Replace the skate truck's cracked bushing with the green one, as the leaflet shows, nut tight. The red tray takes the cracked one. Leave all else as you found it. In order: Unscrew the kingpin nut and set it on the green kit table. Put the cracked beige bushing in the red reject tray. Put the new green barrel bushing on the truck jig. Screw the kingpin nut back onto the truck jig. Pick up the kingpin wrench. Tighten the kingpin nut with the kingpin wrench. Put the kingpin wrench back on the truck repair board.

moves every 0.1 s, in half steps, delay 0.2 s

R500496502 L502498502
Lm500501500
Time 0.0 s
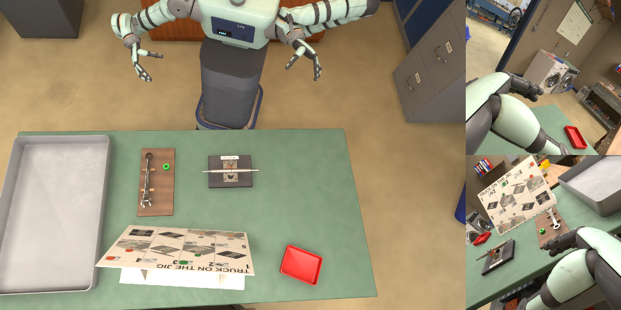C567 R442743437590528468461521410081t513490603i518589604m503590605e397782520 L570702407469520407405496531081t513510603i518411604m503411605e630691475

Li498500500m500516499
R502498502 Li496500500m500537488
L501496504i496500500m501547468
Li497500500m502536463
Lm501517472
hold
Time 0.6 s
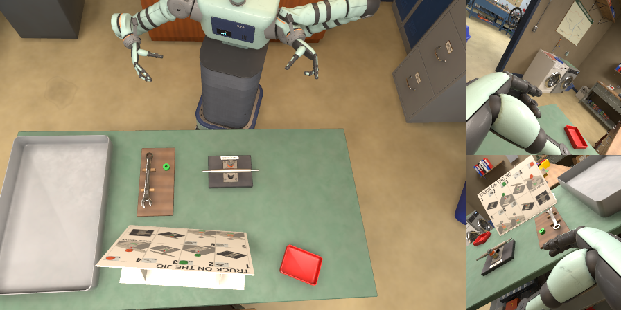C567 R442743437590528468461521410081t513490603i518589604m503590605e397782520 L570702407469520407405496531063t513510603i514411604m504459578e630691475

Lm500502494
Lm500500496
hold
Ri501500500
Rm501500500
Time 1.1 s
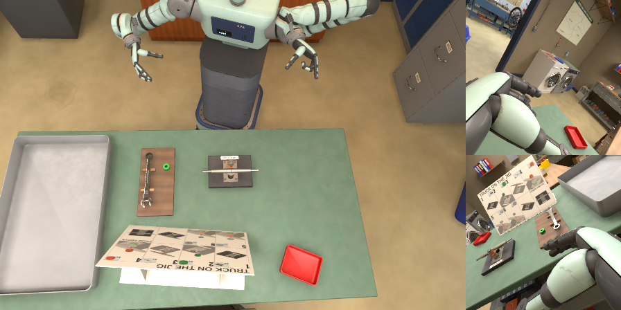C567 R442743437590528468461521410081t513490603i519589604m504590605e397782520 L570702407469520407405496531061t513511603i513411604m505463563e630691475

Ri502500500m502500500
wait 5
R503496503
R511490504501496494500e499498496
R523482503501492485500e497496495
R536474504505488474500e496492491
R547466508508482463500e495490487 L502498502
R554456511512478452500e493488485
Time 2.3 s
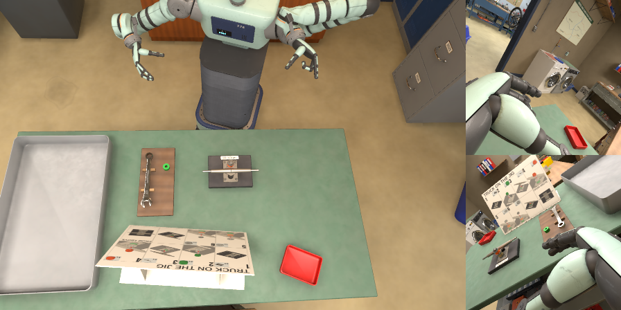C567 R446741437594521472467525409081t513490603i520589604m505590605e397781519 L570702407469520407405496531061t513511603i513411604m505463563e630691475

R558444514518474441500e492484483
R557434516526472431500e492480481
R551428515538470422500e491478479
R539424510549468415500e491476477
R526422498562466410500e491474477
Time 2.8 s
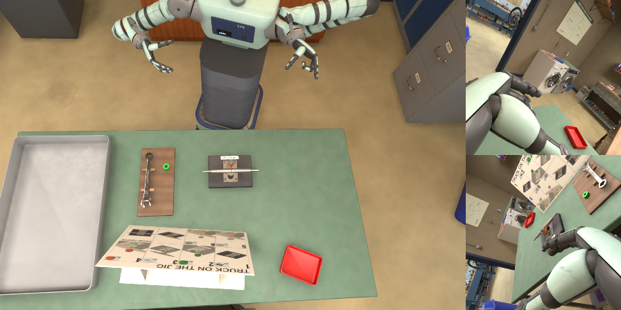C567 R461725441596472493508549413081t513490603i520589604m505590605e394776514 L570702407469520407405496531061t513511603i513411604m505463563e630691475

R511428483573468406500e491472477
R496442464585470403500e491472479
R484462444595472403500e492470481
R476486428602476406500e492468483
R472514418609480408500e493468485
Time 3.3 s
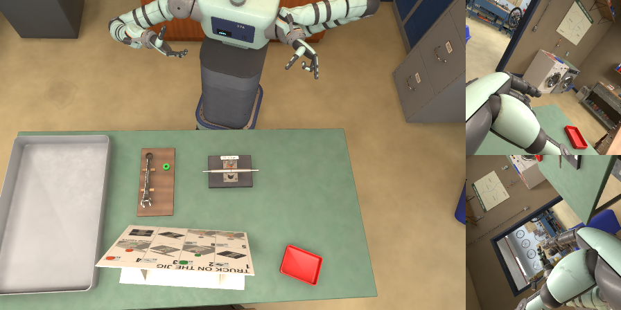C567 R463705435545416472577553466081t513490603i520589604m505590605e391767508 L570702407469520407405496531061t513511603i513411604m505463563e630691475

R473542416612486412500
R474568420608492417500
R477588431606500423500e492470492
R480600449601506430500
R484606467597510438500
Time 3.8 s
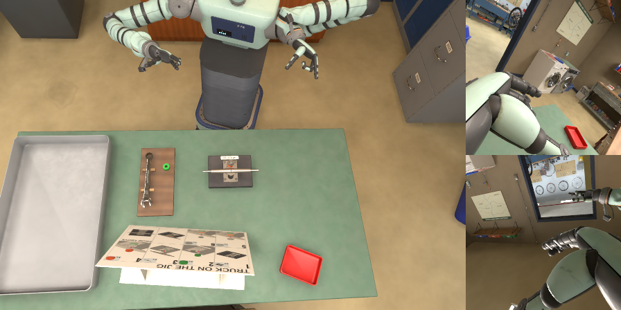C567 R454717410496466406599485501081t513490603i520589604m505590605e389758505 L570702407469520407405496531061t513511603i513411604m505463563e630691475

R486602483586514446500
R489592498576514454500
R492578508564514463500
R492562512551514472500
R494546511539512481500
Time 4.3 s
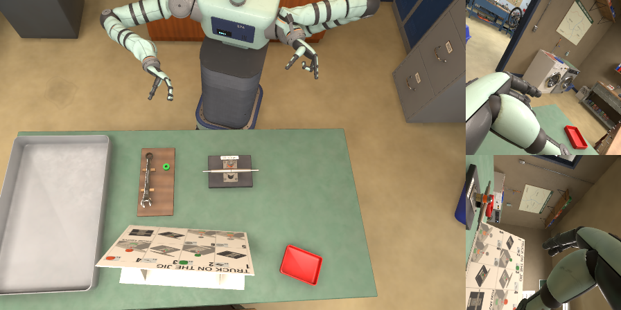C567 R449748404490549414577449462081t513490603i520589604m505590605e388753504 L570702407469520407405496531061t513511603i513411604m505463563e630691475

R498528511526508490500
R499510506513504495500
hold
hold
hold
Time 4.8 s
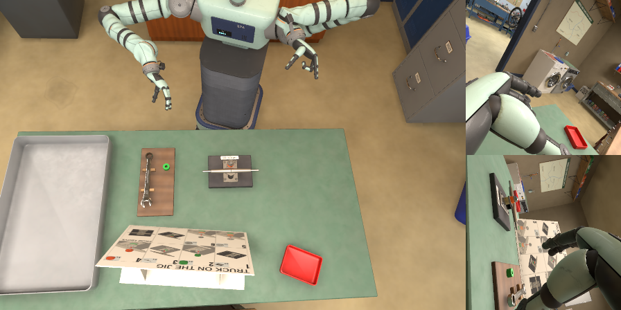C567 R448758406492572431567452443081t513490603i520589604m505590605e388750504 L570702407469520407405496531061t513511603i513411604m505463563e630691475

hold
R501496504
R503494503
R503494503
hold
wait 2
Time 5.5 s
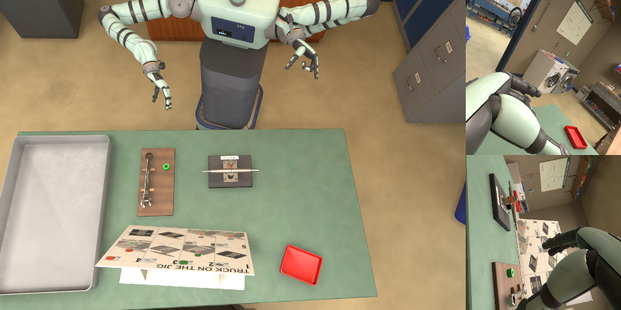C567 R448758407492571431567452443081t513490603i520589604m505590605e388750504 L570702407469520407405496531061t513511603i513411604m505463563e630691475

L500498502
L500502502504502501500
L500510500509504504500
L500516498513506505500e506506499
L498524498518508508500e506506501
L494530501523510511500e509512496
L490536502528514516500e513518493
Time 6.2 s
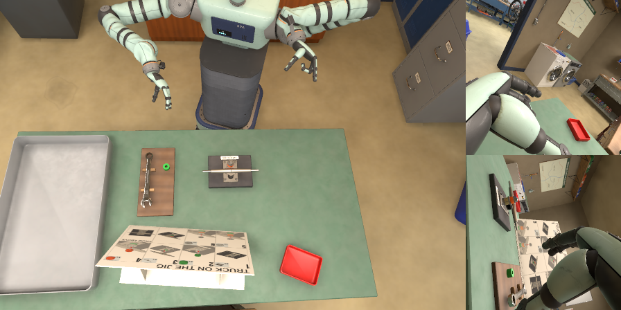C567 R448758407492571431567452443081t513490603i520589604m505590605e388750504 L570706406465526410406491533061t513511603i513411604m505463563e632693475

L484540503531518520500e515522493
L475542508536520525500e517524492
L467542516539524530500e516528490
L456536522541528536500e520530487
L447528530543532544500e519534485
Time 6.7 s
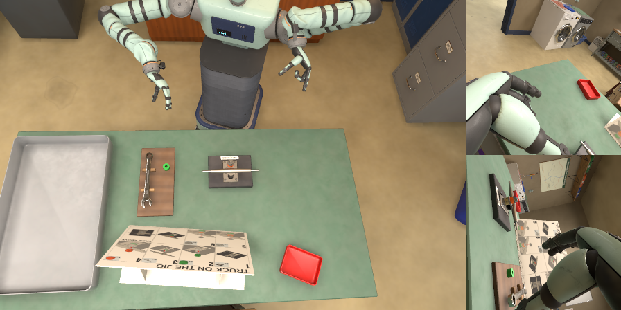C567 R448758407492572431567452443081t513490603i520589604m505590605e388750504 L564718408446542427417462540061t513511603i513411604m505463563e636699473

L439516540545534554500e521538485
L434500545544534562500e518542482
L431478548546534570500e518544478
L431454550548532577500
L441430546549530583500
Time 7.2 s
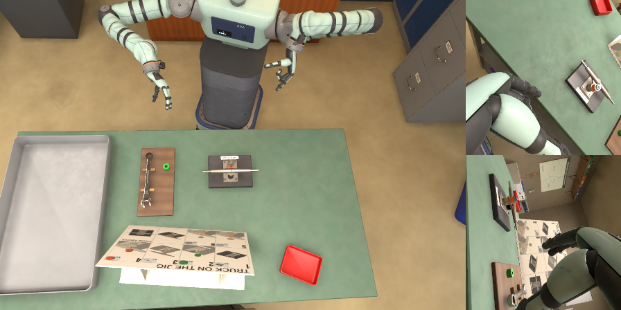C567 R448758407492571431567452443081t513490603i520589604m505590605e388750504 L546722418411528465460415534061t513511603i513411604m505463563e641708469

L453408537550526587500e509552467
L470388521555520592500e504552462
L490378500560514593500e502554461
L511382475565506592500e497554460
L528392451571502589500e492554457
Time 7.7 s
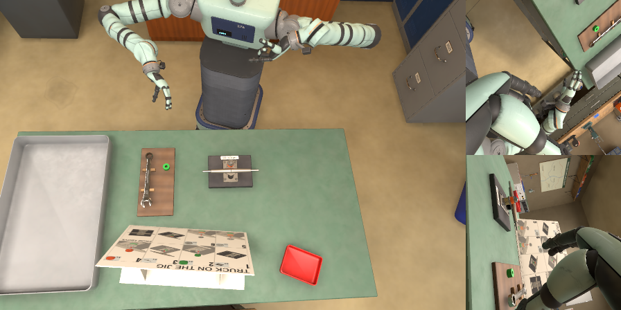C567 R448758407492571431567452443081t513490603i520589604m505590605e388750504 L533697428409461483541409488061t513511603i513411604m505463563e643720461

L539410428577498581500e488554454
L543438407583496572500e483550451
L538472393588494563500e477548450
L527506390593494551500e476544454
L511540393595498538500e469542452
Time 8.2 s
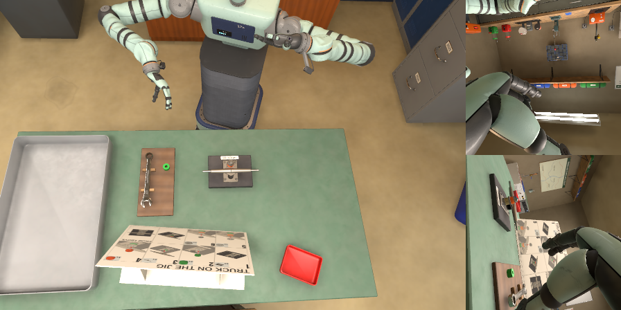C567 R448757407492571430567452443081t513490603i520589604m505590605e388749504 L542672407454436439585487449061t513511603i513411604m505463563e639732450

L492566408596502526500e467536454
L472586428596506516500e466532456
L457596454591510504500e462524457
L446604477587516495500e460522460
L437618492587520487500e456516459
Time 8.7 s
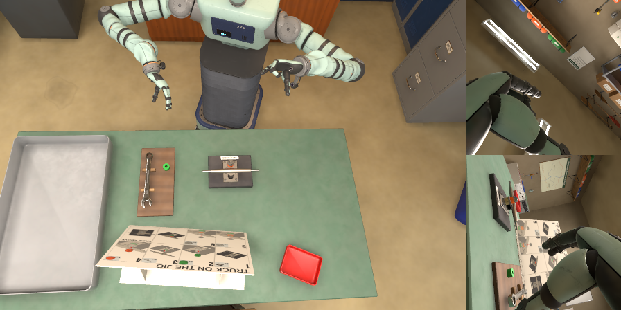C567 R448758407492571431567452443081t513490603i520589604m505590605e388750504 L541691380464499407580551468061t513511603i513411604m505463563e631741438

L431630503587520475500e452504457
L432630517582520463500e445496455
L440618536575520459500e441490458
L454600549564522457500e445486463
L467580554554522457500e448484469
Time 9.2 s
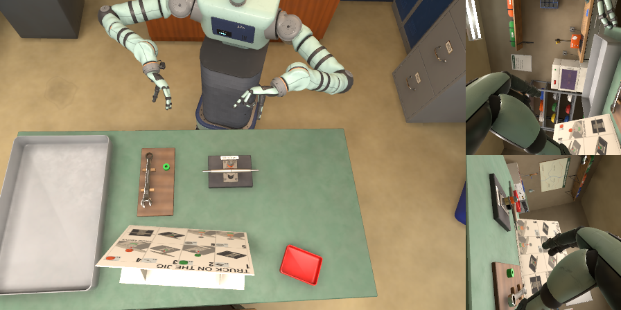C567 R448758407492572431567452443081t513490603i520589604m505590605e388750504 L523728381460572444589546496061t513511603i513411604m505463563e618742427

L477564554545520461500e451484472
L485548551537520465500e456484477
L492536545528518469500e461486482
R500496502 L496526538521514473500e468488487
L500518529516512480500
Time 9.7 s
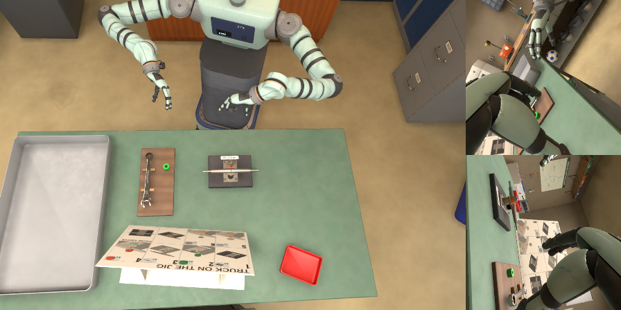C567 R448758407492571431567452443081t513490603i520589604m505590605e388750504 L516749396486598488599513491061t513511603i513411604m505463563e606738421

L500510520511508485500
L501504512507506492500
L502500508503502497500
hold
hold
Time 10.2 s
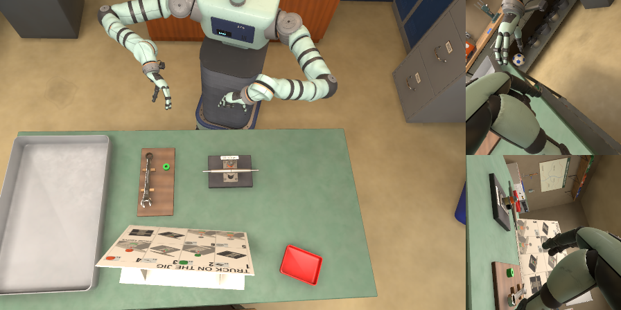C567 R448758407492571431567452443081t513490603i520589604m505590605e388750504 L516753402500600500599500484061t513511603i513411604m505463563e603736419

hold
hold
L502496502
hold
L503494503
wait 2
L500498502
R500492502 L500494502
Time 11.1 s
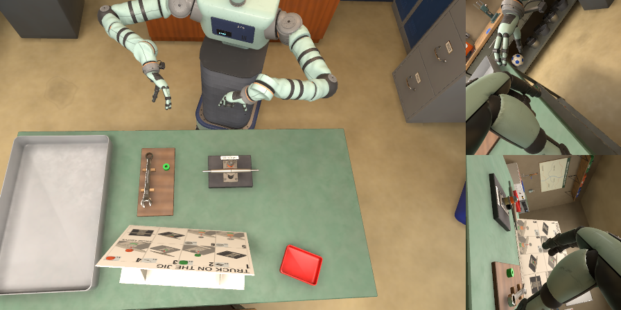C567 R448758407492571431567452443081t513490603i520589604m505590605e388750504 L517753402500600500599500484061t513511603i513411604m505463563e603735419

R503476503e502478502 L503478503e497482505
R503460505498500500500e505460505 L503462505498500500500e496460511
R501456506e508456507 L501456506e495454513
R501472504e507468503 L501470504500500500500e492468510
R500490498502500500500 L502488498e495486505
R501502496 L501502496502500500500
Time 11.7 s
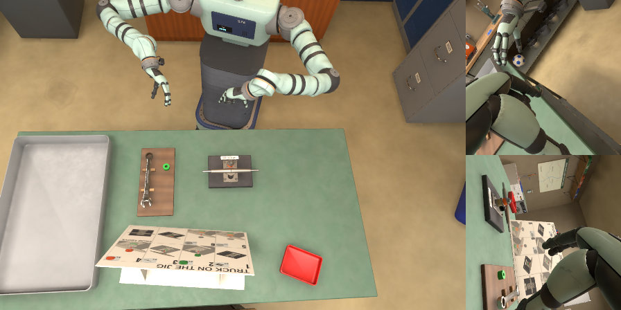C567 R448750407492571430567452444081t513490603i520589604m505590605e389740506 L517745403500600499599500484061t513511603i513411604m505463563e602726422

L499502496
hold
hold
hold
B504499502
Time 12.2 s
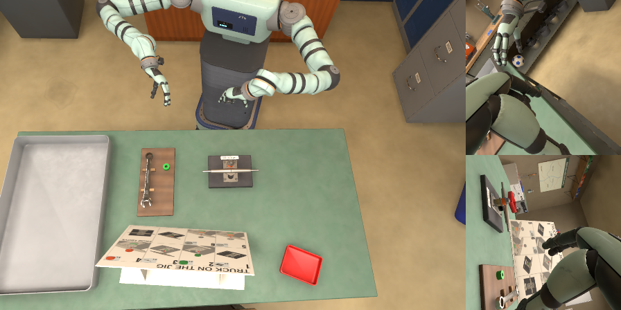C567 R448750406492571431567452443081t513490603i520589604m505590605e389740506 L516746402500600500599500484061t513511603i513411604m505463563e602726422

B514497508
B526495516
B537493522
B546491527
B552490531
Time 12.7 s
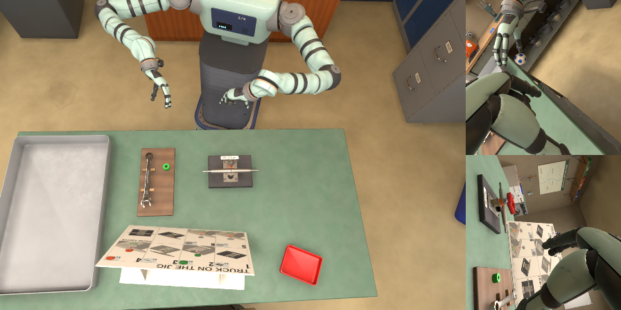C567 R449750398494571430569452446081t513490603i520589604m505590605e386740489 L518745395500600500599500487061t513511603i513411604m505463563e602727416

B555490533
B555490533
B553490531
B547491527
L502496506 B538493523
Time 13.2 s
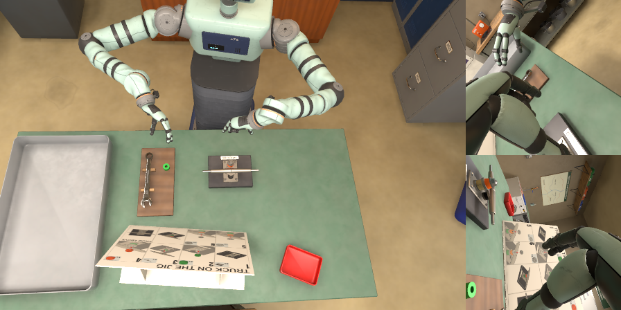C567 R454750361503571430575452454081t513490603i520589604m505590605e380740446 L522745367500600500600500499061t513511603i513411604m505463563e604726399

B528495517
B516497509
hold
hold
hold
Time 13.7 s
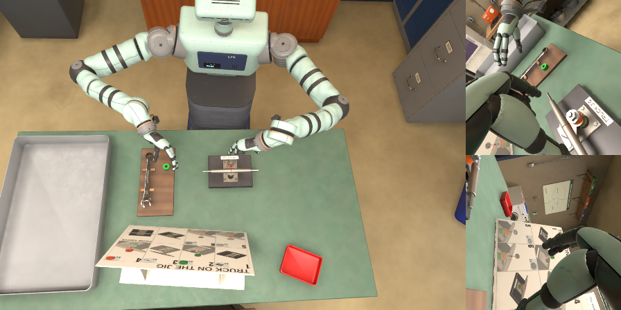C567 R458750342507572431578452459081t513490603i520589604m505590605e379740427 L526746352500600500600500505061t513511603i513411604m505463563e606726391

hold
hold
hold
hold
hold
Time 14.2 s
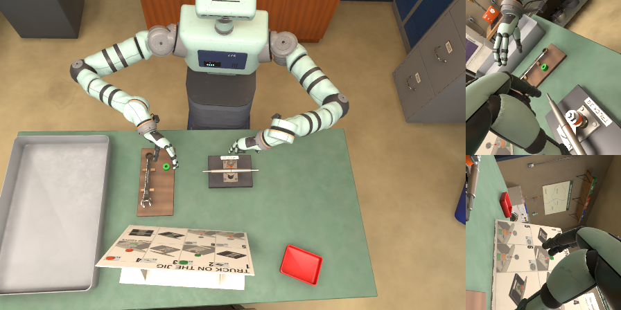C567 R459750342507572430578452459081t513490603i520589604m505590605e379740426 L526746353500600500600500505061t513511603i513411604m505463563e605726391

hold
hold
Rt500504501i500495501m500495500 L498506500t500495501i500504501
L494514500t500490501i500510501
Rt500504501m500495500 L492520502t500488501i500512501
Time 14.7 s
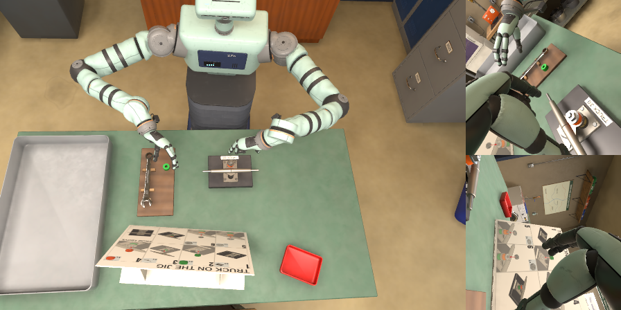C567 R458750343507571430578452459081t513490603i520589604m505590605e379740427 L526745353500600500600500505061t513510603i513411604m505463563e605727391

Rt500506501i500498500m500499500 L490524502t500487500i500513500
Rt500502500m500499500 L488526502t500488500i500513500
L488526502t500488500i500513500
Ri500501500 L488528502t500497500i500502500
L488526502t500490499i500508499m501500499
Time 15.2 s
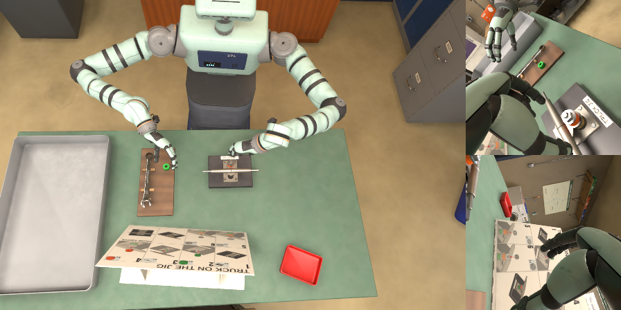C567 R458750343507571430578452459075t513496605i520583605m505584605e379740427 L523753353500600500600500505031t513491605i513432605m505463563e604731390

L490520502t499500500i500502500m501500500
L494516502t500497500i500505500
L498508502t500498500
Lt501486498i501513498m500500498
Lt500499500i499500500m499500500
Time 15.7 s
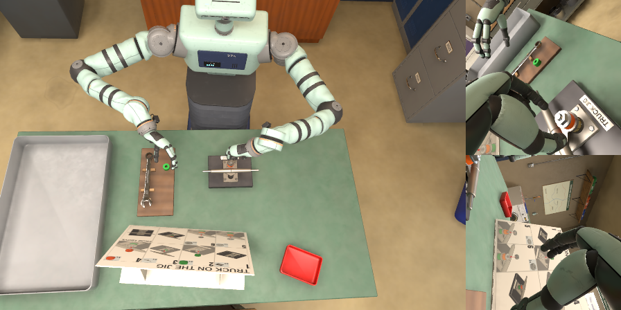C567 R458750343507571430578452459076t513496604i520584605m505584605e379740427 L520759353500600500600500505023t513486604i513437605m506463562e602734390

Lt500496500i500504500
L498500502t499504501i499494501m500500501
L490514500500502500500t500502500
L480528498
L482528498t500501500
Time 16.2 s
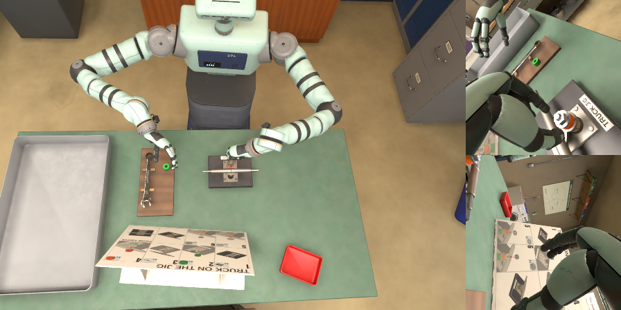C567 R458750343507571430578452459076t513496604i520584605m505584605e379740427 L520760353500600500600500505016t513481604i513441605m505463562e601735389

L492522500
L498516504
L500508504
hold
hold
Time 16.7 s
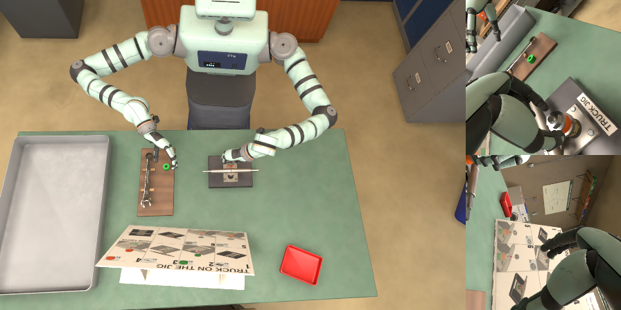C567 R458750343507571430578452459076t513496604i520584605m505584605e379740427 L516767352500600500600500505019t513483604i513438605m505463562e600739389

hold
Lt500494500i500506500
L502498502t500489500i500511500
Lt500488500i501512500
Lt501494499i501506499
Lt501488496i502512495m500500498
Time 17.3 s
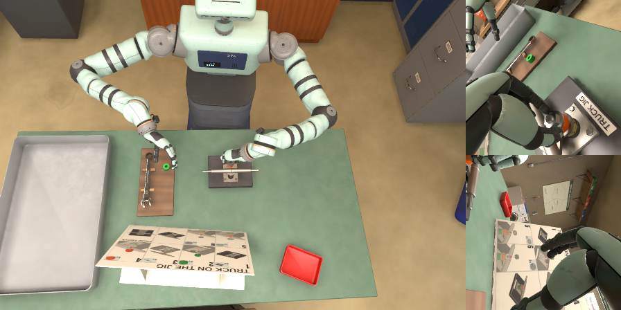C567 R458750343507571430578452459076t513496604i520584605m505584605e379740427 L516767352500600500600500505007t513474605i513446606m506463562e600739389

Lt502480492i503520491m500500497
Lt502479491i504521490
Lt502479491i504522490m500500497
hold
Lm500500497
Li503523490
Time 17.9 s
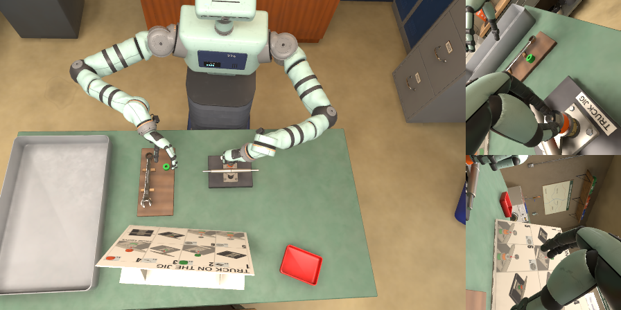C567 R458750343507571430578452459076t513496604i520584605m505584605e379740427 L516767352500600500600500505004t513472604i514448605m506463558e600739389

hold
L500496504498480500500m500500498
L500496504500440500500
L502496502500414500500
L502496502500406500500t505479491i503522490m500500498
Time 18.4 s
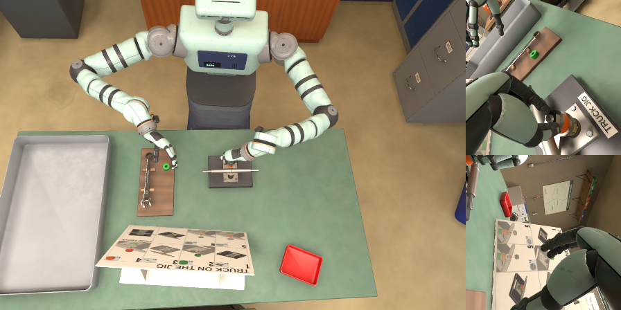C567 R458750343507571430578452459076t513496604i520584605m505584605e379740427 L516767352500600500597500526004t511472604i514448605m506463555e602738390

L502496502500404500500e494468494
L502496500500404500500t509479492
L502496500500402500500
L502496502498404500500
L500496502498404498500
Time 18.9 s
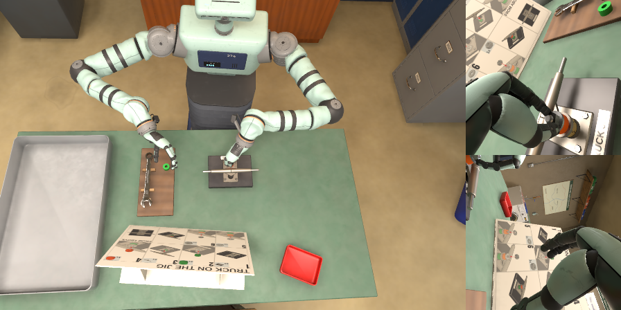C567 R458750343507571430578452459076t513496604i520584605m505584605e379740427 L516767352499600501539499592004t513472604i513449605m506463553e600727388

L500496502500404498500
L500496502500426498500
L500496502498464498500
hold
hold
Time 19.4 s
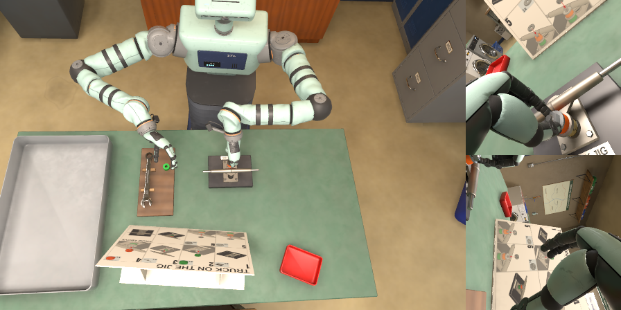C567 R458750343507571430578452459076t513496604i520584605m505584605e379740426 L516767352499600499471500596004t514472604i513449605m506463553e584714383

hold
hold
Lt501488496i502511496
Lt500501500i500501500
Li500499500
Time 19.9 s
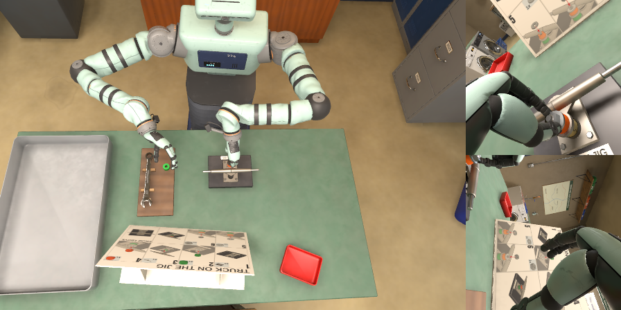C567 R458750343507571430578452459076t513496604i520584605m505584605e379740427 L516767352500600499471501596004t514473604i513449605m506463553e584714383

Lt500501500i500498500
L502496502t500501500i500498500
Lt501502500i500498500
Lt500510500i500492500m500500502
Lt500515500i500486500m500500505
Lt499518500i500482500m500501506
Lt500517500i500482500m500501506
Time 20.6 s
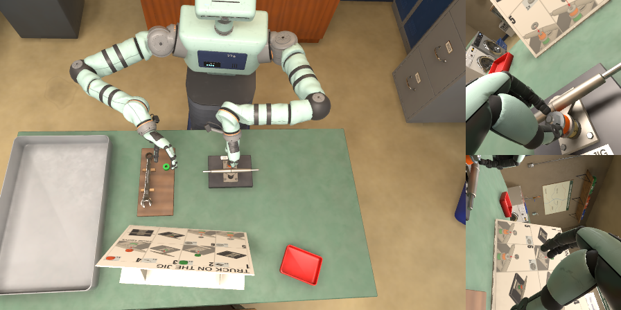C567 R458750343507571430578452459076t513496604i520584605m505584605e379740427 L516767352500600499471501596015t513480604i513442605m506463554e584714383

Lt500512500m500500504
Lt500507500
Lm500499502
hold
L504498492
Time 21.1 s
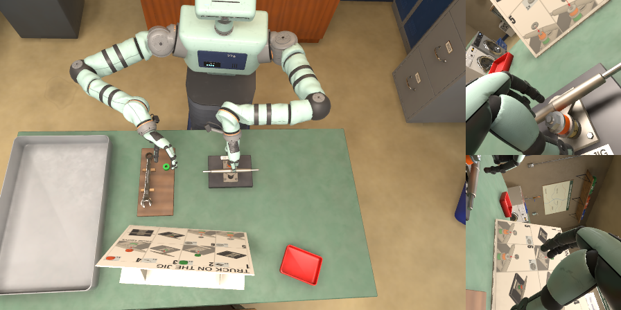C567 R458750343507571430578452459076t513496604i520584605m505584605e379740427 L516767352500600499471501596044t513500604i513422605m506464561e584714383

L508498474
L506498464500502500500
L496498464500508500500
L492498470500514500500
L494496476500514500500
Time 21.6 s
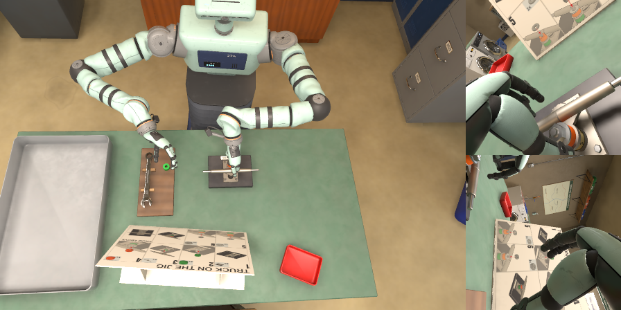C567 R458750343507571430578452459076t513496604i520584605m505584605e379740427 L517767346500600500472500596045t513500604i513422605m506463563e584717383

L502498480498514502500t499497500
L510498482498514502500t498496500
L518496488498514500500
L522496498498514500500
L522498508500514500500t492497500
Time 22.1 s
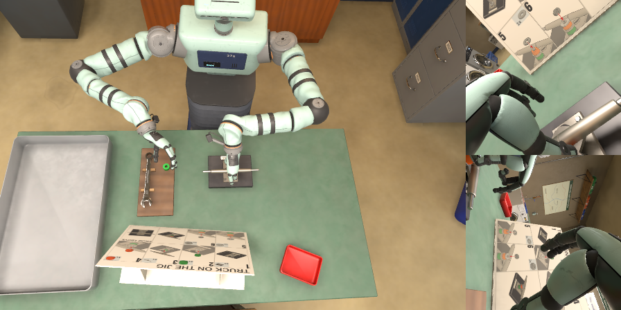C567 R458750343507571430578452459076t513496604i520584605m505584605e379740427 L516767339500600500485500599046t517501604i513422605m506463563e586721383

L518498518500514500500t493500500
L506496526500516500500t495503500
L492496528500514500500t497505500
L482498522500514500500t499504500
L476498514500514500500t501503500
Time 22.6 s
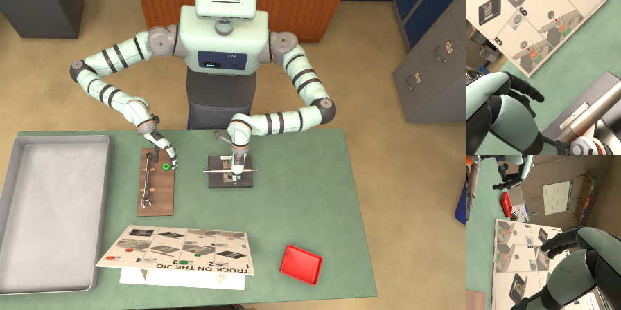C567 R459750343507571430578452459076t513496604i520584605m505584605e379740427 L519767342500600500498500600042t510497605i513422605m506463563e592722385

L476498506500514502500t504502500
L476498496500512502500t507501500
L480496488500512500500t508498501
L486496482500512500500t508495501
L494496478500514500500t505492501
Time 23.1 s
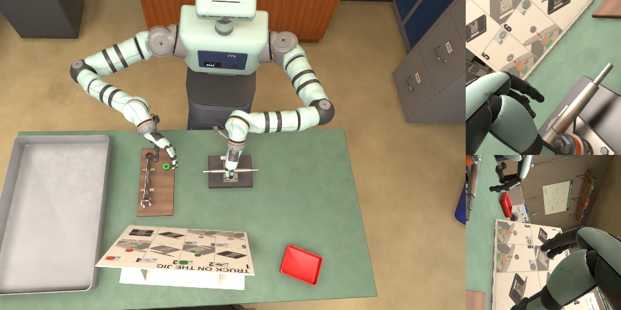C567 R459750343507571430578452459076t513496604i520584605m505584605e379740427 L513767344500600500511500599051t509506603i513422605m506463563e589724384

L506496480498514500500t502491501
L516496486498514500500
L520496496500514502500t498497500
L520498506500514502500t497499500
L516498516500512500500t497501500
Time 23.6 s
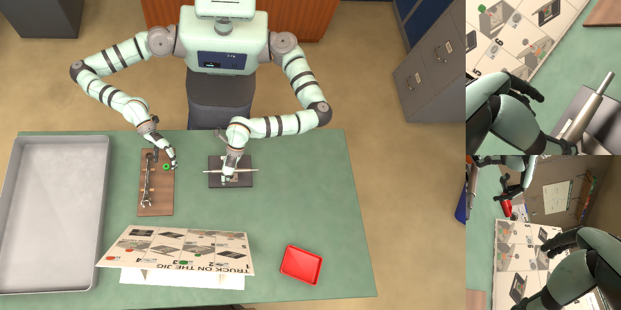C567 R458750343507571430578452459076t513496604i520584605m505584605e379740427 L513767339500600500524500597043t517498604i513422605m506463563e592727384

L508498524500512500500t497504500
L498498530500514500500t496508500
L488498528500514500500t498512499
L480498524500514500500t502513499
L474498516500514500500t506512499
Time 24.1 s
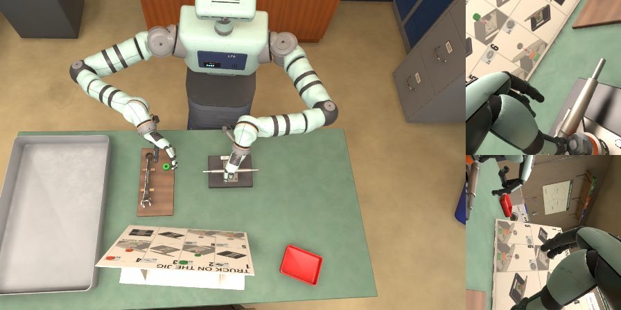C567 R459750343507571430578452459076t513496604i520584605m505584605e379740427 L515767343500600500536500593037t508492605i513422605m506463563e596728386

L470496506500514500500t508507500
L474496494500512500500t508502500
L482498486500512500500t506498501
L494498482500512502500t503495501
L502496484500514502500t501495501
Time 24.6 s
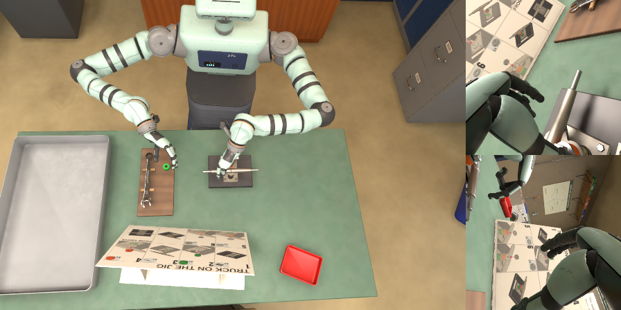C567 R458750343507571430578452459076t513496604i520584605m505584605e379740427 L509767344500600500548500588053t514508603i513422605m506463563e592729384

L512496488498514500500t499494501
L520498492498514500500t496495501
L524498500500514500500
L524500512500514500500t489498500
L518500522500516500500t489504499
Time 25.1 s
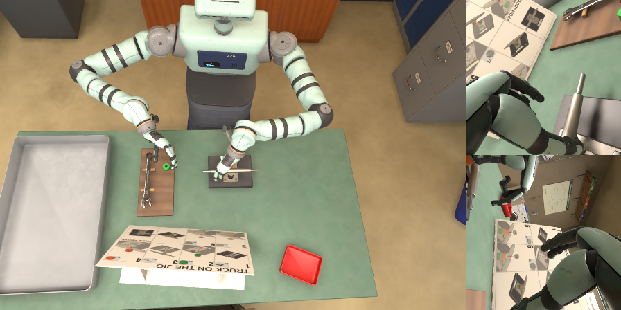C567 R458750343507571430577452459076t513496604i520584605m505584605e379740427 L509767341500600500559500581043t525498605i513422605m506463563e594731385

L510500530500516500500t488509499
L500500532500514500500t490514498
L488500530500514500500t494519498
L480498524500514500500t500520498
L476496516500514502500t504515499
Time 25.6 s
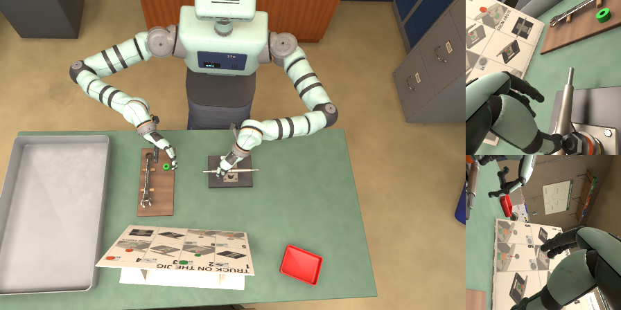C567 R459750342507571430578452459076t513496604i520584605m505584605e379740427 L511767345500600500569500572034t504489603i513422605m506463563e597732387

L474496504500514502500t509506500
L476496494500512500500t512500502
L482496488500512500500t513493503
L488498484500514500500t514488503
L498504484500514500500t512488502
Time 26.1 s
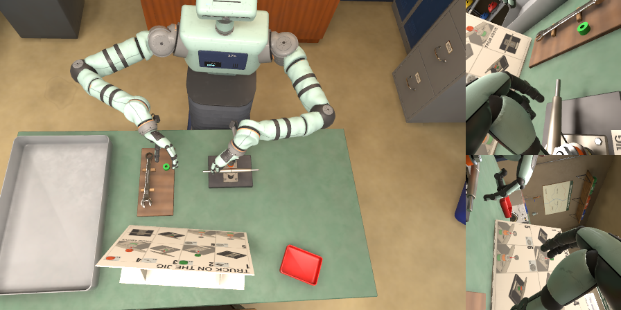C567 R459750343507571430578452459076t513496604i520584605m505584605e380740427 L507766347500600500578500562058t503513600i513422605m506463563e593733385

L508506486500512502500
L514506494498512504500t504486502
L516506508498512502500
L512508520498514502500t497488501
L508506524498514502500t496490501
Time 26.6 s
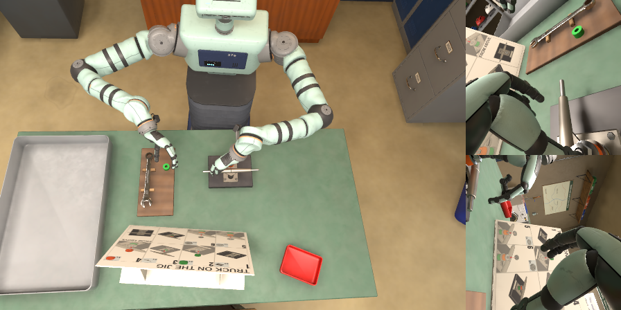C567 R459750343507571430578452459076t513496604i520584605m505584605e379740426 L509765344501600500586499552052t520507603i513422605m506463563e594734386

L500506528500514502500t495492501
L492506526500514502500
L484506522500514502500t500496501
L478506514500512502500t503496501
L476508506500512502500t505494501
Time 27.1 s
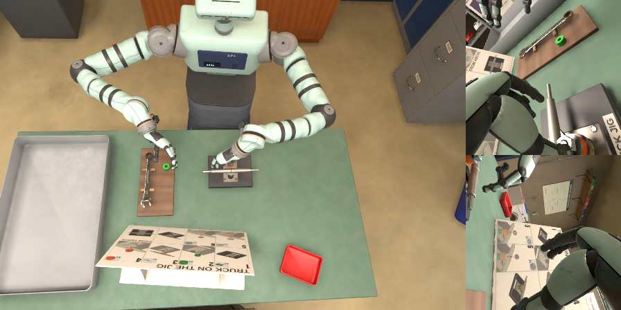C567 R459750343507571430578452459076t513496604i520584605m505584605e379740426 L508765350501600500592499540043t510498603i513422605m506463563e595735386

L476506498500514504500t507492501
L480506490500514504500t508488501
L486506486500514504500t506485501
L492506484498514504500t503483501
L502506486498514504500t499481501
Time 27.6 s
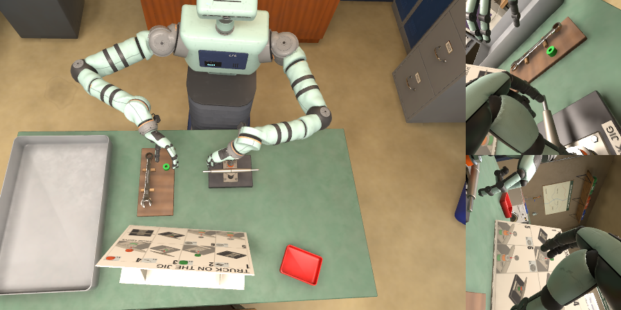C567 R459750343507571430578452459076t513496604i520584605m505584605e380740426 L505766349501600500596499528054t517509603i513422605m506463563e591736384

L510506494500514502500t495481502
L514506504498514502500t493482502
L518506514498514502500t488484501
L524506522500514502500t491486501
L522506522500512504500t490489501
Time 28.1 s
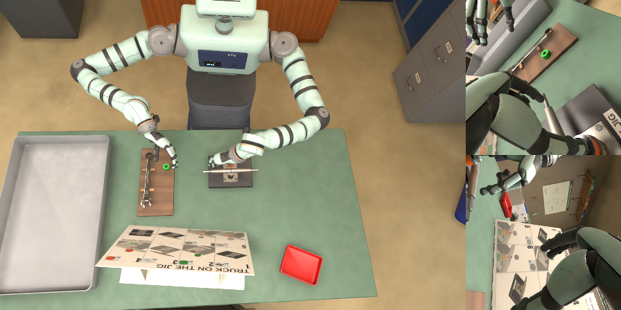C567 R458750343507571430578452459076t513496604i520584605m505584605e379740426 L508765349501600500599499515046t526501604i513422605m506463563e593737385

Lt490494501
Lt492499501
Lt494502500
Lt494503500
Lt495505500
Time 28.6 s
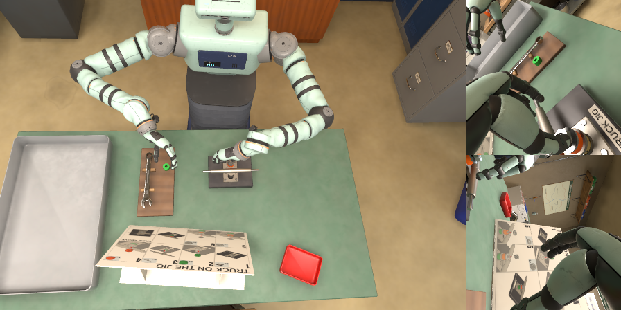C567 R458750343507571430578452459076t513496604i520584605m505584605e379740426 L511765352500600500600500509035t515490605i513422605m506463563e596738386

L498502500t496506500
L484490498t497507500
L490486500t498506499
L518488504t499505499
L530498506t501503500
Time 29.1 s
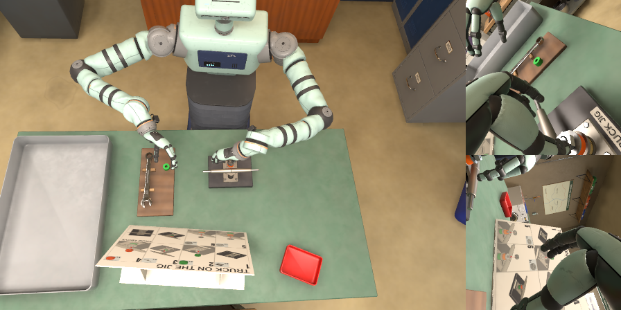C567 R459750343507571430578452459076t513496604i520584605m505584605e379740426 L508764351500600500600500509042t511497605i513422605m506463563e594737385

L518510506t502502500
L506514504
hold
hold
hold
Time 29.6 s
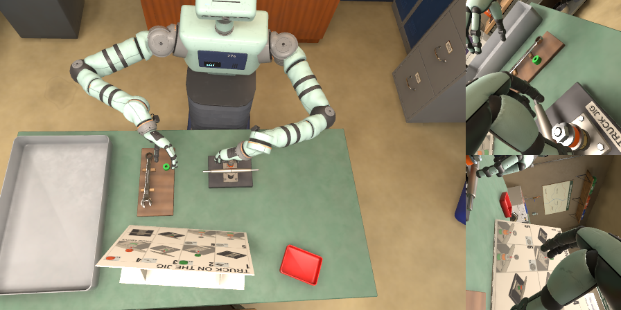C567 R459750343507571430578452459076t513496604i520584605m505584605e379740427 L512766352499600500600501509045t512500604i513422605m506463563e597738387

hold
L484502510500504498500
L466506518500508498500
L466502516498508500500
L474498510500508500500t501497501
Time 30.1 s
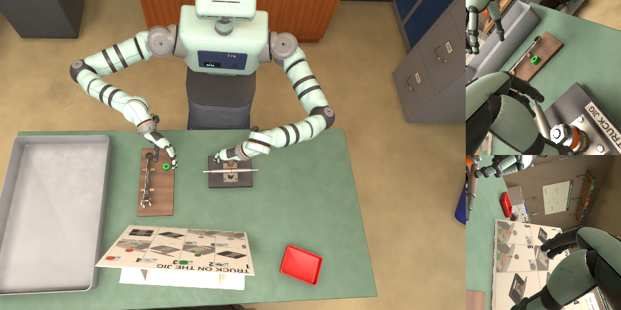C567 R459750343507571430578452459076t513496604i520584605m505584605e379740427 L510766353500600500600500507045t512500604i513422605m506463563e594738386

L478498500500508500500t499495501
L482498490500510502500t498494501
L490498484500510502500t497494501
L500498478500508500500
L512498482498508500500t493499500
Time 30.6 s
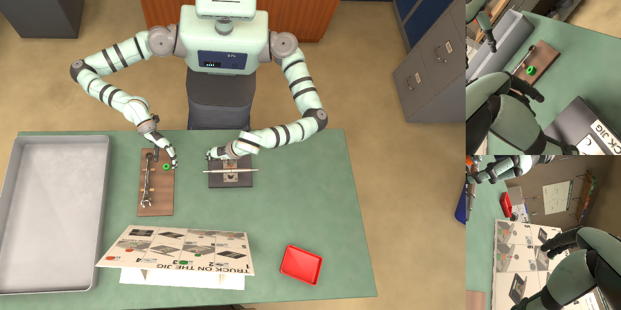C567 R458750343507571430578452459076t513496604i520584605m505584605e379740427 L503767353500600500600500499045t519500605i513422605m506463563e588739384

L522496490498510502500t495501500
L528496504500510500500t498503499
L526496516500508500500
L518496522500508500500t502503499
L510498526500508500500t505504500
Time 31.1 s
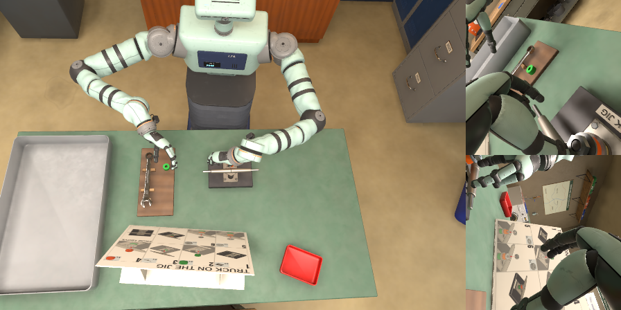C567 R458750343507571430578452459076t513496604i520584605m505584605e379740427 L507767350500600500600500490042t509497605i513422605m506463563e590739384

L500498528500508500500t508503500
L490496528500508500500t509500501
L480496520502508500500t509497501
L476496510502508500500t505495501
L478498498500508500500
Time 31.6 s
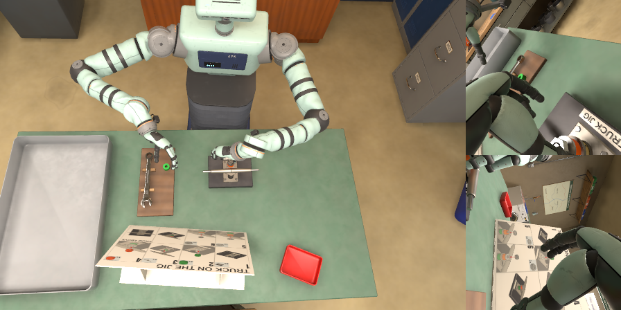C567 R459750343507571430578452459076t513496604i520584605m505584605e379740427 L508767356500600499598500482050t514505604i513422605m506463563e591740385

L484498490500508500500t500496501
L494496484500508500500
L502496480498508500500t493498500
L514498484498510500500t491501500
L526498492500510500500t492504499
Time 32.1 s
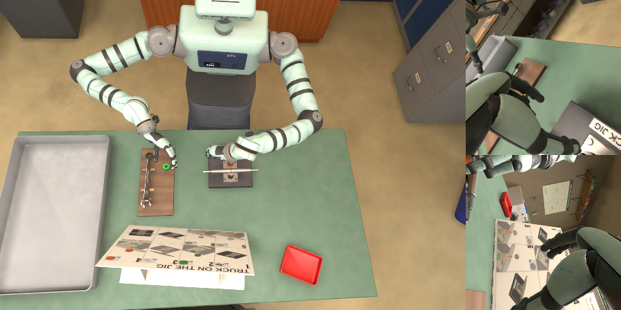C567 R458750343507571430578452459076t513496604i520584605m505584605e379740427 L503766354500600500597500475042t521497605i513422605m506463563e585739383

L532498504500508500500t494507499
L530498514500508500500t497510499
L520498522500508500500t501509499
L510496528500508500500t505508499
L500496530500508500500t507504500
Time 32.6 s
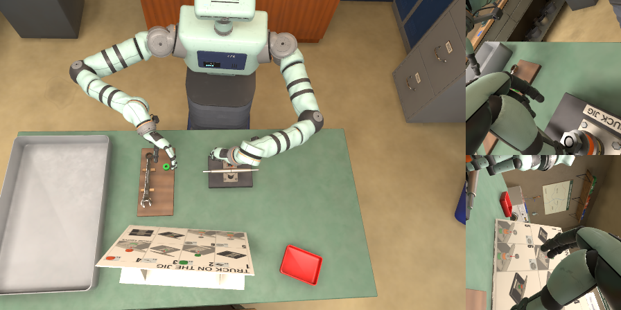C567 R458750343507571430578452459076t513496604i520584605m505584605e379740427 L509767354501600500594499467044t506499604i513422605m506463563e588740384

L490496526500508500500t508500501
L482496518500508500500t507497501
L476496508500508500500t504494501
L478496498500508500500t501492501
L484498490500510500500t498492501
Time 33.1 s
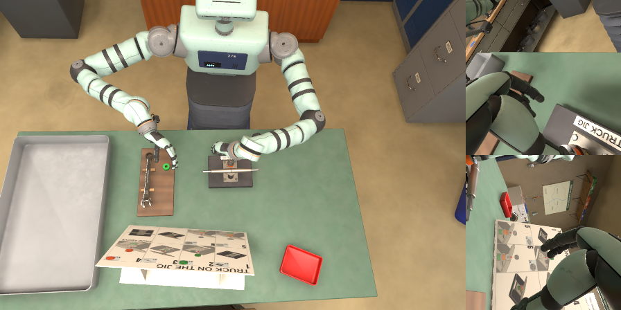C567 R459750343507571430578452459076t513496604i520584605m505584605e379740427 L507767359500600499591499459052t517507603i513422605m506463563e586740383

L494498482500510500500t493494501
L504498478500510500500t491497500
L518498484500508502500t490501500
L530498494500508502500t494504499
L538496502500510500500t496504499
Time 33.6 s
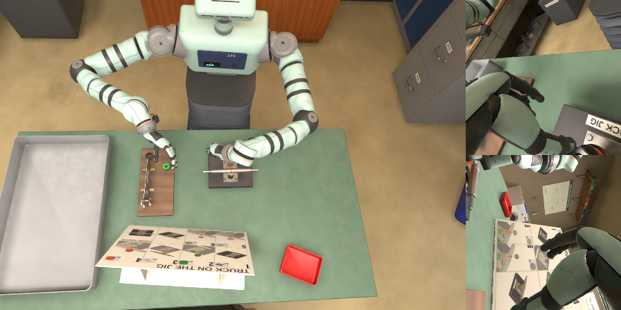C567 R458750343507571430578452459076t513496604i520584605m505584605e379740427 L504766355501600500588499452039t515494605i513422605m506463563e582739382

L536496508500508500500t500505499
L522496508500504500500
Lt503502501
L502498502t503501501
hold
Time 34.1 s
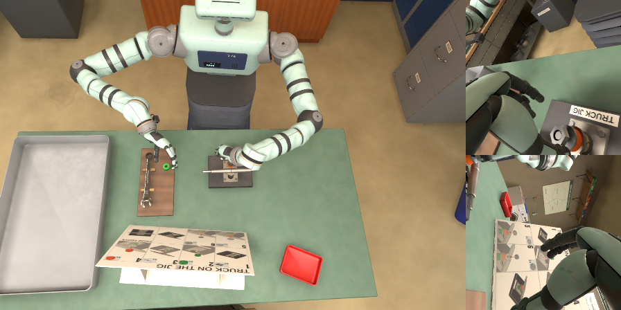C567 R459750343507571430578452459076t513496604i520584605m505584605e379740427 L512766355500600500585500447044t510499604i513422605m506463563e586739383

L504498500500498500500t502496500i500504500
L512496496502482506500t501491500i500509500
L520494492504464510500t501489500i500513500
L526494490504458512500t500489500i500513500
L524496490504460512500t500490500i500512500
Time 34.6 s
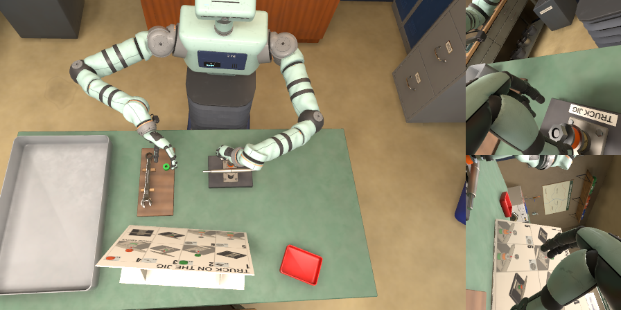C567 R458750343507571430578452459076t513496604i520584605m505584605e379740427 L513766354497600501589503455037t513495604i513428605m506463563e590741385

L514498494502476508500t500491500i500512500
L504498500500492504500t500492500i500512500
Lt500491500i500508500
Lt500490500i501505500
Lt500500499
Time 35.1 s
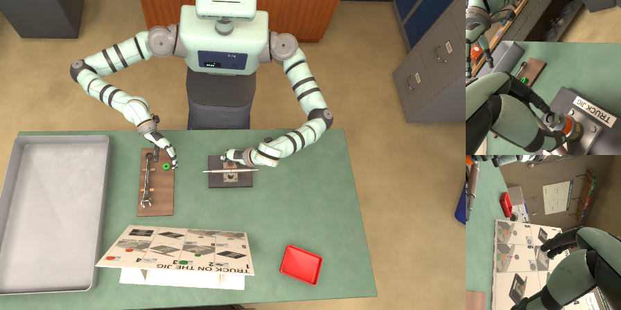C567 R459750343507571430578452459076t513496604i520584605m505584605e379740427 L516766352490599502597510477014t513481605i513446605m506463563e597743388

Lt500499499i501506498m500500498
Lt500496498i501510496m500500497
Lt501492498i502511496
Lt501491498i502513496m500500497
L504496502500494500500
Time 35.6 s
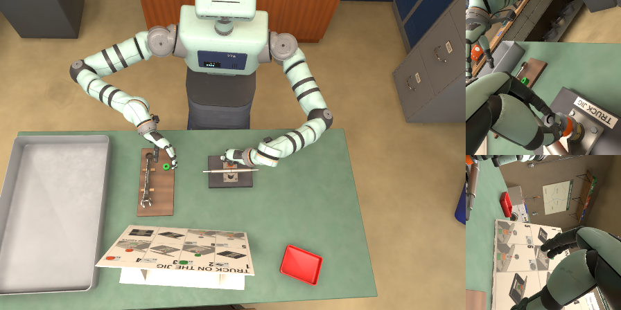C567 R458750343507571430578452459076t513496604i520584605m505584605e379740427 L516766352490599502597510477007t513475604i513449605m506463561e597743388

L504496502500460500500m500500497
L504498504500422500500e546500526
L506498504500406500500m500500497
L504496504500404502500
L502498504498404502500e516474506
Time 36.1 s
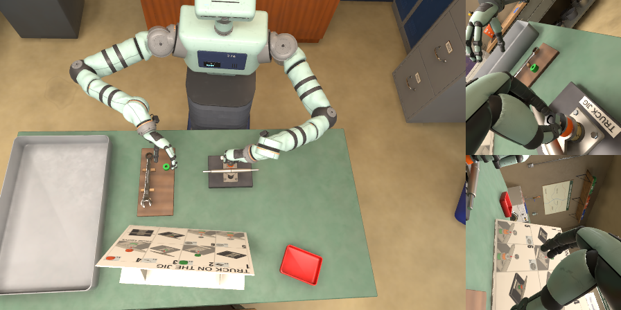C567 R458750343507571430578452459076t513496604i520584605m505584605e379740427 L516766352491600498598509516006t513475604i513450605m506463557e605741392

L502496504498412502500m500500498
L502492504498446502500
L502490504498480502500
hold
L502494504500500500500
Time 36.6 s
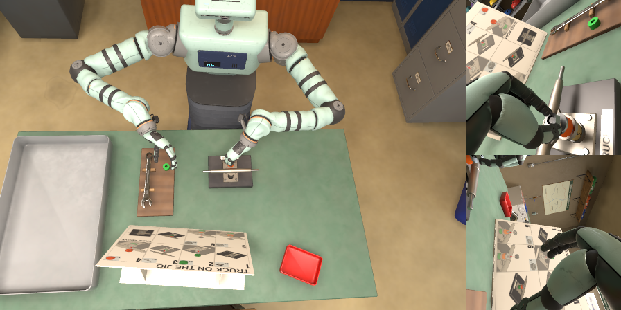C567 R458750343507571430578452459076t513496604i520584605m505584605e379740427 L516766352493599492565511575006t513475604i513450605m506463554e606736392

hold
hold
L502488504
L506480504500504500500
L528482510500522500500
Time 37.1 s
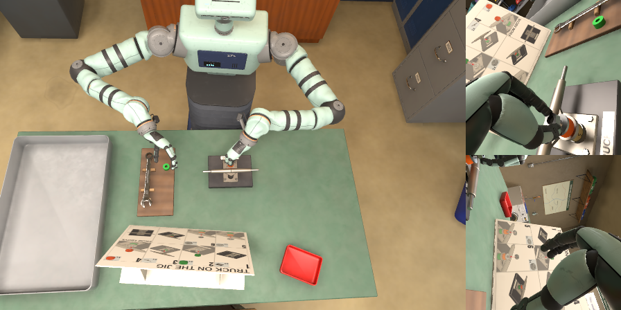C567 R458750343507571430578452459076t513496604i520584605m505584605e379740427 L516765352493599492565511575006t513475604i513450605m506463554e606735392

L550492518500542500500
L562500520500554500500
L566508520500556500500
L556526518502548500500
L540542514502536500500
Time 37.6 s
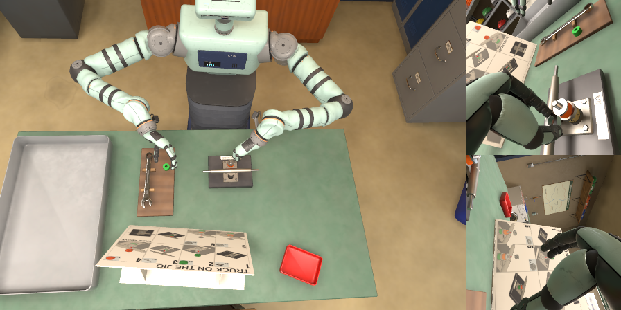C567 R459750343507571430578452459076t513496604i520584605m505584605e379740427 L527763356492599494586510550006t513476604i514451605m506463554e618736401

L522552508500520500500
L508554504
L500544502
L500530502
L502514504
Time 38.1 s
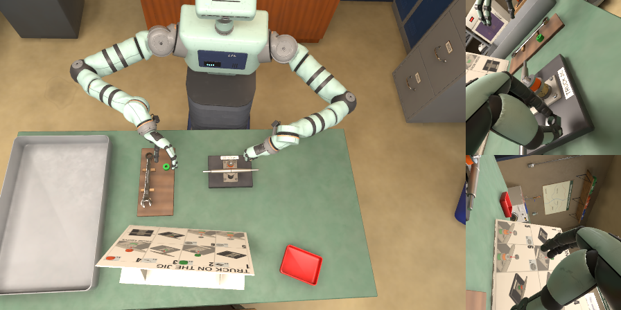C567 R459750343507571430578452459076t513496604i520584605m505584605e379740427 L534776358490599496595510530006t513476604i514451605m506463554e621744406

hold
L500498502
hold
Lt501493498i501507497m500499499
R502496502 Lt500497499i500502499m500500499
R504496502502502500500 Lt500501500i500499500m500501500
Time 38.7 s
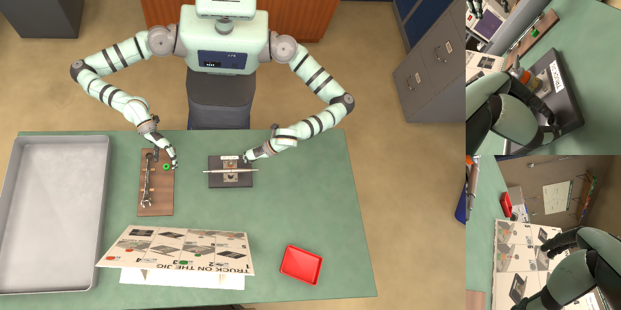C567 R459750343507571430578452459076t513496604i520584605m505584605e379740427 L534779358490599496595510530006t513476604i514451605m506463554e621745406

R506498504 Lt500501500i500499500m500501501
R510498504504504498500 Lt500502500i500498500
R512500502506508498500 Lt500502500i500497500
R516500504508508498500 L500496502t500506500i499491500m500500501
R520498504508510496500 L500482502t500510500i499484500m500500503
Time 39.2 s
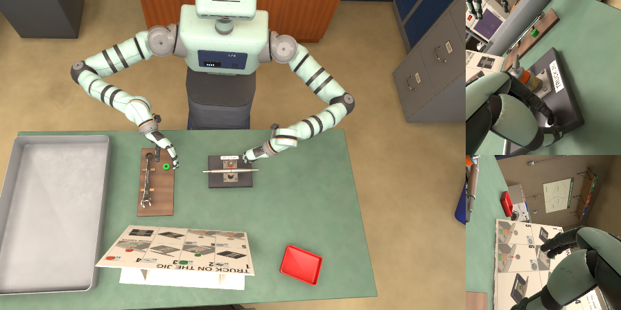C567 R460750343506573432576453455076t513496604i520584605m505584605e381741424 L534779358491599496595510530009t513478604i513450605m506463554e621745406

R528500506512514496500 L502466502t500507500
R554504508524526492500 L506448502494502498500t500503500i500493500m499501506
R580510508538540486500 L516434504486504496500m499500505
R594510510542546486500 L534438506472508492500m500500505
R596508512544548486500 L552450508458512488500
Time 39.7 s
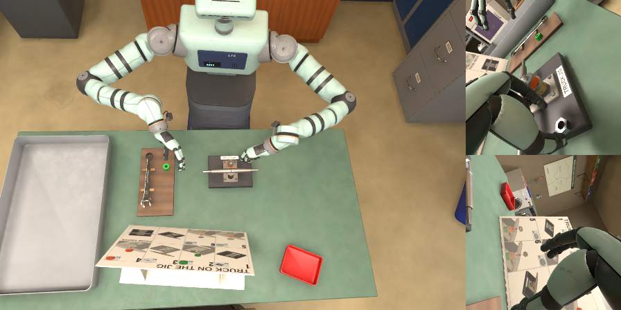C567 R470752344500583445564458435076t513495604i520584605m505584605e393745409 L535771358492599493595510529024t513486604i513435605m505464559e622739406

R594508512544548486500 L562464510448514484500e544484558
R592510512542548486500 L562472510444514484500
R592512512538544488500 L562476510444514484500
R590516510532538490500 L562480508446512482500
R582520508522526492500 L552484506454510484500
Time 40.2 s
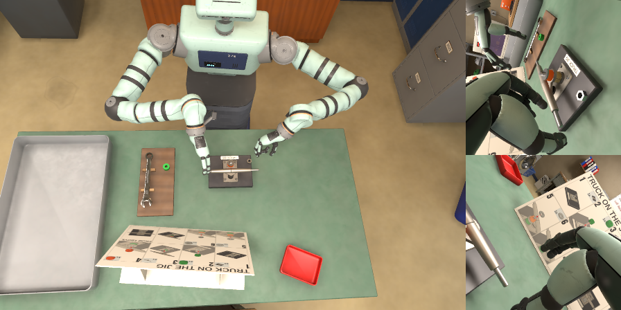C567 R496757348496599485522486403076t513495604i520584605m505584605e424737387 L551759358500587451599507514024t513486604i513435605m506464562e634732424

R570522508512514494500 L536486506466510490500
R552520506 L516490504482506494500
R534514502 L504496502
R516506502
hold
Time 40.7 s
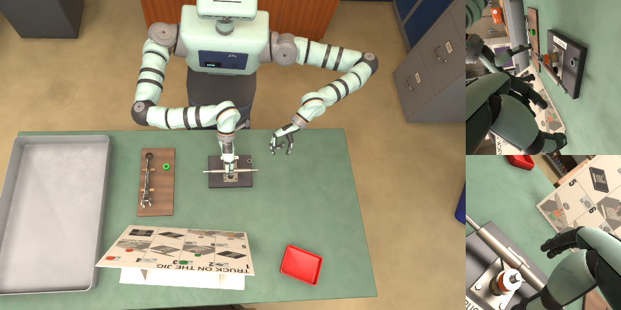C567 R515763350499600500504500400076t513495604i520584605m505584605e442735383 L561756358503567426600500504024t513486604i513435605m506464562e638724437

hold
R498496502
hold
hold
L496496502
R496498502
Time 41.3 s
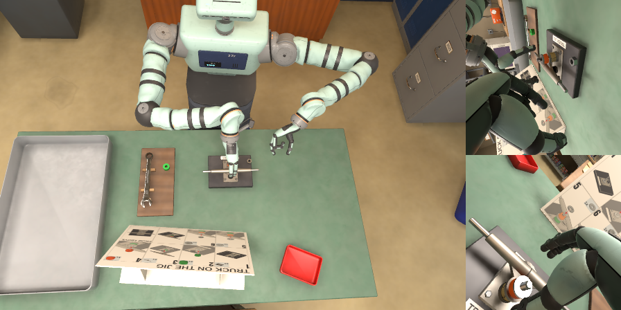C567 R517764350500600500505500400076t513495604i520584605m505584605e443736383 L561756358503567426600500505024t513486604i513435605m506464562e638724437

hold
hold
hold
R496516500
R496534496
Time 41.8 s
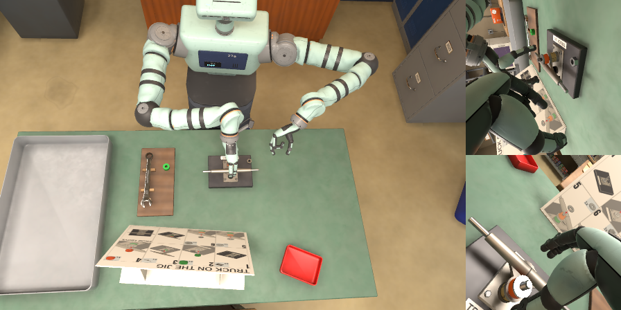C567 R517764349500600500505500400076t513495604i520584605m505584605e443736383 L561756358503567426600500505024t513486604i513435605m506464562e638724437

R498534496502500498500
R498526498
R498518502500498500500
R498510504
hold
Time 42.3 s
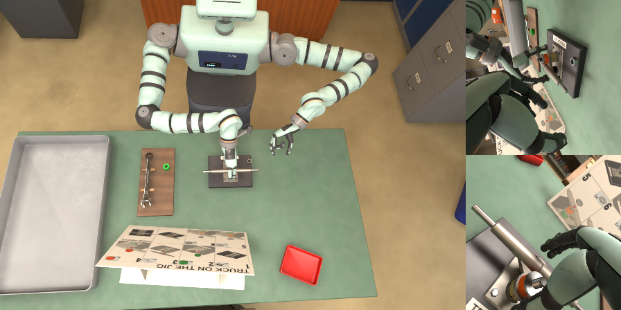C567 R516772348500600501505501400076t513495604i520584605m505584605e442741384 L561756358503567426600500505024t513486604i513435605m506464562e638724437

R498498502
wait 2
Rt500504500i500497500m500497500
R498498502498502500500t500509500i500491500m500492500
Rt500512500i500488500m500488500
Rt500507500i500493500m500492500
Rt500505500i500499500m500498500
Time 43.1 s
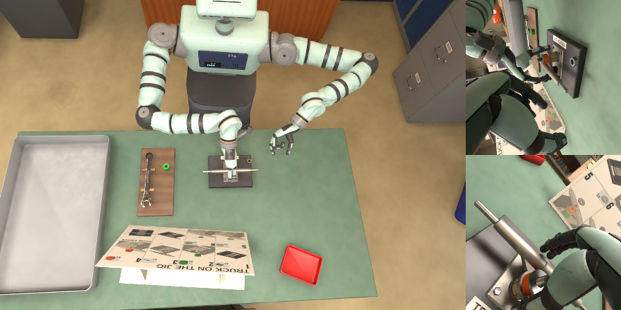C567 R516773348500600500505500400065t513501605i520578605m505579605e442742384 L561756358503567426600500505024t513486604i513435605m506464562e638724437

Rt500510500i500498500m500498499
R498496502t500516499i500494500m500495499
R498492500
R498488500t501518499i499490500m500491500
R498480500t501518498m500491499
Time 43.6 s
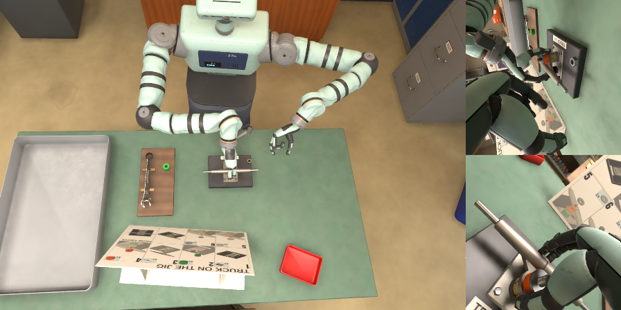C567 R516773348500600500505500400055t513506604i520574605m505574605e442742384 L561756358503567426600500505024t513486604i513435605m506464562e638724437

R498472502
R498468502
R498466502
R498466502
R498468502e504492500
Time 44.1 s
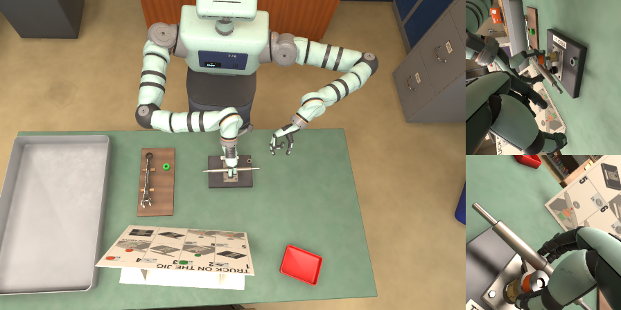C567 R517768348500600500505500400053t513506605i520573606m505573605e442738383 L561756358503567426600500505024t513486604i513435605m506464562e638724437

R498476502
R498482502
hold
hold
R498494504
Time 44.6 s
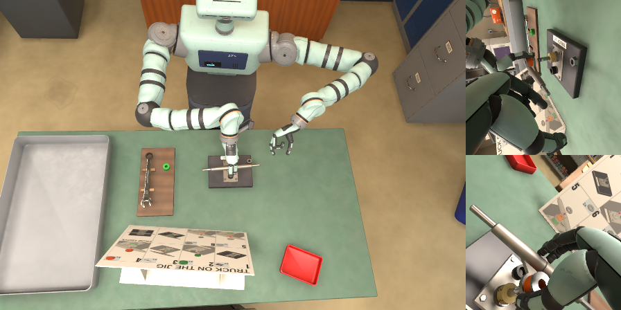C567 R516762348500600500505500400053t513507604i520572606m505573605e443736383 L561756358503567426600500505024t513486604i513435605m506464562e638724437

hold
R496494502
R486486502
R472478502
R454470500
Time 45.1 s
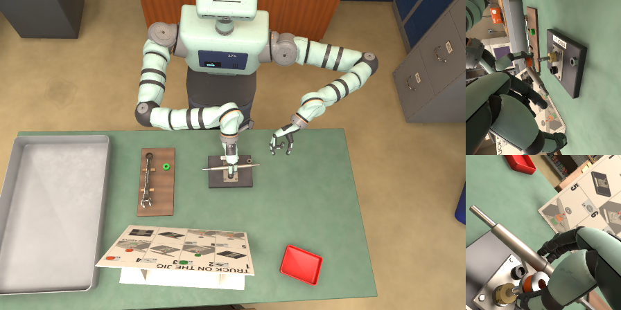C567 R515761348500600500505500400053t513507604i520572606m505573605e442735383 L561756358503567426600500505024t513486604i513435605m506464562e638724437

R436468500
R420476500
R408486500 L492498504
R402492500e418516526 L470500506
R400494500e420520532 L440502508
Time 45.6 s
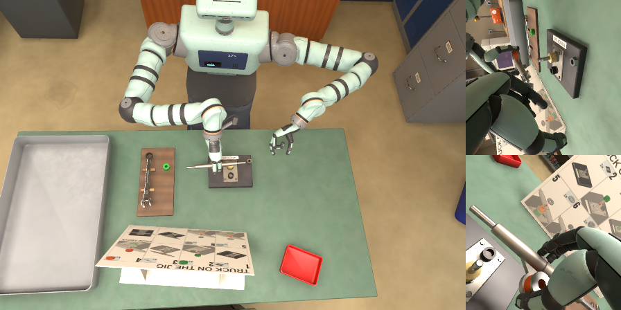C567 R497756348500600499505499400053t513507604i520572606m505573605e425733386 L561756358503567426600500505024t513486604i513435605m506464562e638725436

R400496498e422518538 L408506508
R400494498 L386506510
R400494500 L376506514498500500500
R400494502 L378508514
R400494502t499517498m501492499 L390518504
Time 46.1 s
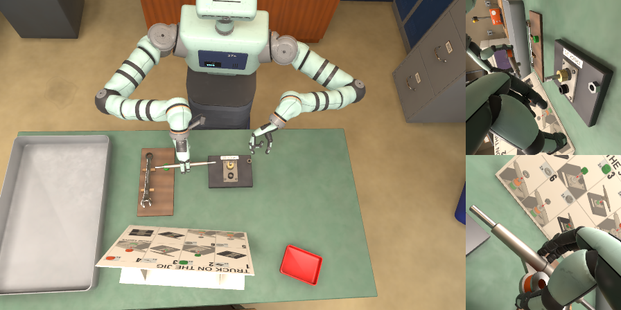C567 R470755347500600500505500400053t513507604i520572606m505573605e404736397 L536759360504567426600500505024t513486604i513435605m506464562e625743411

R402494500e444516554 L410528496
R404494500500500500500 L446534488
R406496500 L482534484
R406494500 L500520490
R406492500
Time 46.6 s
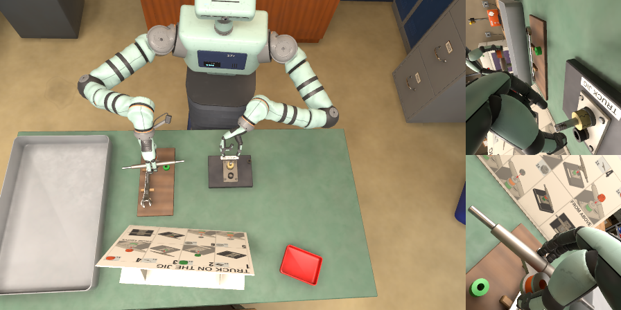C567 R443755346501600500505500400053t512507604i520572606m505573605e387738413 L515766358504567426600500505024t513486604i513435605m506464562e607754397

R404494500t502517499e470504548
R406494500e476506544
R422496502
R444494502
R472496502
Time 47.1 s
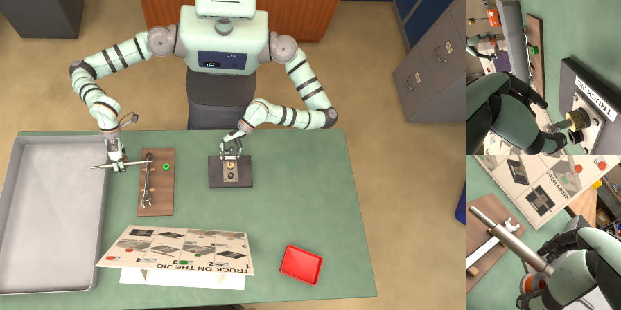C567 R417755346501600500505500400053t512507605i520572606m505573605e379738427 L515767357503567426600500505024t513486604i513435605m506464562e607755397

R494496502
hold
hold
hold
hold
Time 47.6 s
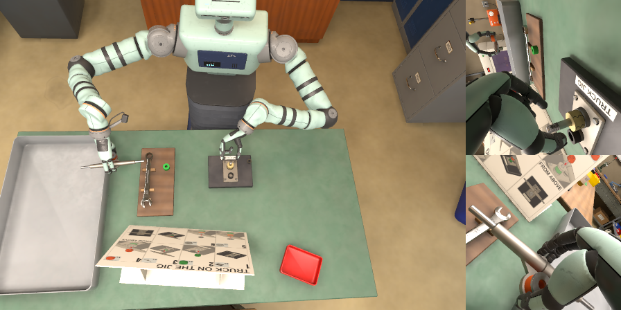C567 R414755346500600500505500400053t513507605i520572606m505573605e378738429 L516767357504567426600500505024t513486604i513435605m506464562e607755397

R504494504 L504496504
R506494504t502517498
L504496502
hold
hold
L502516490
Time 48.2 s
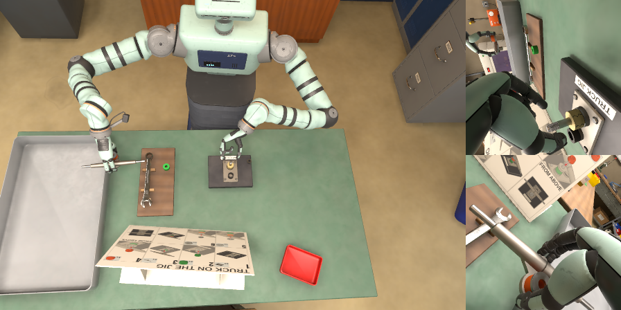C567 R414755346500600500505500400053t513507605i520572606m505573605e378738429 L516767357504567426600500505024t513486604i513435605m506464562e608755398

L504532478
L504532482
L502524490
L502516498
L502508502
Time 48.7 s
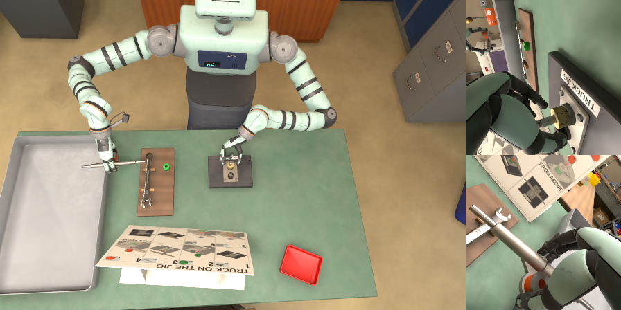C567 R414755346500600500505500400053t513507605i520572606m505573605e378738429 L516774353504567426600500505024t513486604i513435605m506464562e608759400

hold
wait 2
Lt500495500i500505500
R502494502 Lt500489500i500511500
Lt500498500i500502500
Lt501494499i501505499m500500498
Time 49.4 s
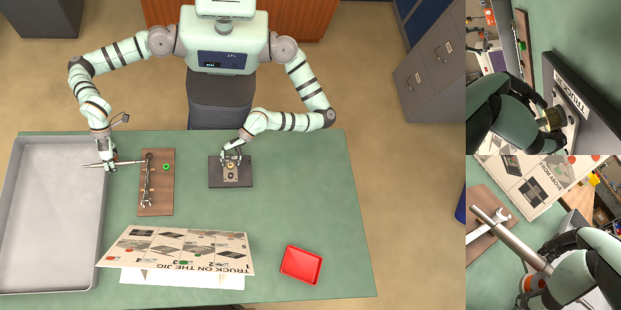C567 R414754346500600500505500400053t513507605i520572606m505573605e378738429 L516776353504567426600500505018t513482604i513439605m506464562e608760400

Lt500499500i500502500m499500500
Lt500497501
Lt500502501i500498501
L500496502t500497499i500502499
L500482502t500490497i501510498m500500498
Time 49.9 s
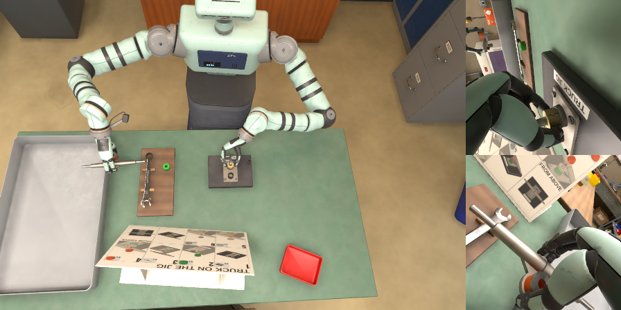C567 R414754346500600500505500400053t513507605i520572606m505573605e378738429 L516776353504567426600500505013t513479605i513442605m505464562e608760400

L502466502t501487497i501513497
L502448502m501500497
L502434502m500500497e496464480
L508424500500498500500
L522424498500494500500m500500497
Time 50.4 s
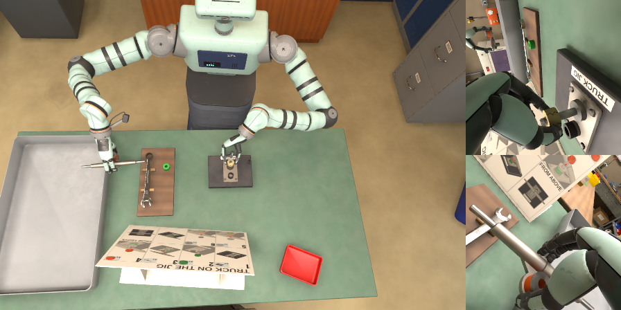C567 R414754346500600500505500400053t513507605i520572606m505573605e378738429 L516766353504567426600500505010t513476604i513444605m505464559e607753397

L558448496500482500500
L592478494500472500500
L610494492500468500500m500500497
L614500492500466500500
L612502492500466500500
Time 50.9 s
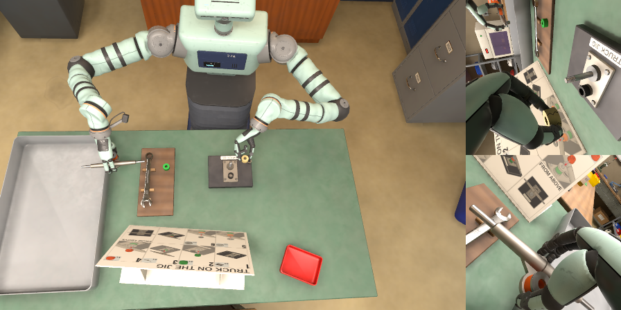C567 R414754346500600500505500400053t513507605i520572606m505573605e378738429 L534755351517567428597500523010t513476604i512444605m505464555e618742403

L612502490500464500500
L612502490500464498500m500499499
L612502492500466498500
L612502492500466498500
L612502490498464500500
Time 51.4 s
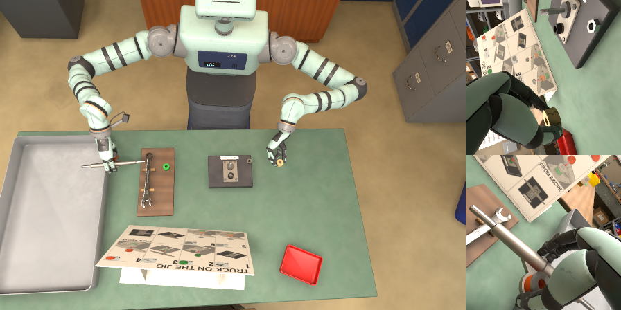C567 R414754346500600500505500400053t513507605i520572606m505573605e378738429 L566756348539567437585500553010t513476604i512444605m505463553e633734422

L614502490498464500500
L612500490500466498500
Ri497491499 L612500490500466498500
L608500490500466500500
L590500494500472500500
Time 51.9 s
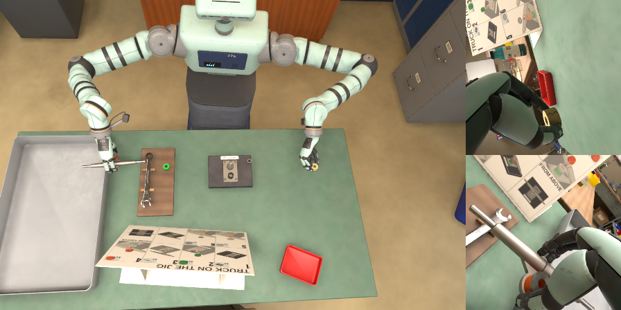C567 R414754346500600500505500400053t513507605i520572606m505573605e378738429 L597757345557567453564500577010t513476604i512444605m505463553e638722437

L568500496500478500500
L538498500
L512498502500496498500t499490497i502511497m500499500
hold
hold
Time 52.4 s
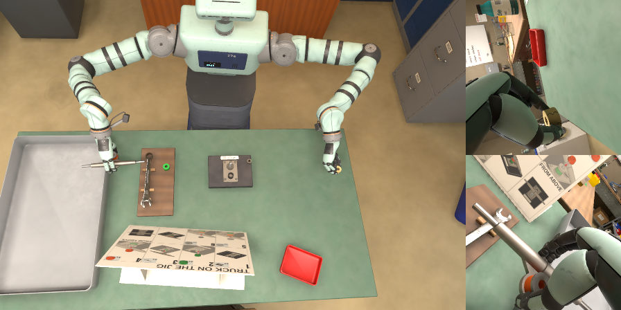C567 R414754346500600500505500400053t514507605i519572605m505573605e378738429 L613758344564567463550500586010t513476604i512444605m505463553e638717441

hold
hold
hold
L498498504
Rt500517498i500492500 Lt502490497
L500496502
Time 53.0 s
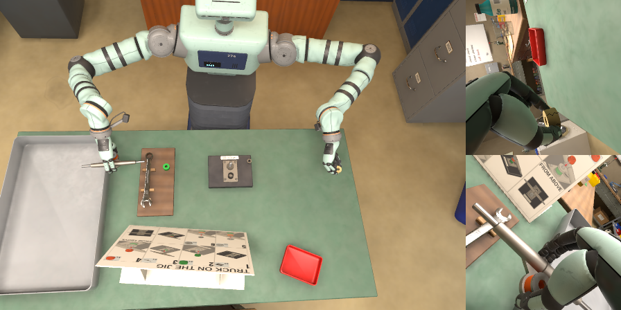C567 R414754346500600500505500400053t514507605i519572605m505573605e378738429 L613758344565567463550500587011t512476604i513444605m505462553e638718440

hold
hold
B500500495
B500501482
B500502465
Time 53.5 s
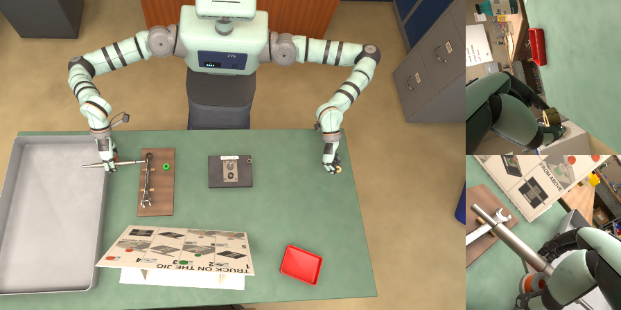C567 R414754346500600500505500400053t513507605i520572605m505573605e378738430 L612758344565567463550500586011t513476604i513444605m505462553e638718440

B501502451
B501502442
B501502440
B500502445
B500502457
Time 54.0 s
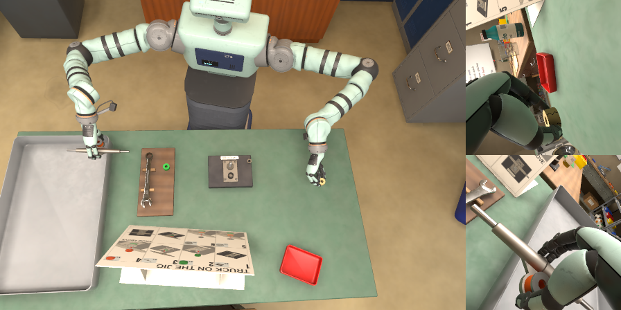C567 R394754363500600500488500401053t513507605i520572605m505573605e372738454 L589758328557567453564500577011t513476604i513444605m505462553e629718416

B500501474
hold
hold
hold
hold
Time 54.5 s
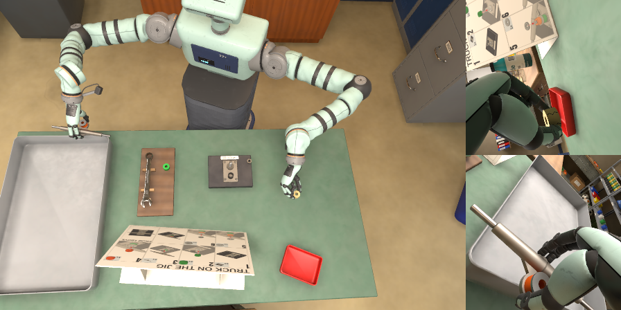C567 R383754376500600500478500403053t513507605i520572605m505573605e371738465 L573757320552567447572500570011t513476604i513444605m505462553e624718405

hold
L502502479
L507508450
L510514426
L512518409
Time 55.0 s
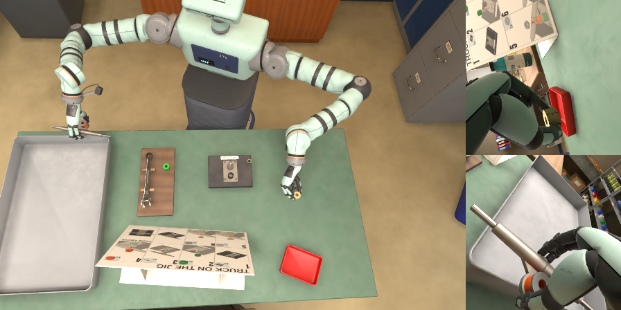C567 R383754376500600500478500403053t513507605i520572605m505573605e371738465 L573758316552567447572500570011t513476604i513444605m505462553e623724402

L511520401
L511518399
L509516402
L509518402
L511518401
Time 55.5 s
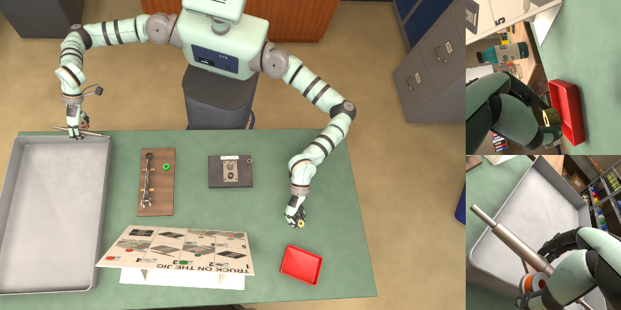C567 R383754375500600500478500403053t513507605i520572605m505573605e371738465 L576764290552567447572499570011t513476604i513444605m505462553e611739387

L510518404
L508530425
L505538451
L504540476
L502540493
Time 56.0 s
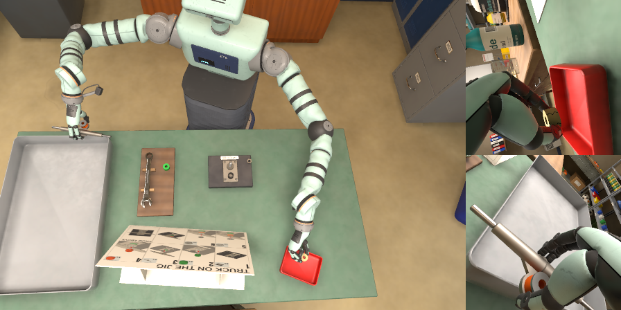C567 R383755375500600500478500403053t513507605i520572605m505573605e371738465 L578772266552567447572499570011t513476604i513444605m505462553e592745374

L502532501
L503522503
L503512503
hold
hold
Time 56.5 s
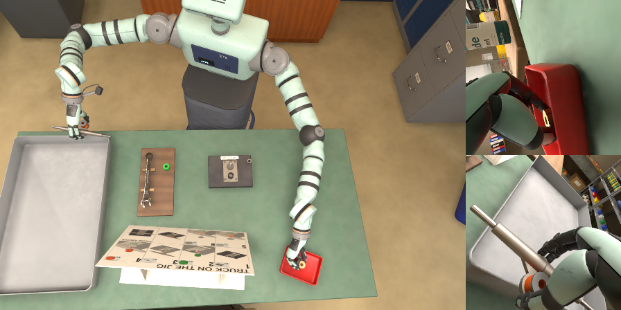C567 R383754375500600500478500403053t513507605i520572605m505573605e371738466 L579782263552567447572500570011t513476604i513444605m505462553e589748373

L499496504
Lt501493499i501509498
Lt500498499i500503499
L501498504t500501500i500499500
Lt500501500i500498500
Lt500501500i500498500
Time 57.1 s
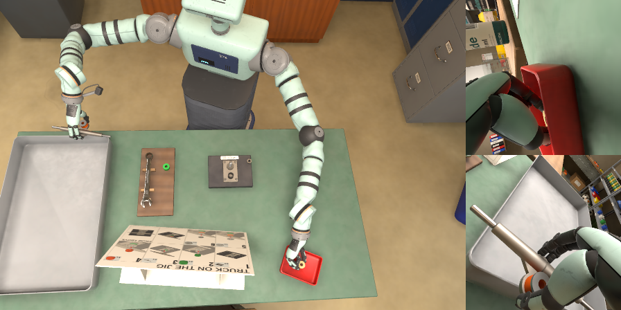C567 R383754375500600500478500403053t513507605i520572605m505573605e371738466 L579782263552567447572500570012t513478604i513443605m505462553e589748373

Lt500502500i500498500
L501494502t500506500i500495500m500500501
L501482502t500507500i500495500m500501504
L500466506i500496500m500500505
L499446513m500500505
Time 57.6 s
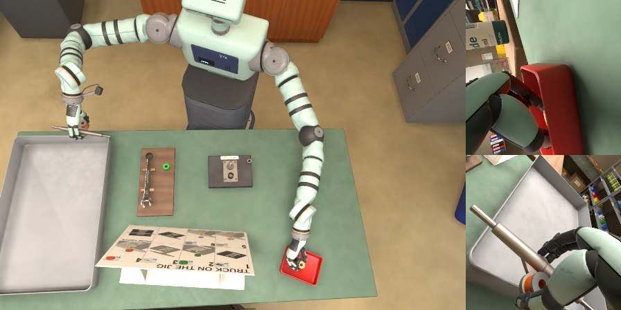C567 R383754375500600500478500403053t513507605i520572605m505573605e371738465 L579781263552567447572500570020t513482604i513438605m505462554e589748373

L500432523i500499500m500500505
L497440555m500501504
L494456589m500501503
L493466606m500501502e582476556
L491472613
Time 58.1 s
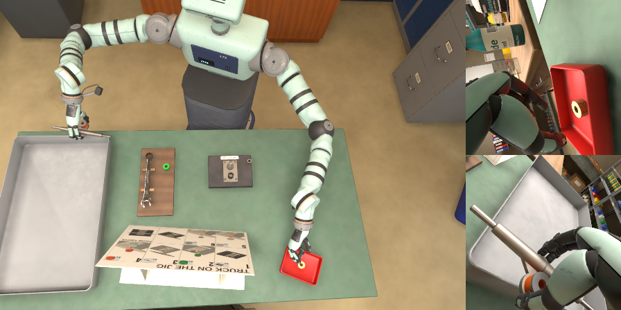C567 R383754375500600500478500403053t513507605i520572605m505573605e371738466 L578767274552566446572500570023t513485604i513436605m505463561e602743380

L491476615
L491476613502500501500
L489476613
L490476611
L493480593
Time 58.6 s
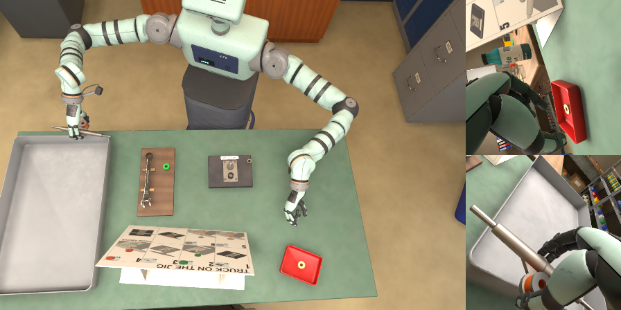C567 R383754375500600500478500403053t513507605i520572605m505573605e371738465 L574760305552566446572501569023t513485604i513436605m505464562e620730397

L495486570
L498492538
L502498514
hold
hold
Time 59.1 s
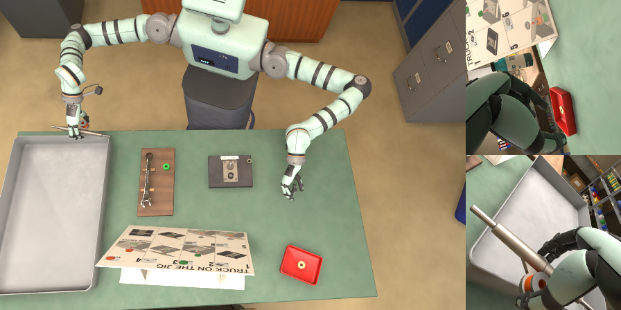C567 R383754376500600500478500403053t513507605i520572605m505573605e371738465 L573757320552566446572500569023t513485604i513436605m505464562e624718406

hold
B500500510
B500500526
B500500543
B500500554
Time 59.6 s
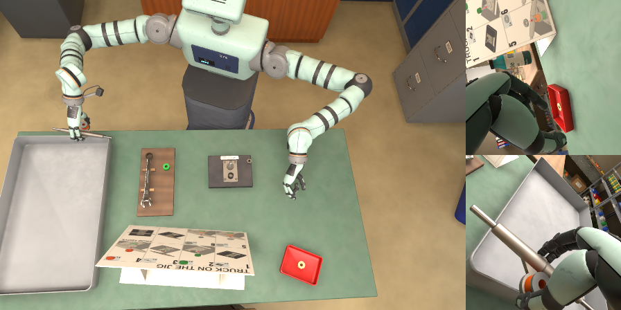C567 R386754371500600500481500402053t513507605i520572605m505573605e371738460 L579757323554567448569500572023t513485604i513436605m505464562e627718410

B500499559
B500499558
B500500550
B501500535
L500496502 B500500517
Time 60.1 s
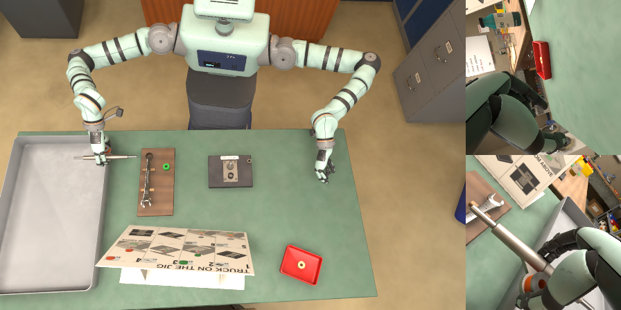C567 R412754348500600500502500400053t513507605i520572605m505573605e378738432 L610758341563567461553500585023t513485604i513436605m505464562e638718436

hold
hold
hold
hold
hold
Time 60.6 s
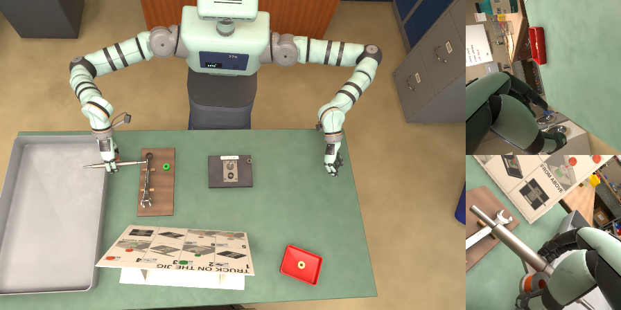C567 R415754345500600500505500400053t513507605i520572605m505573605e379738428 L614757344564567463550500586023t513485604i513436605m505464562e639718440

L470496504500510500500
L434494508500520500500
L400492510500530500500
L378492510500536500500
L368492510500540500500
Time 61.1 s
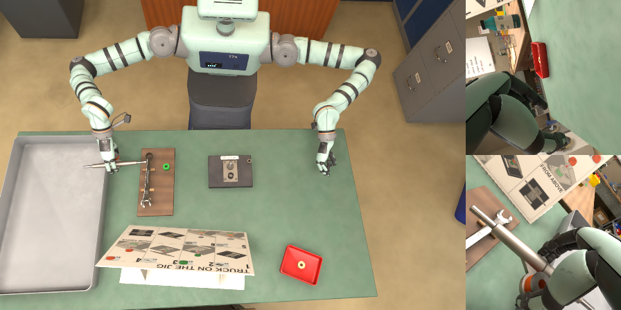C567 R415754345500600500505500400053t513507605i520572605m505573605e379738428 L600757344559567454562500579023t513485604i513436605m505464562e639723436

L366494510500542502500
L368492508500542502500
L368492510500540500500
L368492510498540500500
L368492510500542502500
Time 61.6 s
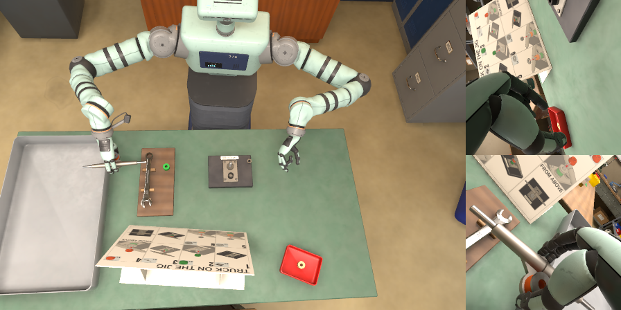C567 R415754345500600500505500400053t513507605i520572605m505573605e379738428 L563756346538567436586499550023t513485604i513436605m505464562e631737416

L368492510500540502500
L370494510500538502500
L372498512500534502500
L374500514500528502500
L378506518500520502500
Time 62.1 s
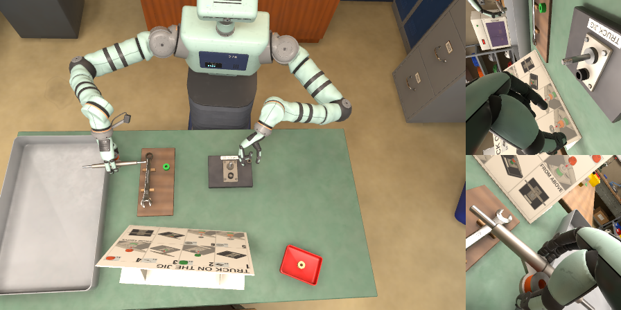C567 R415754345500600500505500400053t513507605i520572605m505573605e379738429 L526755348513567427599499517023t513485604i513436605m505464562e611745395

L380510520500514502500
L384514522500510502500
L386518524
L386520526
L388520526
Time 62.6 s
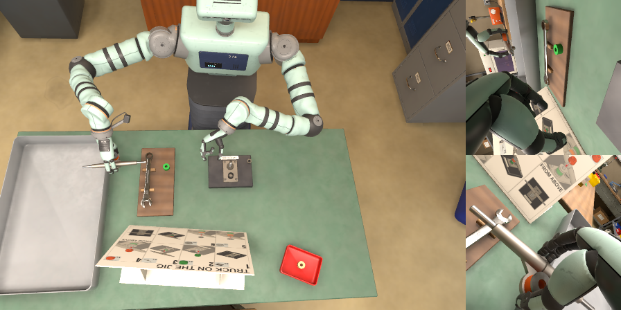C567 R415755345500600500505500400053t513507605i520572605m505573605e379738429 L492758353504567426600500505023t513485604i513436605m505464562e583748383

L388518526
L390520524
L404532514
L422542502
L456540492
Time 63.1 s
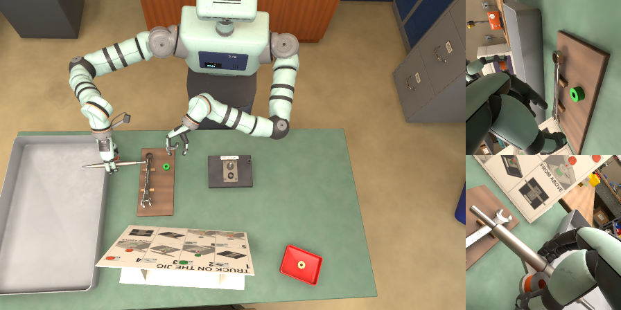C567 R415754345500600500505500400053t513507605i520572605m505573605e379738428 L461765358504567426600499505023t513485604i513436605m505464562e553751383

L486534486
L500520488
hold
hold
hold
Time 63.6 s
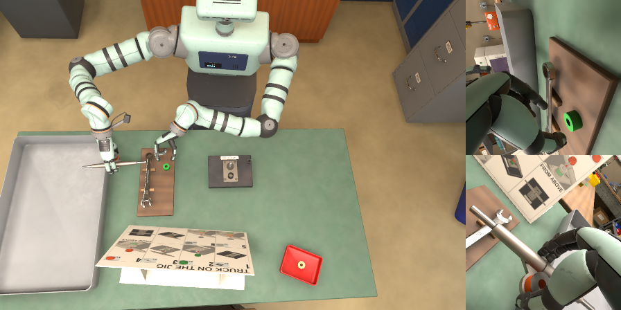C567 R415754345500600500505500400053t513507605i520572605m505573605e379738428 L455773356504567426600500505023t513485604i513436605m505464562e549754385

hold
L504496502
L506496502
L506496500
hold
hold
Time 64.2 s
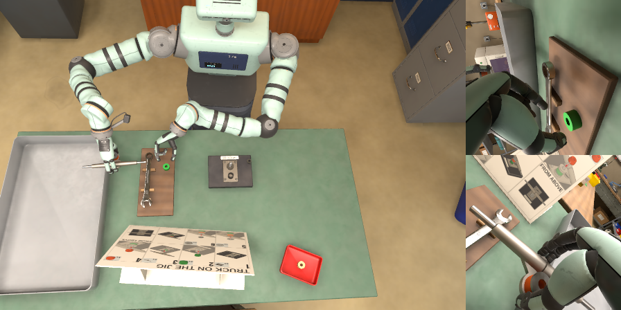C567 R415754345500600500505500400053t513507605i520572605m505573605e379738428 L455773356503567426600500505023t513485604i513436605m505464562e549754385

L502496504
L502498502
L502512490
L502526480
L500528484
L500522492
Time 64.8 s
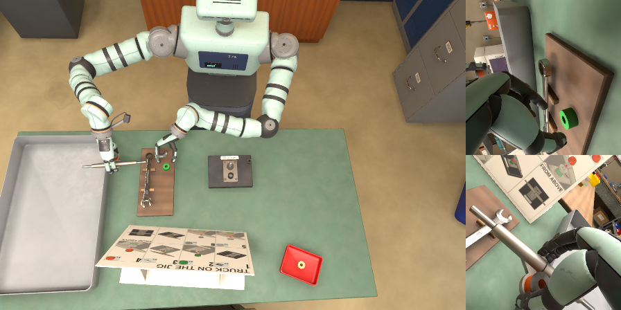C567 R415754345500600500505500400053t513507605i520572605m505573605e379738428 L455776353504567426600500505023t513485604i513436605m505464562e549755385

L502514498
L504506502
L502500502
L502498502
hold
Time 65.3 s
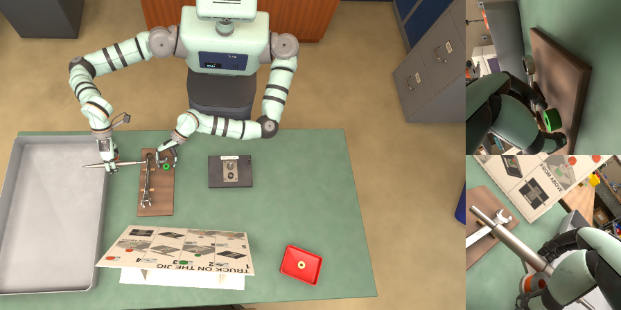C567 R415754345500600500505500400053t513507605i520572605m505573605e379738429 L455781352503567426600500505023t513485604i513436605m505464562e550757386

hold
Lt500498500i500502500
Lt500492500i500508500
L502496502t500499500i500502500
Lt501495500i501505500m500500499
Lt500498500i500503500m500499500
Lt500497500i500504500
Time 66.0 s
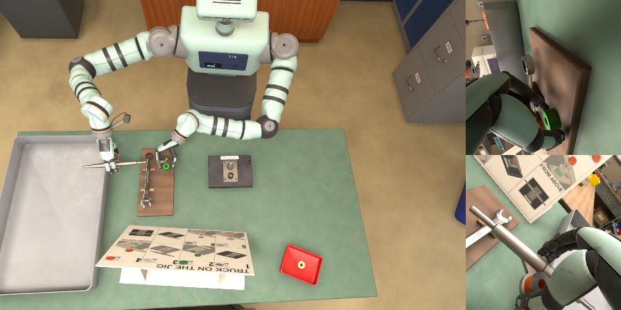C567 R415754345500600500505500400053t513507605i520572605m505573605e379738428 L455781351503567426600500505017t513482604i513440605m505464562e550757386

Lt500497500i500504500m500500501
L502492502t500497500i500504500
L502476502t500501500i500501500
L504456502t500496499i500505499m500500499
L506434502t500491498i501509497m500500497
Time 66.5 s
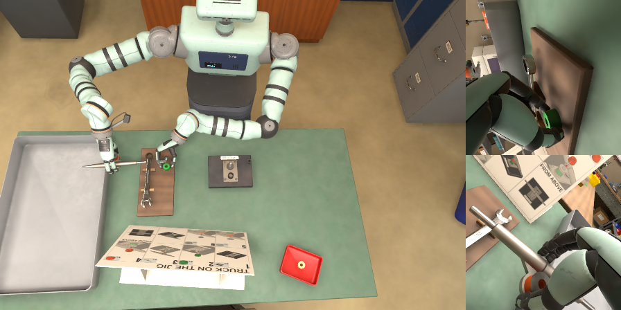C567 R415755345500600500505500400053t513507605i520572605m505573605e379738428 L455779351503567426600500505013t513479604i513444606m505464563e549756385

L512418504t501488497i502511497
L538422504m500500497
L570438504t501488497i501510497m500500497
L598464504
L612488504m500500497
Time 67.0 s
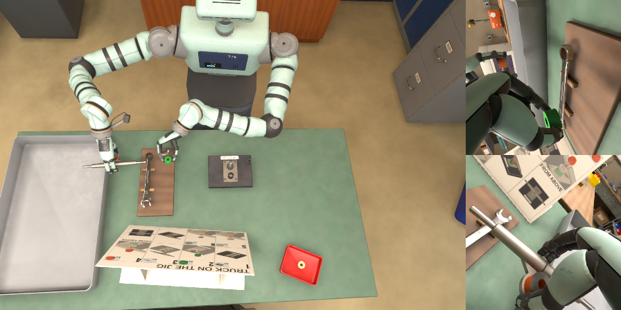C567 R415755345501600500505500400053t513507605i520572605m505573605e379738428 L463761352503567426600500505011t513478604i513446605m505463559e556748382

Rt502517498i498491500 L618498504
L618500504
L616498504500500498500m500500498
L618500504
L618502504
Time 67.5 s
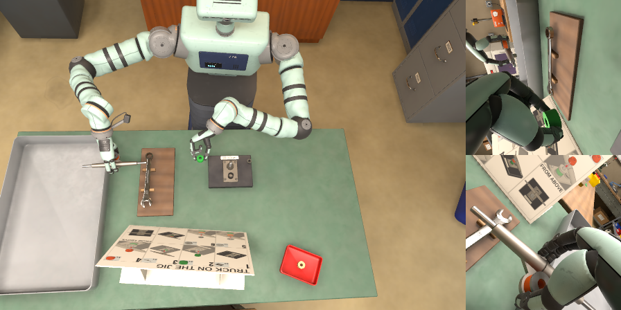C567 R415754345500600500505500400053t514507605i519572606m505573605e379738429 L494759352503567425600501504011t513478604i513446605m506463556e586750384

L608504504m500499498
L572512504
Rt499517499 L534518502
L512512502
hold
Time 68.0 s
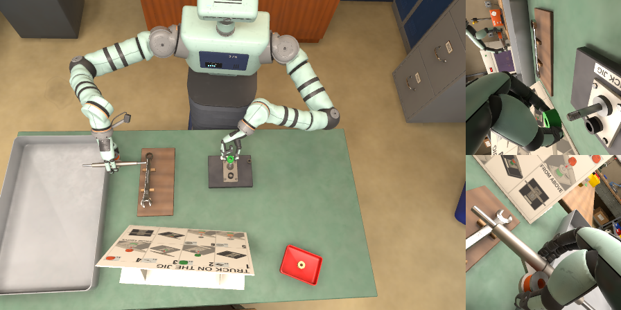C567 R415754345500600500505500400053t514507605i519572606m505573605e379738429 L516762353503567425600500504011t513478604i513446605m506462553e608750394

hold
hold
L502498502
L500502502
L500510504
L500518504
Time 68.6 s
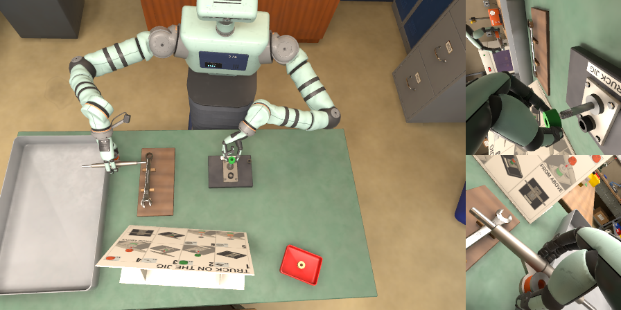C567 R415754345500600500505500400053t513507605i519572606m505573605e379738429 L516763353503567426600500504011t513478604i513446605m506462553e608751395

L502526502
L502532502
L502534502
L502534504
L502526504
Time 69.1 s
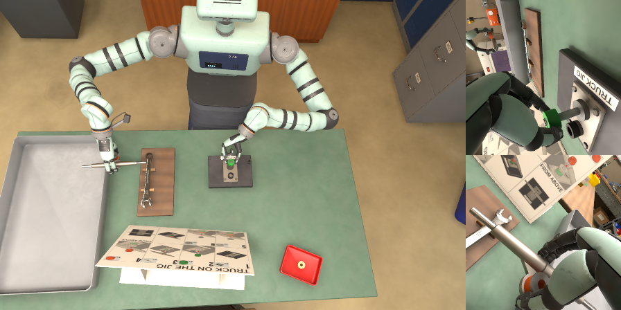C567 R415754345500600500505500400053t513507605i519572606m505573605e379738429 L516770353503567426600500504011t513478604i513446605m506462553e608757397

L502516502
L502506502
hold
hold
L502498502t501494499i501505499
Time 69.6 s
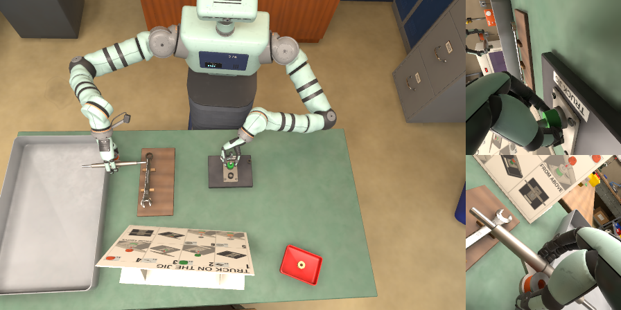C567 R415754345500600500505500400053t513507605i519572606m505573605e379738429 L516776353503567426600500504011t512478604i513446605m506462553e608760398

R504496502 Lt501500500i500501500
R508496504 Lt500501500i500499500
R512494504 Lt500502500i500498500
R516494502 Lt500502500i500498500
R520496502 L502494502t500503500i500497500
R522496504 L502476502t500505500i500494500m500501503
R530494504 L502452502m500501506
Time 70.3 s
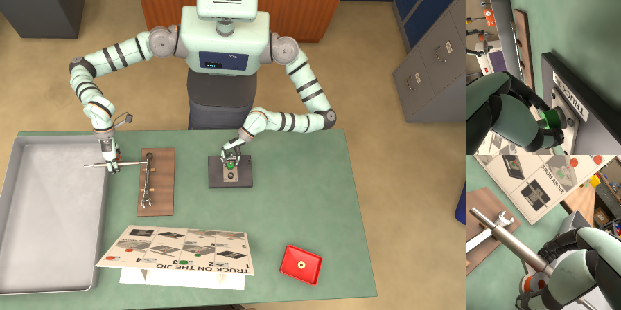C567 R418755345500600500505500400053t513507605i519572606m505573605e380738427 L516776353503567426600500504015t512480604i512443605m506462553e608760398

R556496504500502500500 L506430504i500496500m500501507
R586498506 L520420506
R600498506500502500500 L556438508504500500500m500500504
R602498506500502500500e542508438 L592464512506498500500
R602498506498502500500e548508436 L612480514508498502500
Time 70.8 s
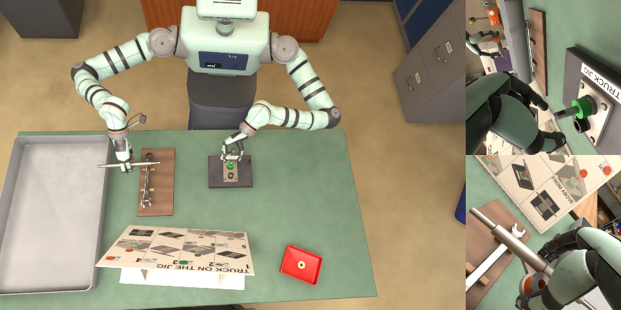C567 R433755346500600500504500400053t513507605i519572606m505573605e385737418 L519761354503567426600500504022t512485604i512437605m506464560e613747397

R602498506498502500500e550502438 L616486516508500502500
R598498506500502498500e558498438 L614488516508500500500
R598498506500502498500e562496440 L610488514508500500500
R598500508500502500500e568494442 L592490512506500500500
R598500506500502500500 L570494510504498500500
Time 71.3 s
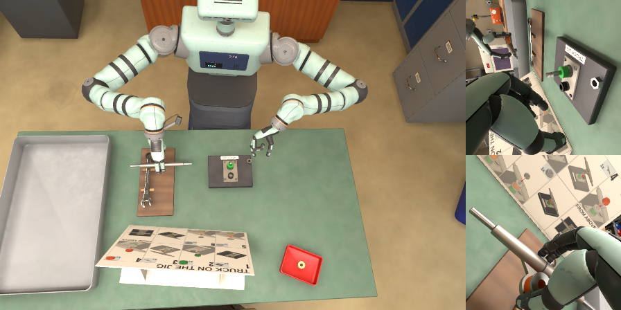C567 R461756347500600500501500400053t513507605i519572606m505573605e399737401 L549757357503572431600500505022t512485604i512437605m506464562e636730425

R596500504t501518498i500492500 L538496504504498498500
R596500506500502498500
R596500506 L500498502500500500500
R596498506498502500500e586494464
R594498506498502500500 L500496504
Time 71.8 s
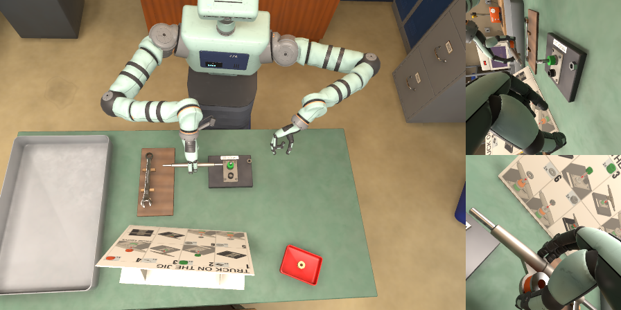C567 R488757348500600500499500400053t513507605i520572606m505573605e420733388 L561756358504574433600500505022t512485604i512437605m506464562e639722434

R590502506
R578512506500502498500
R560520506
R538520502
R520516502
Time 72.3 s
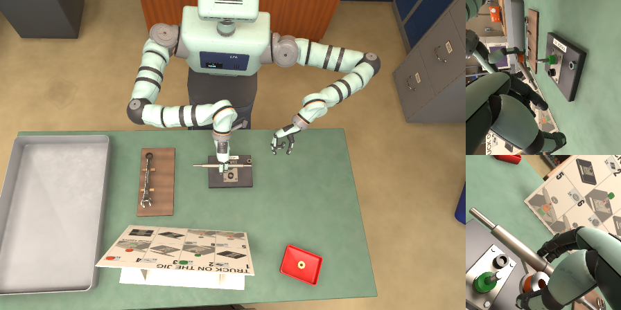C567 R512760349499600501497501400053t513507605i520572606m505574605e442732383 L562756359504574433600500506022t512485604i512437605m506464562e639722434

R508506502
hold
hold
hold
hold
R496496502 L496496504
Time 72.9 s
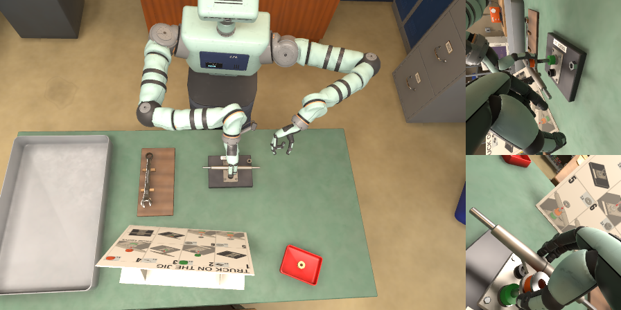C567 R517764348500600500497500400053t513507605i520572606m505574605e445733382 L562756359504574433600500505022t512485604i512437605m506464562e639722434

R494496502 L494496504
hold
hold
hold
R500496504498500496500
R500498504498498492500
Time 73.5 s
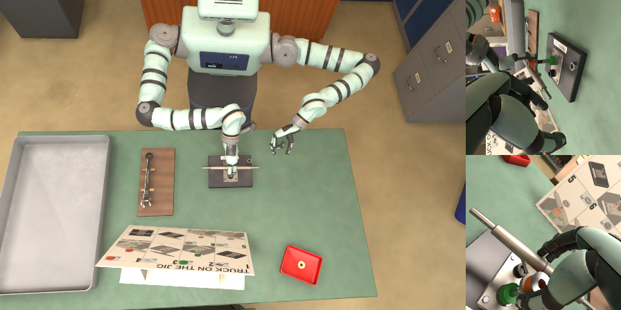C567 R517764348500600500497500400053t513507605i520572606m505574605e444734382 L561756359504574433600500505022t512485604i512437605m506464562e639722434

R498506502t502517498i498492499e496526502
R498516502
R498516502
R498510504
R498504504
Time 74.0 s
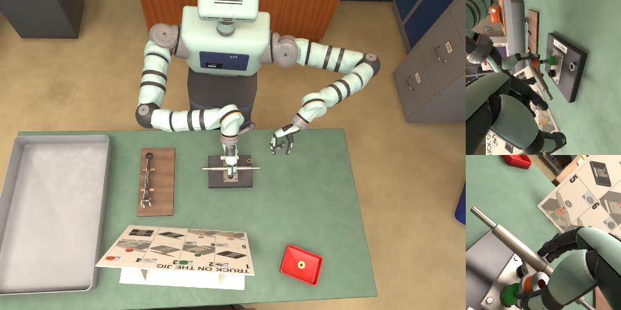C567 R517767348503600500498500400053t514507605i520572605m505573605e443738383 L561756359504574433600500505022t512485604i512437605m506464562e639722434

hold
hold
hold
R500496502498496502500
R500498502498494502500
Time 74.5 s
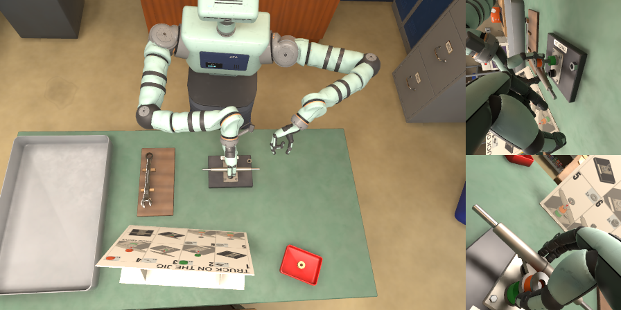C567 R517768348503600500498500400053t514507605i520572605m505573605e443739383 L561756359504574433600500505022t512485604i512437605m506464562e639722434

R498500502
R498504502500498500500
R498504502
R498504504
R498506504
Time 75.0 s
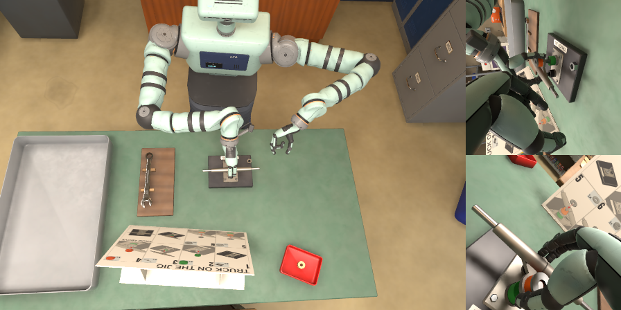C567 R517770348502600499501499400053t514507605i519572605m505573605e443741383 L561756359504574433600500505022t512485604i512437605m506464562e639722434

R498506504t500517498
R498506504
R498506502
hold
hold
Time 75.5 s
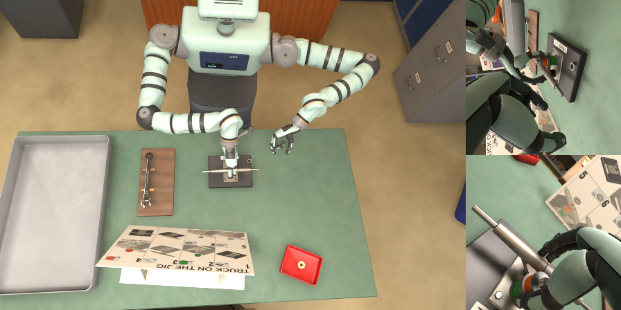C567 R517773349502600499501499400053t514507605i519572605m505573605e442742383 L561756359504574433600500505022t512485604i512437605m506464562e639722434

hold
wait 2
R498498504t499509499i500496500m500496499 L496498504502500500500t501498500i501501500
Rt500501500i500499500m500499500 Lt501492499i501508499m500500499
Rt500499500i500501500m500501500 L496496502502500500500t500498500i500502500m500500501
Rt501498500i500502500m500502500 L496496502t501491499i501508499m500500499
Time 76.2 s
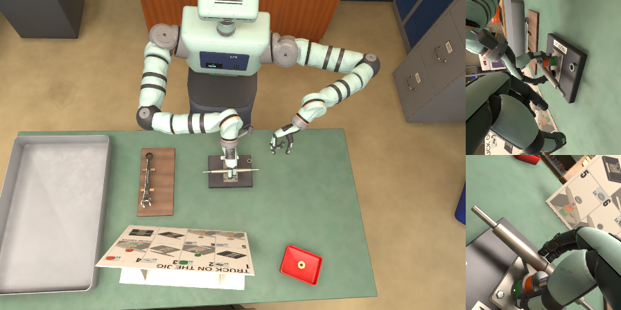C567 R517773349502600499501499400054t513506604i520573605m505574605e442742383 L561756359504575434600500505019t513483604i513439605m506464562e639723434

Rt500498500i500502500m500502500 L494498502502498502500t500502501i500497501m500500501
Rt500497500i500503500m500503500 L494498502504498502500
R498496502t500492500i500508500m500508500 L494496502506498500500
R498494502t499492500m500507500 L492496502506498502500
R498476502m500504500 L492498502504498502500
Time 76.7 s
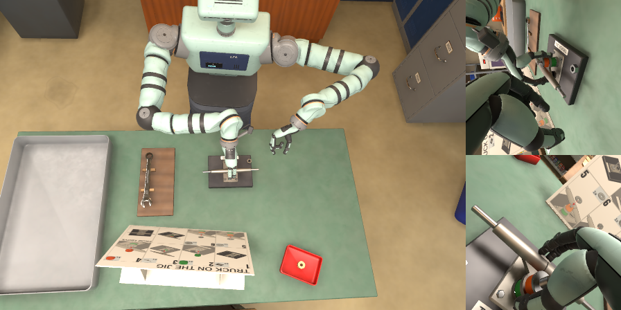C567 R517773349502600499501499400063t514502605i520577605m505578605e442743383 L560756359504577437600501507018t513482605i513439606m506464562e638724432

R494458502500498500500 L492498502504498502500
R474444498500486500500 L492498502506500502500
R446440494500470500500 L492498502508498502500
R414460490500454500500 L488496504508498502500
R392486486500440500500 L484498502510496504500
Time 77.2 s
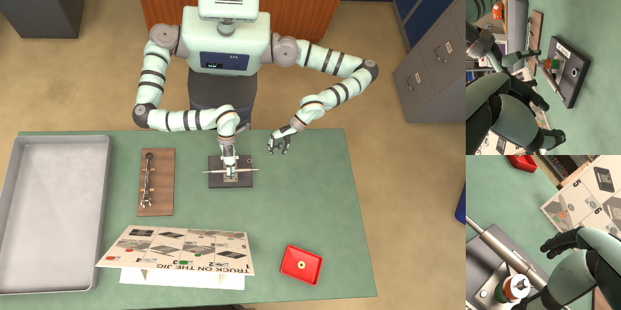C567 R512762348502600499513499401074t513496604i520582605m505583605e436738384 L558757359503581441600503509018t513482605i513439606m506464562e637726429

R382498482498434502500e396556550 L464502500532490510500
R382502482498434502500e412550554 L442506498552486516500
R384504482500434502500e426536550 L434514498560484520500
R382502482500434502500e442522542 L438522498558482518500
R382500482500434502500e460512532 L448538498544486514500
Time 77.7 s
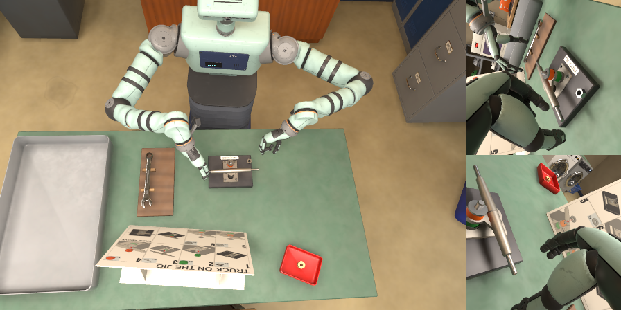C567 R481761343502600500567499425074t513496604i520582605m505583605e409749397 L547759359497596473597509520018t513482605i513439606m506464562e630731414

R384500484500434502500e476500520 L460552498528492510500
R386500486500434502500e488490506 L474550500514496506500
R388502484500436502500 L488538500
R398514486500440502500 L496520502
R414524488500448504500
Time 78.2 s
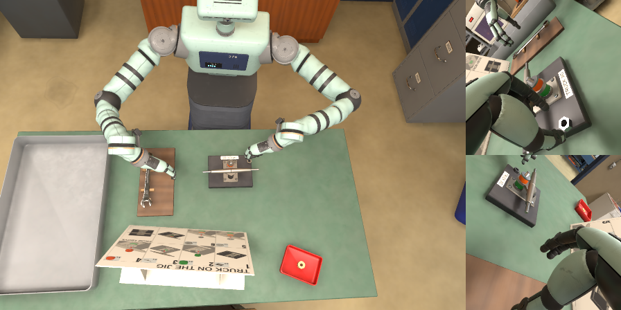C567 R449762338501600499598498479074t513496604i520582605m505583605e401749402 L537772359490599497595510530018t513482605i513439606m506464562e624740406

R446530494500468504500
R478532500502486504500
R496520502
R502506502500500502500
hold
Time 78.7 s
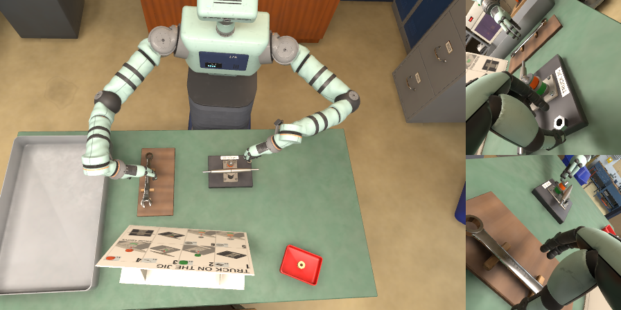C567 R436770336500600500600500505074t513496604i520582605m505583605e403747400 L537773359490599497595510530018t513482605i513439606m506464562e624740406

hold
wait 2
R502496502 L502498500
R504496502
hold
hold
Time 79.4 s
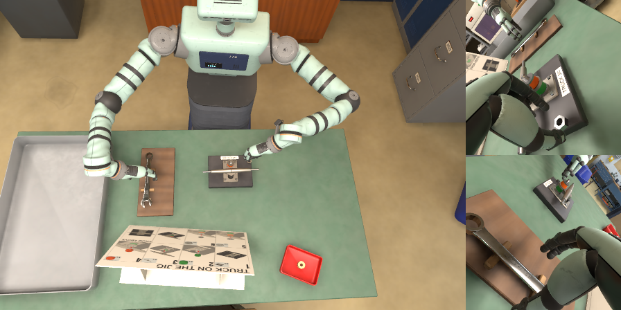C567 R436770336500600500600500505074t513496604i520582605m505583605e403748400 L537773359490599497595510530018t513482605i513439606m506464562e624740406

hold
L494510500
L490524498500502500500
L492524498
L494518500
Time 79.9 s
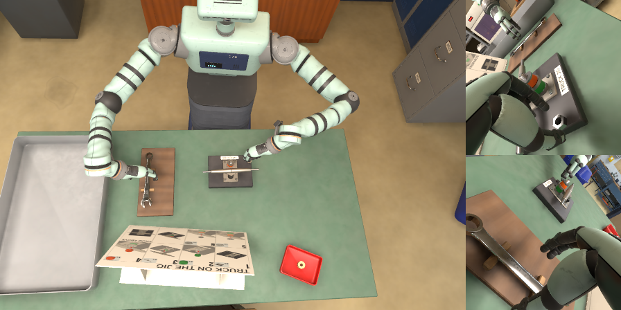C567 R436770336500600500600500505074t513496604i520582605m505583605e403748400 L536776358490599497595510529018t513482605i513439606m506464562e623742405

L498512502
L500506504
hold
L500498502500502500500
hold
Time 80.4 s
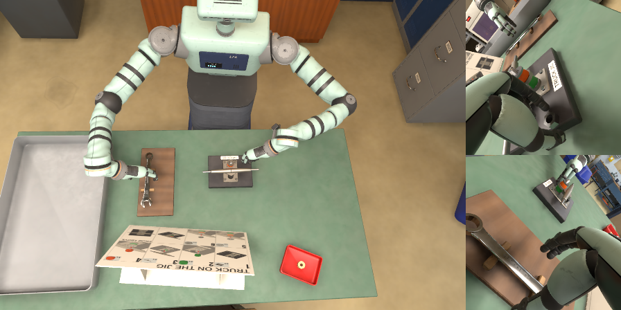C567 R436770336500600500600500505074t513496604i520582605m505583605e403748400 L535779358490599497595510529018t513482605i513439606m506464562e622744405

Li499500500
Lt500496500i500504500
Lt500490500i500509500
Lt500497499i500505499
Lt500493498i501509498m500500499
L502500502t501489497i502514496m500500497
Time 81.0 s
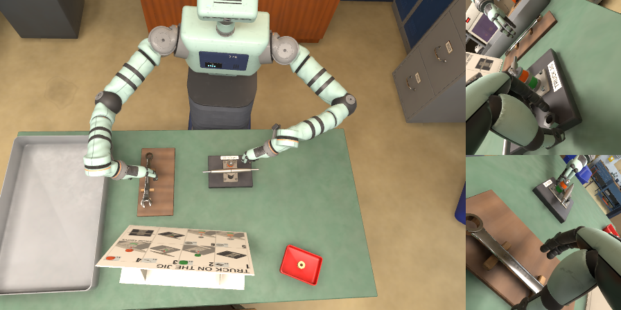C567 R436770336500600500600500505074t513496604i520582605m505583605e403748400 L535779358490599497595510528012t513477605i513441606m506464562e622744405

Lt501486496i502515496
Lt501489497m500500497
Lm500500497
hold
Lm500500497
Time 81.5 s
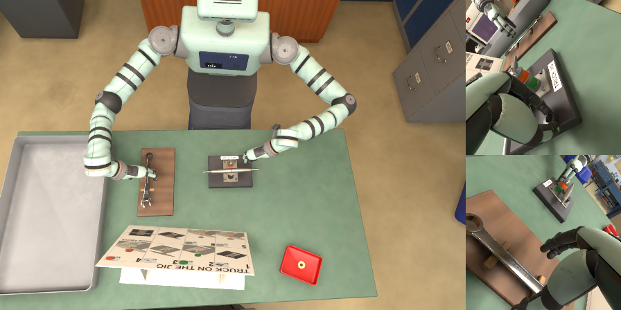C567 R436770336500600500600500505074t513496604i520582605m505583605e403748400 L535779358490599497595510528004t513472603i513447605m506463558e622744405

Li502512496
hold
Lt501490497m500500498
hold
L502496502
L502484502m500499498
L500466502
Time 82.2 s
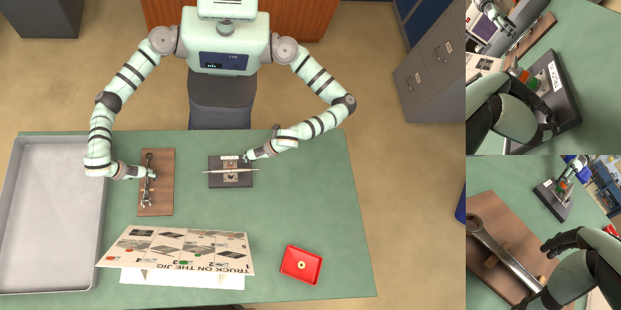C567 R436770336500600500600500505074t513496604i520582605m505583605e403748400 L535779358490599497595510528004t513472603i513447605m506463554e622744405

L498446502
L498434502
L488436500500496500500
L474444494500492500500
L456464488500486502500
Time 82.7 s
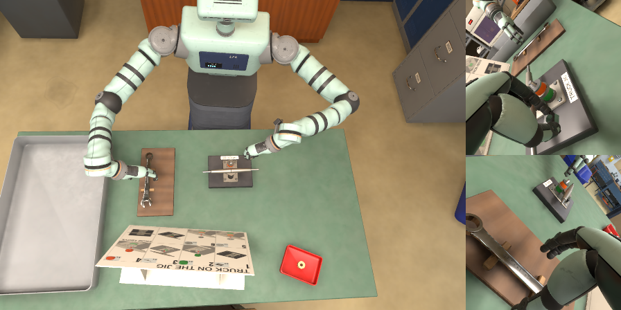C567 R436770336500600500600500505074t513496604i520582605m505583605e403748400 L534766358490599497595510530004t513472604i513448605m506462553e621737403

L444486484500482502500
L438496482500482500500
L440500482498482500500
L458504490498486500500
L478508498
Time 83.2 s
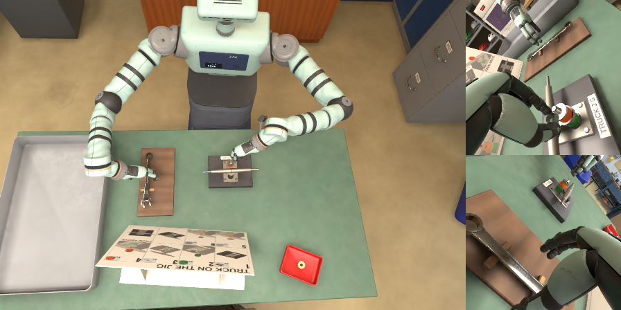C567 R436770336500600500600500505074t513496604i520582605m505583605e403748400 L519762353491599496589510544004t513472604i513448605m506462553e611734393

L492506500
hold
hold
hold
L502498502
L504500502500498500500
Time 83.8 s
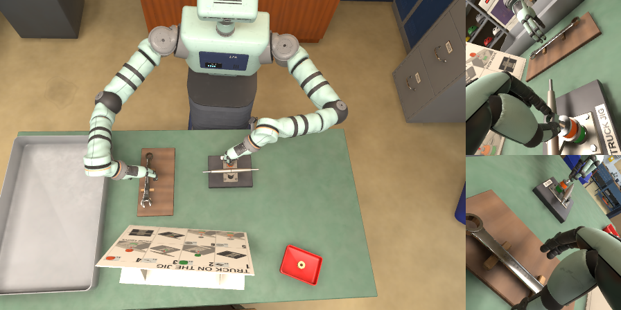C567 R436770336500600500600500505074t513496604i520582605m505583605e403748400 L516763352491599495588510546004t513472604i513448605m506462553e608735392

L502504502
L502508504
L500508504
L500506502
hold
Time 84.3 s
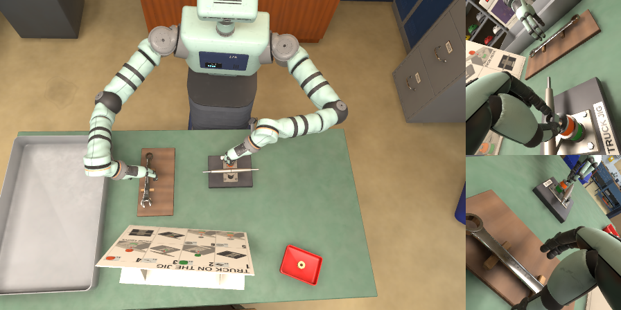C567 R436770336500600500600500505074t513496604i520582605m505583605e403748400 L517765352491599495588510547004t513472604i513448605m506462553e608736392

L502500502
hold
hold
L502498502500534500500
L502498500500570500500
L502498500500580500500
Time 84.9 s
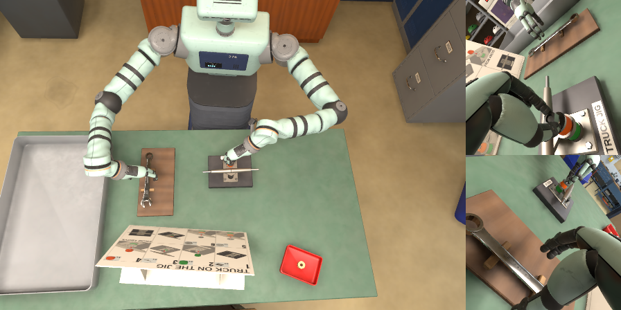C567 R436770336500600500600500505074t513496604i520582605m505583605e403748400 L517766352491600496592510537004t513472603i513447605m506462553e608737392

L500498500500580500500
L500498500500582502500
L500498500500582502500
L500498502500580500500
L500498502498576498500
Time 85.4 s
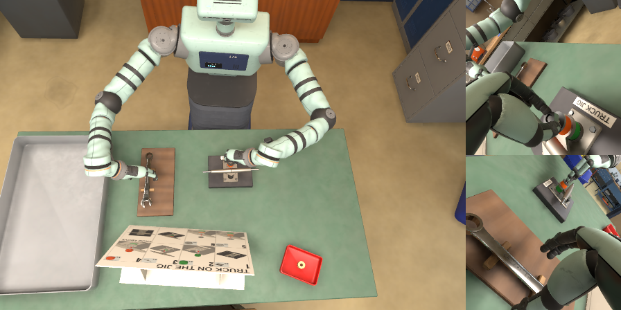C567 R436770336500600500600500505074t513496604i520582605m505583605e403748400 L517766352490599504592511462004t514472604i513447605m506462553e595740385

L500498502498546498500
L500498502500516498500
hold
hold
hold
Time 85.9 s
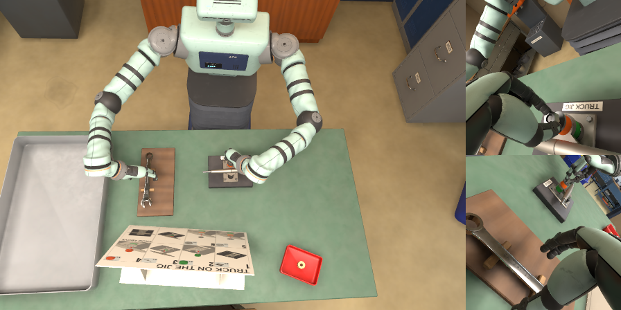C567 R436770336500600500600500505074t513496604i520582605m505583605e403748400 L516766352492599507572511432004t514472604i513447605m506462553e585738381

hold
Rt500506500i500494500m500495500 Lt500495499i501506499
Rt500512500i500488500m500489500 Lt499500500i500500501
Rt500512500i500487500m500488500 Lt500501500i500499500
Rt500511500i500488500m500488500 Lt500501500i500498500
Rt500510500i500495500m500493500 Lt500502500i500498499
Rt500504500i500495500m500495500 Lt500503500i500497500
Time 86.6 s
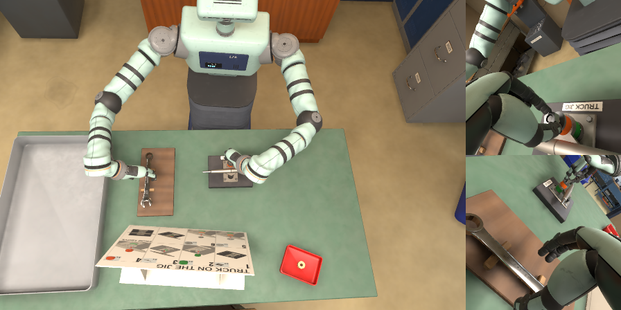C567 R436770336500600500600500505052t513507605i520570605m505572605e403748400 L516766352493599507573510432007t514474604i513446605m506462553e585738381

Rt500503500m500496500 L502498504t500511500i500491500m500501504
Ri500498500m500498500 Lt500516500i500486500m500501506
Rt500511498i500495499m500494498 Lt499519500i499482500m500501506
Rt500501500i500499500m500499500 Lt499517500i499484500m499500505
Rt500508499i500496500m500496499 Lm499500504
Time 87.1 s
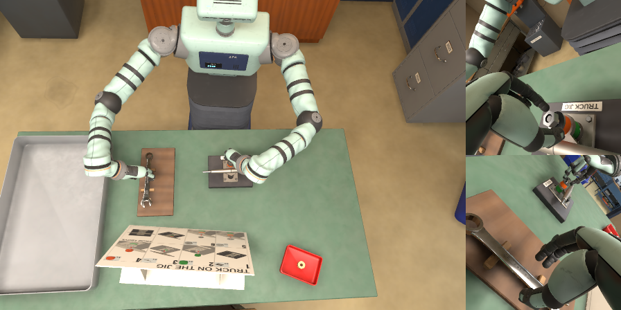C567 R436770336500600500600500505038t513514605i520564605m505564605e403748400 L516766352493599507573510432024t514485604i513434605m506464557e585738381

Rt500496501i500502501m500502501
hold
Ri500502500
Rt500498500 L492498512494500496500
L478498526488500488500
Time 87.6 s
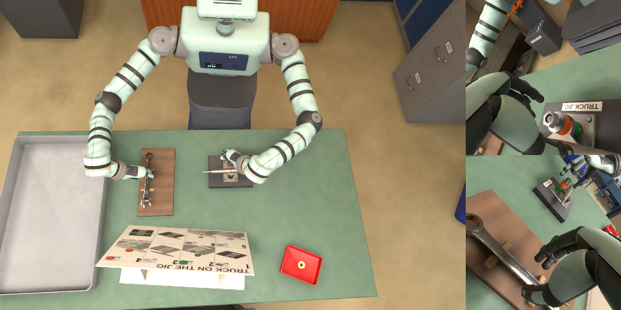C567 R436770336500600500600500505034t513516605i520563606m505563605e403748400 L516766352493599507573510432044t513499604i512421605m505464562e585738381

L468498528488498488500
L464496518494492494500
L466496508498490498500
L474498508500490500500
L480498516500490502500
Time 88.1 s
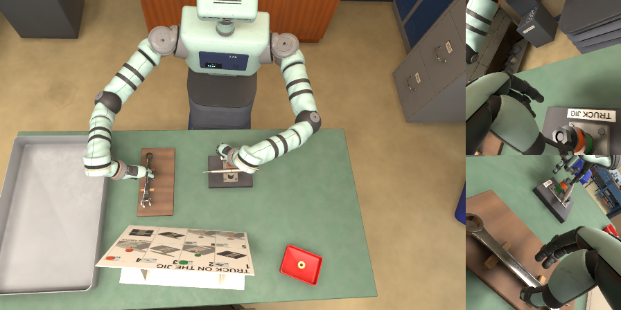C567 R436770336500600500600500505036t513515605i520563605m505564605e403748400 L509766356500600500575500434047t513503604i512421605m505464562e582737381

L488496522500490502500t502496501
L498496524500490500500t504496501
L508496524500488500500t505497501
L518498516500488502500t506499501
L524498504500490502500t503501500
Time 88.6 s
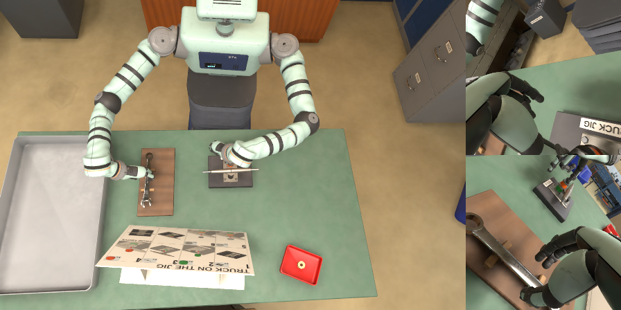C567 R436770336500600500600500505036t513515605i520563605m505564605e403748400 L505766360500600500581499441042t509498604i512421605m505464562e584738381

L524498492500490500500t500502500
L518498482500490500500
L508498478500490500500t498504499
L500498476500490500500
L492498478500490500500t495503499
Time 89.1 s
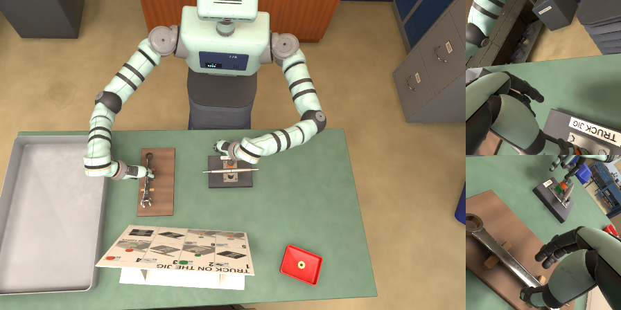C567 R436770336500600500600500505036t513515605i520563605m505564605e403748400 L510767358500600500587500450043t517498605i512421605m505464562e589738383

R500498502 L482496484500490500500t494501500
L476496492500490500500t494498500
L476496504500490500500t495496500
L480496512498490500500t497494501
L488496520498490500500t500495501
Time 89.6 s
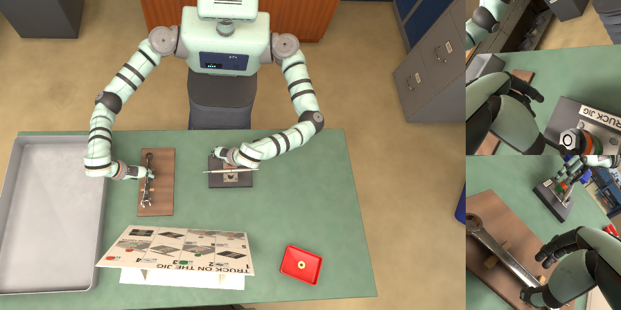C567 R436770335500600500600500505036t513515605i520563605m505564605e403748400 L506767353500600500591500459050t511505603i512421605m505464562e585738381

L498498522500490502500t502496501
L508498522500490502500t504497501
L516498518500490500500t507498501
L526498506500488500500t508501500
L526498494502488500500t508504500
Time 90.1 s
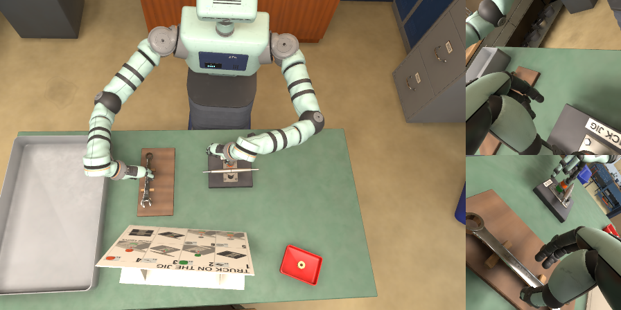C567 R436770336500600500600500505036t513515605i520563605m505564605e403748400 L504767358500600499595500468040t506496604i512421605m505464562e589738383

L524500482502490500500t506507499
L514500476500490500500t503510499
L504500474500490500500t498510499
L494498476500490500500t496508499
L484496482500490500500t494505500
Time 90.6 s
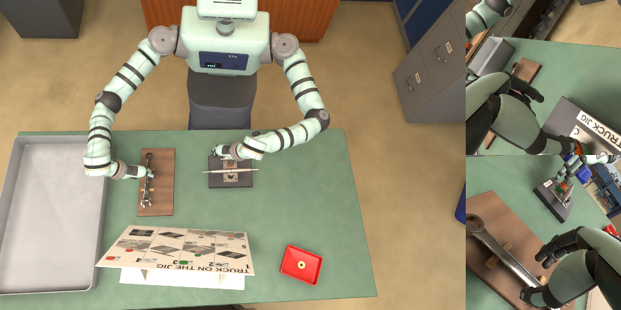C567 R436770336500600500600500505036t513515605i520563605m505564605e403748400 L509767355500600500597500478043t520498604i512421605m505464562e592738384

L480496490498490500500t493500500
L478496502498490500500t492496500
L478496512500490502500t494493501
L484496520500490502500t498492501
L494496524500490500500t503493501
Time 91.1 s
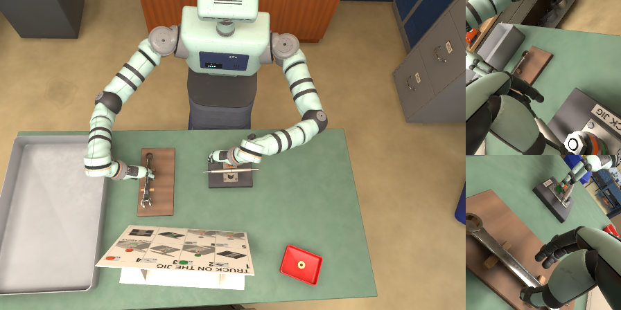C567 R436770335500600500600500505036t513515605i520563605m505564605e403748400 L505767351500600500599500487051t509507603i512421605m505464562e589737382

L506498526500490500500t507493501
L516498520500488500500t509497501
L526498506500488500500t509502501
L528498492500490500500t506504500
L524498482500490500500t502505500
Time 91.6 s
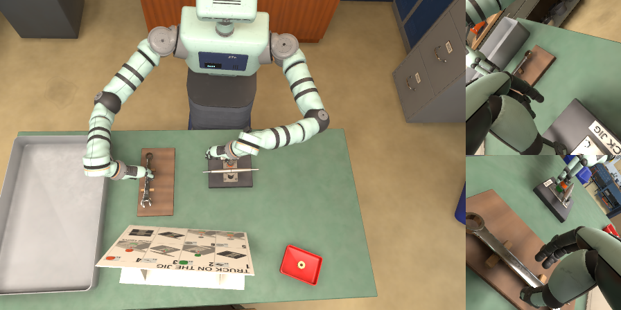C567 R436770336500600500600500505036t513515605i520563605m505564605e403748400 L505767356500600500600500497040t511495604i512421605m505464562e593737384

L516498476500490500500t498507500
L506498474500490500500t496507500
L496498476500490500500t493505499
L486498482500490500500t492500500
L480498490498490500500t492497500
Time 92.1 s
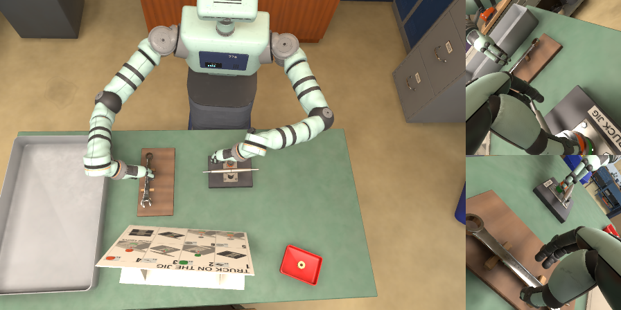C567 R436770336500600500600500505036t513515605i520563605m505564605e403748400 L509767350500600500600500507049t519504604i512421605m505464562e594736384

L476496500498490500500t494494500
L478496510500490500500t497493501
L484496518500490502500t501493501
L496496524498490502500t503495501
L508498524500490500500t505498500
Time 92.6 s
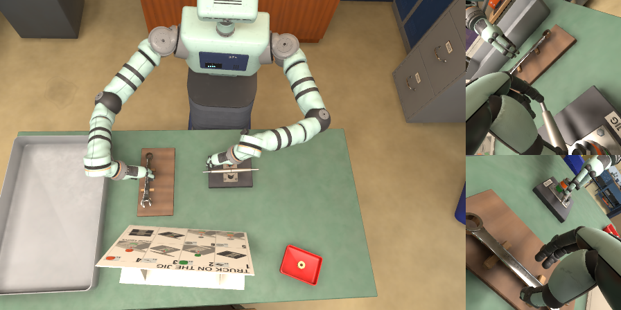C567 R436770336500600500600500505036t513515605i520563605m505564605e403748400 L504767349500600500599500517045t507500604i512421605m505464562e591735383

L518498518500488500500t506501500
L526498506500488500500t505503500
L532498494500490500500
L538498488500490500500t501507500
L532498488500492500500t498508499
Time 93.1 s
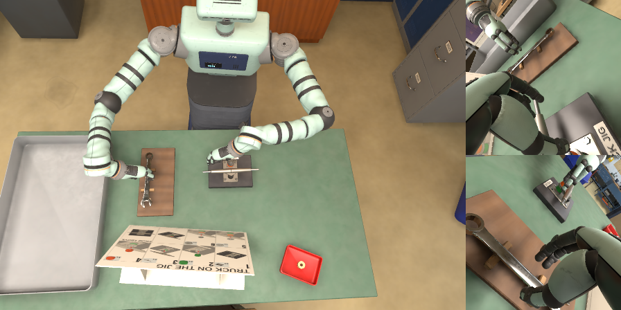C567 R436770336500600500600500505036t513515605i520563605m505564605e403748400 L506767352500600500596500527037t515492604i512421605m505464562e597734385

Lt496507499
L504498500t496503500
hold
Lt498500501
Lt499499500
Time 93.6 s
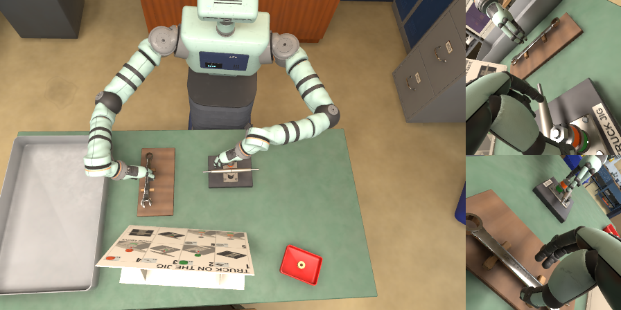C567 R436770335500600500600500505036t513515605i520563605m505564605e403748400 L511767350500600500595500531046t514501604i512421605m505464562e600734387

L500498500
L492498490
L484498482
L480498482
L478498488500500500500
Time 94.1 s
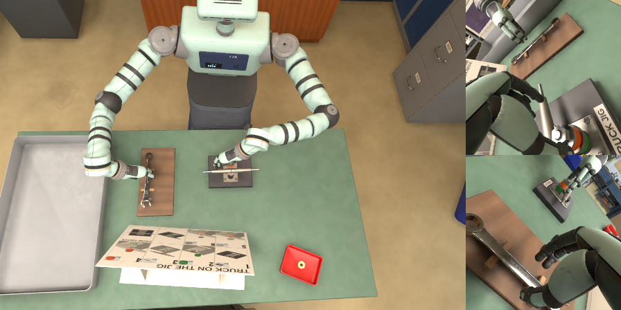C567 R436770336500600500600500505036t513515605i520563605m505564605e403748400 L510767349500600500595500531046t513501604i512421605m505464562e597734385

L478498500t500495501
L478496510t502494501
L480496518t505494502
L486496526t508494502
L500496530t509498501
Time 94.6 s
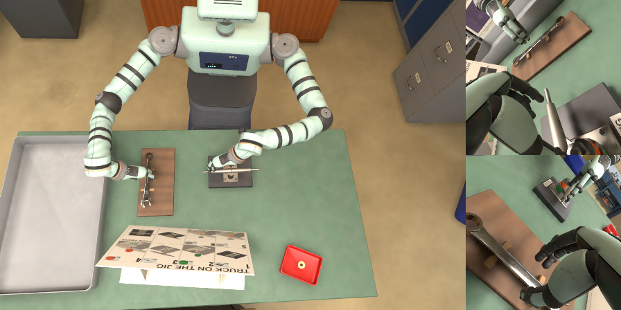C567 R436770335500600500600500505036t513515605i520563605m505564605e403748400 L505768347500600500595500531045t506500604i512421605m505464562e592734383

L512496526t505501500
L522498514t501503499
L528498504500502500500t499504499
L532498494
L532498492t496503500
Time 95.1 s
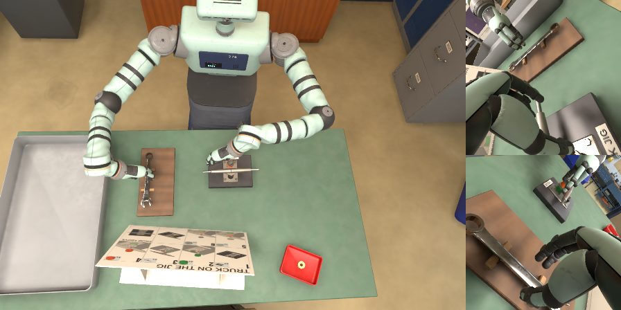C567 R436770336500600500600500505036t513515605i520563605m505564605e403748400 L506767352500600500595500531042t516497605i512421605m505464562e597734385

L520496494t496502500
Lt498501500
Lt499499500
L500498504t500499500
L500498502
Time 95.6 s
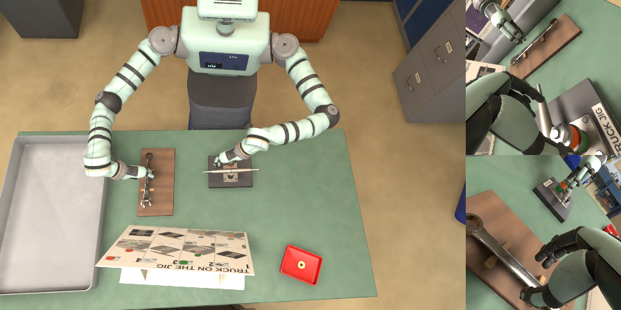C567 R436770336500600500600500505036t513515605i520563605m505564605e403748400 L511767350500600500595500530046t512501604i512421605m505464562e599734387

L492498492
L484498482
L480498482
L478498490
L478496498500500502500t501494501
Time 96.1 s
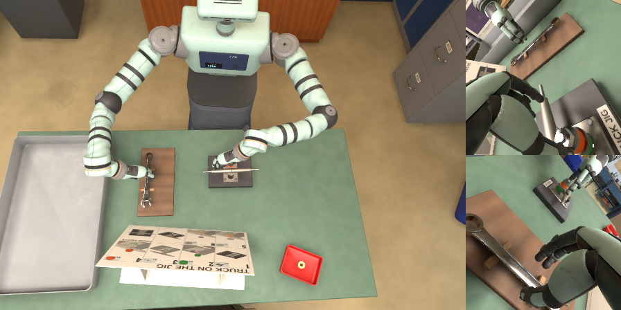C567 R436770336500600500600500505036t513515605i520563605m505564605e403748400 L509768348500600500595500530048t512503604i512421605m505464562e596734385

L478496508t503493501
L480496518t505493501
L486496526t508493502
L500496530500498500500t510498501
L512496528t505501500
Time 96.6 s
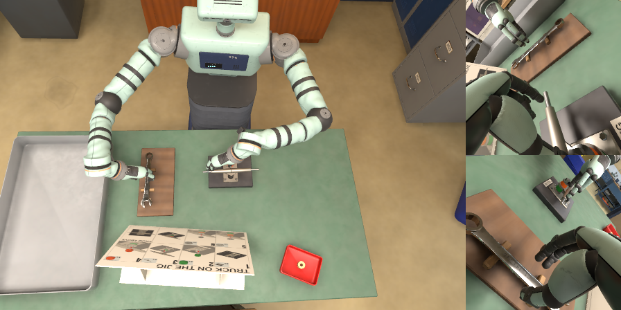C567 R436770335500600500600500505036t513515605i520563605m505564605e403748400 L504768348500600500596500529041t508497604i512421605m505464562e592734383

L522498516t500503500
L528498502t498503500
L532498494t498503500
L530498492t496502499
L520498494
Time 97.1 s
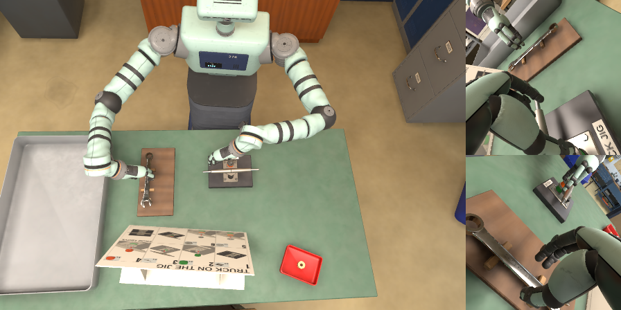C567 R436770336500600500600500505036t513515605i520563605m505564605e403748400 L508767352500600500595500530043t516499605i512421605m505464562e598734386

hold
hold
Lt501500500
L500496502
L492496490
L484496480
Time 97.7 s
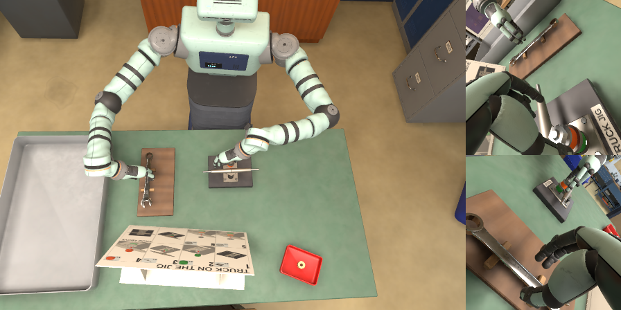C567 R436770336500600500600500505036t513515605i520563605m505564605e403748400 L511767351500600500595500530045t512500604i512421605m505464562e599734387

L480496482
L480496490
L478496500t500495501
L476496508t502495501
L480496518t504494502
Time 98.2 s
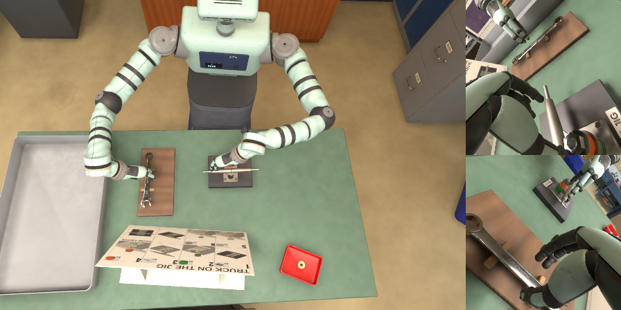C567 R436770336500600500600500505036t513515605i520563605m505564605e403748400 L507767346500600501595500530048t510504603i512421605m505464562e594734384

L488496526t506495501
L498496530t509497501
L512498530t510500501
L524498522t506502500
L532498512500500500500t504502500
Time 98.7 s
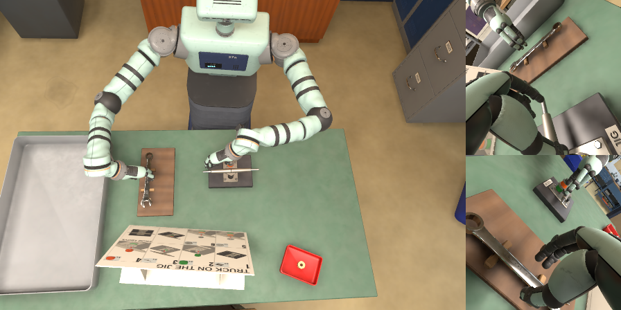C567 R436770336500600500600500505036t513515605i520563605m505564605e403748400 L504767351500600500595500530041t513496605i512421605m505464562e594734384

L534500496t500503500
L528498486t497502499
L516496488
Lt497501499
Lt498501500
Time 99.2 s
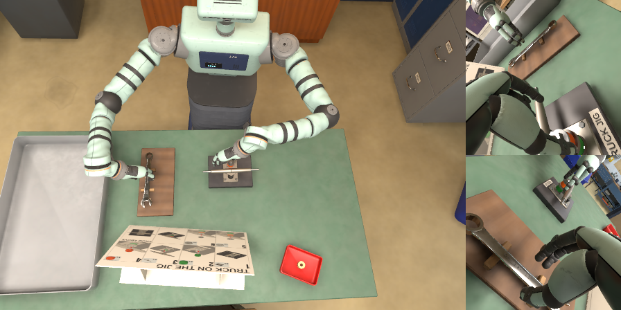C567 R436770336500600500600500505036t513515605i520563605m505564605e403748400 L511767351500600500595500530044t515499605i512421605m505464562e600734387

hold
L502498502500494500500t499496500i500503500
L506498504500462500500t500490500i500509500
L510496506500426500500t500488500i500512500
L512496508498412500500t500489500i500512500
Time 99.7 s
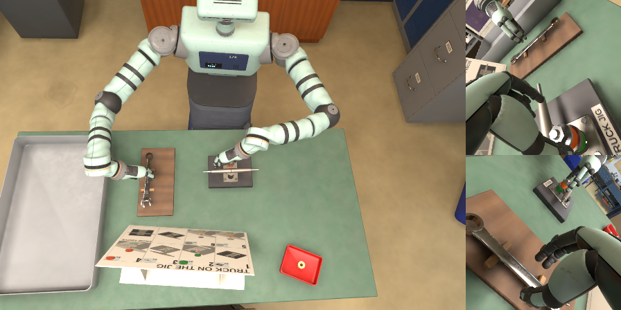C567 R436770336500600500600500505036t513515605i520563605m505564605e403748400 L512767351500600501591499542040t512496604i512425605m505464562e601732387

L512496506498410500500t500490500i500512500
L512496506500408500500t500491500i500512500
L510496506500408500500t500492500i500512500
L510496504500408500500t501491500i501511500
L510496504500414500500t500490500i500506500
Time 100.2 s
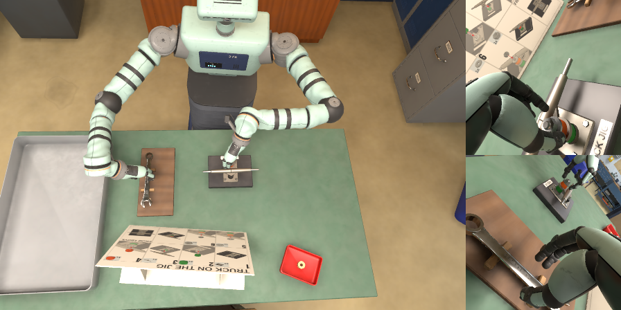C567 R436770336500600500600500505036t513515605i520563605m505564605e403748400 L515767352500600500528500596015t512482604i512443605m505464562e596720385

L508496504498448498500t500498500i500503499
L504496506500482498500t501494498i502510497m500500499
L504498504t501487495i503518493m500500497
Lt502481492i504522490
Lt502483493m500500497
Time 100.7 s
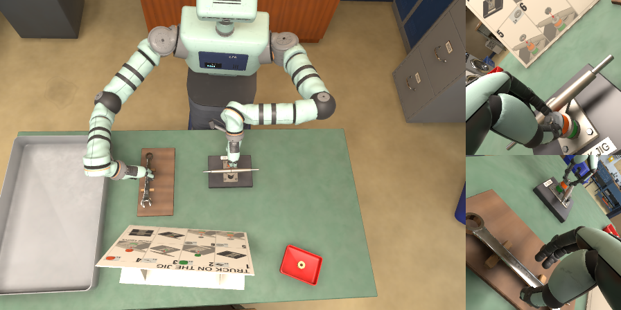C567 R436770336500600500600500505036t513515605i520563605m505564605e403748400 L516767352500600500487500599005t513474604i513449605m505464561e588713384

L500498506500506500500t502481493i504522490m500500497
L500498506500536500500
L500498506502570500500m500500497
L502498504502584500500
L502498504500586500500
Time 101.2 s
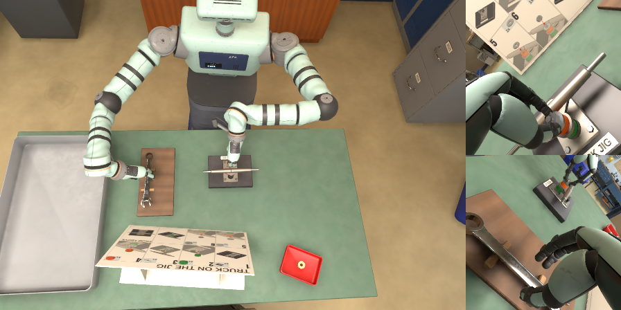C567 R436770336500600500600500505036t513515605i520563605m505564605e403748400 L516767352500600500514500599004t513473603i514449605m505464557e594718385

L502498506500588500500m500500498
L502498504500588502500e534548516
L502498504500588502500
L502498504500588502500m500499499
L502498504500586500500
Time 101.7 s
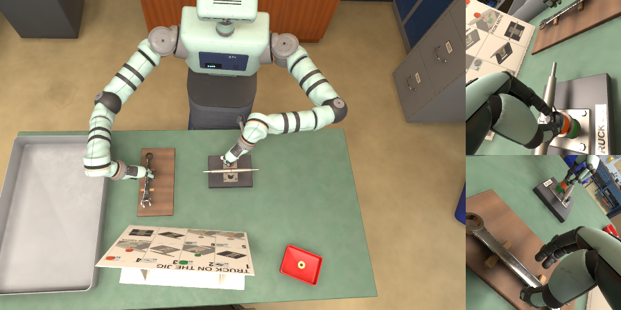C567 R436770336500600500600500505036t513515605i520563605m505564605e403748400 L516767352501600500582500558004t513473603i514449605m505463554e605729389

L502498504502586500500
L502498504502588500500
L502498504500582502500
L502498504500550502500
L504498502500518500500
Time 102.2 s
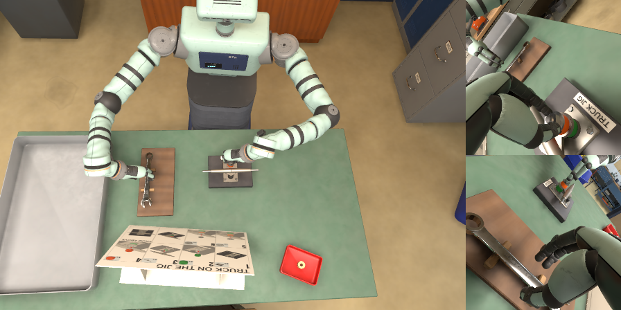C567 R436770336500600500600500505036t513515605i520563605m505564605e403748400 L516767352500600500598500481005t513473604i514449605m505463553e598736386

hold
hold
R512514504
R522532504
R518532504
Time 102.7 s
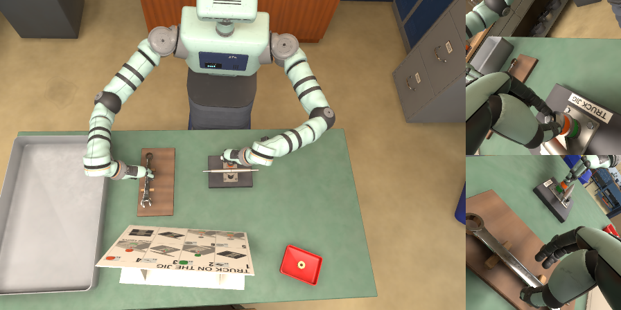C567 R437772336500600500600500505036t513515605i520563605m505564605e403749400 L516767352500600500596500473005t514473604i514449605m505463553e596736385

R512524504
R506516502
R502508502
hold
hold
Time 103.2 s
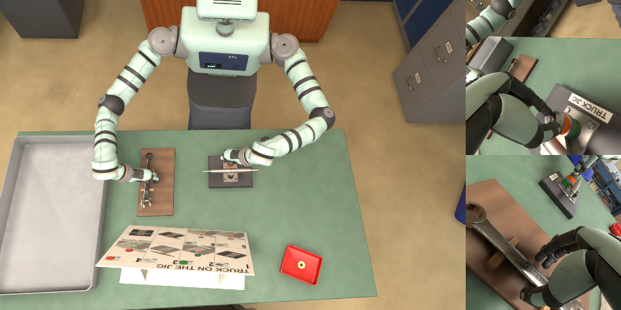C567 R439779336500600500600500505036t513515605i520563605m505564605e404753401 L516767352500600500596500473005t514473604i514449605m505463553e596736385

hold
hold
hold
R504496504
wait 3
R502496502t500506500i500495500m500494500 Lt500491497i502512496
R502496500t500512500i500489500m500489500 Lt500499500i500501500
Rt500512500i500488500m500488500 Lt500501500i500499500
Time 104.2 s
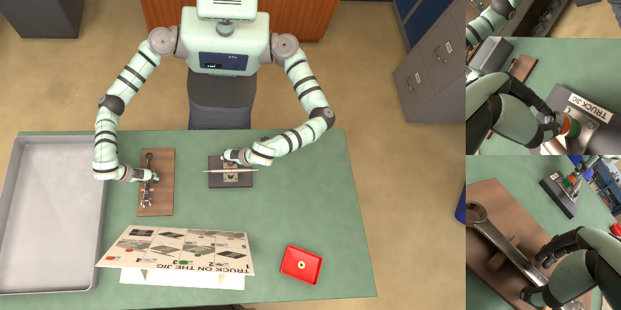C567 R439779336500600500600500505034t513516605i520563605m505563605e404754401 L516767352500600500596500473005t514473604i514449605m505463553e596736385

Rt500503499i500499499m500498499 L504496502t500502500i500498500
Rt501507498i500498499m500497499 L510486496t500502500i500498500
Rt501512496i499496498m500496497 L518478486500502500500t500503500i500498500
Rt501515495i499493498m500493497 L538488466500508500500t500506500i500494499m500501503
R502492504 L558506448500514500500t499505501i499494499m500500505
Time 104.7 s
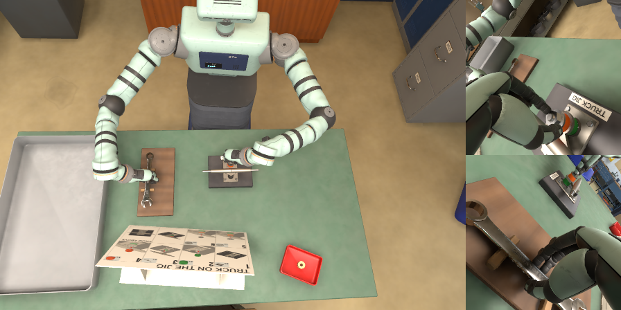C567 R439779336500600500600500505015t513527604i520554605m505554605e405754401 L518765350500600500596500473010t514476604i513444606m505463553e596735385

R502478502i499493498 L562522442500514500500t499504501i499494499m500500505
R502460502t501512496 L556532450500512500500i499498500m500500505
R504440504m499493498 L534546470498508498500i500501500m500500504
R510428510500496500500 L514556490m500500504
R532436526500486500500 L504544500m500500502
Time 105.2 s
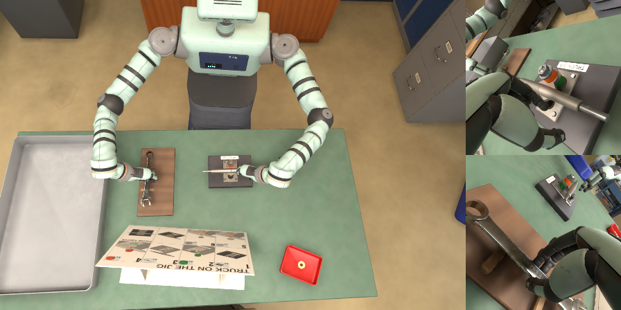C567 R440771336500600500600500505013t513528603i520553604m506553604e404749400 L531772337499600501593501462018t513482605i513438605m505463560e594738384

R556454542500476500500 L502526504
R572476552500468500500 L500510504
R580494558500464500500e522514488
R584502560502462500500 L502506502
R584502560502462498500
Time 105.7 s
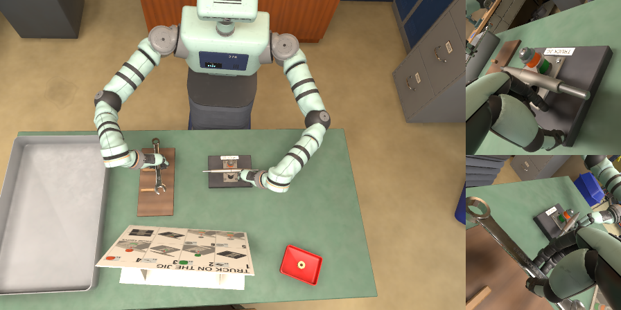C567 R455762347499600499596501528013t513528604i520554604m505553605e405746398 L532779337500600500593499462018t512482605i513440605m505463562e594741385

R586502560502462498500
R586500560502462500500 Li500500501
R584500560502462500500
R584502558500464498500
R580506548500468498500e560516478
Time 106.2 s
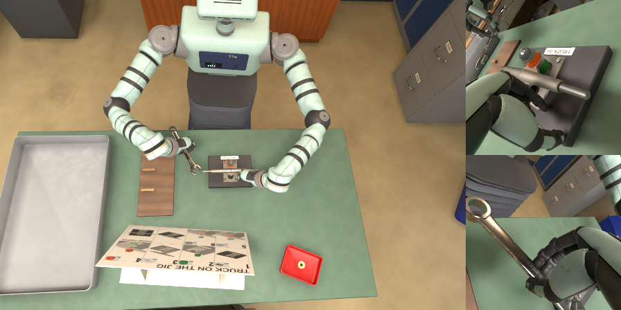C567 R477763363499600500580501560013t513528604i520553604m505553605e414748393 L532779337500600500593500462018t512482605i513440605m505463562e594741385

R572510534502474500500e562518480
R552514516502484500500e548514486 Lt501500499
R530512502e528512492
R514506498e514506498
hold
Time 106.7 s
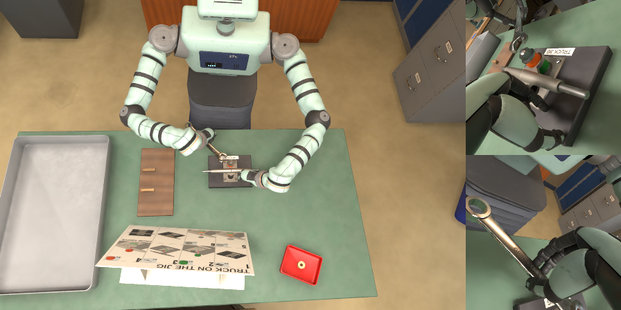C567 R494766370499600500567501574013t513528604i520553604m505553605e427751389 L532779337499600500593501462018t513482604i513440606m505463562e594742385

Lt500500501i500499500
Rt500512496
hold
Li500499500
R498498500
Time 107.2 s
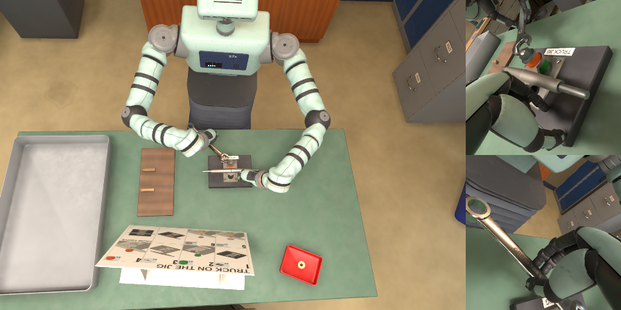C567 R494767370499600500567500574013t513528604i520553604m505553605e427751389 L532779337500600500593500462018t513482605i513439605m505463562e594741385

Lt499500500
R498496500
Lt499501500
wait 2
R494496492500490498500
R488494486500482498500
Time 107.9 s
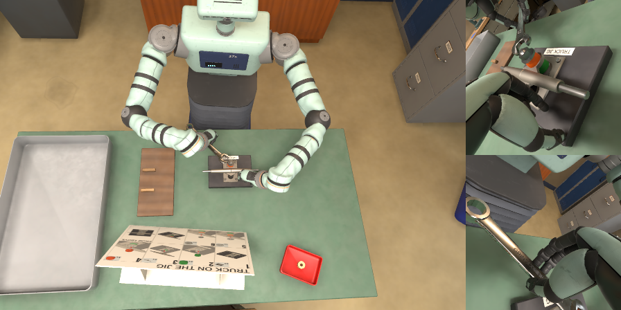C567 R494767370499600500567500574013t513528604i520553604m505553605e427751389 L532779337500600500593500462018t513482605i513439605m505463562e594741385

R496494488500486500500
R506496492
R512498498498500500500
R514498504498504500500
R516496514500516500500
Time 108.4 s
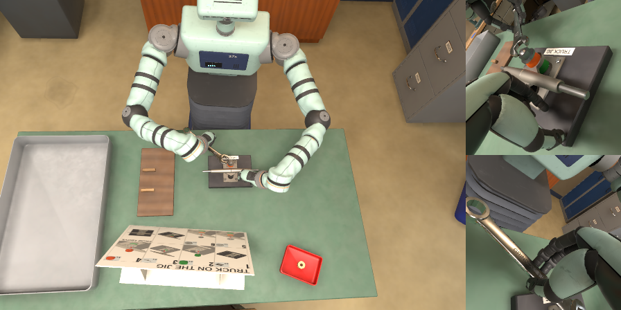C567 R493766367500600500560500580013t513528604i519553604m505553605e429749387 L532779337500600500593500462018t513482604i513439605m505463562e594741385

R520496522500528498500
R520496522500532498500
R520496520500532500500
R520498512500524500500 Li500500501
R518498502500516500500 Lt498501500
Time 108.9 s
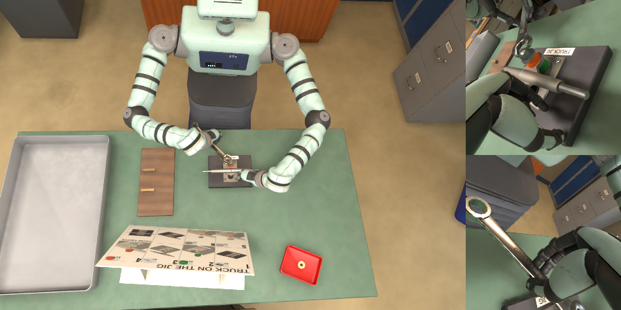C567 R499766371500600500575500566013t513528604i519553604m505553605e428753389 L532779337500600500593500462018t513482604i513439605m505463562e594741385

hold
R504496498 Lt499500500
Rt497512497m500493497 Lt501500500
R502498498
R500498498 Li500498500
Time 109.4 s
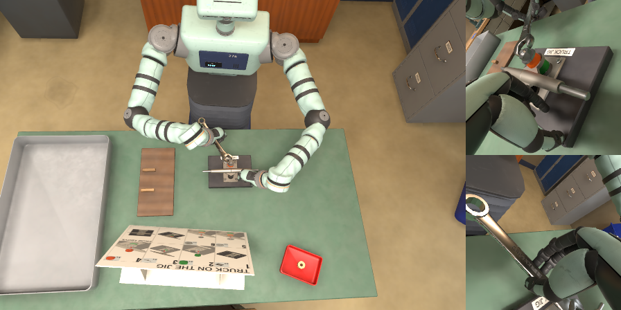C567 R501766372500600500582500558013t514527604i520553604m505553605e429754389 L532779337500600500593500462018t511482604i513440606m505463562e593741385

R490498496500490500500e502502500
R478496494500478500500
R472496490500472500500
R472496486500470500500t499513495i500495499m500494497
R474498484500470500500
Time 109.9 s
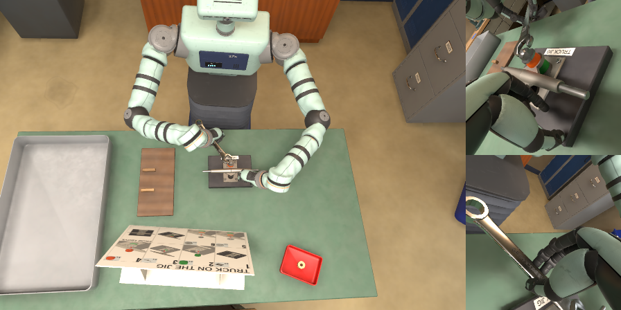C567 R498766371500600500575500566013t512527604i519553604m505553605e428753389 L532779337499600500593500462018t512482604i513439605m505463562e594741385

R480498484500472500500
R488496490500484500500
Rt502512496m499492497
hold
hold
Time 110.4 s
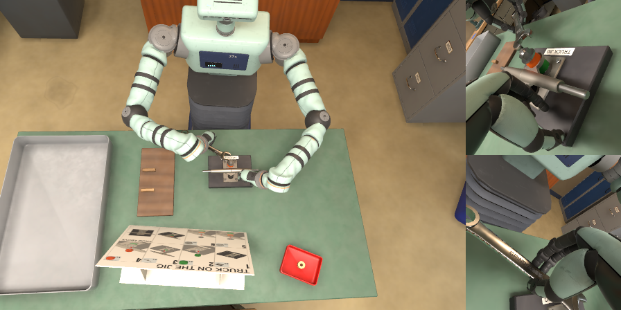C567 R493766367501600500560499580013t511527604i520553605m506554605e428749388 L532779337500600500593500462018t512482604i513439605m505463562e594741385

R500498506498518502500 Li501499500
R500500512498534504500
R508500522500540502500e484532514 L500506502t501501500
R518498526500540498500 Li500499500
R520496514500524498500
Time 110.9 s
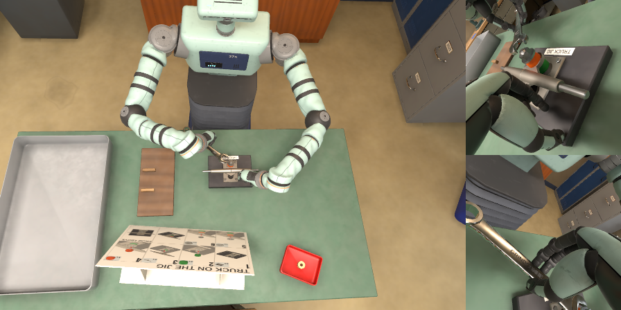C567 R493767369499600499572502569013t512527604i520553605m505553605e425753390 L532779337500600500593500462018t513482604i513439605m505463562e594741385

R514496500502508500500 Lt500499500i500499500
R512498498 Lt500495500i500504500
R514498502500502500500 Lt501491499i501508499m500500497
R518496510498514498500 Lt501490498i501510498
R522496518500528498500 Li501509498
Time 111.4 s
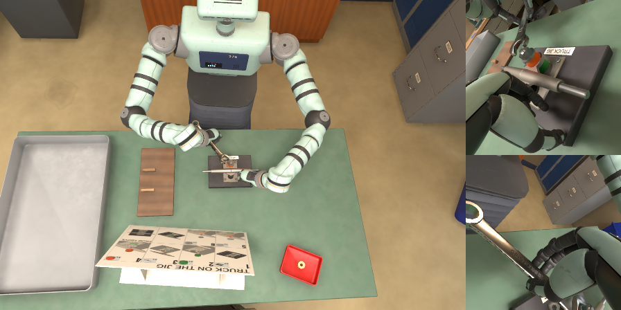C567 R497767371499600500582501557013t512527604i520553605m505553605e426755390 L532779337500600500593500462018t513482604i513439605m505463562e594741385

R524496518500534500500 Lt500496499i500507499m500500497
R526498514500532500500 Lt499508502i500498501m500501503
R524498508500524500500 Lt499509502m500501503
R518498500500516500500 Li500497501m500500504
R510498498
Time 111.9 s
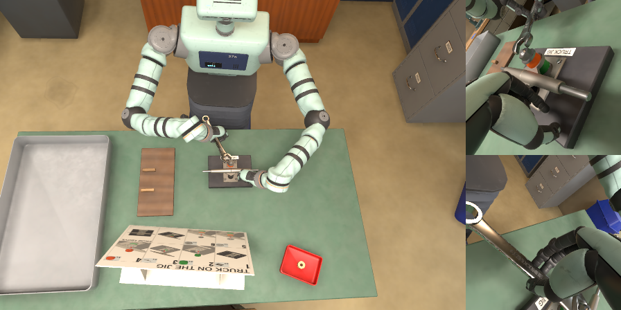C567 R503767375499600500594501535013t512527604i520553605m505553605e426757391 L531779337500600500593500462012t513477604i513441605m505464560e593742385

R504498500500502498500t502512496 Li500498501
R500496500
Lt500503500
hold
hold
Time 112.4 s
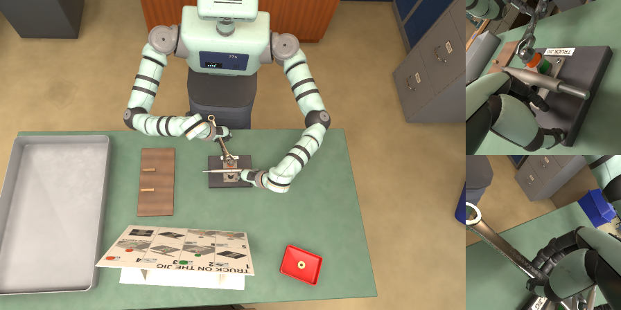C567 R506767374500600500595500530013t512527604i520553605m505553605e427758391 L532779337499600500593500462016t513481604i513440606m505464562e594742385

R504498496 Lt500502500
R506500490500498502500
R506500488e516504496 Lt500499500i500498500
R508498492500502500500 Lt500499500
R512496500500514500500t503513496
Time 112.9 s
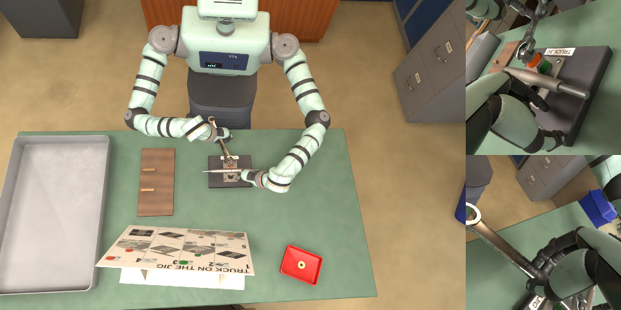C567 R507767372499600500595501531013t512527604i520553605m505553605e429758390 L532779337499600500593501462019t513483604i513440606m505464562e594742385

R518496508498528500500
R528498510498540498500 Lt500499500
R534498510500548498500
R536496506500550500500e516502498
R538496502500552500500
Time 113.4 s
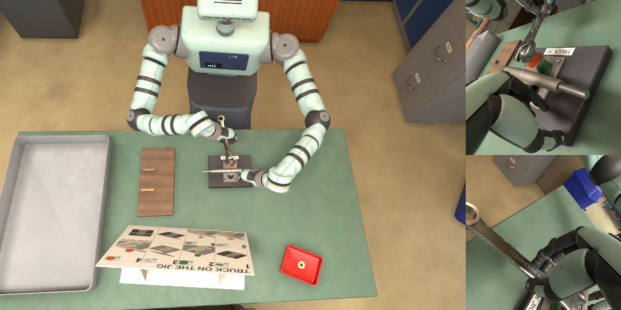C567 R513767373499600500600501502013t513527604i520553605m505553605e430759390 L532779337500600500593500462019t513483604i513439605m505464562e594742385

R538498500498552498500 Lt500498500
R538498496498552498500
R536496492500552500500
R534496490500550500500e536482488
R528496490498540500500 Li499499500
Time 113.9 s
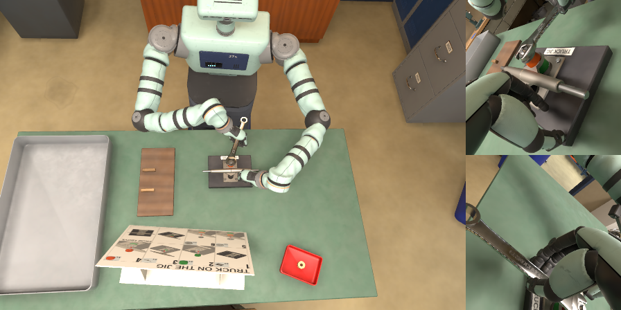C567 R524767372499600500589501455013t513527604i520552605m505553605e437755388 L532779337500600500593500462019t513483604i513439605m505464562e593741385

R520496492498528500500
R510498496500516498500
hold
hold
Lt501498500
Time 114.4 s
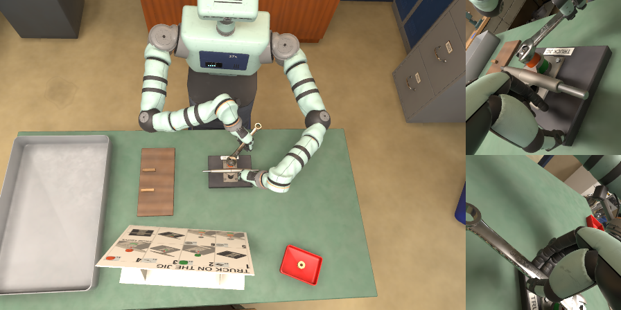C567 R528767370500600500576500435013t512527604i520552605m505553605e442752386 L532779337500600500592500462019t512482604i512439605m505464562e593741385

R498496502
R494496506500492502500 Li500500501
R490498508500486502500
R494498512500490500500 Lt501498500
R500498518
R504498526
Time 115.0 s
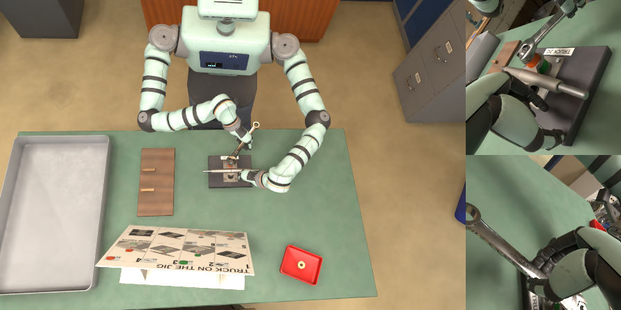C567 R527767372499600500581500441013t512527604i520552605m505553605e441753386 L532779337500600500592500462017t513481605i513439606m505464562e593741385

R506494532 L500504502
R502482528500498500500 L500488502
R492472516500496500500t503513496i499494498m500493497 L502468502t500500501
R456476492500490500500e462502506 L510440504494492502500t499501500
R420488470500484500500e428522518 L524424506488482506500i500501499
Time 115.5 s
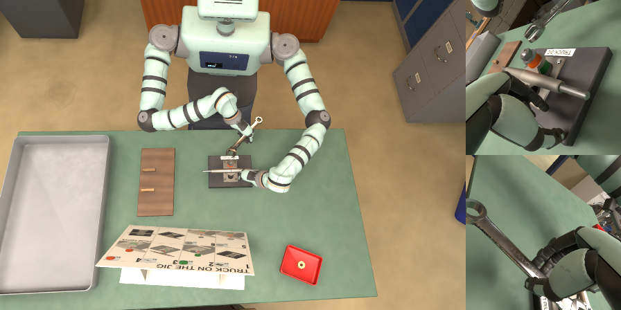C567 R527765378499600500582500442013t514527604i520553605m505553605e441750385 L532776337500600500593500462017t513481605i512439606m505464562e594740385

R404494458500482500500e416528528 L548434508478466512500
R402496456500484500500e422524532 L568454510468452518500t500501500
R402498454500484500500t500513495m499494497e428520534 L582464510464444522500
R404500454502482502500e436516532 L586470510462442522500
R402500454500482502500e446510530 L584472510462442522500
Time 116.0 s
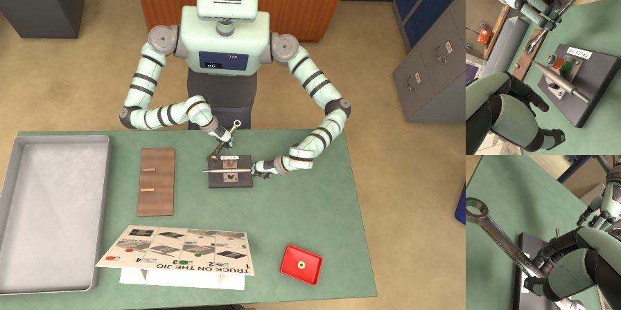C567 R503763367500600499590499455013t515527604i520553605m505552604e420755393 L547761337492596474600507497018t512482605i513440605m505464562e618737400

R400498454500484500500e452506528 L580472510462442522500
R400498454500484500500e460502526 L580472508462442520500
R400498454500482502500e468498520 L578474508462444520500e542474594
R400498452500482502500t499513496m500495498 L562478510468456518500
R402500452500484500500 L544484506476468514500
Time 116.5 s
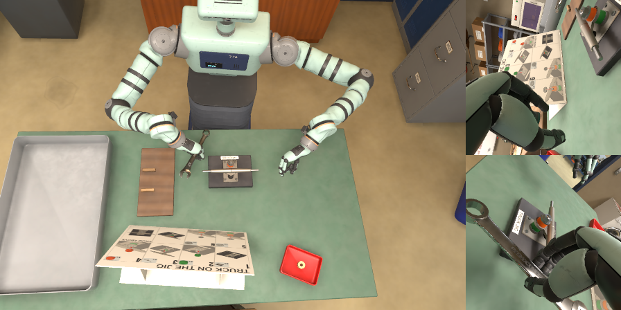C567 R477763354500600500596500471013t515527604i520553605m505552604e407757400 L570753338499579438584534542018t513482605i513440605m505464562e638730429

R402500452500484500500 L526490500486480506500
R402500454500482502500
R402500454498482502500
R408504458498484502500
R428524468500488502500
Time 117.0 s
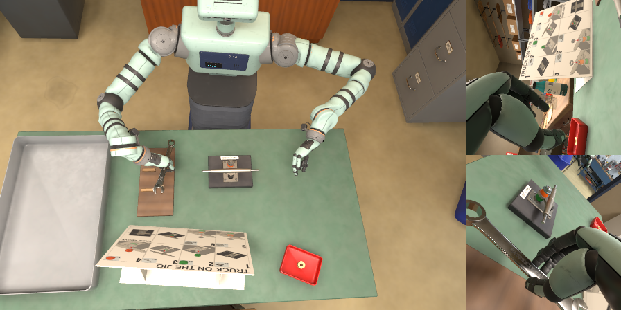C567 R451764341501600500599499487013t513527604i520553605m505553604e403752402 L576751338505571430575544550018t513482605i513440605m505464562e640732436

R450544478500492502500
R474556490e516532500
R492554498
R498536502 L500498504
R500516504
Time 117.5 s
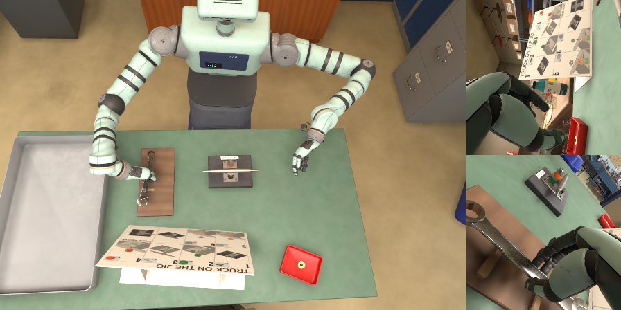C567 R439776335500600500600500494013t513527604i520553605m505553604e405755401 L576751338505571430575544550018t513482605i513440605m505464562e640732436

R500504504
hold
hold
R500500502t500506498i499497499m500497499
Rt501500500i500499500m500499500
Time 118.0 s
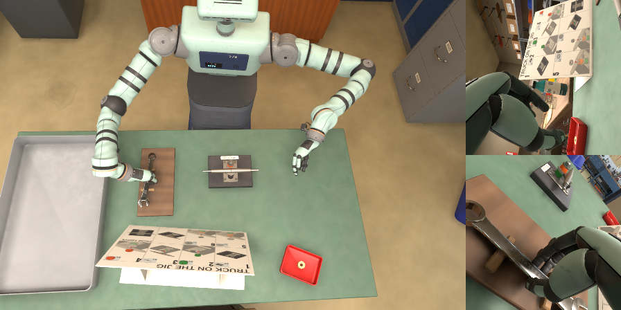C567 R439778335500600500600500494013t513527604i520553605m505553604e405757402 L576751339505571430575544550018t513482605i513440605m505464562e640732436

Rt500499500i500501500m500501500
Rt500499500i500502500m500502500
Rt500498500i500503500m500503500
R498494502t500498500i500503500m500503500
R498480502t500491500i500509500m500509500
R500460504498500500500t500490500i500509500m500509500
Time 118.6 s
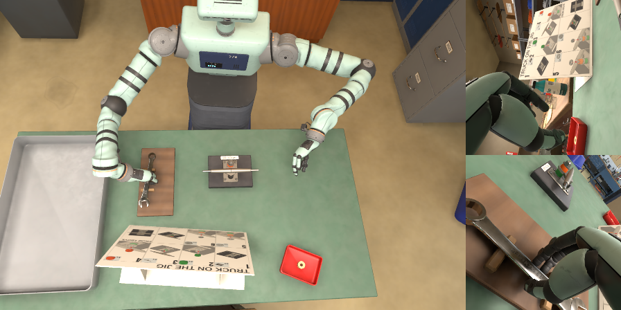C567 R439778335500600500600500494020t513524604i520556605m505556605e405757402 L576751339505571430575544550018t513482605i513440605m505464562e640732436

R500438510492498500500t500491500
R498420520482498500500
R494414540464500504500i500502500m500502500
R492416560446500506500e450518556 L500496504
R492420572434498506500e456536566
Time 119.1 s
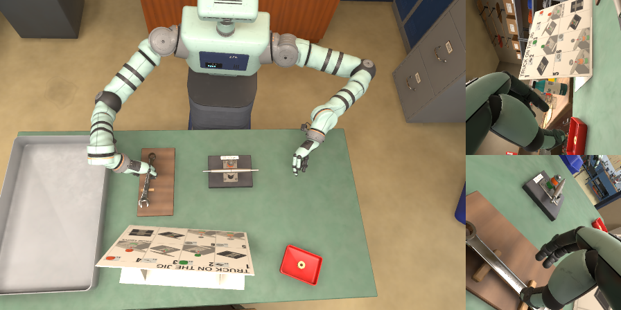C567 R438762339498599485600501494039t513514604i520565605m505565605e398752406 L576751338505571430575544550018t513482605i513440605m505464562e640732436

R492428572434498508500e466542562
R492444558444498506500
R494460542458498504500
R496478522478498504500
R498492508
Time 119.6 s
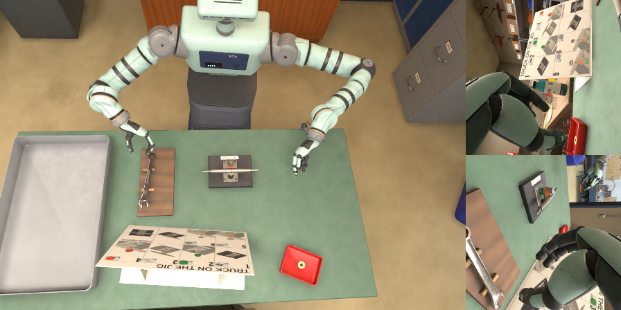C567 R437744354493576435600504494040t513513604i520566605m505566605e390762421 L576751339505571430575544550018t513482605i513440605m505464562e640732436

R500496502
hold
hold
hold
hold
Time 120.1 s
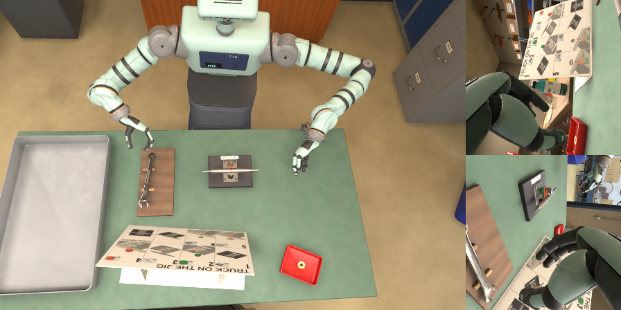C567 R436743354492574433600505495040t513513604i520566605m505566605e389762422 L576751339505571430575544550018t513482605i513440605m505464562e640732436

hold
hold
hold
hold
hold
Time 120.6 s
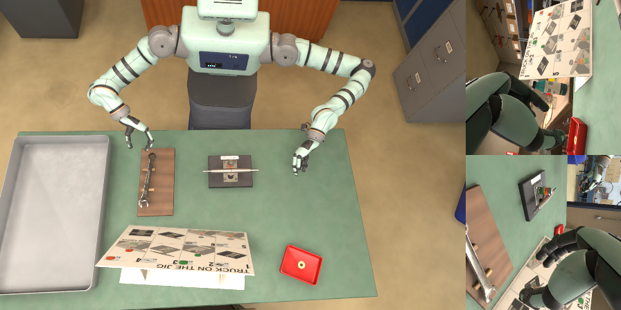C567 R436743354492574433600505495040t513513604i520566605m505566605e389762422 L576751339505571430575544550018t513482605i513440605m505464562e640732436

done
